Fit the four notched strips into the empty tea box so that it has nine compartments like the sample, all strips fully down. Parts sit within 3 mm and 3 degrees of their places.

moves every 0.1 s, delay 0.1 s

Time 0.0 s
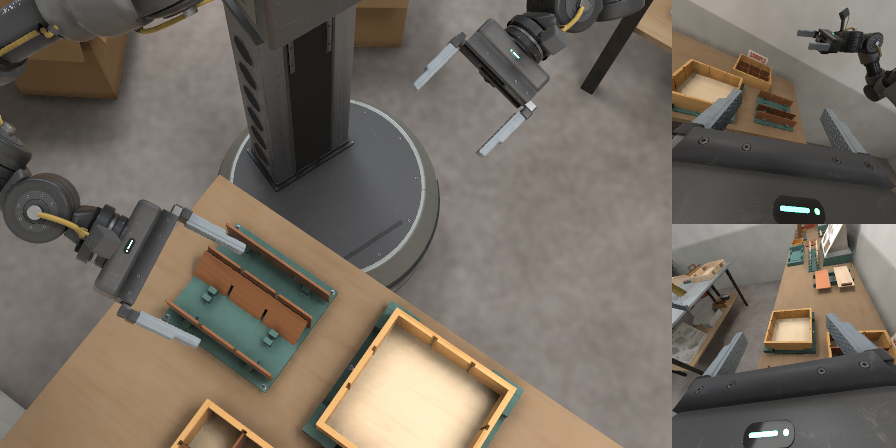C570 R467728308586534463461500408110e376729382 L537737369430519431429474565110e622749461

hold
R500497500 L500497500
R500490500e500491500 L500490500e500491499
R500482500e500482500 L500481500e500482500
R500476500e500476500 L500476500e500476500
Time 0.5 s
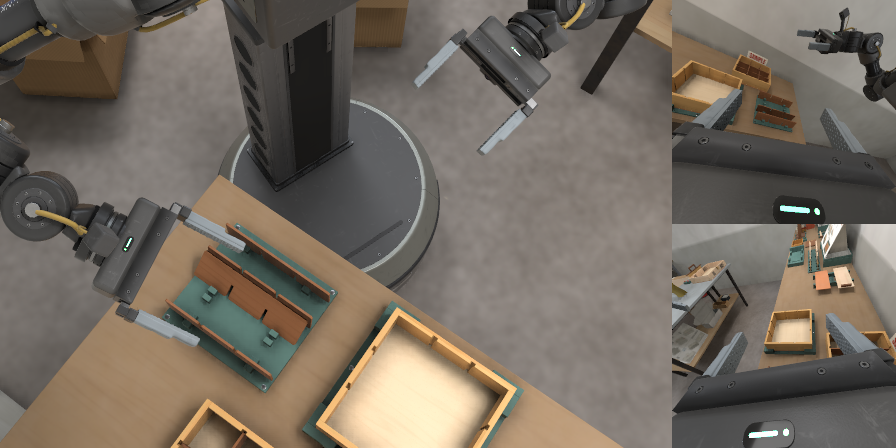C570 R467724308586534463461500408110e376725381 L537733368430519431429474565110e622746460

R500476501e499476500 L500476501e501476499
R500479501e500479501 L500480500e500479501
R500487500e501485502 L500487500e498484503
hold
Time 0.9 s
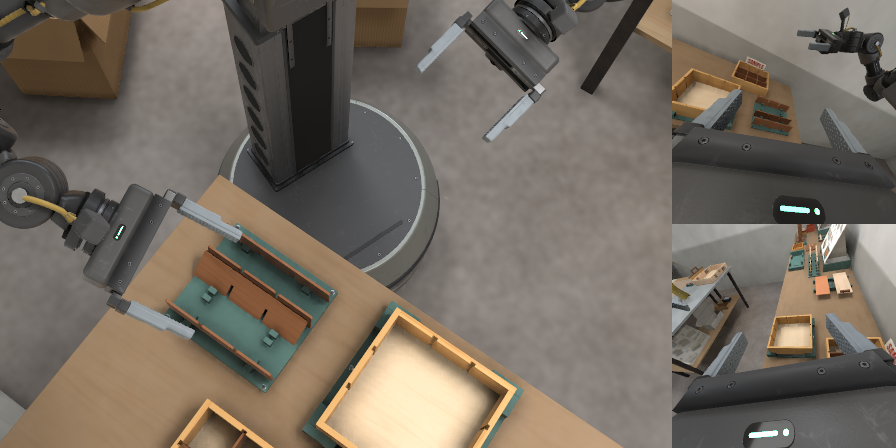C570 R467716308586534463461500408110e376717382 L537724369430519431429474565110e622737461

hold
hold
hold
hold
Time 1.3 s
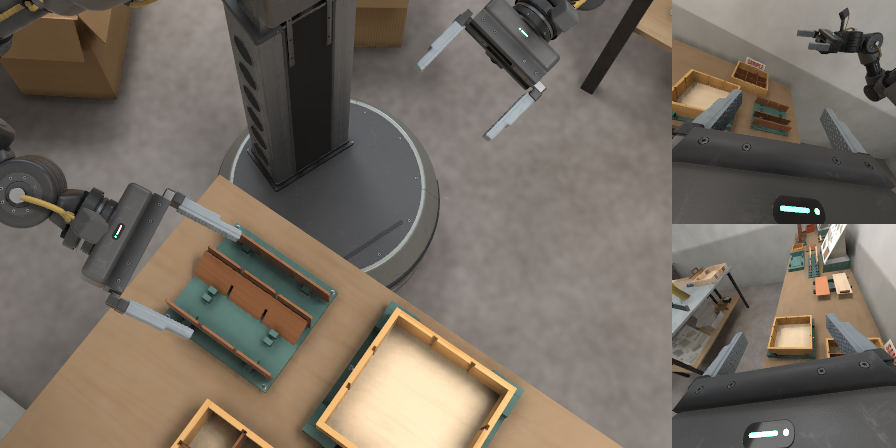C570 R467716308586534463461500408110e376716382 L537724369430519431429474565110e622737461

R499509500501501502460
R496521500503502505460
R493537500505503509460
R491548500507504512460
R490554500508505515460
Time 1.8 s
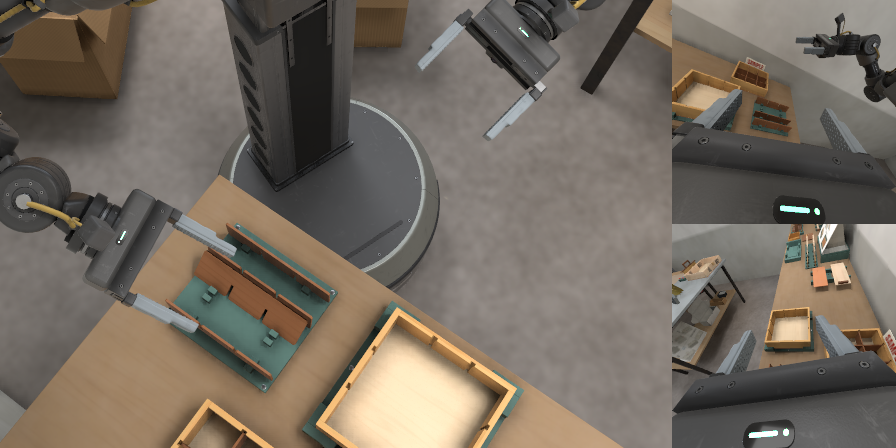C570 R465727308582543462458501409070e377717383 L537724369430519431429474565110e622737461

R489554501509505516467
R489553501509505517500
R489552501509505517500
R489552500509505516500
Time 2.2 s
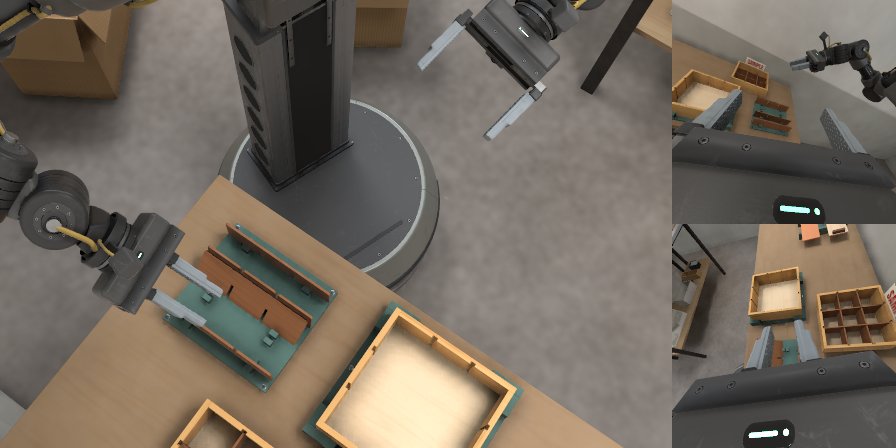C570 R461749308567565464451501413030e378718379 L537724369430519431429474565110e622737461

R488553501509505516500
R487554501509505516500
R487553502508505514500
R490543501505503509500
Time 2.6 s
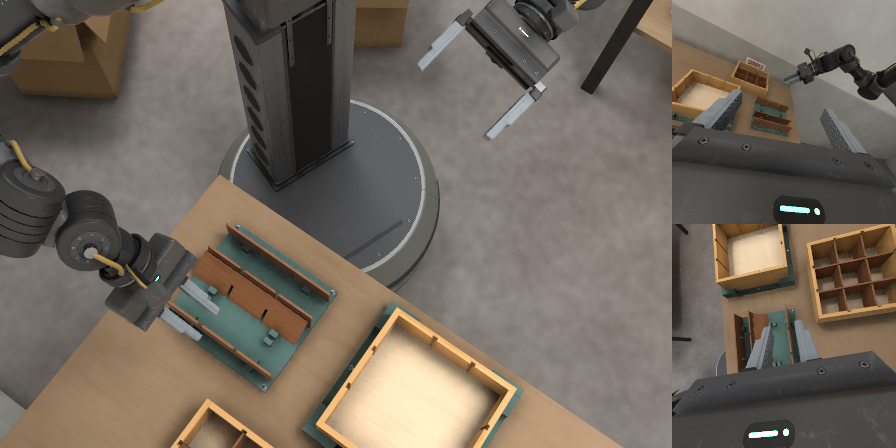C570 R456771309549582469445501416030e381721374 L537724369430519431429474565110e622737461

R493531501
R496517501
hold
hold
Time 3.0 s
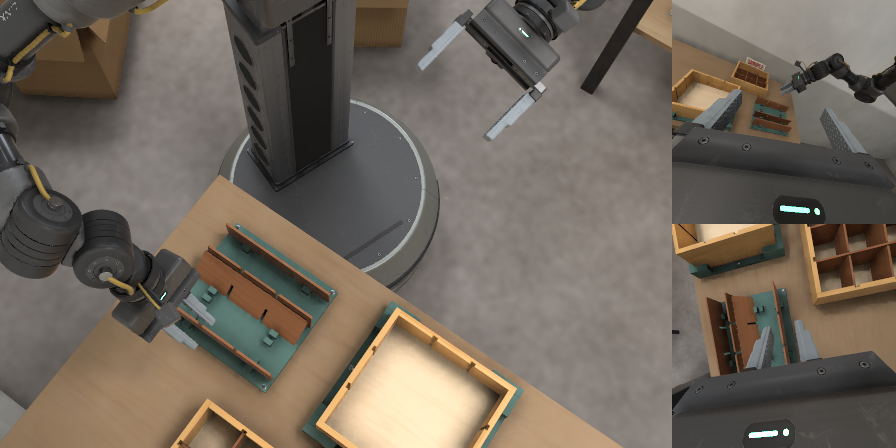C570 R453782309544585471444500417030e383725376 L537724369430519431429474565110e622737461

hold
hold
hold
hold
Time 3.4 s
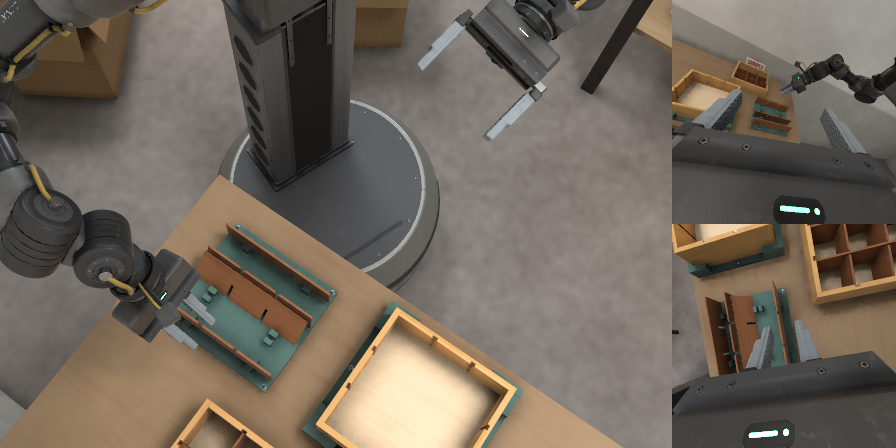C570 R453783309544585471444500417030e383725376 L537724369430519431429474565110e622737461

R503508501
R507517501500501501500
R512530502e521523511
R514537502500501500500e526527515
R511540502500501500500
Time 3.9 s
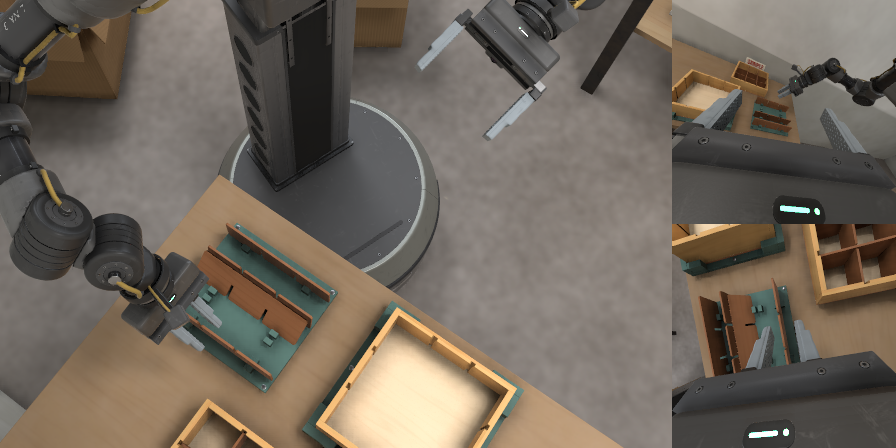C570 R457791309543585470443500418030e391733380 L537724369430519431429474565110e622737461

R505536501
R500527501
R499520501
R500510500
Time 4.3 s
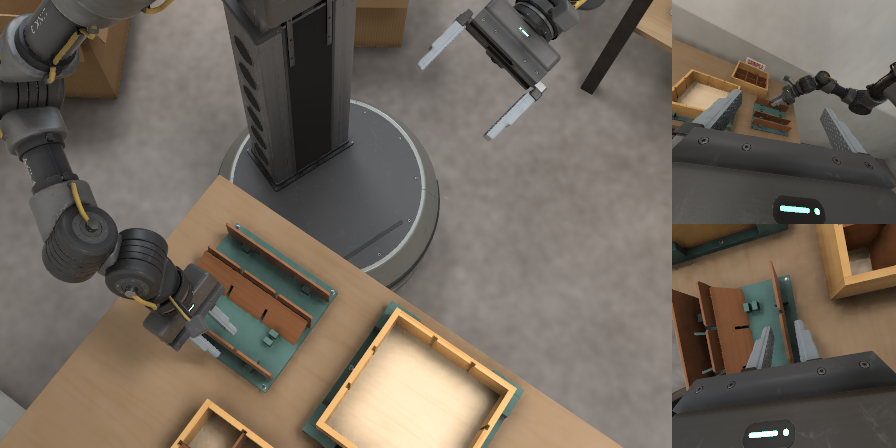C570 R459805310542585470442500418030e396738383 L537724369430519431429474565110e622737461

hold
R500500500
R500500500500500500470
hold
hold
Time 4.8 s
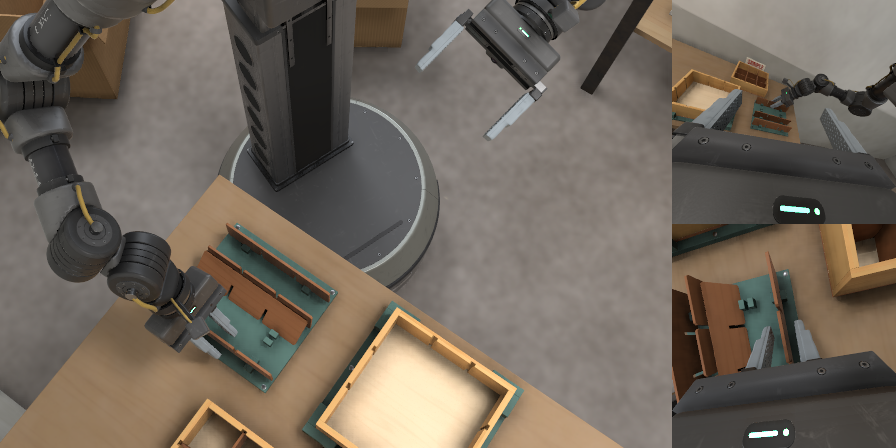C570 R459806310542585470442500418030e397738384 L537724369430519431429474565110e622737461

hold
hold
hold
hold
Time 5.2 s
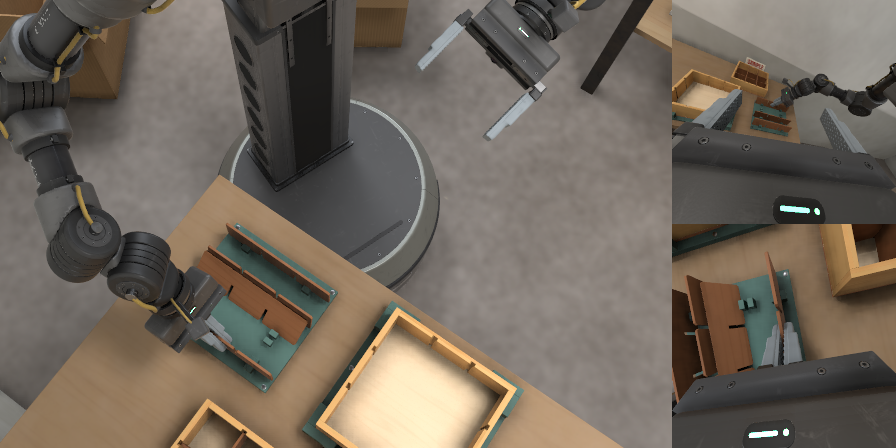C570 R459806310542585470442500418003e397738384 L537724369430519431429474565110e622737461

hold
R503491498
R507481495
R513467491e496496481
R517459488e497495472
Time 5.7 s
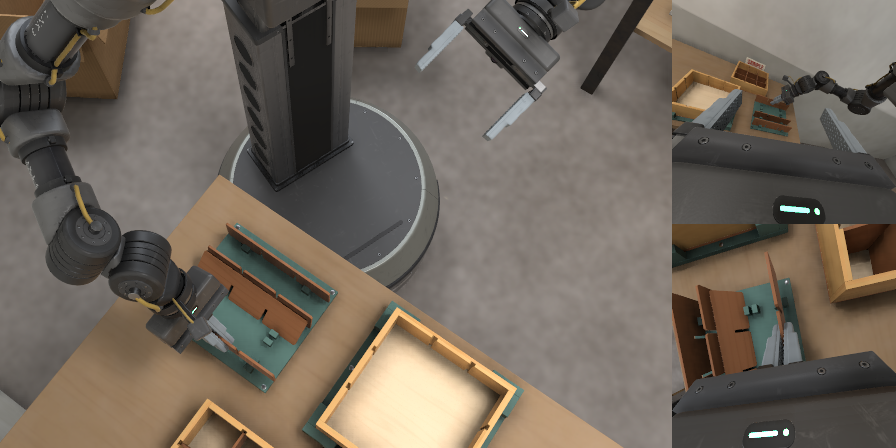C570 R461799308542585470442500418003e396737380 L536724369430519431429474565110e622737461

R524457485e499494460
R530463482e506495452
R539474479e519502450
R545486478e525503450
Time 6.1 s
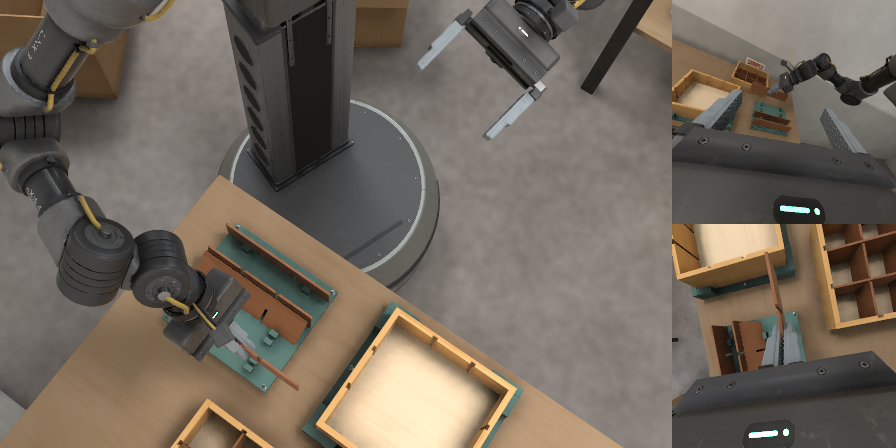C570 R474784301542585470442500418003e399736362 L536724369430519431429474565110e622737461

R549495478e530503453
R549498478500501500500
R549500478
R549500479
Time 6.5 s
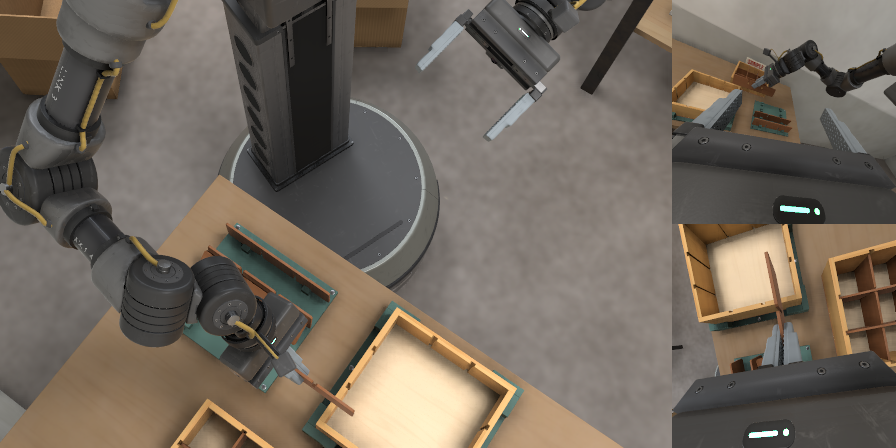C570 R494783292542586470441500419003e414739345 L537724369430519431429474565110e622737461

R549500478
R550501478e550507478
R549503478e549506482
R547505479e545503485
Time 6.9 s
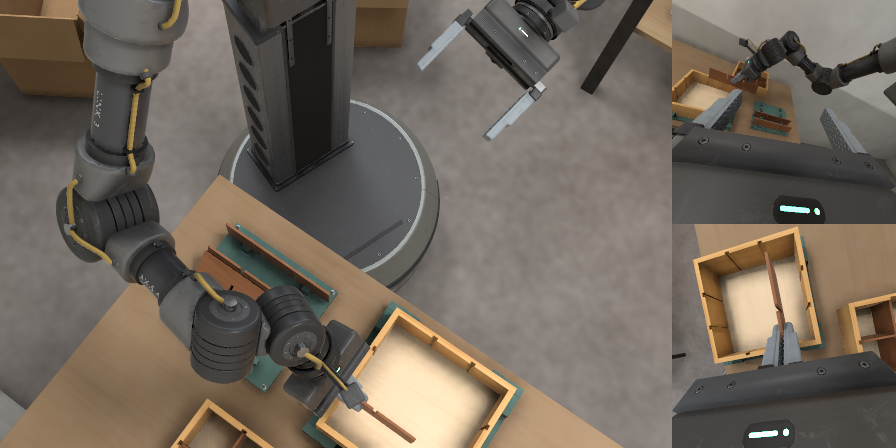C570 R514784283542586470442500419003e434742336 L537724369430519431429474565110e622737461

R539506482e535500489
R528506487e525499493
R514504493
R504501498
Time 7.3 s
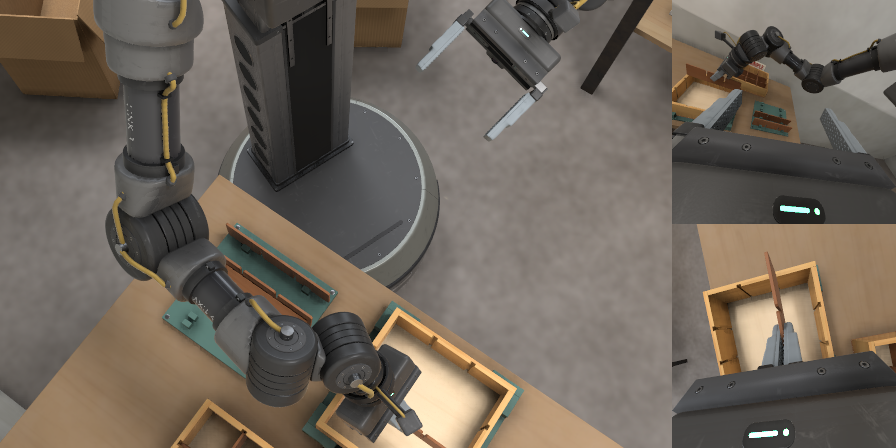C570 R527787277542586470442500419003e444741333 L537724369430519431429474565110e622737461

hold
hold
hold
hold
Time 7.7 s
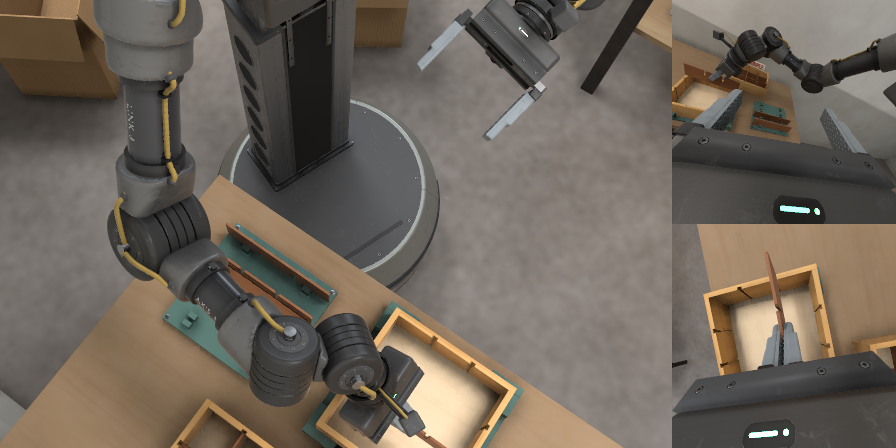C570 R527786277542585470442500419003e445741332 L537724369430519431429474565110e622737461

hold
R500500500
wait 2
R501503501501500502500
R502505501502499503500
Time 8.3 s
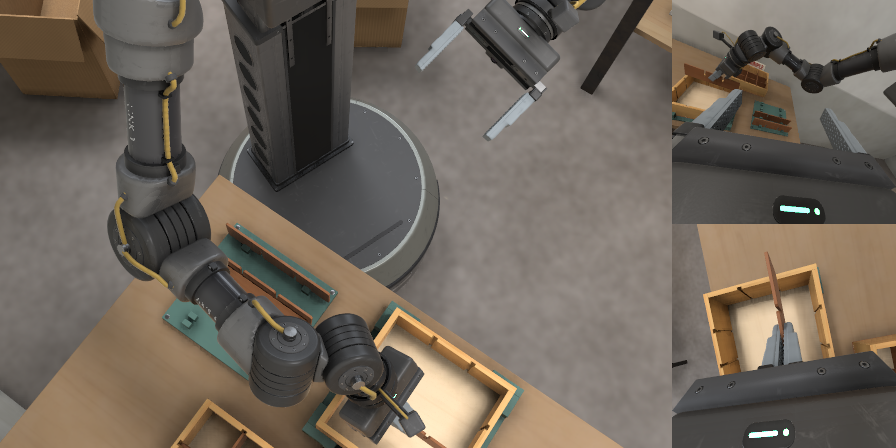C570 R527787277541586470442500419003e446741332 L537724369430519431429474565110e622737461

R502504501503499503500
R501503500503500503500
R500504500
R500507500
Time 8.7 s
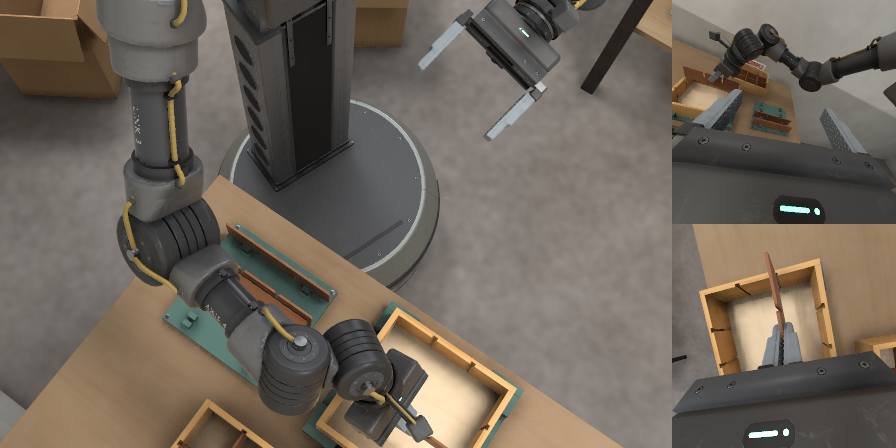C570 R528788277538588473442500419003e448740331 L537724369430519431429474565110e622737461

R500507500
R501505499
R501503499499500499500
R501503500
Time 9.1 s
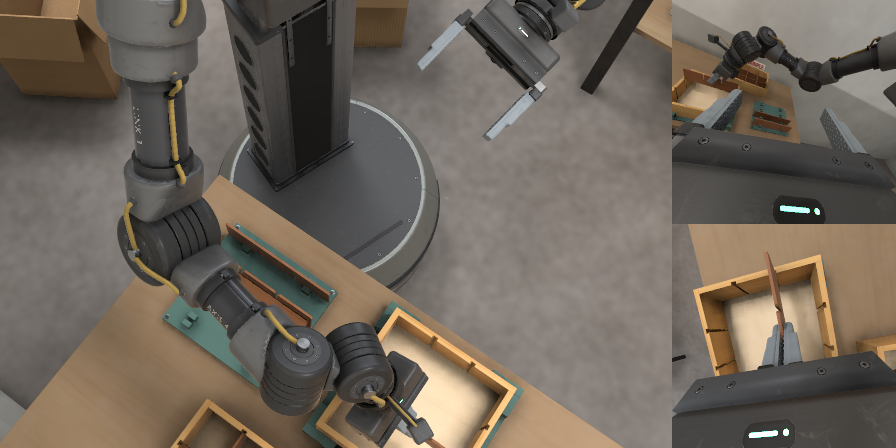C570 R528791277538588473442500419003e448741331 L537724369430519431429474565110e622737461

R500504501498500498500
R499505501497500497500
R498509501498500497500
R498513501499500498500
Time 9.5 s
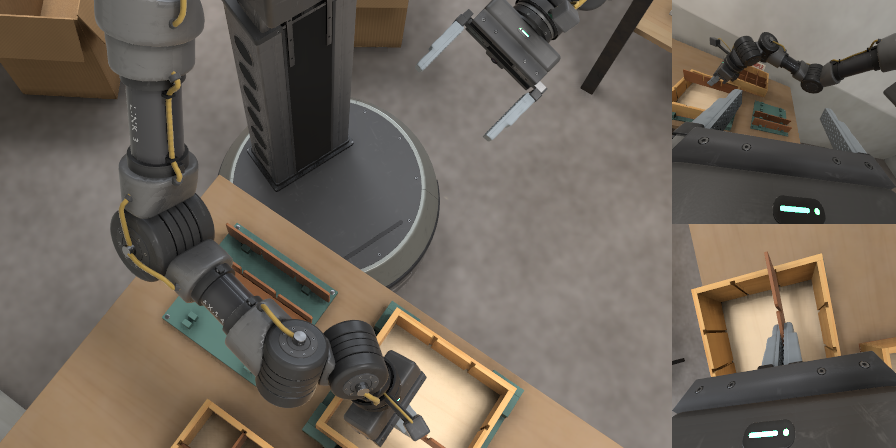C570 R528794277541586471442500419003e445742333 L537724369430519431429474565110e622737461

R499517500499500499500
R500519500
R500520500e501504507
R500519500
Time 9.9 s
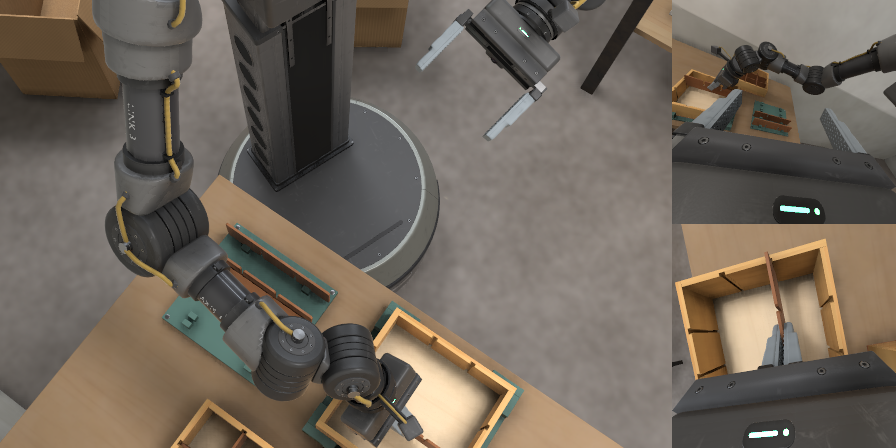C570 R527801277542586470442500418003e445743335 L537724369430519431429474565110e622737461

R500515500
R500510500
hold
hold
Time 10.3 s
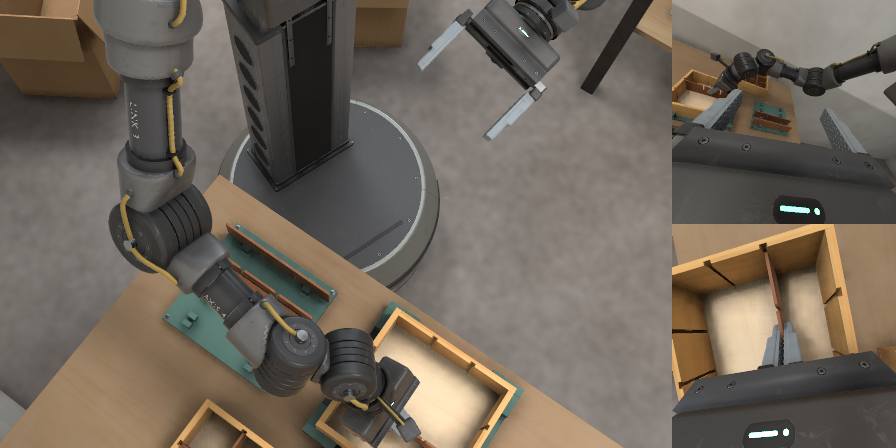C570 R527806277542585470442500419003e445743336 L537724369430519431429474565110e622737461

R499502501500500500527
hold
hold
hold
hold
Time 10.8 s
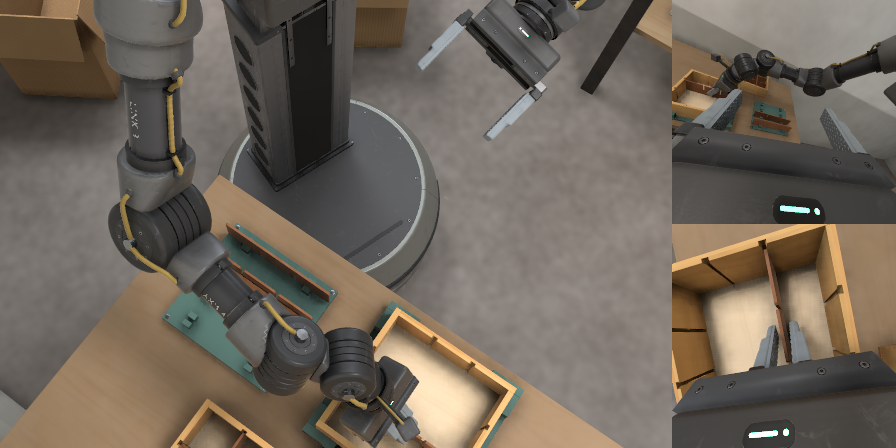C570 R527806277542586470442500419025e445744336 L537724369430519431429474565110e622737461

hold
hold
hold
R500490500
R500479500
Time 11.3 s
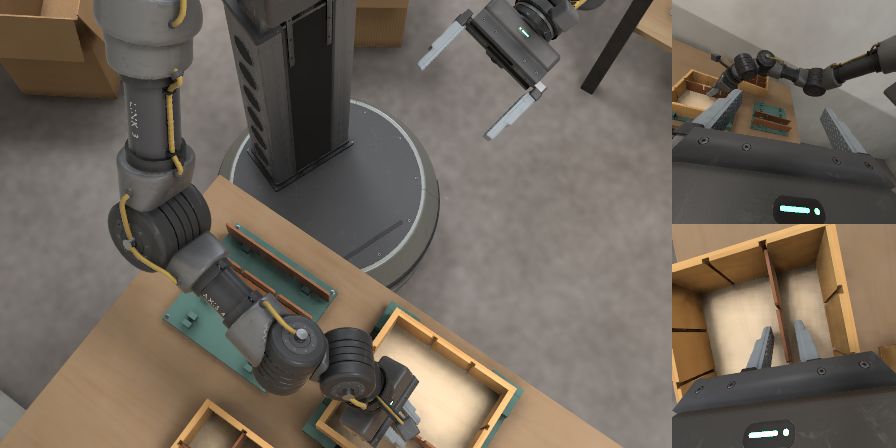C570 R527806277542585470442500419030e445744336 L537724369430519431429474565110e622737461

R499466501
R495459505e498498496
R484464517501500501500
R473477529
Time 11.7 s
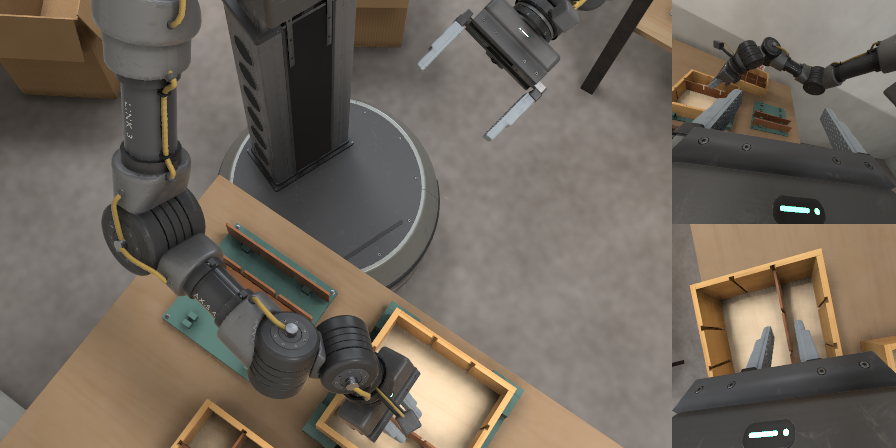C570 R525790280542585470442500419030e442743335 L537724369430519431429474565110e622737461

R465490536501500501500
R462498538501500501500e464504524
R462503540e463503528
R464504539501500501500e462500528
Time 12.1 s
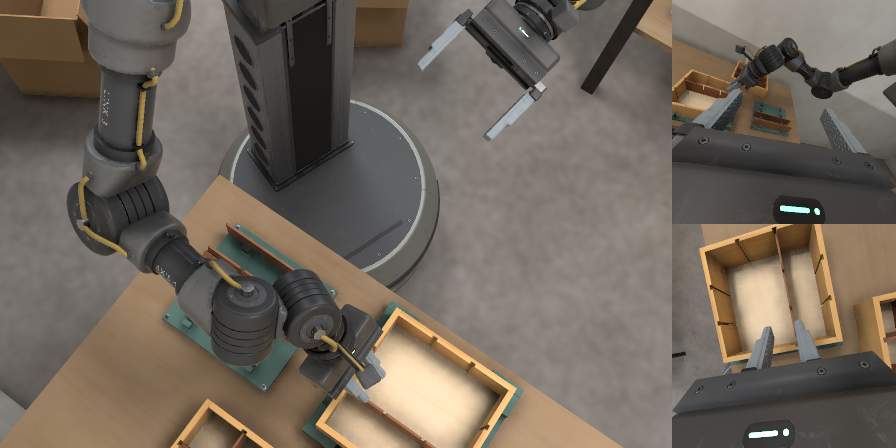C570 R510788295541586470442500419030e427744344 L536724369430519431429474566110e622737461

R464505539e461497529 L501500500
R463505540502500501500e460495532
R463505539e460492534
R463504539501500501500e460490538
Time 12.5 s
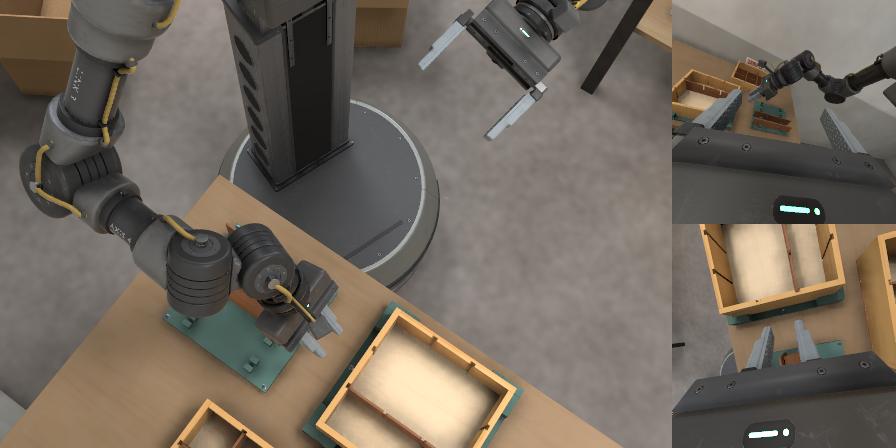C570 R497789309540587471442500419030e415743354 L537724369430519431429474566110e622737461

R463504539e462488543
R465504537501500501500e466487546
R470504531
R478502522
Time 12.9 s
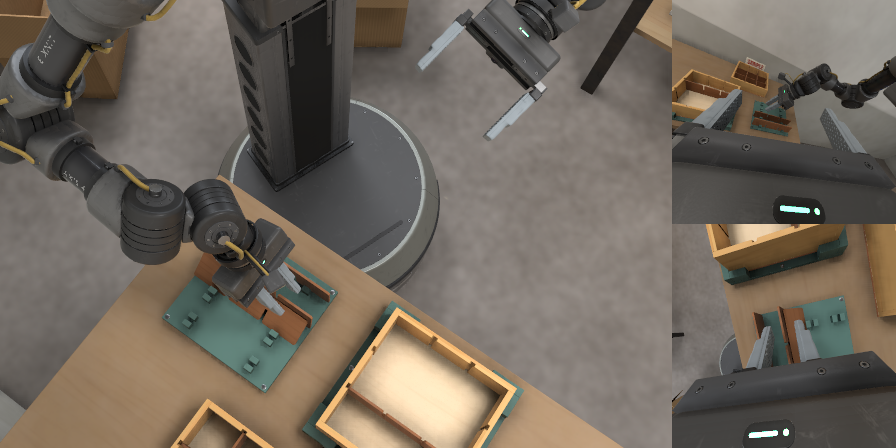C570 R481791324539588472442500419030e399738371 L537724369430519431429474566110e622737461

R488501513
hold
hold
hold
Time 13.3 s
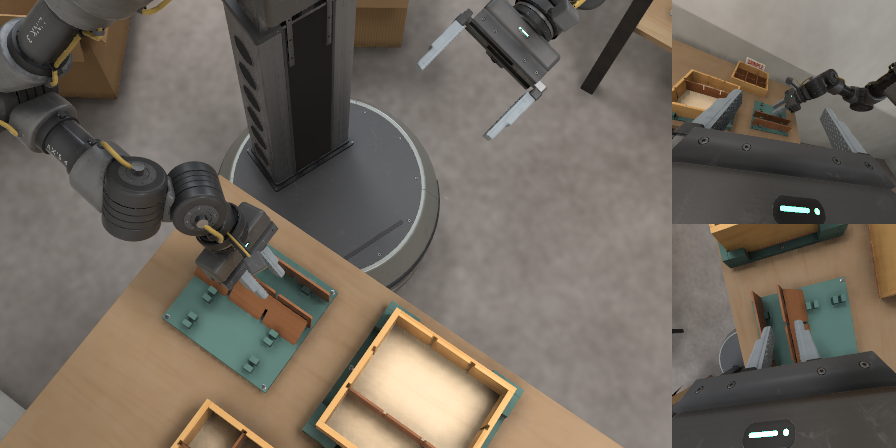C570 R477791329539588472442500419030e394735380 L537724369430519431429474565110e622737461

hold
hold
hold
R497507503498500502500
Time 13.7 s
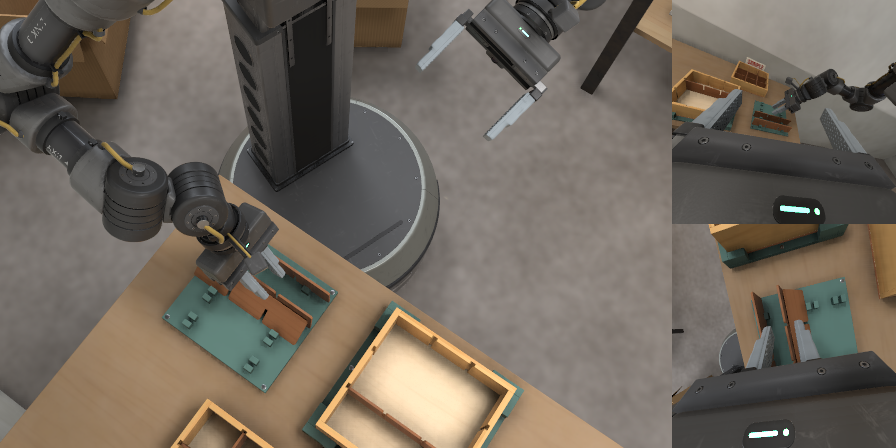C570 R477791329539588472442500419030e394735380 L537724369430519431429474565110e622737461

R494513506495499503500
R492519508494499504500
R491521507493500505500
R493519504
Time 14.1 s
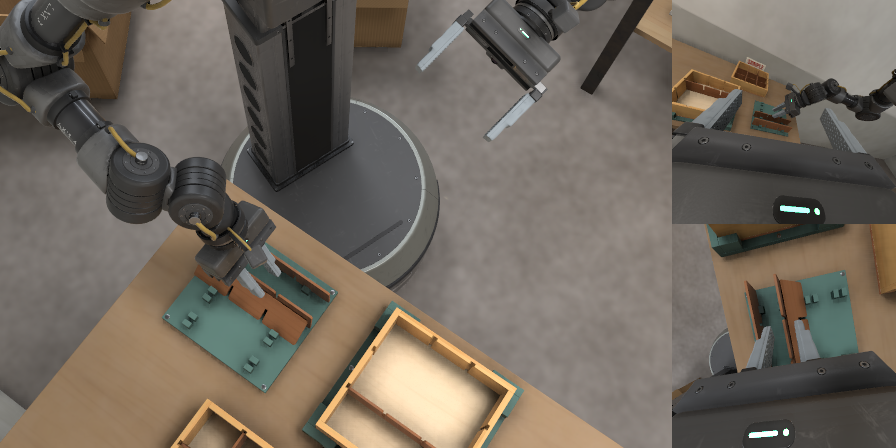C570 R475798331535588466443491419030e399739397 L537724369430519431429474565110e622737461

R496515501497500502500
R498509498
hold
hold
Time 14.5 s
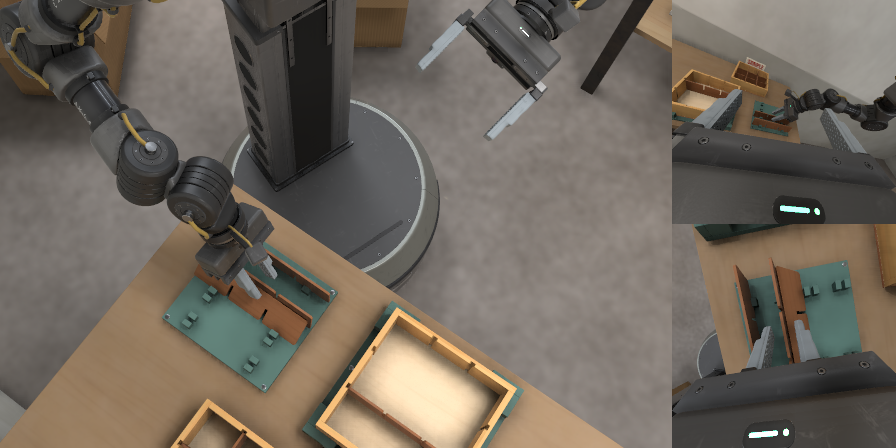C570 R473802331533587464443488419030e402740403 L537724369430519431429474565110e622737461

R500500501500501500470
hold
hold
hold
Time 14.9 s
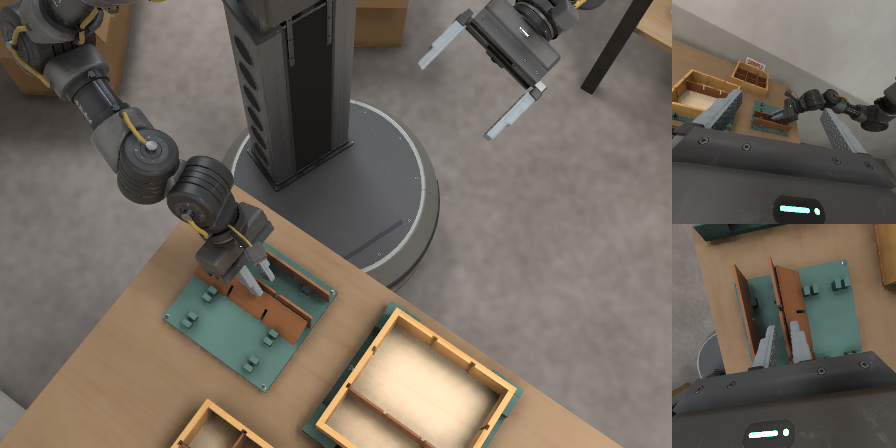C570 R473802332533587464442488419012e403740404 L537724369430519431429474565110e622737461

hold
hold
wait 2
R501491501e498500497
R502480502e492497491
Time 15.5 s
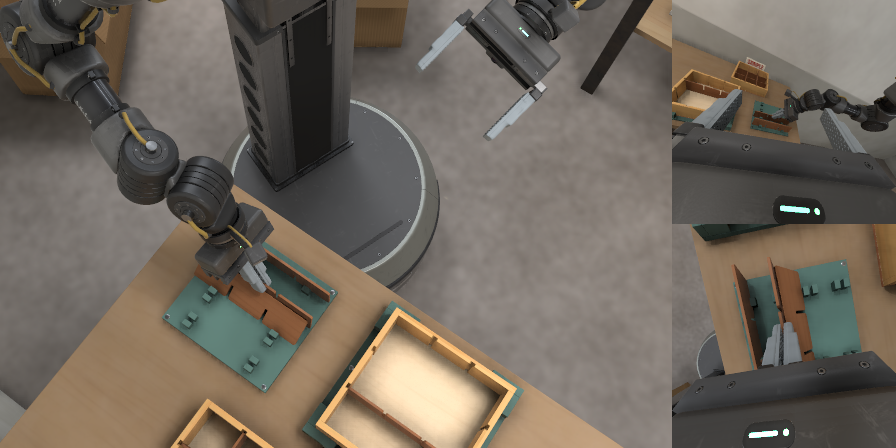C570 R473802331533587464442488419003e402740404 L537724369430519431429474565110e622737461

R503466503e482492477
R506458502e474487453
R514461496501499499500e476487424
R523471489502499499500e488486397
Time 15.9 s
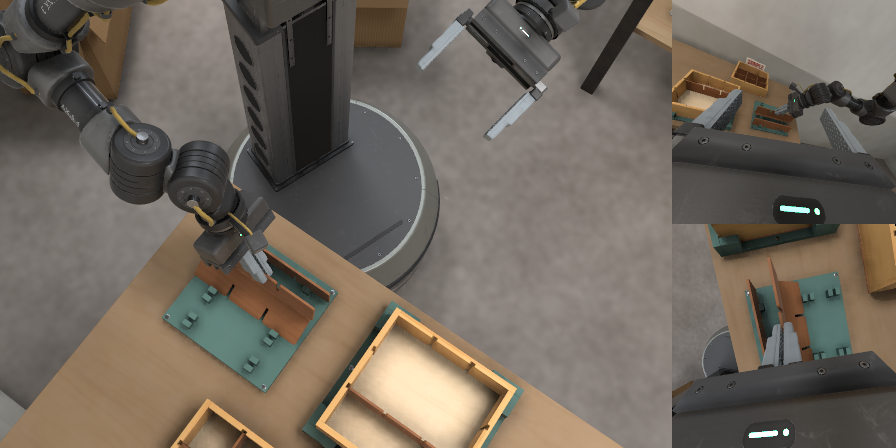C570 R475788332533587464442488419003e394736387 L537724369430519431429474565110e622737461

R527480483e506484383
R533489475502500500500e527489391
R539497469503500499500e542492409
R544500467503500499500e547490423
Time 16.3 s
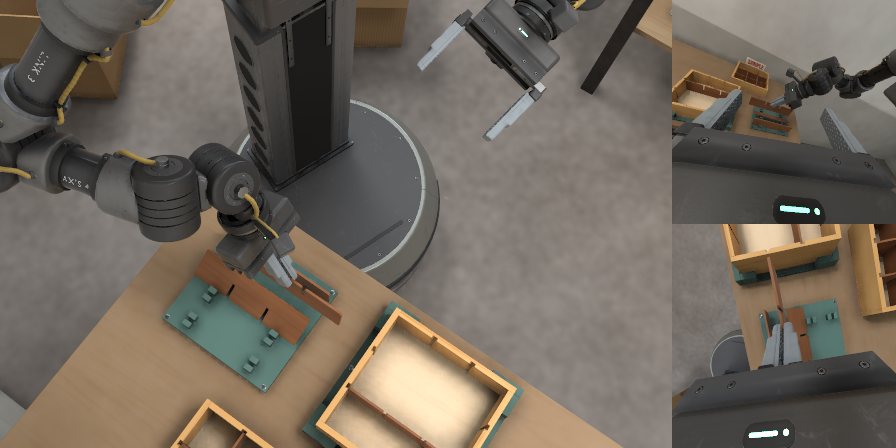C570 R486781326535587465442490419003e399733355 L537724368430519431429474565110e622737461

R545500467503500499500e545487436
R546500466e544488450
R547500466503500498500e544495466
R548500467
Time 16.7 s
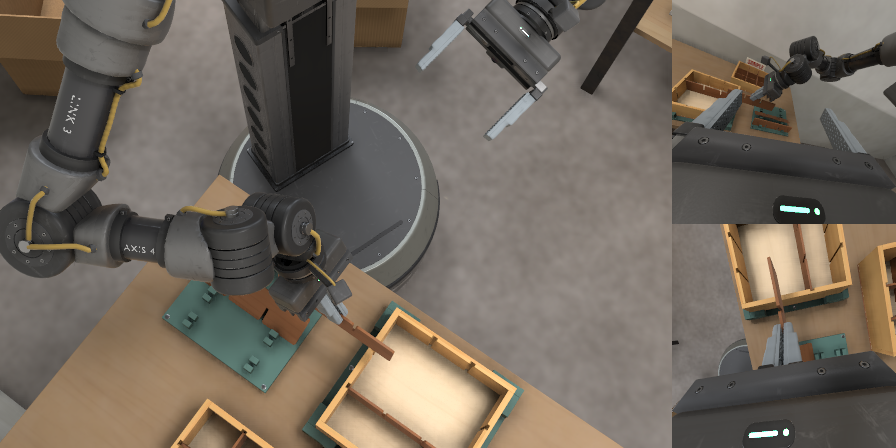C570 R507781311536588468442494419003e422729325 L537724369430519431429474565110e622737461

R548500468502500498500
R548502468502500498500
R545505469
R537506474501500499500
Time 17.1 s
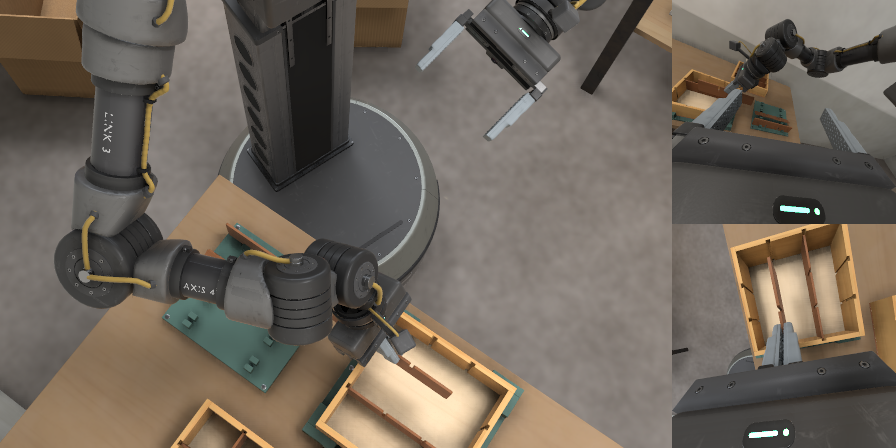C570 R527782298538588472442499419003e440730320 L537724369430519431429474565110e622737461

R527506481500500499500
R514504491
R504501498
hold
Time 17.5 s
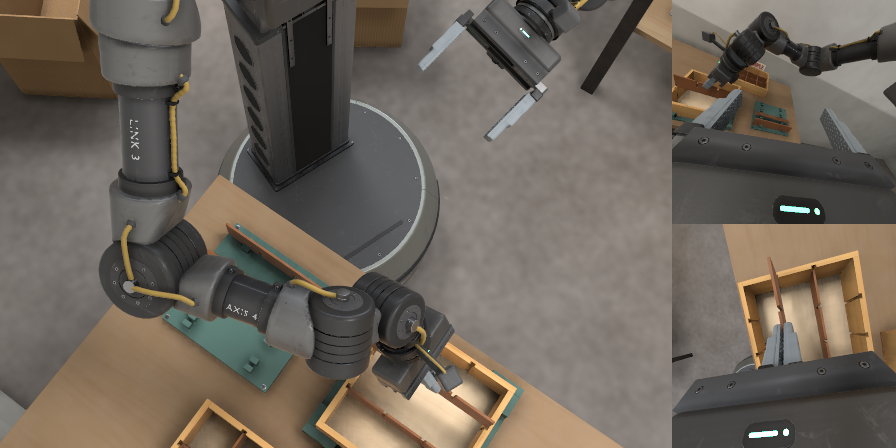C570 R537784291538588472442500418003e447730319 L537724368430519431429474565110e622737461

hold
R500500500
hold
hold
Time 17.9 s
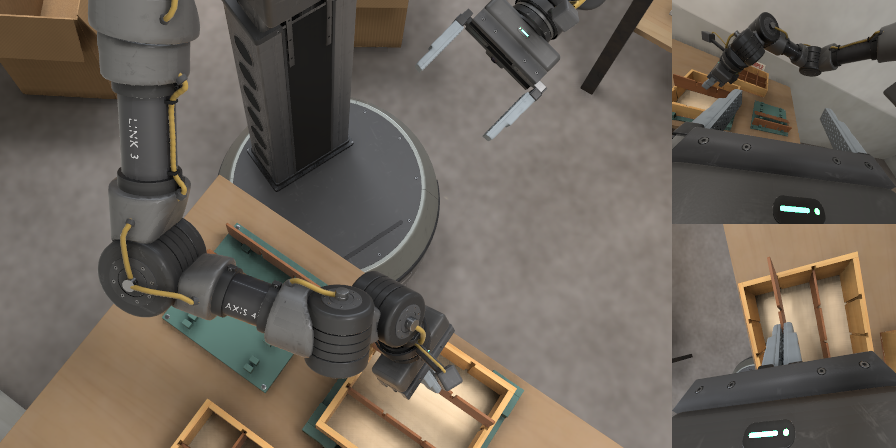C570 R536784291539588472442500419003e447730319 L537724369430519431429474565110e622737461

hold
hold
R501501500502500502500
R501502499504500505500
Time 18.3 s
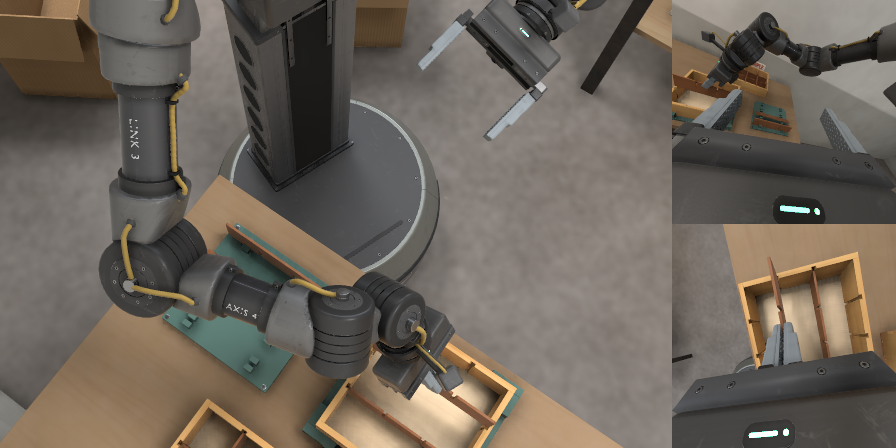C570 R536784291538588472442500418003e448730318 L537724369430519431429474565110e622737461

R501503499
R500506500
R500506500
R501505499
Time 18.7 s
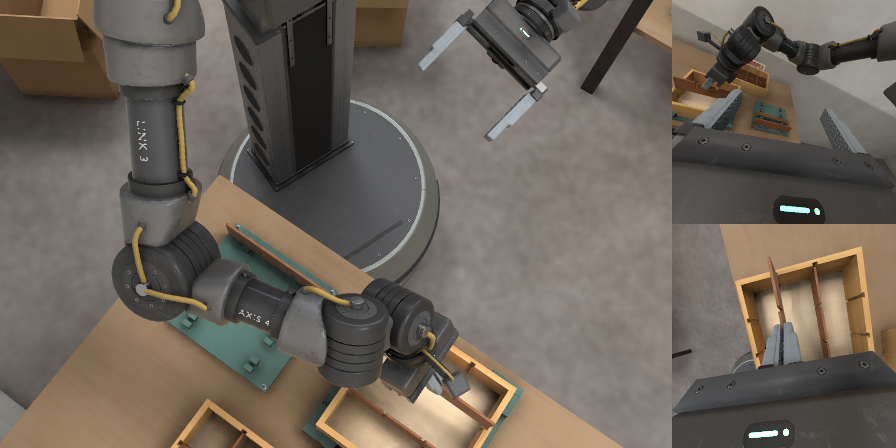C570 R537786291535591475442500419003e451729317 L537724368430519431429474565110e622737461

R501504499
R501504500499500499500
R500504501498500497500
R499505501497500496500
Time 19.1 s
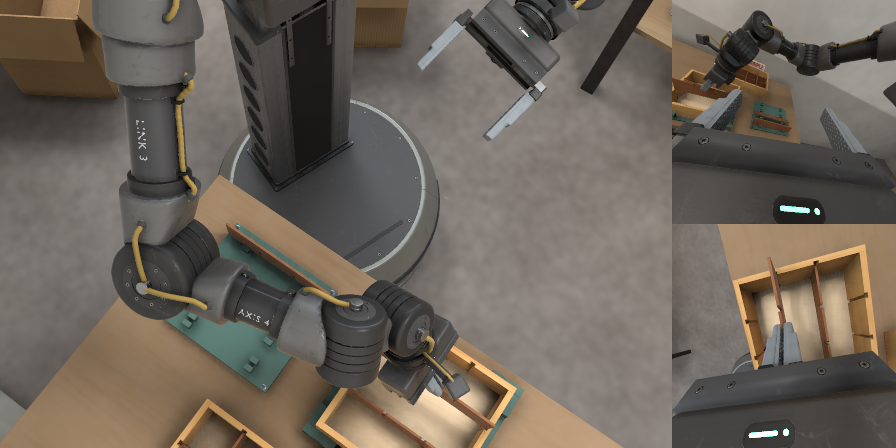C570 R537787290535590475442500419003e450730318 L537724369430519431429474565110e622737461

R498509501
R498513501499500498500
R499517501
R500519500
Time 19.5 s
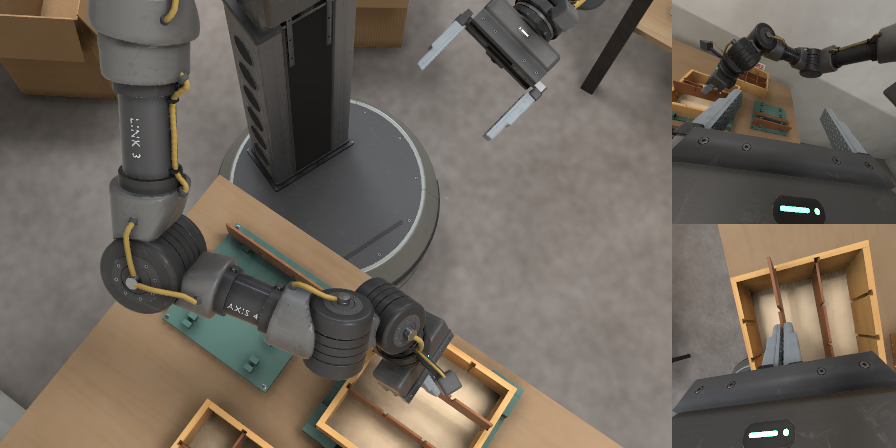C570 R537791291538588473442500419003e446732320 L537724369430519431429474565110e622737461

R500520500e498507508
R500519501
R500514501
R499510500
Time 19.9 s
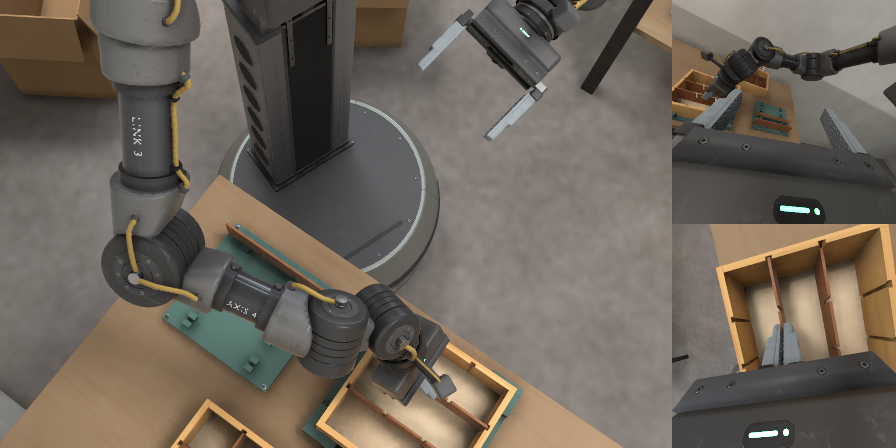C570 R537800291539588473442500418003e446735323 L537724369430519431429474565110e622737461

hold
hold
R499502500500500500527
hold
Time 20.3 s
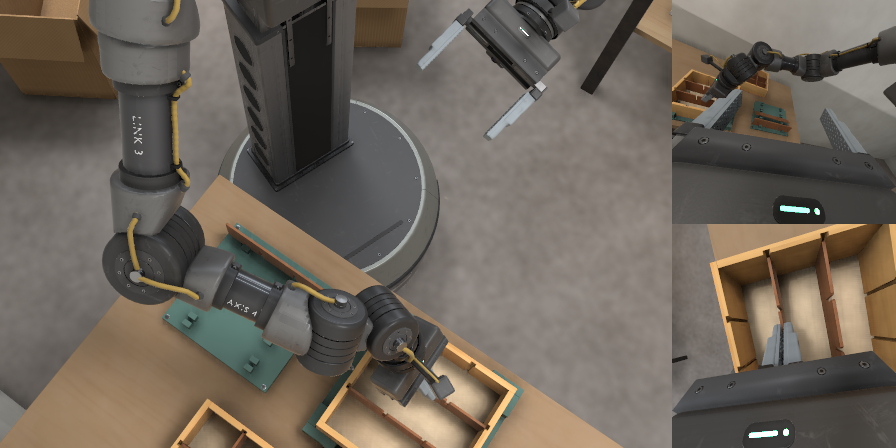C570 R537801291539588472442500419003e446735324 L537724369430519431429474565110e622737461

hold
hold
R500500500
hold
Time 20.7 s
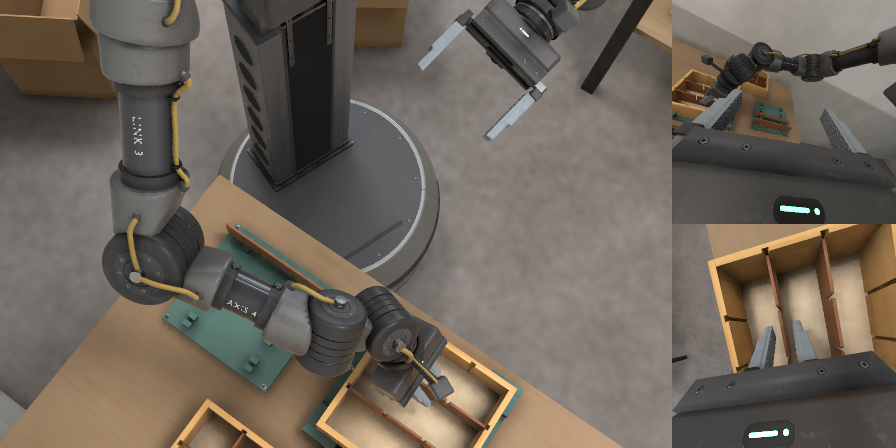C570 R536802291539588473442500418030e446735324 L537724369430519431429474565110e622737461

hold
hold
R500490500
R499478501
R491468508
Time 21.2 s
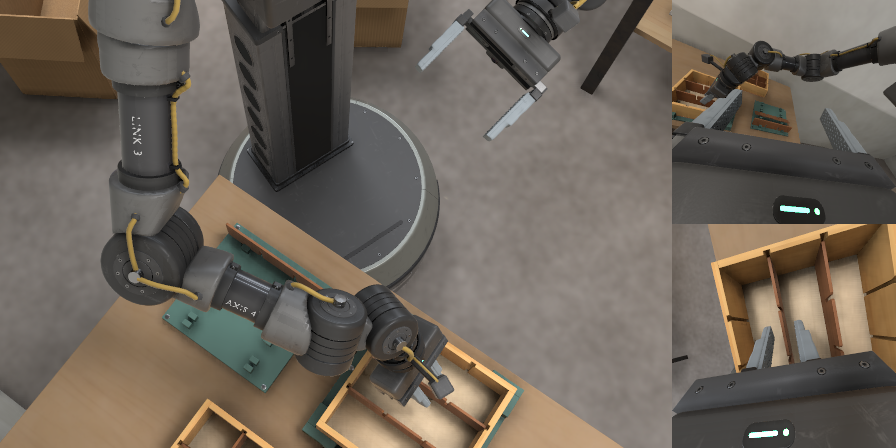C570 R536799291539588472442500419030e445735324 L537724369430519431429474565110e622737461

R482466518
R470476527
R462489534
R457499538500500500500e454502519
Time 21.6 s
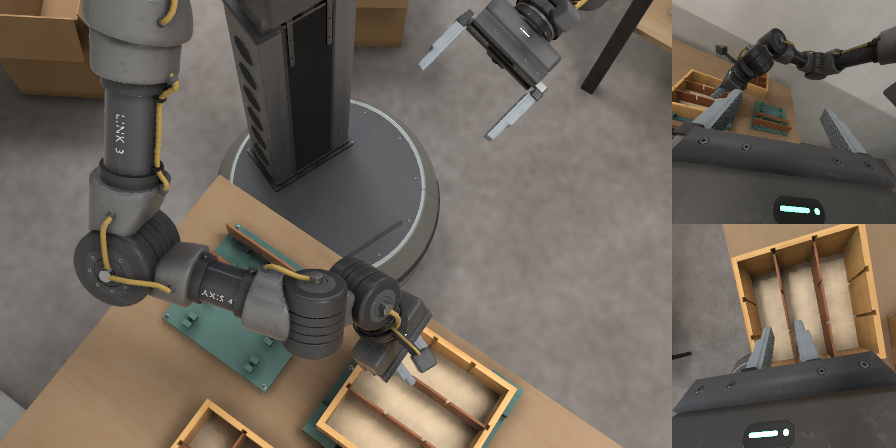C570 R526788301539588472442500419030e434732324 L537724369430519431429474566110e622737461

R457503539
R457505539500500499500
R458505539
R457504539
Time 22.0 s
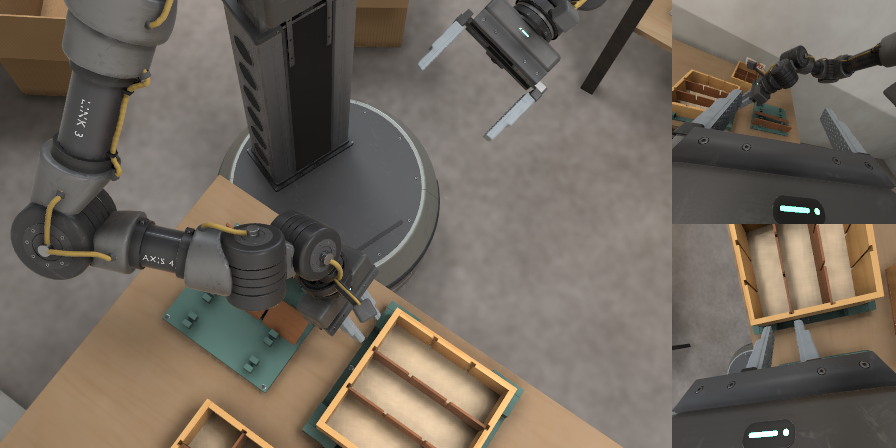C570 R508789316540587472442500419030e414731333 L537724369430519431429474566110e622737461

R458504539499500499500
R458505539
R459504537
R465502530
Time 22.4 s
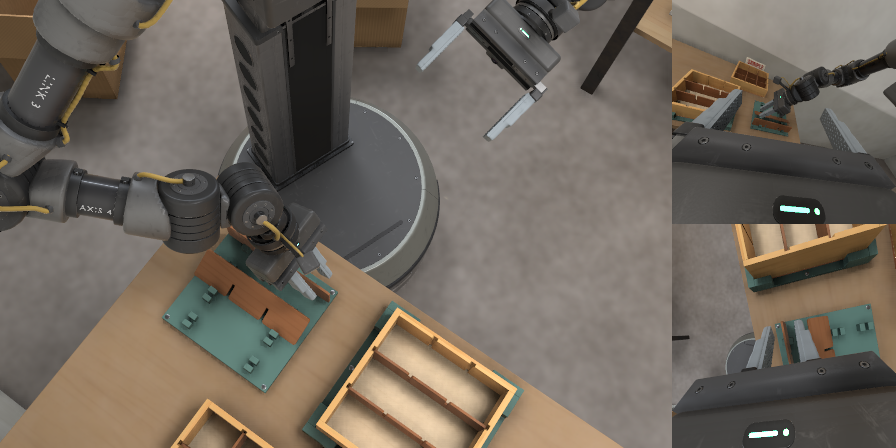C570 R493791330541587471442500419030e398727345 L537724369430519431429474566110e622737461

R473502523
R486502512
hold
hold
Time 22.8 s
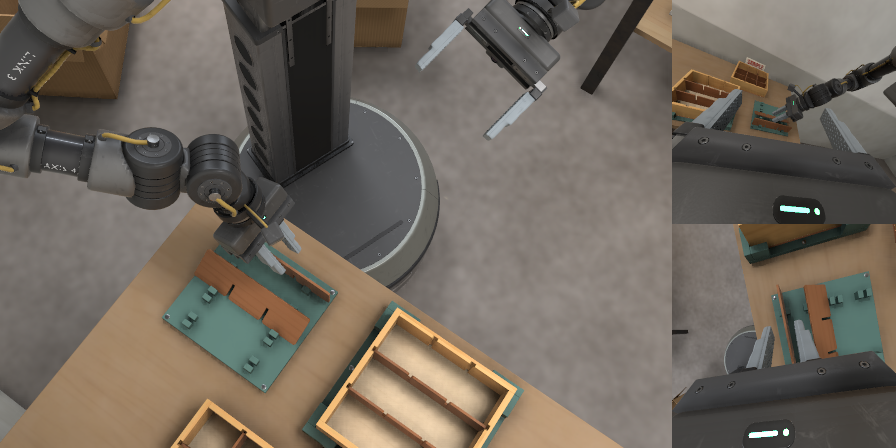C570 R483791338541587471442500419030e386722358 L537724369430519431429474565110e622737461

hold
hold
hold
hold
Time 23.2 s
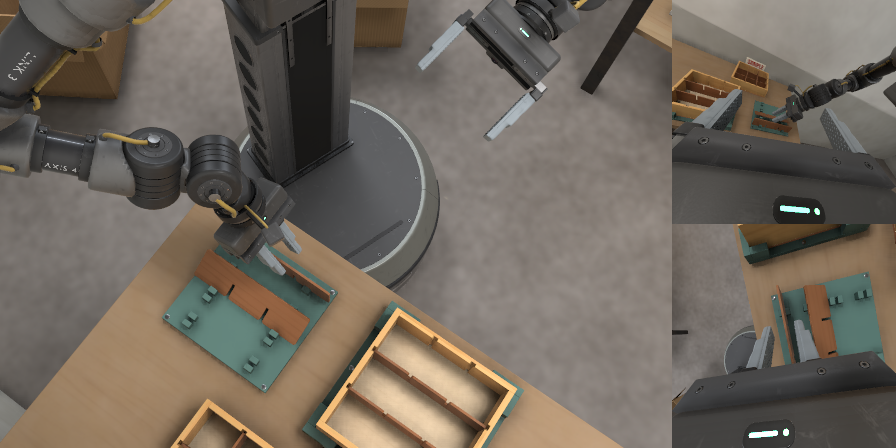C570 R483791338541587471442500419030e386723358 L537724369430519431429474565110e622737461

hold
R497508502
R495517505
R492526507
R493530506
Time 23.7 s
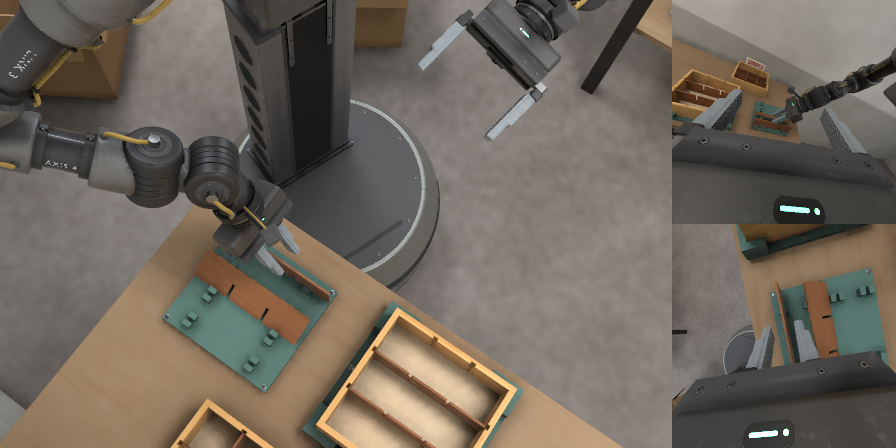C570 R482795339541587471442500419030e386724361 L537724368430519431429474565110e622737461

R495527504
R498520501
R499511500
hold
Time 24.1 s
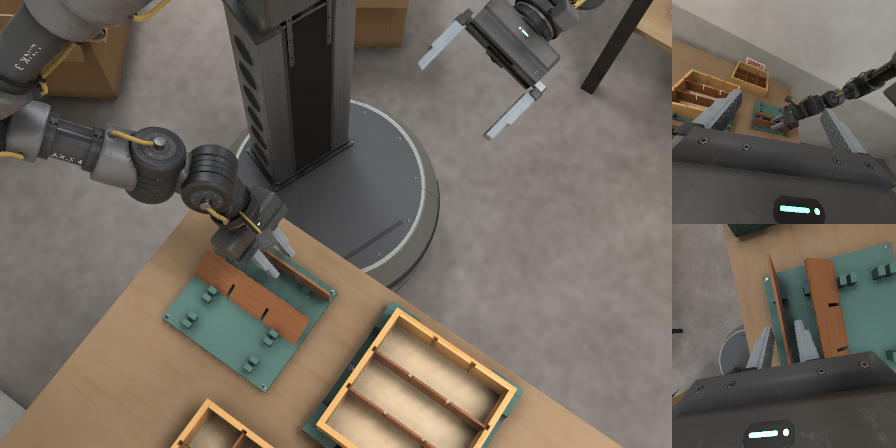C570 R480806341541587471442500419030e387727367 L537724369430519431429474565110e622737461

R500500501
R500499501500499500470
hold
hold
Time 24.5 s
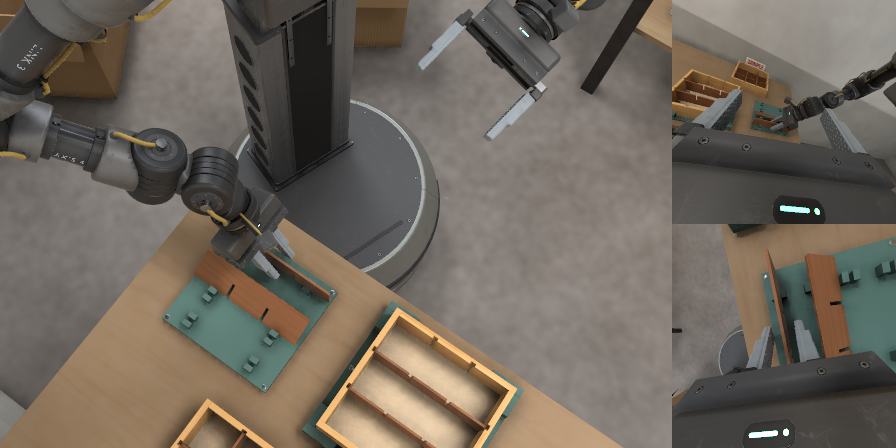C570 R480806341541587471442500418027e387727367 L537724369430519431429474565110e622737461

hold
hold
hold
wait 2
R504491497
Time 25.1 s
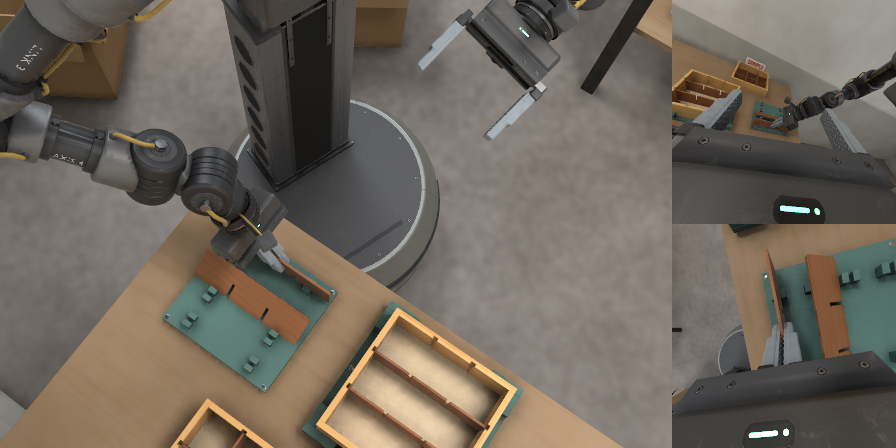C570 R480806341541587471442500418003e387727366 L537724369430519431429474565110e622737461

R508480494
R514467490
R519459487500501500500
R522460482500507500500
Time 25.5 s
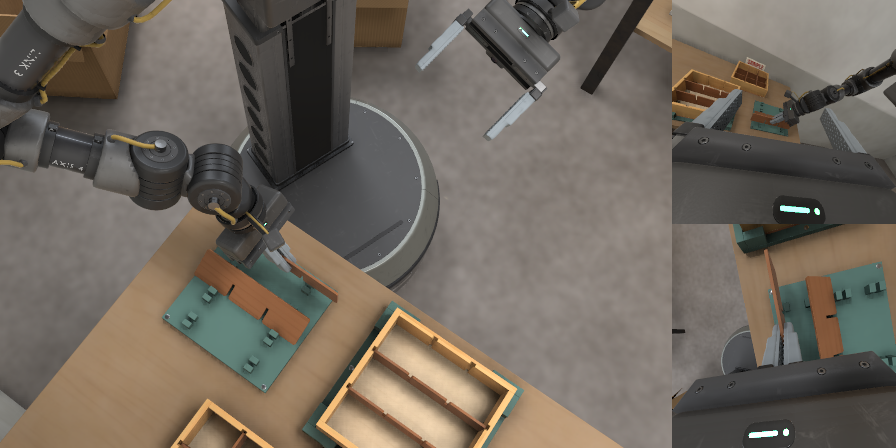C570 R484797338541586471442500418003e387726362 L537724369430519431429474565110e622737461

R522469479500512500500
R521480477500515500500
R520489478500515500500
R516496481500514500500e537504459
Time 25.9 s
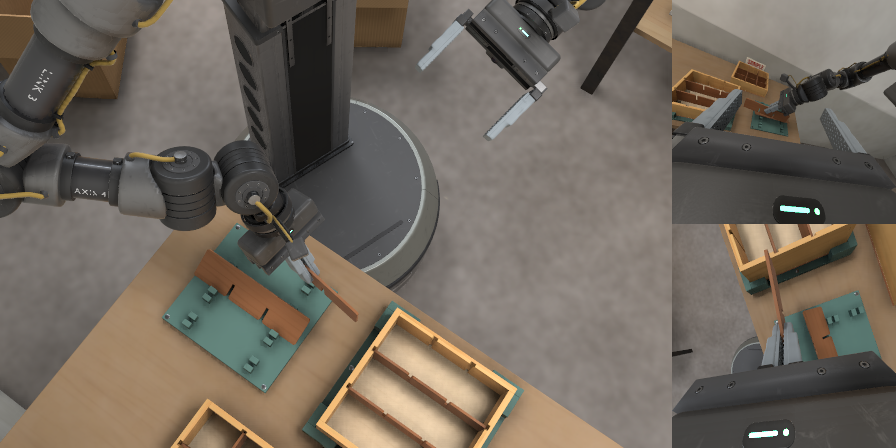C570 R494785328535586463428500431003e399728345 L537724369430519431429474565110e622737461

R511499486501511500500e535502462
R508501491501508500500e535502468
R507503493501507500500e539503473
R509504495501507500500e549497461
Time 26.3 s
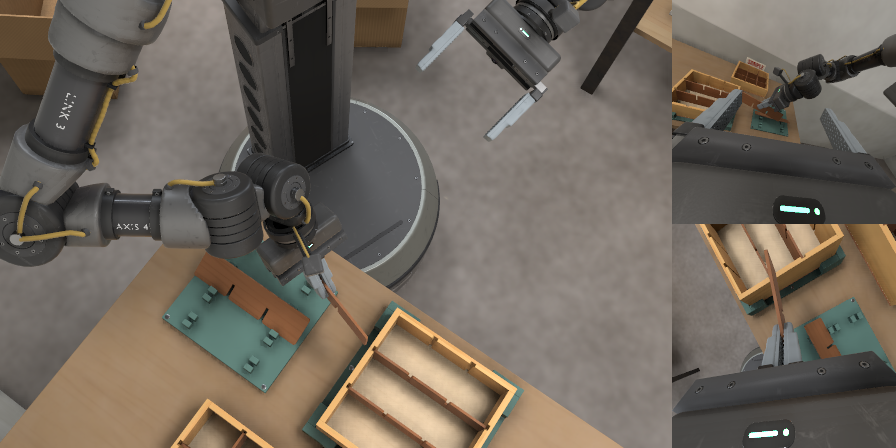C570 R498784324531586460420501440003e409729334 L537724368430519431429474565110e622737461

R508503493501507501500e558482445
R509503493501506501500e563466441
R505503491501507501500e562455444
R501503490501507502500e557455455
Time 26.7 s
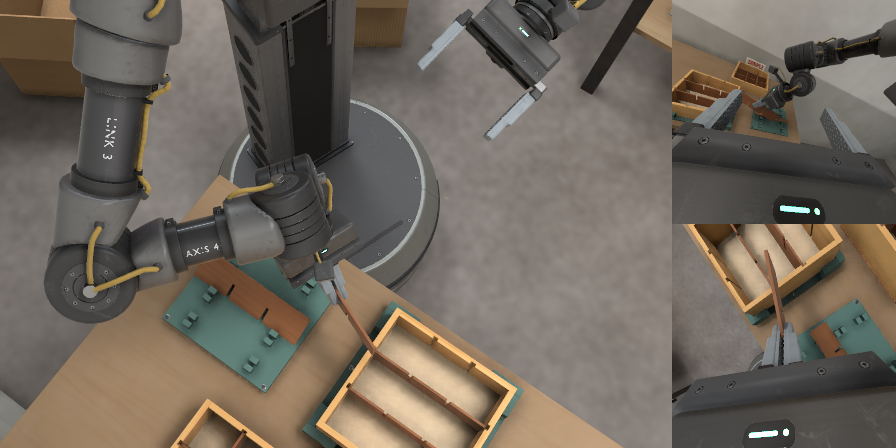C570 R503784322528586457415502447003e431723315 L537724369430519431429474565110e622737461

R499502490501507502500e549461468
R500502491501506502500e543469480
R502502492500506501500e537477486
R505501492500507501500e533483490
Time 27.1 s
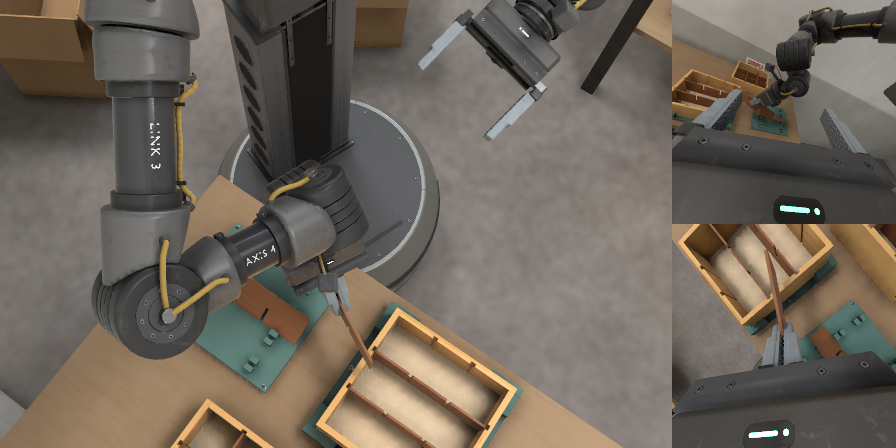C570 R503784317523586455410500456003e455705300 L537724369430519431429474565110e622737461

R510501487501511501500e539480494
R514501482501516501500e547476494
R518500478500519500500e549474497
R518500477500520500500e545475501
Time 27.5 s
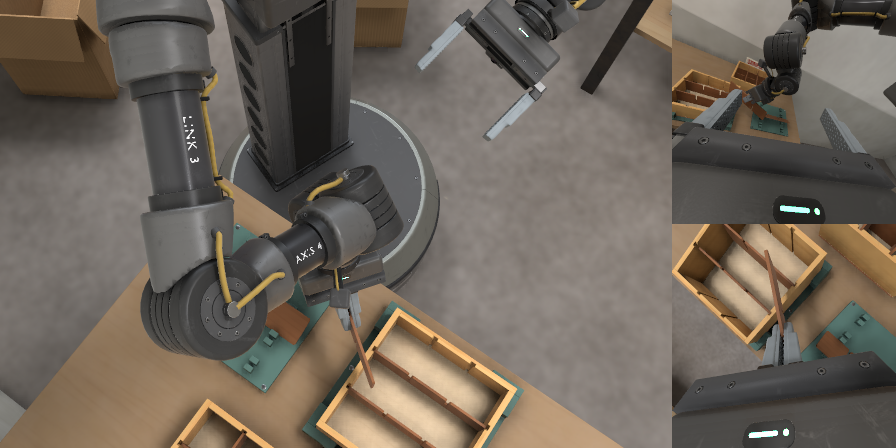C570 R508785311515586452404500471003e467698298 L537724369430519431429474565110e622737461

R518500477500520500500e540475502
R517500478500520500500e538477504
R518499479500520500500e535478505
R518499479500520500500e530484507
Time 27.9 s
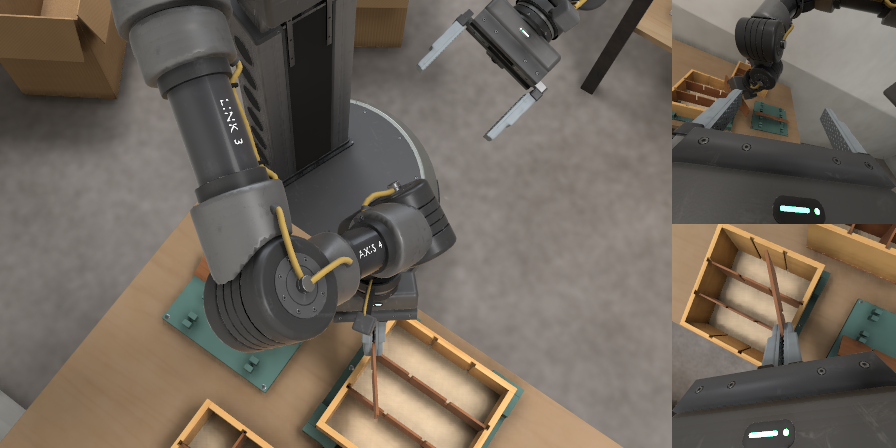C570 R515785302501586449400500500003e484688298 L537724369430519431429474565110e622737461

R520499478501519500500e522491507
R519501478501519500500
R520501477500519500500
R520502476500520500500
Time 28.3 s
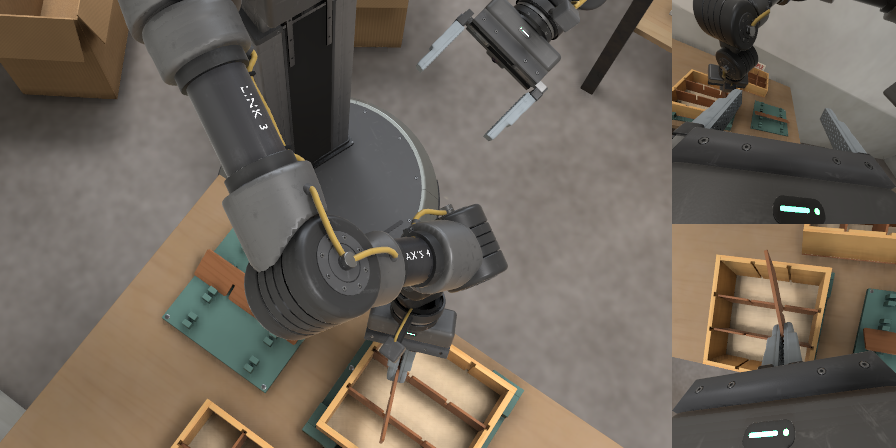C570 R524785292484587452405500531003e496685302 L537724369430519431429474565110e622737461

R522503476500520500500
R523505476500519500500
R522505478499514500500
R518505481499509500500
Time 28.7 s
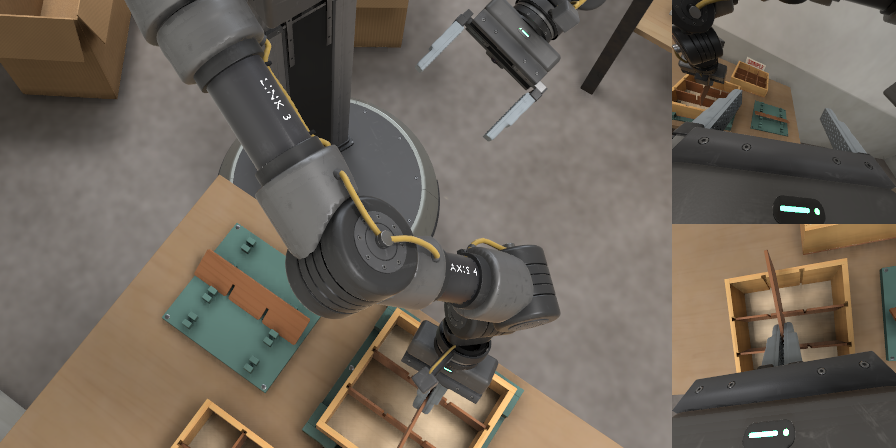C570 R533787282472587459416499554003e506689310 L537724369430519431429474565110e622737461

R511503488499504500500
R504501495
R500500499
hold
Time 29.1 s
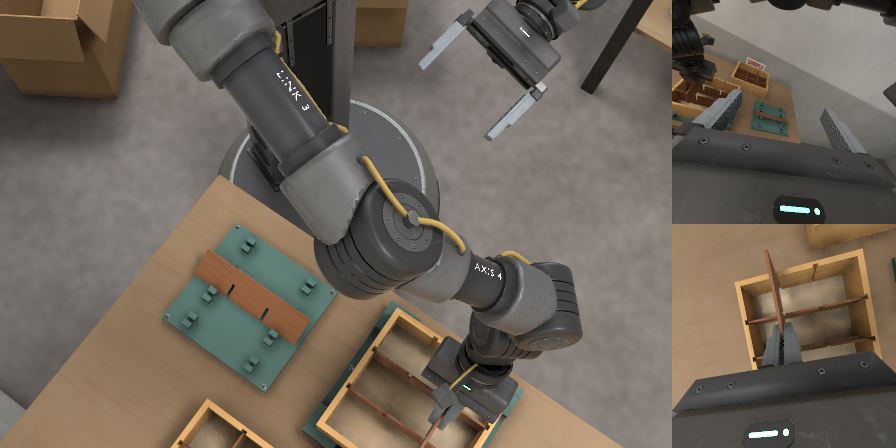C570 R536788279471586459418500557003e510691313 L537724369430519431429474565110e622737461

hold
hold
hold
R500500500
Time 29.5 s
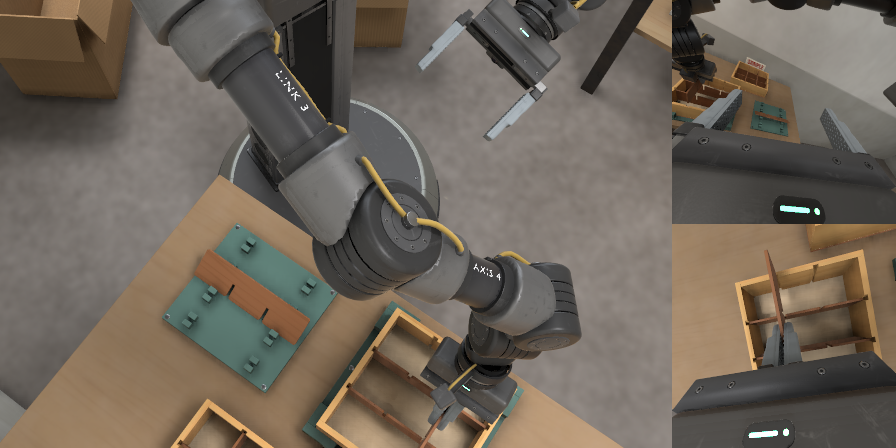C570 R536788279471586459418500557003e510691313 L537724369430519431429474565110e622737461

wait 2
R499500498502500498500
R498500497503500497500
R498500496503500497500
R499502498503500498500
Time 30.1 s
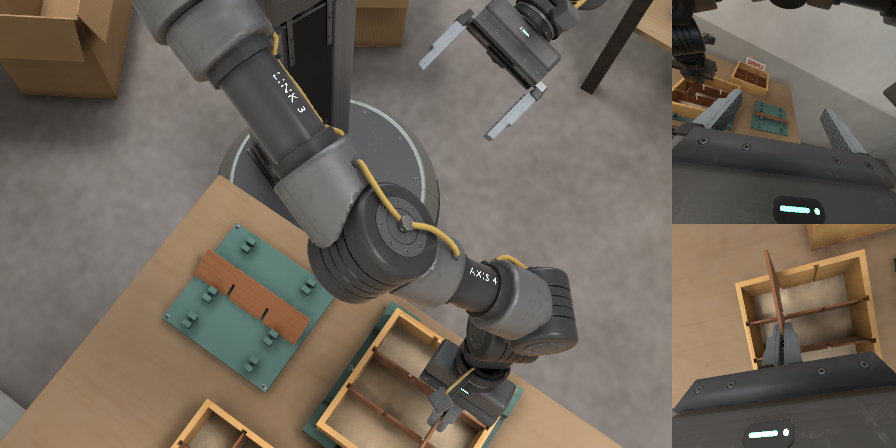C570 R536788278473588461418500557003e508690311 L537724369430519431429474565110e622737461

R499504500
R500506501
R500506500
R500505499
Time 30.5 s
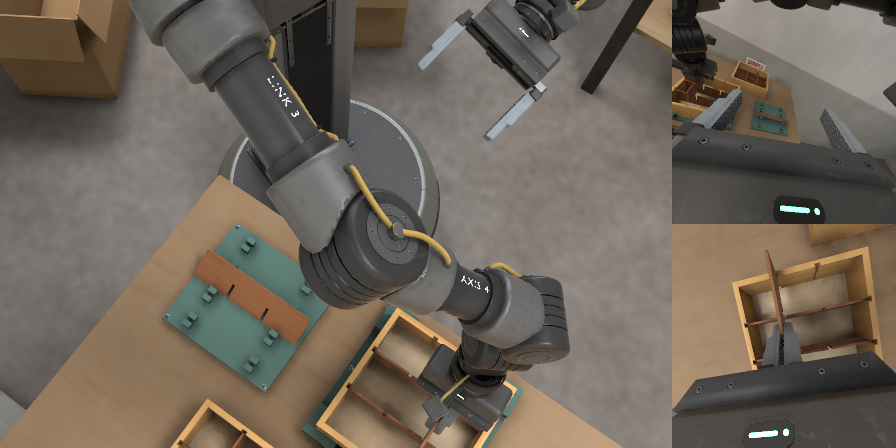C570 R535790278474589463418500558003e507691311 L537724369430519431429474565110e622737461

R499506499
R499506499500500500500
R499507499499500501500
R499508499498500501500
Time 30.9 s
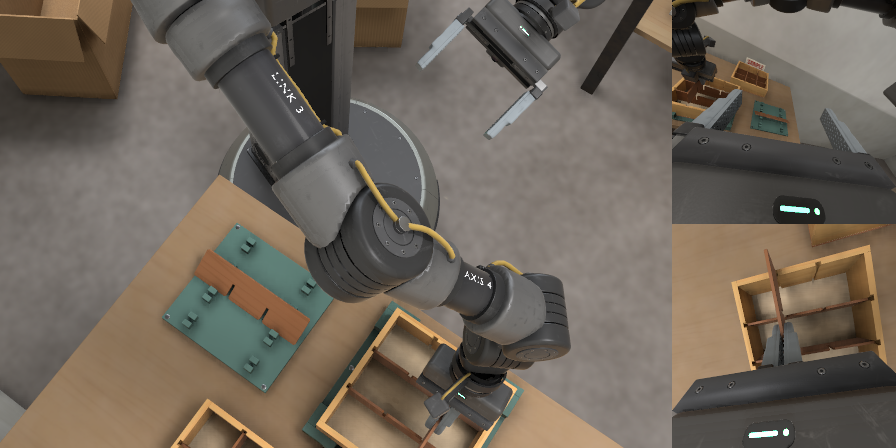C570 R536791278472588461418500558003e509693313 L537724369430519431429474565110e622737461

R500512500499500501500
R500516500500500500500
R500521500
R499523499
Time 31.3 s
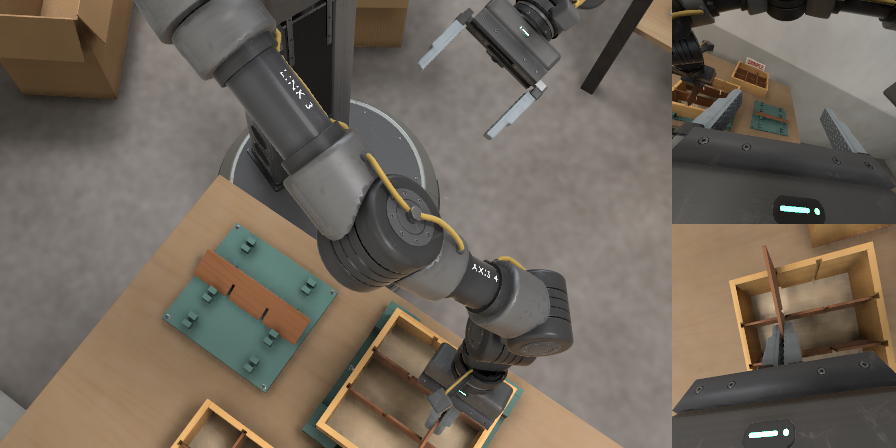C570 R536794278470586458418500558004e511696316 L537724369430519431429474565110e622737461

R499524498
R499526499
R499531499
R499531498
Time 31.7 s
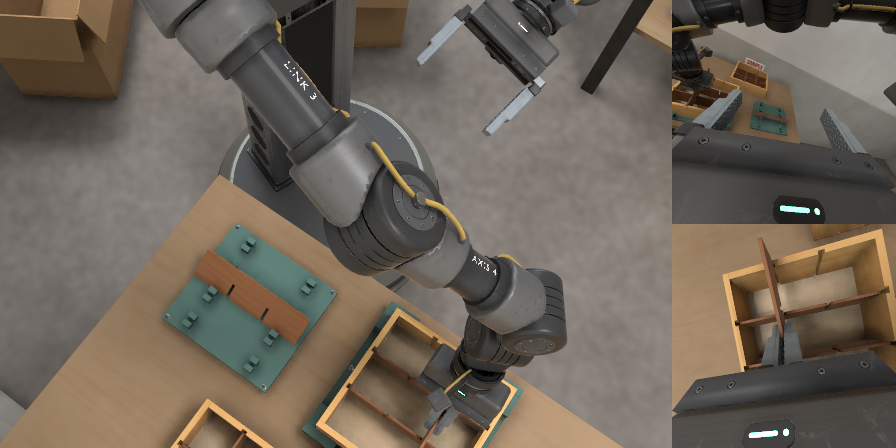C570 R536798278471585457418501558004e514702322 L536724371430519431429475566110e622737461

hold
R496518497
R496517497
hold
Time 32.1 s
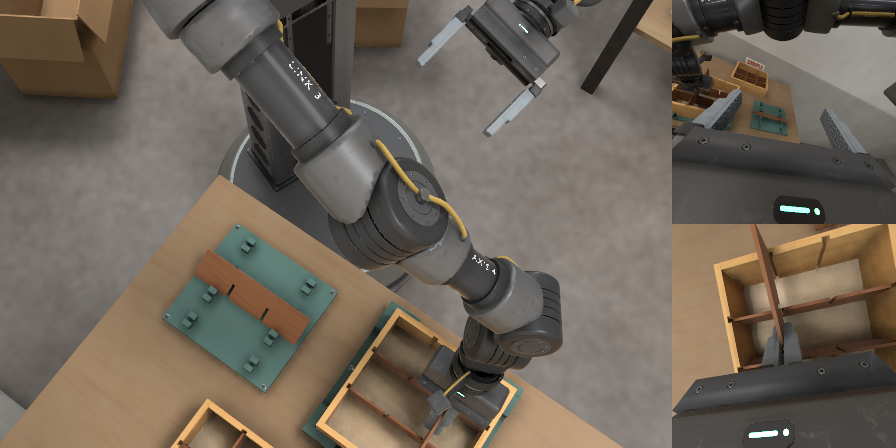C570 R537801278471586458418500557003e514703323 L536724370430519431429475566110e622737461

hold
R496510497
R496502497
R497494498504501498500
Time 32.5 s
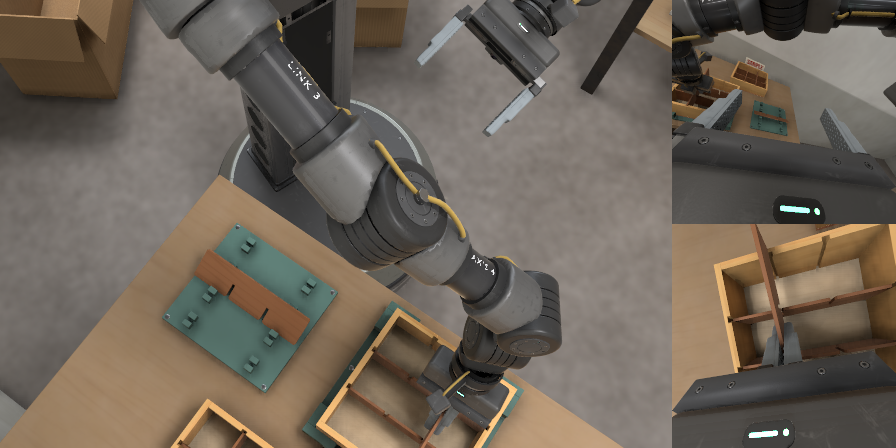C570 R537801278471586458418501557003e513703322 L537724370430519431429475566110e622737461

R498486499507501496500
R500481503510500492500
R502481506512500491500
R503484506512500491500
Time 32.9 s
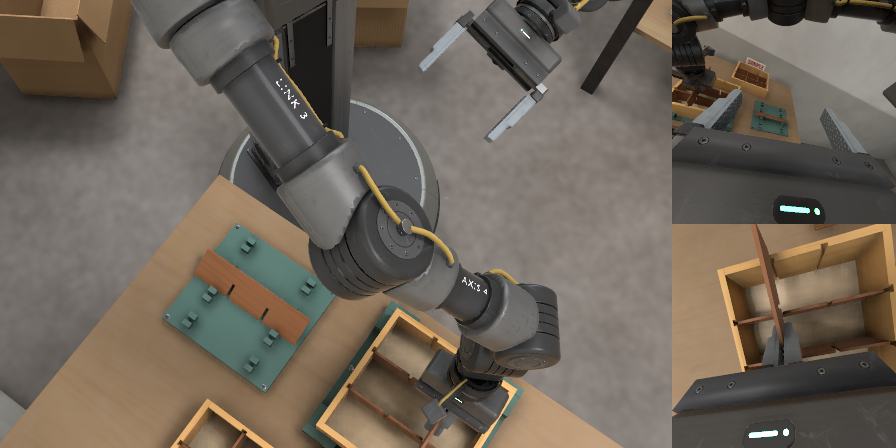C570 R536797278476591465418500558003e507696313 L537724368430519431429474566110e622737461

R504487504511500493500
R502493502507500496500
hold
hold
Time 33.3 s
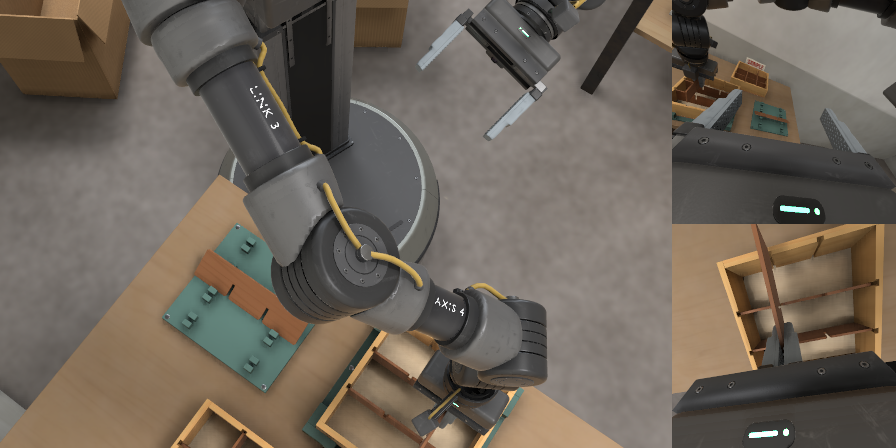C570 R537792280485597479418500558003e499690306 L537724368430519431429474565110e622737461

hold
hold
hold
hold
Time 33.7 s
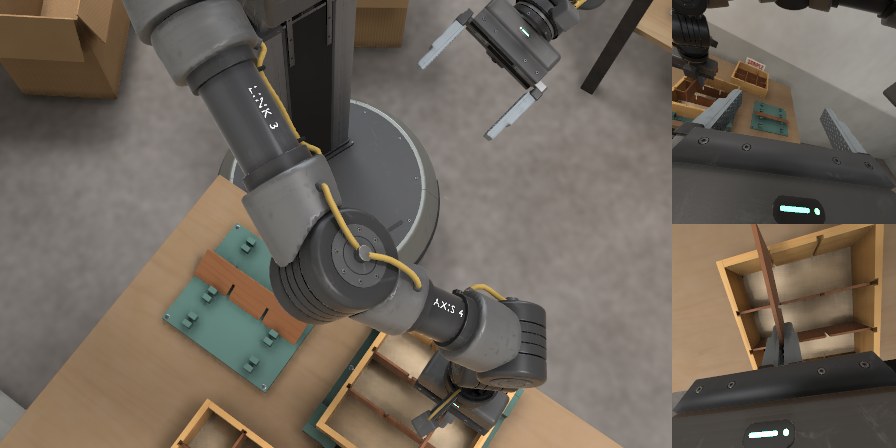C570 R537792280485597479418500558003e499690306 L537724369430519431429474565110e622737461

R500502500
R500503501
R500503501
R500502500501501499500
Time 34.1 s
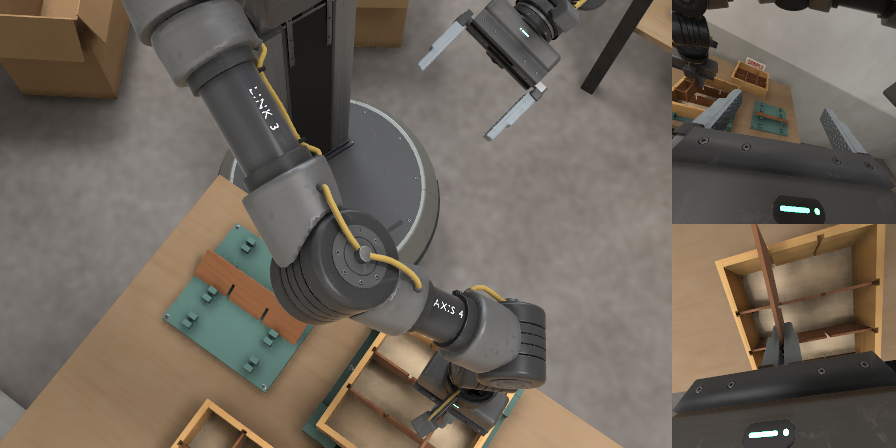C570 R537792280485597479418500557003e499691306 L537724369430519431429474565110e622737461

R500504499
R499507499501500499500
R499507500
R499505499
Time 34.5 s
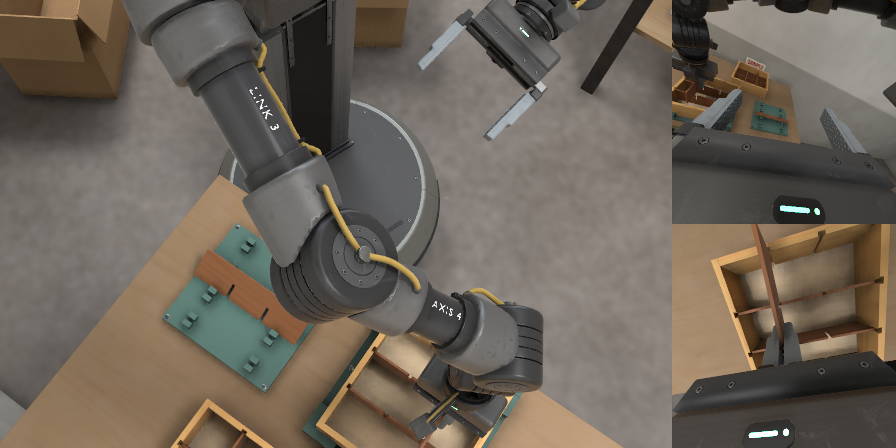C570 R537794280486597480419500558003e499692306 L537724369430519431429474565110e622737461

R499504499499500500500
R499504499498500501500
R500504500497500502500
R500505500497500503500
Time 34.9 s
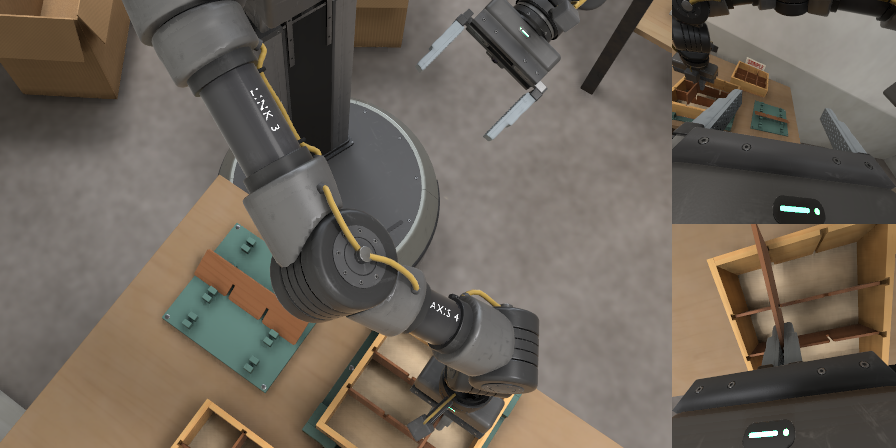C570 R537796280485597479418500558003e500694308 L537724369430519431429474565110e622737461

R500509500497500502500
R501513501
R500517501
R500519501
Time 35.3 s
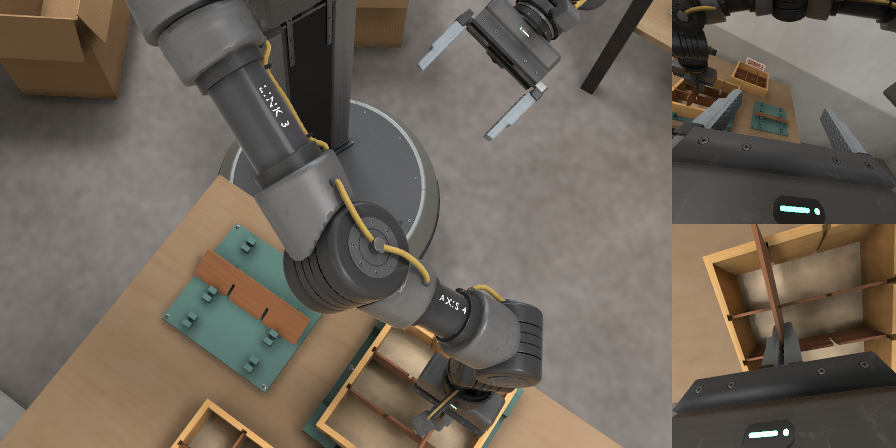C570 R537800280483596476418500558003e503696310 L537724369430519431429474565110e622737461

R500520500
R500519500
R500515500
R500511500
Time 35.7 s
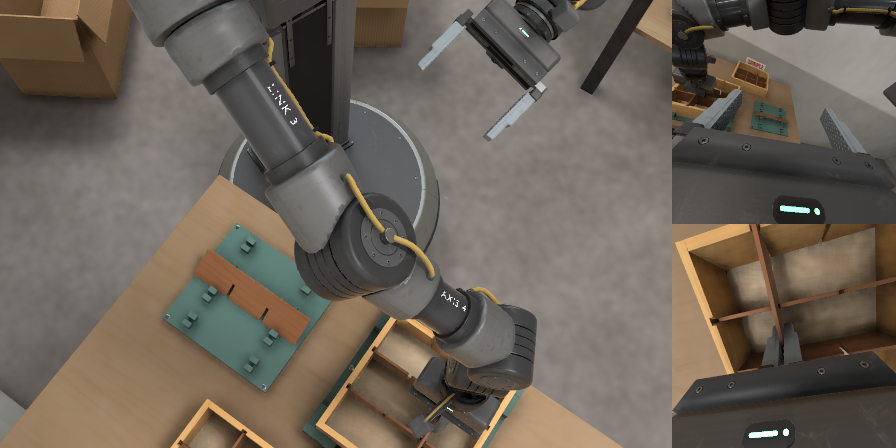C570 R537808280483596476418500558003e505703315 L537724369430519431429474565110e622737461

hold
hold
hold
R500502500
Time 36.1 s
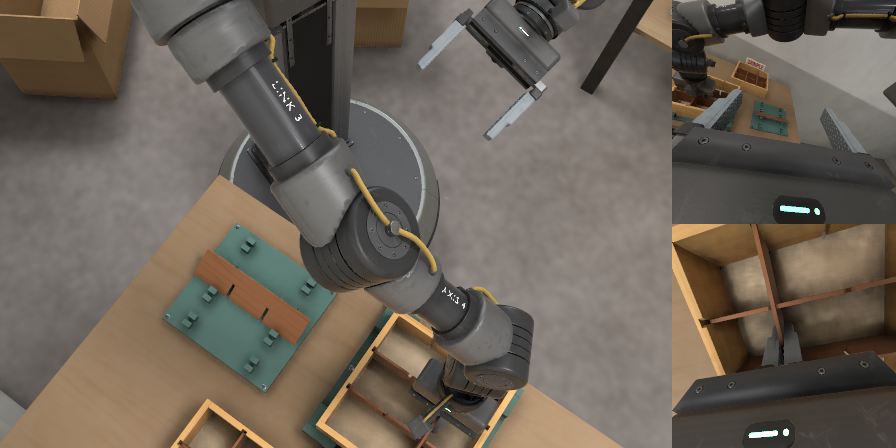C570 R537810280483596476418501558003e506705317 L537724369430519431429474565110e622737461

hold
hold
R500502500500500501527
hold
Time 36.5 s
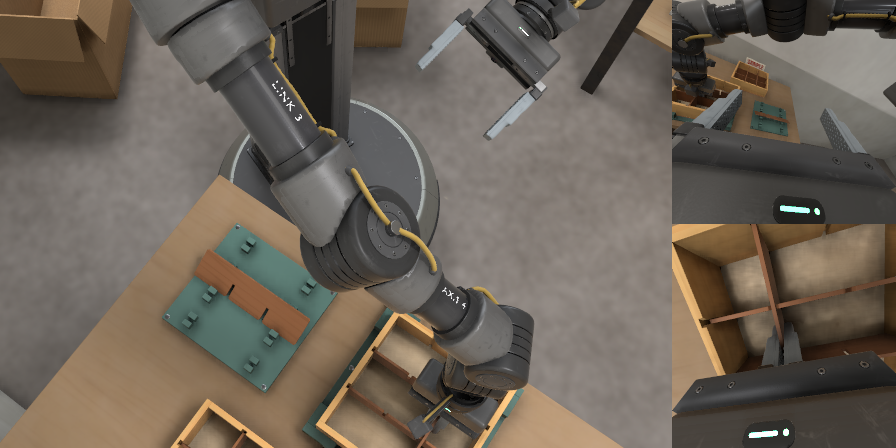C570 R537810280483596476418500558004e507705318 L537724369430519431429474565110e622737461

hold
hold
hold
hold
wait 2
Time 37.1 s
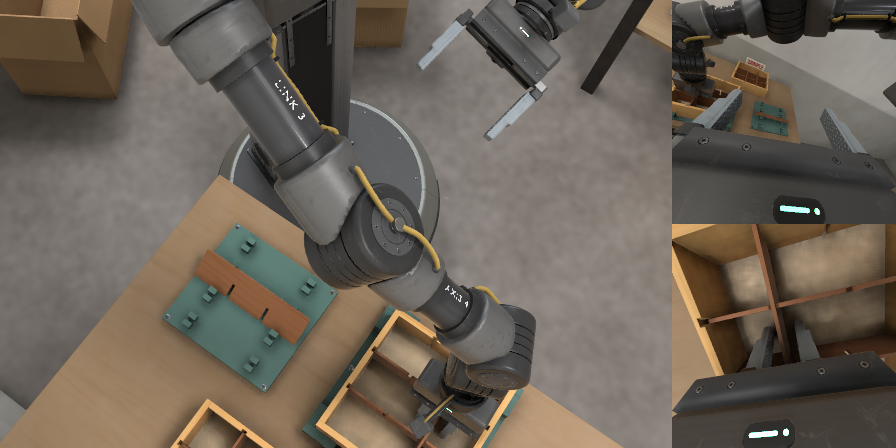C570 R537811280483595476418500558030e507706319 L537724369430519431429474565110e622737461

R500490500
R500479500
R499464499
R498456501500498500500
R492456505499491499500
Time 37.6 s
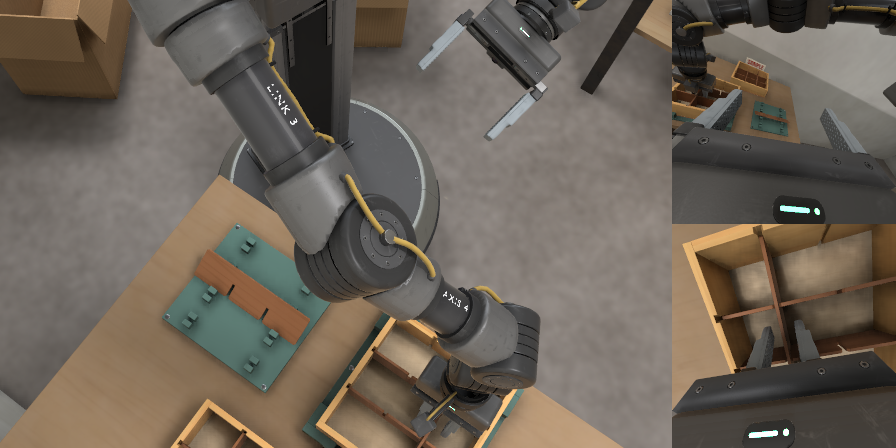C570 R537800280483595476418500557030e502695309 L537724369430519431429474565110e622737461

R484466511498485500500
R476480516498482500500
R472490519498481500520
R470498520498480500500
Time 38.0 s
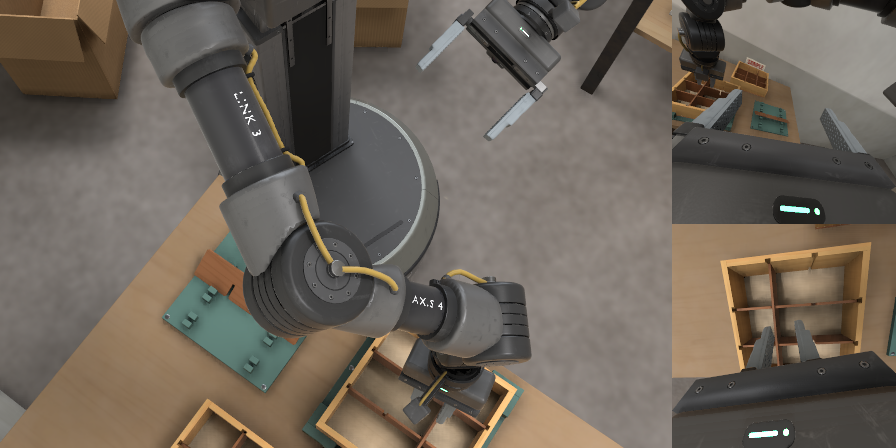C570 R530788285489595470408502539030e487686299 L537724369430519431429474566110e622737461

R472501519498481500500
R473503519498481500500e472496491
R474503519497481499500e473497493
R475503518497481499500
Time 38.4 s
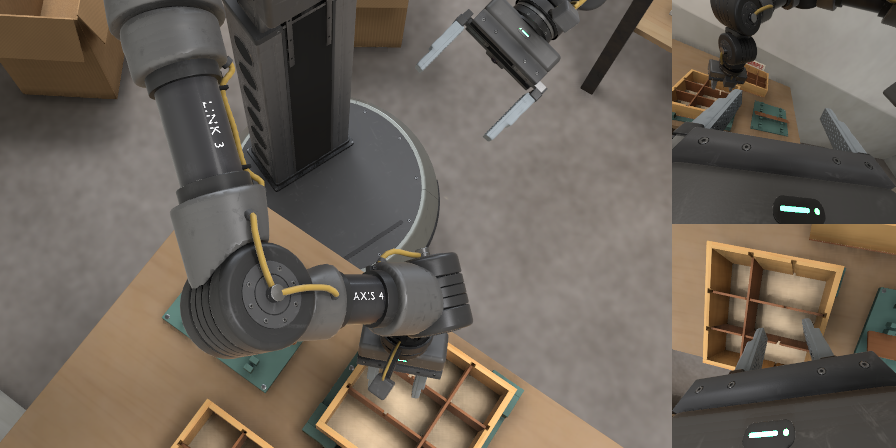C570 R519788292499593464401504512050e475685295 L537724369430519431429474565110e622737461

R475503518498481500500
R475503518498481500500
R475503518498481500500e458511499
R475503518497481499500e453511500
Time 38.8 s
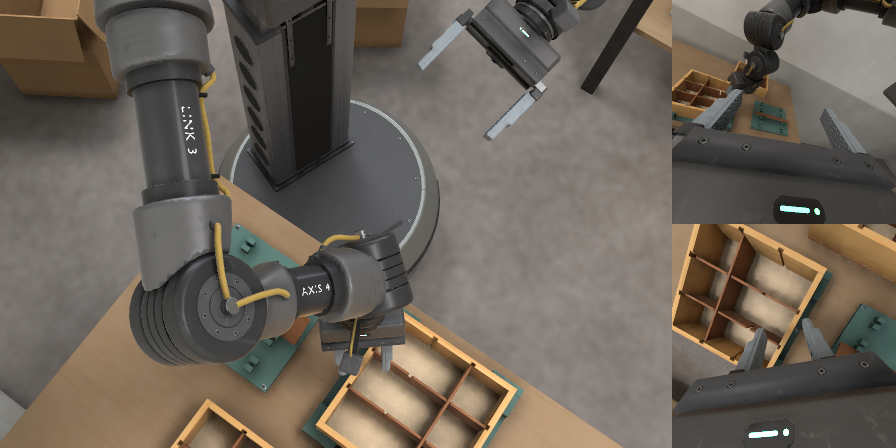C570 R509789300510592462401504485050e461687293 L537724369430519431429474565110e622737461

R475503518497481499500e449511503
R475503519497480499500e443511507
R475503520498480499500e436511512
R475502520498481499500e434511517
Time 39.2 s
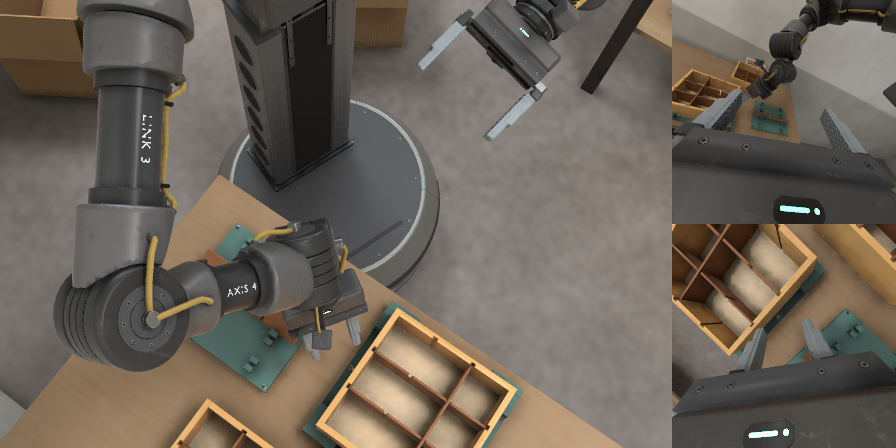C570 R500790306519591462408504462050e446690295 L537724369430519431429474565110e622737461

R474502519497481499500e437509521
R473503520497480499500e438510526
R472503521497480499500e443508528
R471502522498481499500e450503527
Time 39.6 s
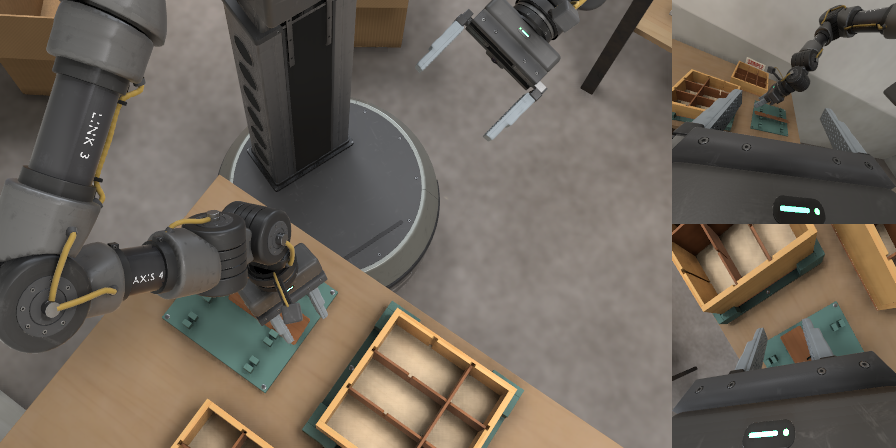C570 R489792314529589466422502438050e420694302 L537724369430519431429474565110e622737461

R470502522497482498500e456501527
R474502520498486498500e463501525
R478502516498490499500
R488501509
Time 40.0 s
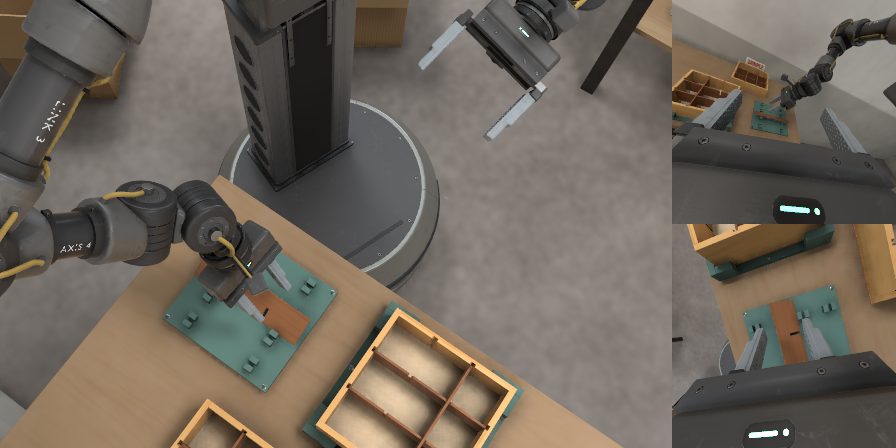C570 R476793324538588471440500420050e400695314 L537724369430519431429474565110e622737461

R496501504
hold
hold
R500500500
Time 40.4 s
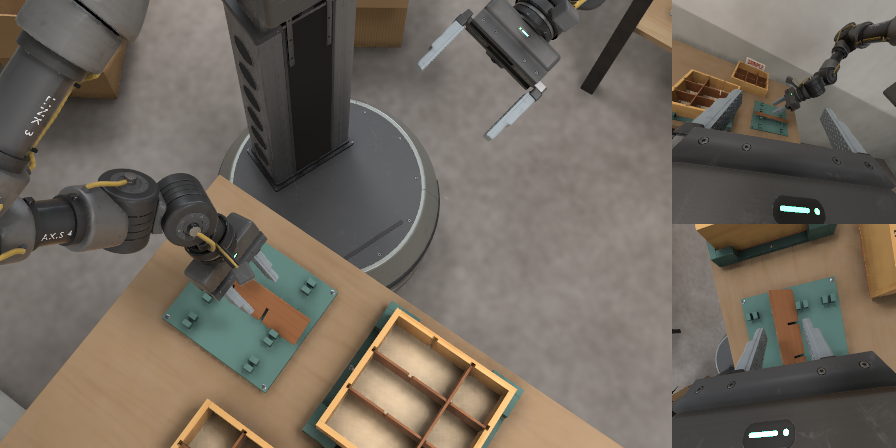C570 R473793326539588472442500418050e399695315 L537724369430519431429474565110e622737461

hold
hold
hold
hold
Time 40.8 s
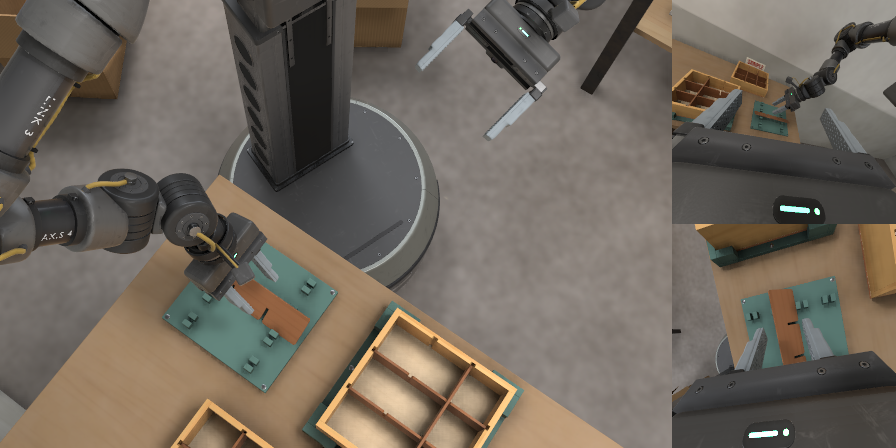C570 R473793326539588472442500418050e399695315 L537724369430519431429474565110e622737461

R498507502
R496514504
R493523505
R492528505
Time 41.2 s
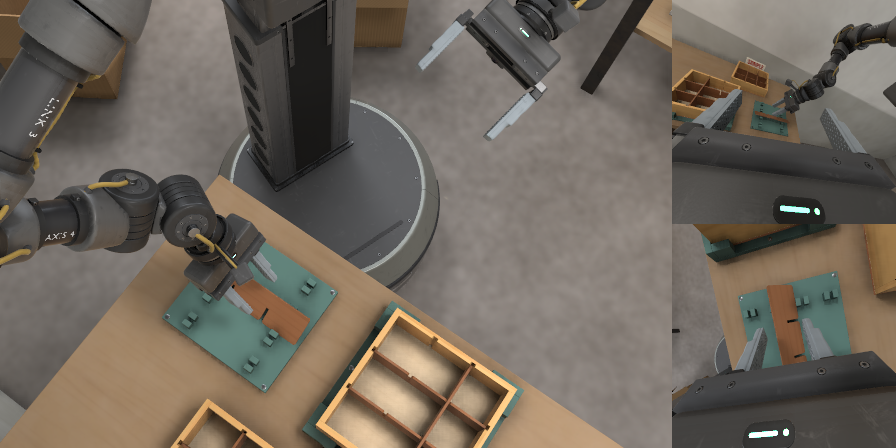C570 R472798327539588472442500418050e400698316 L537724369430519431429474565110e622737461

R494528505
R497523503
R499518502
R499513500
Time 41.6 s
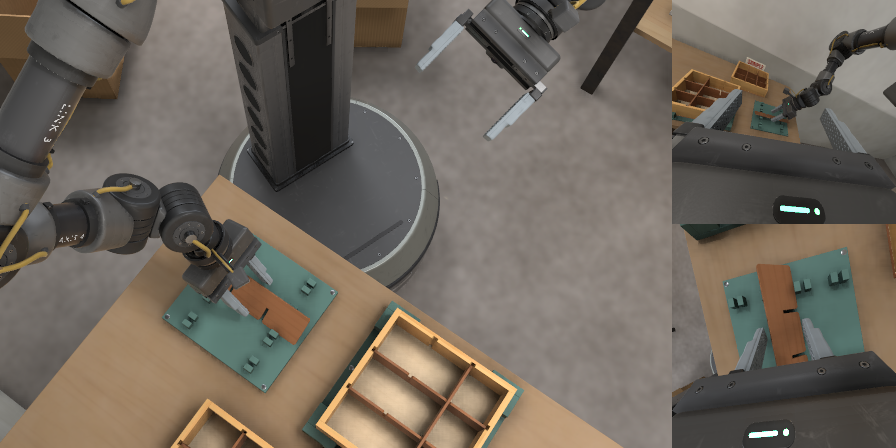C570 R470807328540587472442500418050e402704317 L537724369430519431429474565110e622737461

R499506499
R498500497
R497495497
R497493497
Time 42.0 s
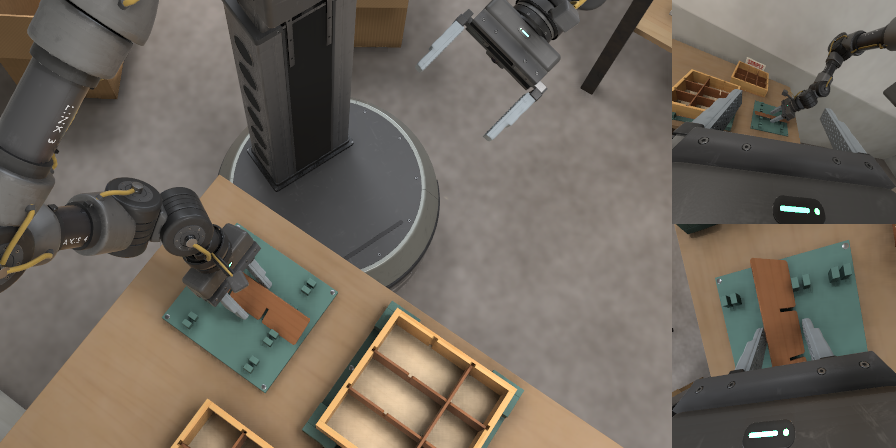C570 R470809327539587472442500418050e403706318 L537724369430519431429474565110e622737461

R497492496
R497492495
R497493495
R497495496
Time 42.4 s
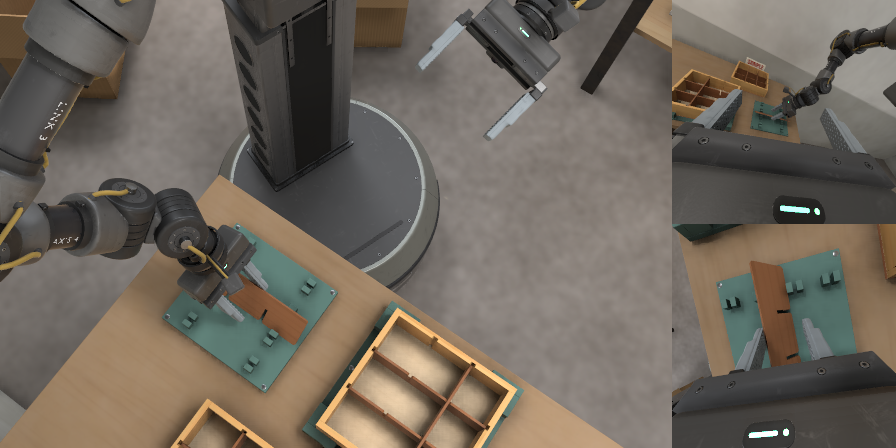C570 R468806325539587472442500418050e400702317 L537724369430519431429474565110e622737461

R496496495
R496497495
R497499496
hold
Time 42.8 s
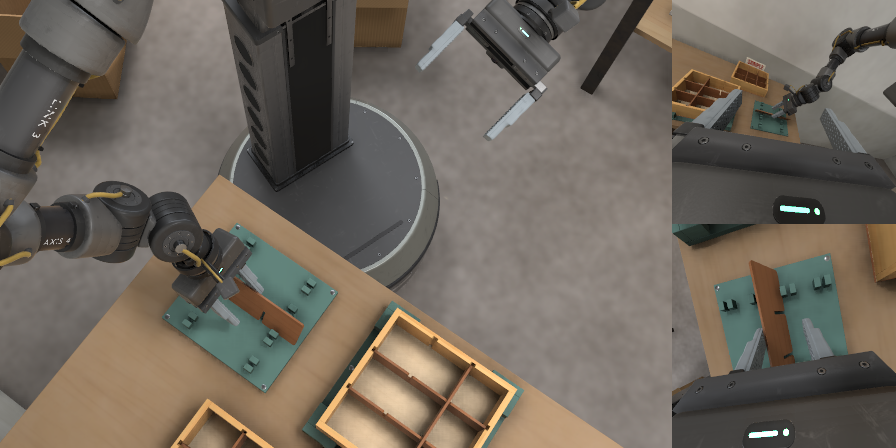C570 R467805324539588472442500418050e399699317 L537724369430519431429474565110e622737461

R500500500
R501500500500500500460
R500500500500500500460
R500500500500500500460
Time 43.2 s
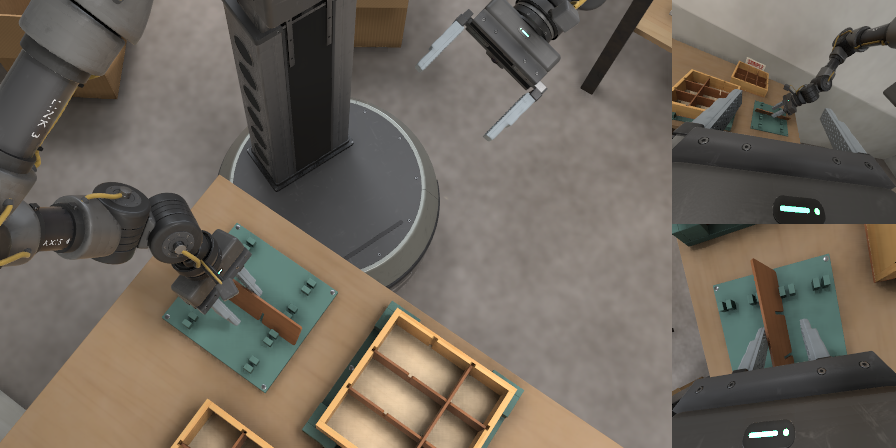C570 R467805324539588472442500418038e399699317 L537724369430519431429474565110e622737461

R500500501500500500470
hold
hold
hold
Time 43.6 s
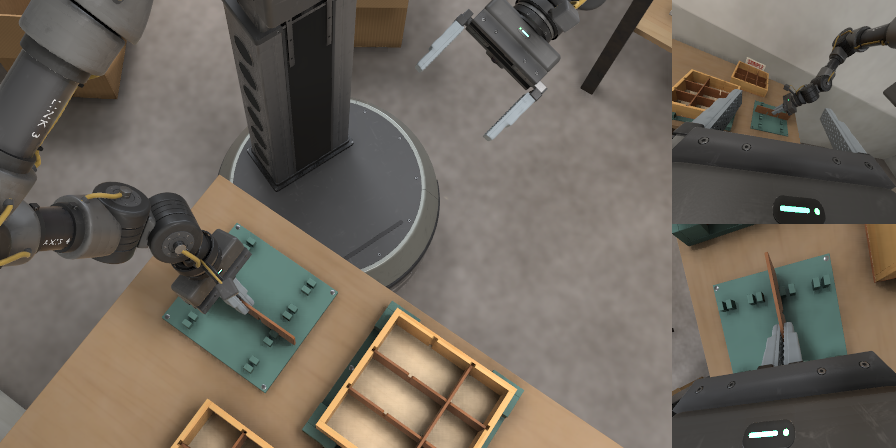C570 R467805324539588472442500418003e399700317 L537724369430519431429474565110e622737461

hold
R504490497
R508480494e499486494
R513466490
R517459488500501500500
R521461486500506500500
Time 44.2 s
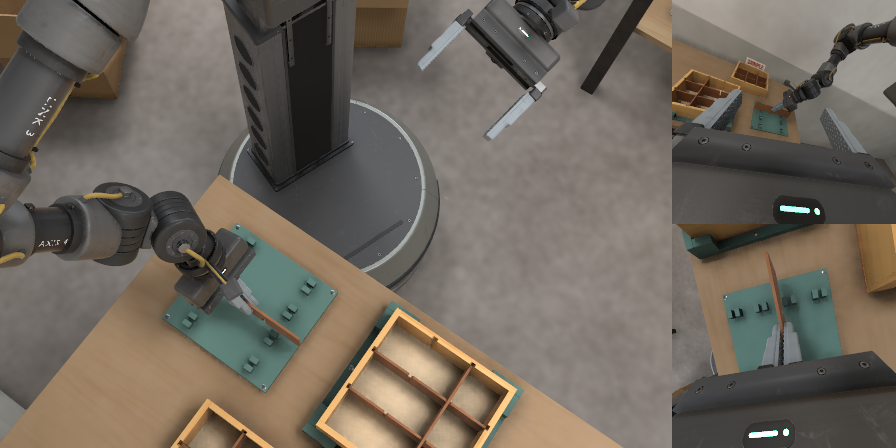C570 R470798322539587472442500418003e398695316 L537724369430519431429474565110e622737461

R522470485500512500500
R522481484500517500500
R522489484501519500500
R522494485501520500500
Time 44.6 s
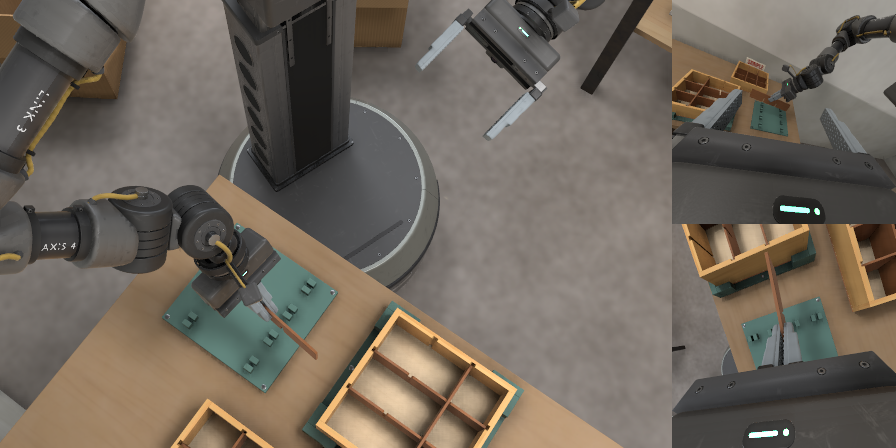C570 R479784315534587465428500430003e404690310 L537724369430519431429474565110e622737461

R522497486500520501500
R520499487500519501500
R517501487500518501500
R516501488500518501500
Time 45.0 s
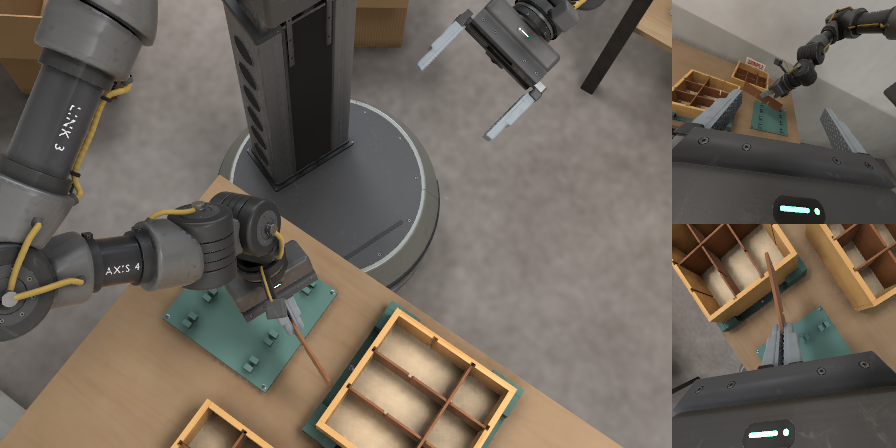C570 R488783310524588458412501452003e424691300 L537724369430519431429474565110e622737461

R517501487499519501500
R517501487499520501500
R517502486500520501500e571497494
R517502487500521502500e568489495
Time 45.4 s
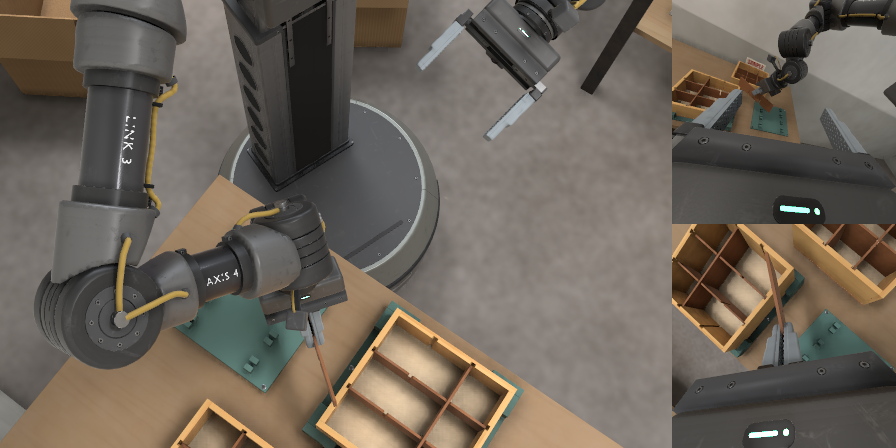C570 R495783305515587454404501473003e446693295 L537724369430519431429474565110e622737461

R517501488500521502500e565483498
R518501489500521501500e559482502
R517501489500520501500e550482504
R518500489500520500500e544482506
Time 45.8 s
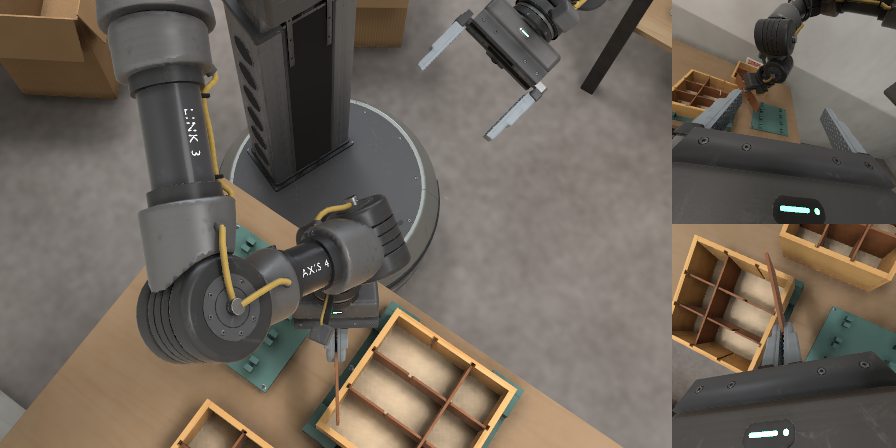C570 R503783299498587451400500505003e476685295 L537724369430519431429474565110e622737461

R519500489501520500500e536488508
R520501489501519500500e527496508
R521502489500519500500e526499509
R521504488500520500500e529498511
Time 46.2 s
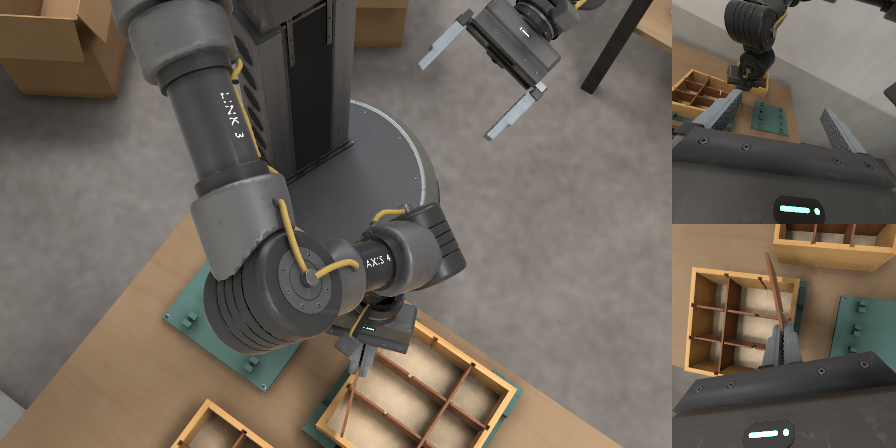C570 R510784295486588454404500529003e486682298 L537724369430519431429474565110e622737461

R523504487500520500500e529501513
R523505488500516500500e523504512
R521505489500511500500e521506512
R513504492500505500500
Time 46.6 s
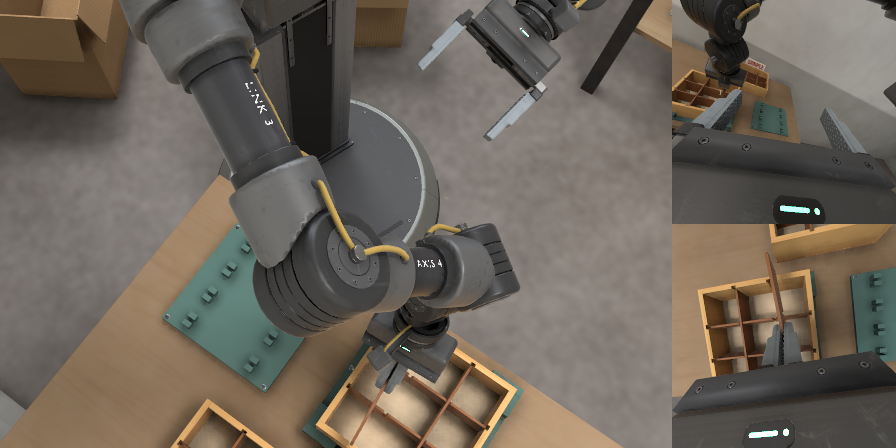C570 R519785290474588459416500554003e497683303 L537724369430519431429474565110e622737461

R506502496
hold
hold
hold
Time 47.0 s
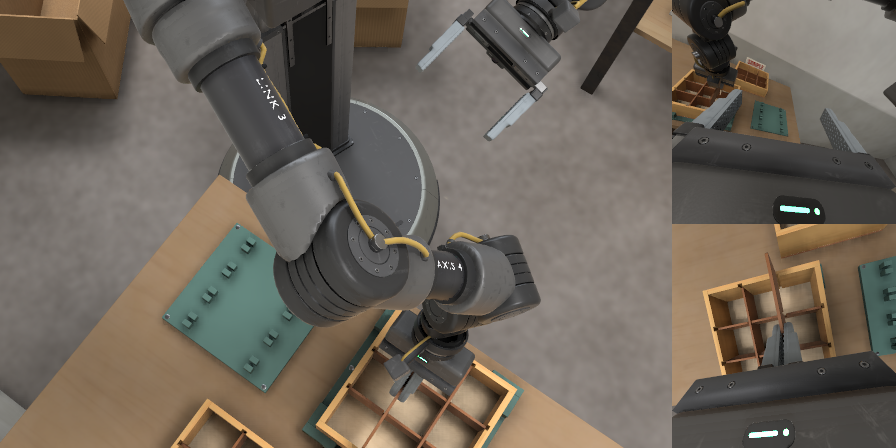C570 R523787288472588461418500557003e501684305 L537724369430519431429474565110e622737461

hold
hold
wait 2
R499500500502501498500
R499501500505501496500
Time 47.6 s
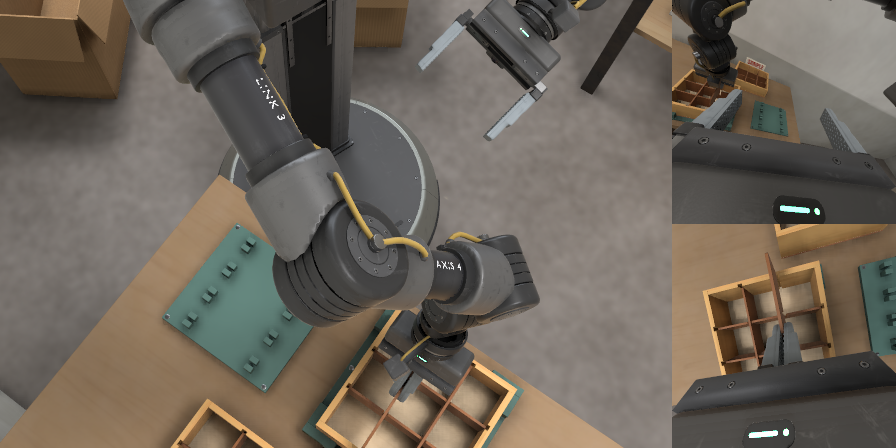C570 R523787288473588462418500558003e500684304 L537724369430519431429474565110e622737461

R500504500
R500507499
R500507500
R500505500
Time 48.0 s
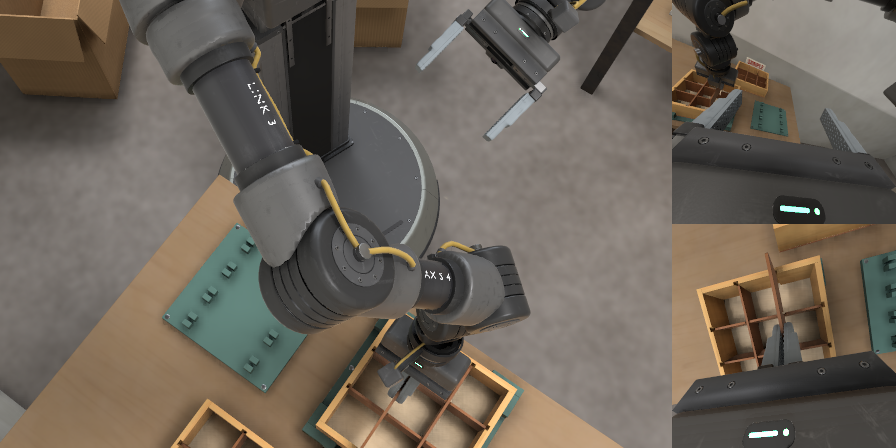C570 R523789288475590465419500558003e498684303 L537724369430519431429474565110e622737461

R500504500499500500500
R499503499498500501500
R499504499497500502500
R500505500497500502500
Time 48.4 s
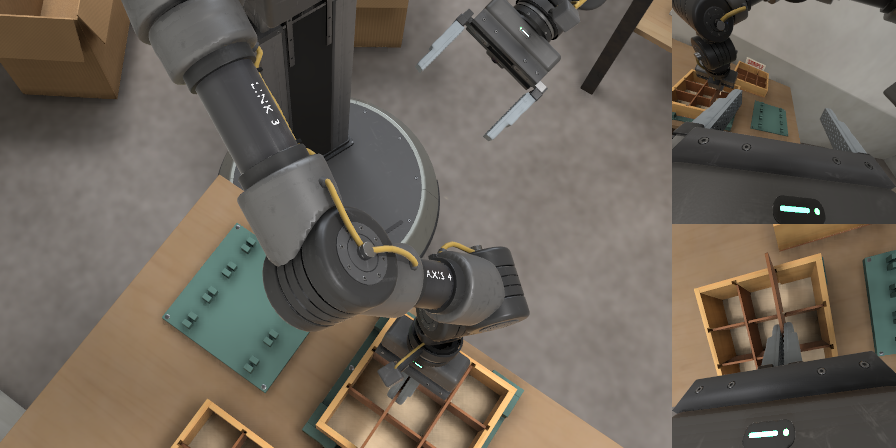C570 R523791288474589463419500558003e499686304 L537724369430519431429474565110e622737461

R501509502497500502500
R501513502
R500517501
R500519500
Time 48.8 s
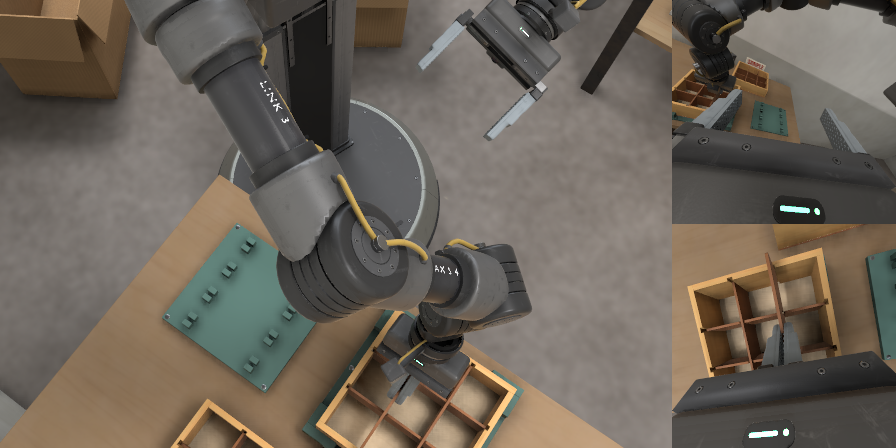C570 R523795288472588461419500558003e501691307 L537724369430519431429474565110e622737461

R500520500
R500519500
R500515500
R500510500
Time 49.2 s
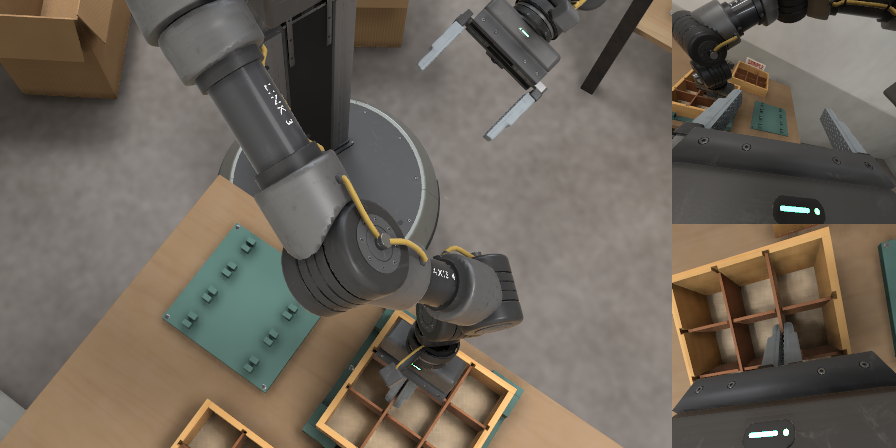C570 R523803288472588461419500558003e502696310 L537724369430519431429474565110e622737461

R500505501
hold
hold
hold
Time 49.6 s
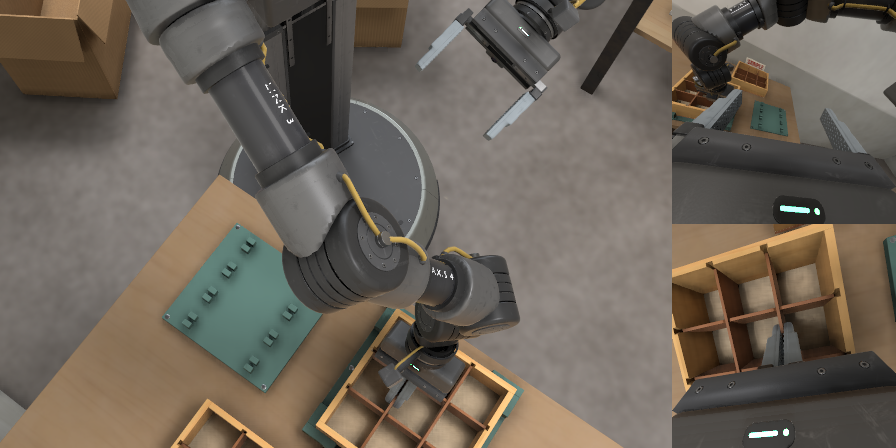C570 R523804288473588460419501558003e502697311 L537724369430519431429474565110e622737461

R500502500500500501527
hold
R500502500500500500500
R500500500
hold
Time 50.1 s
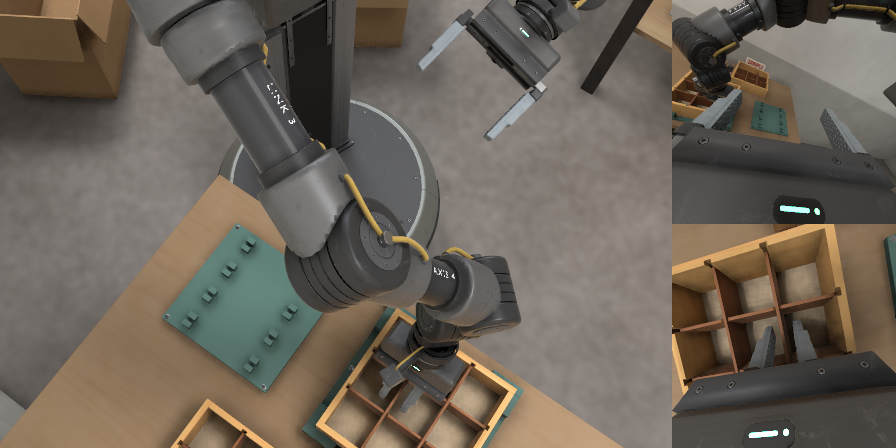C570 R523805288472588461419500558030e503698311 L537724369430519431429474565110e622737461

hold
hold
hold
R500492500
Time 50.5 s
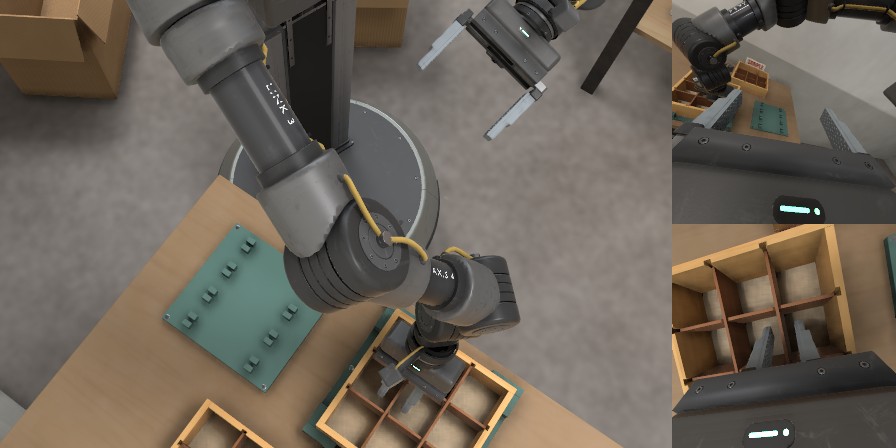C570 R523805288472588460419500558030e503698311 L537724369430519431429474565110e622737461

R500482500
R500470499
R500461500
R502454499
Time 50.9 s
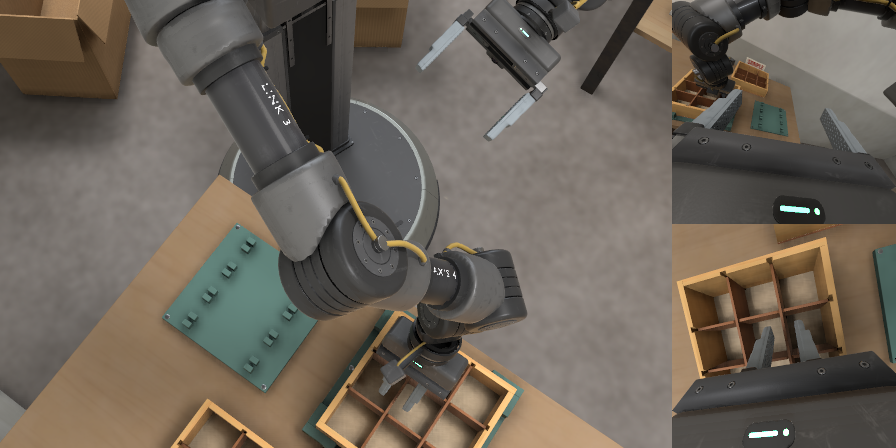C570 R523793288473588460418501558030e501690307 L537724369430519431429474565110e622737461

R504453499e501461490
R507453498e509454495
R508455499e512453499
R508463499
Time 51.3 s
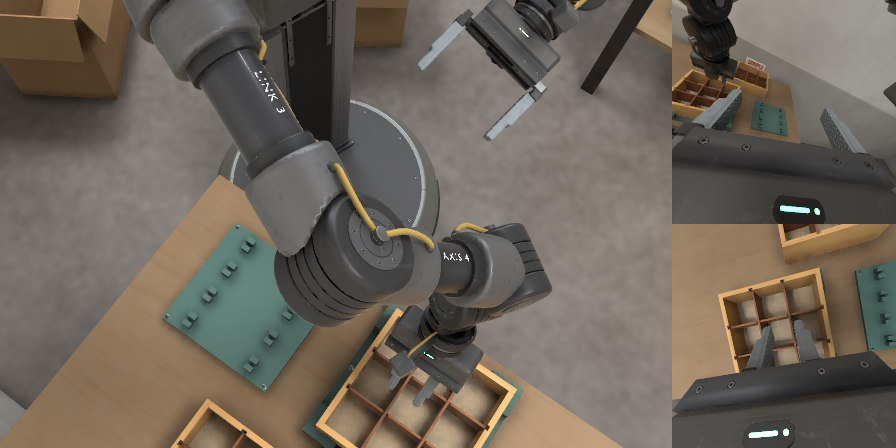C570 R526774288473588460418501558030e503672304 L537724369430519431429474565110e622737461

R506474499
R503486499
hold
hold
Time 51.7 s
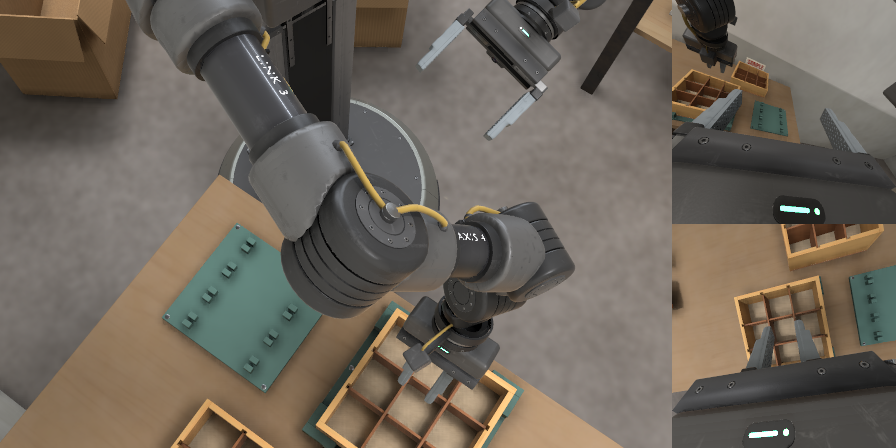C570 R527767287472588460419500558030e503667304 L537724369430519431429474565110e622737461

hold
R501499500
hold
hold
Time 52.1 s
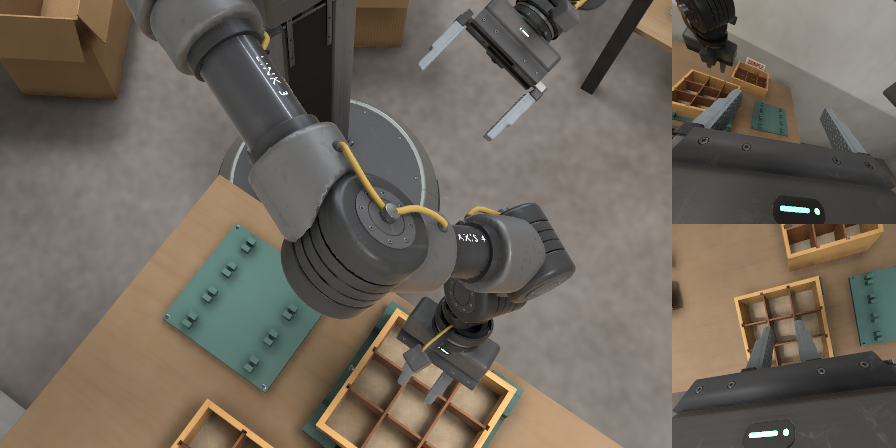C570 R527767287472588460419500558030e503667304 L537724369430519431429474565110e622737461

hold
hold
hold
hold
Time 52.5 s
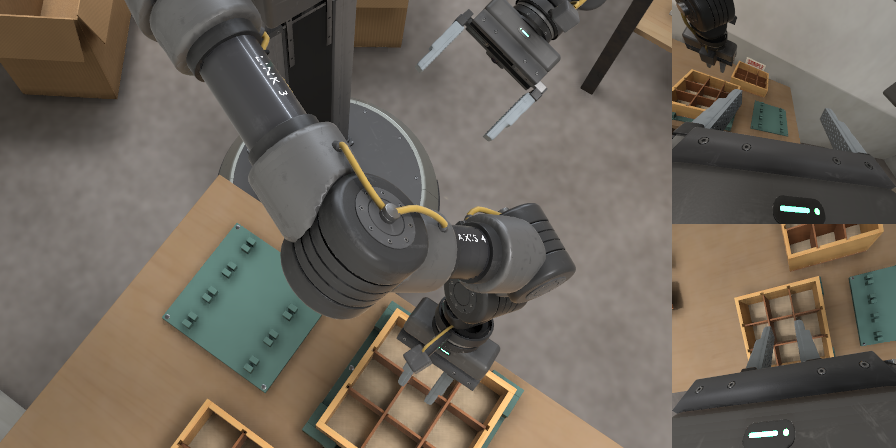C570 R527767287472588460419500558030e503667304 L537724369430519431429474565110e622737461

hold
hold
hold
hold
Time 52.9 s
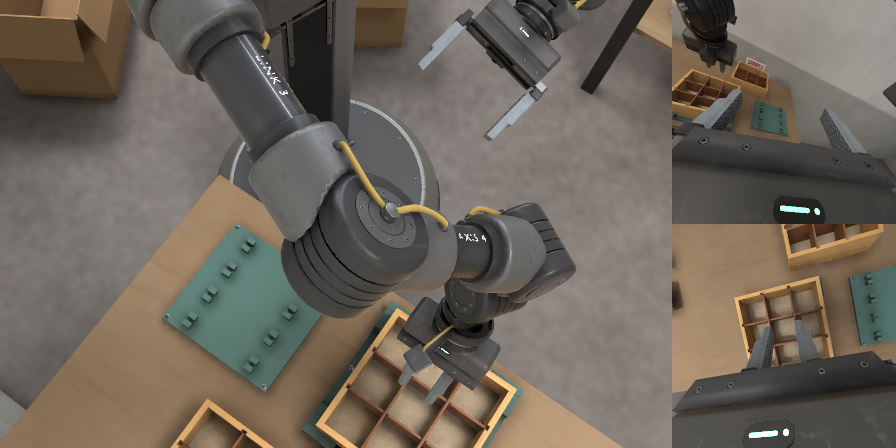C570 R527767287472588460419500558030e503667304 L537724369430519431429474565110e622737461

done
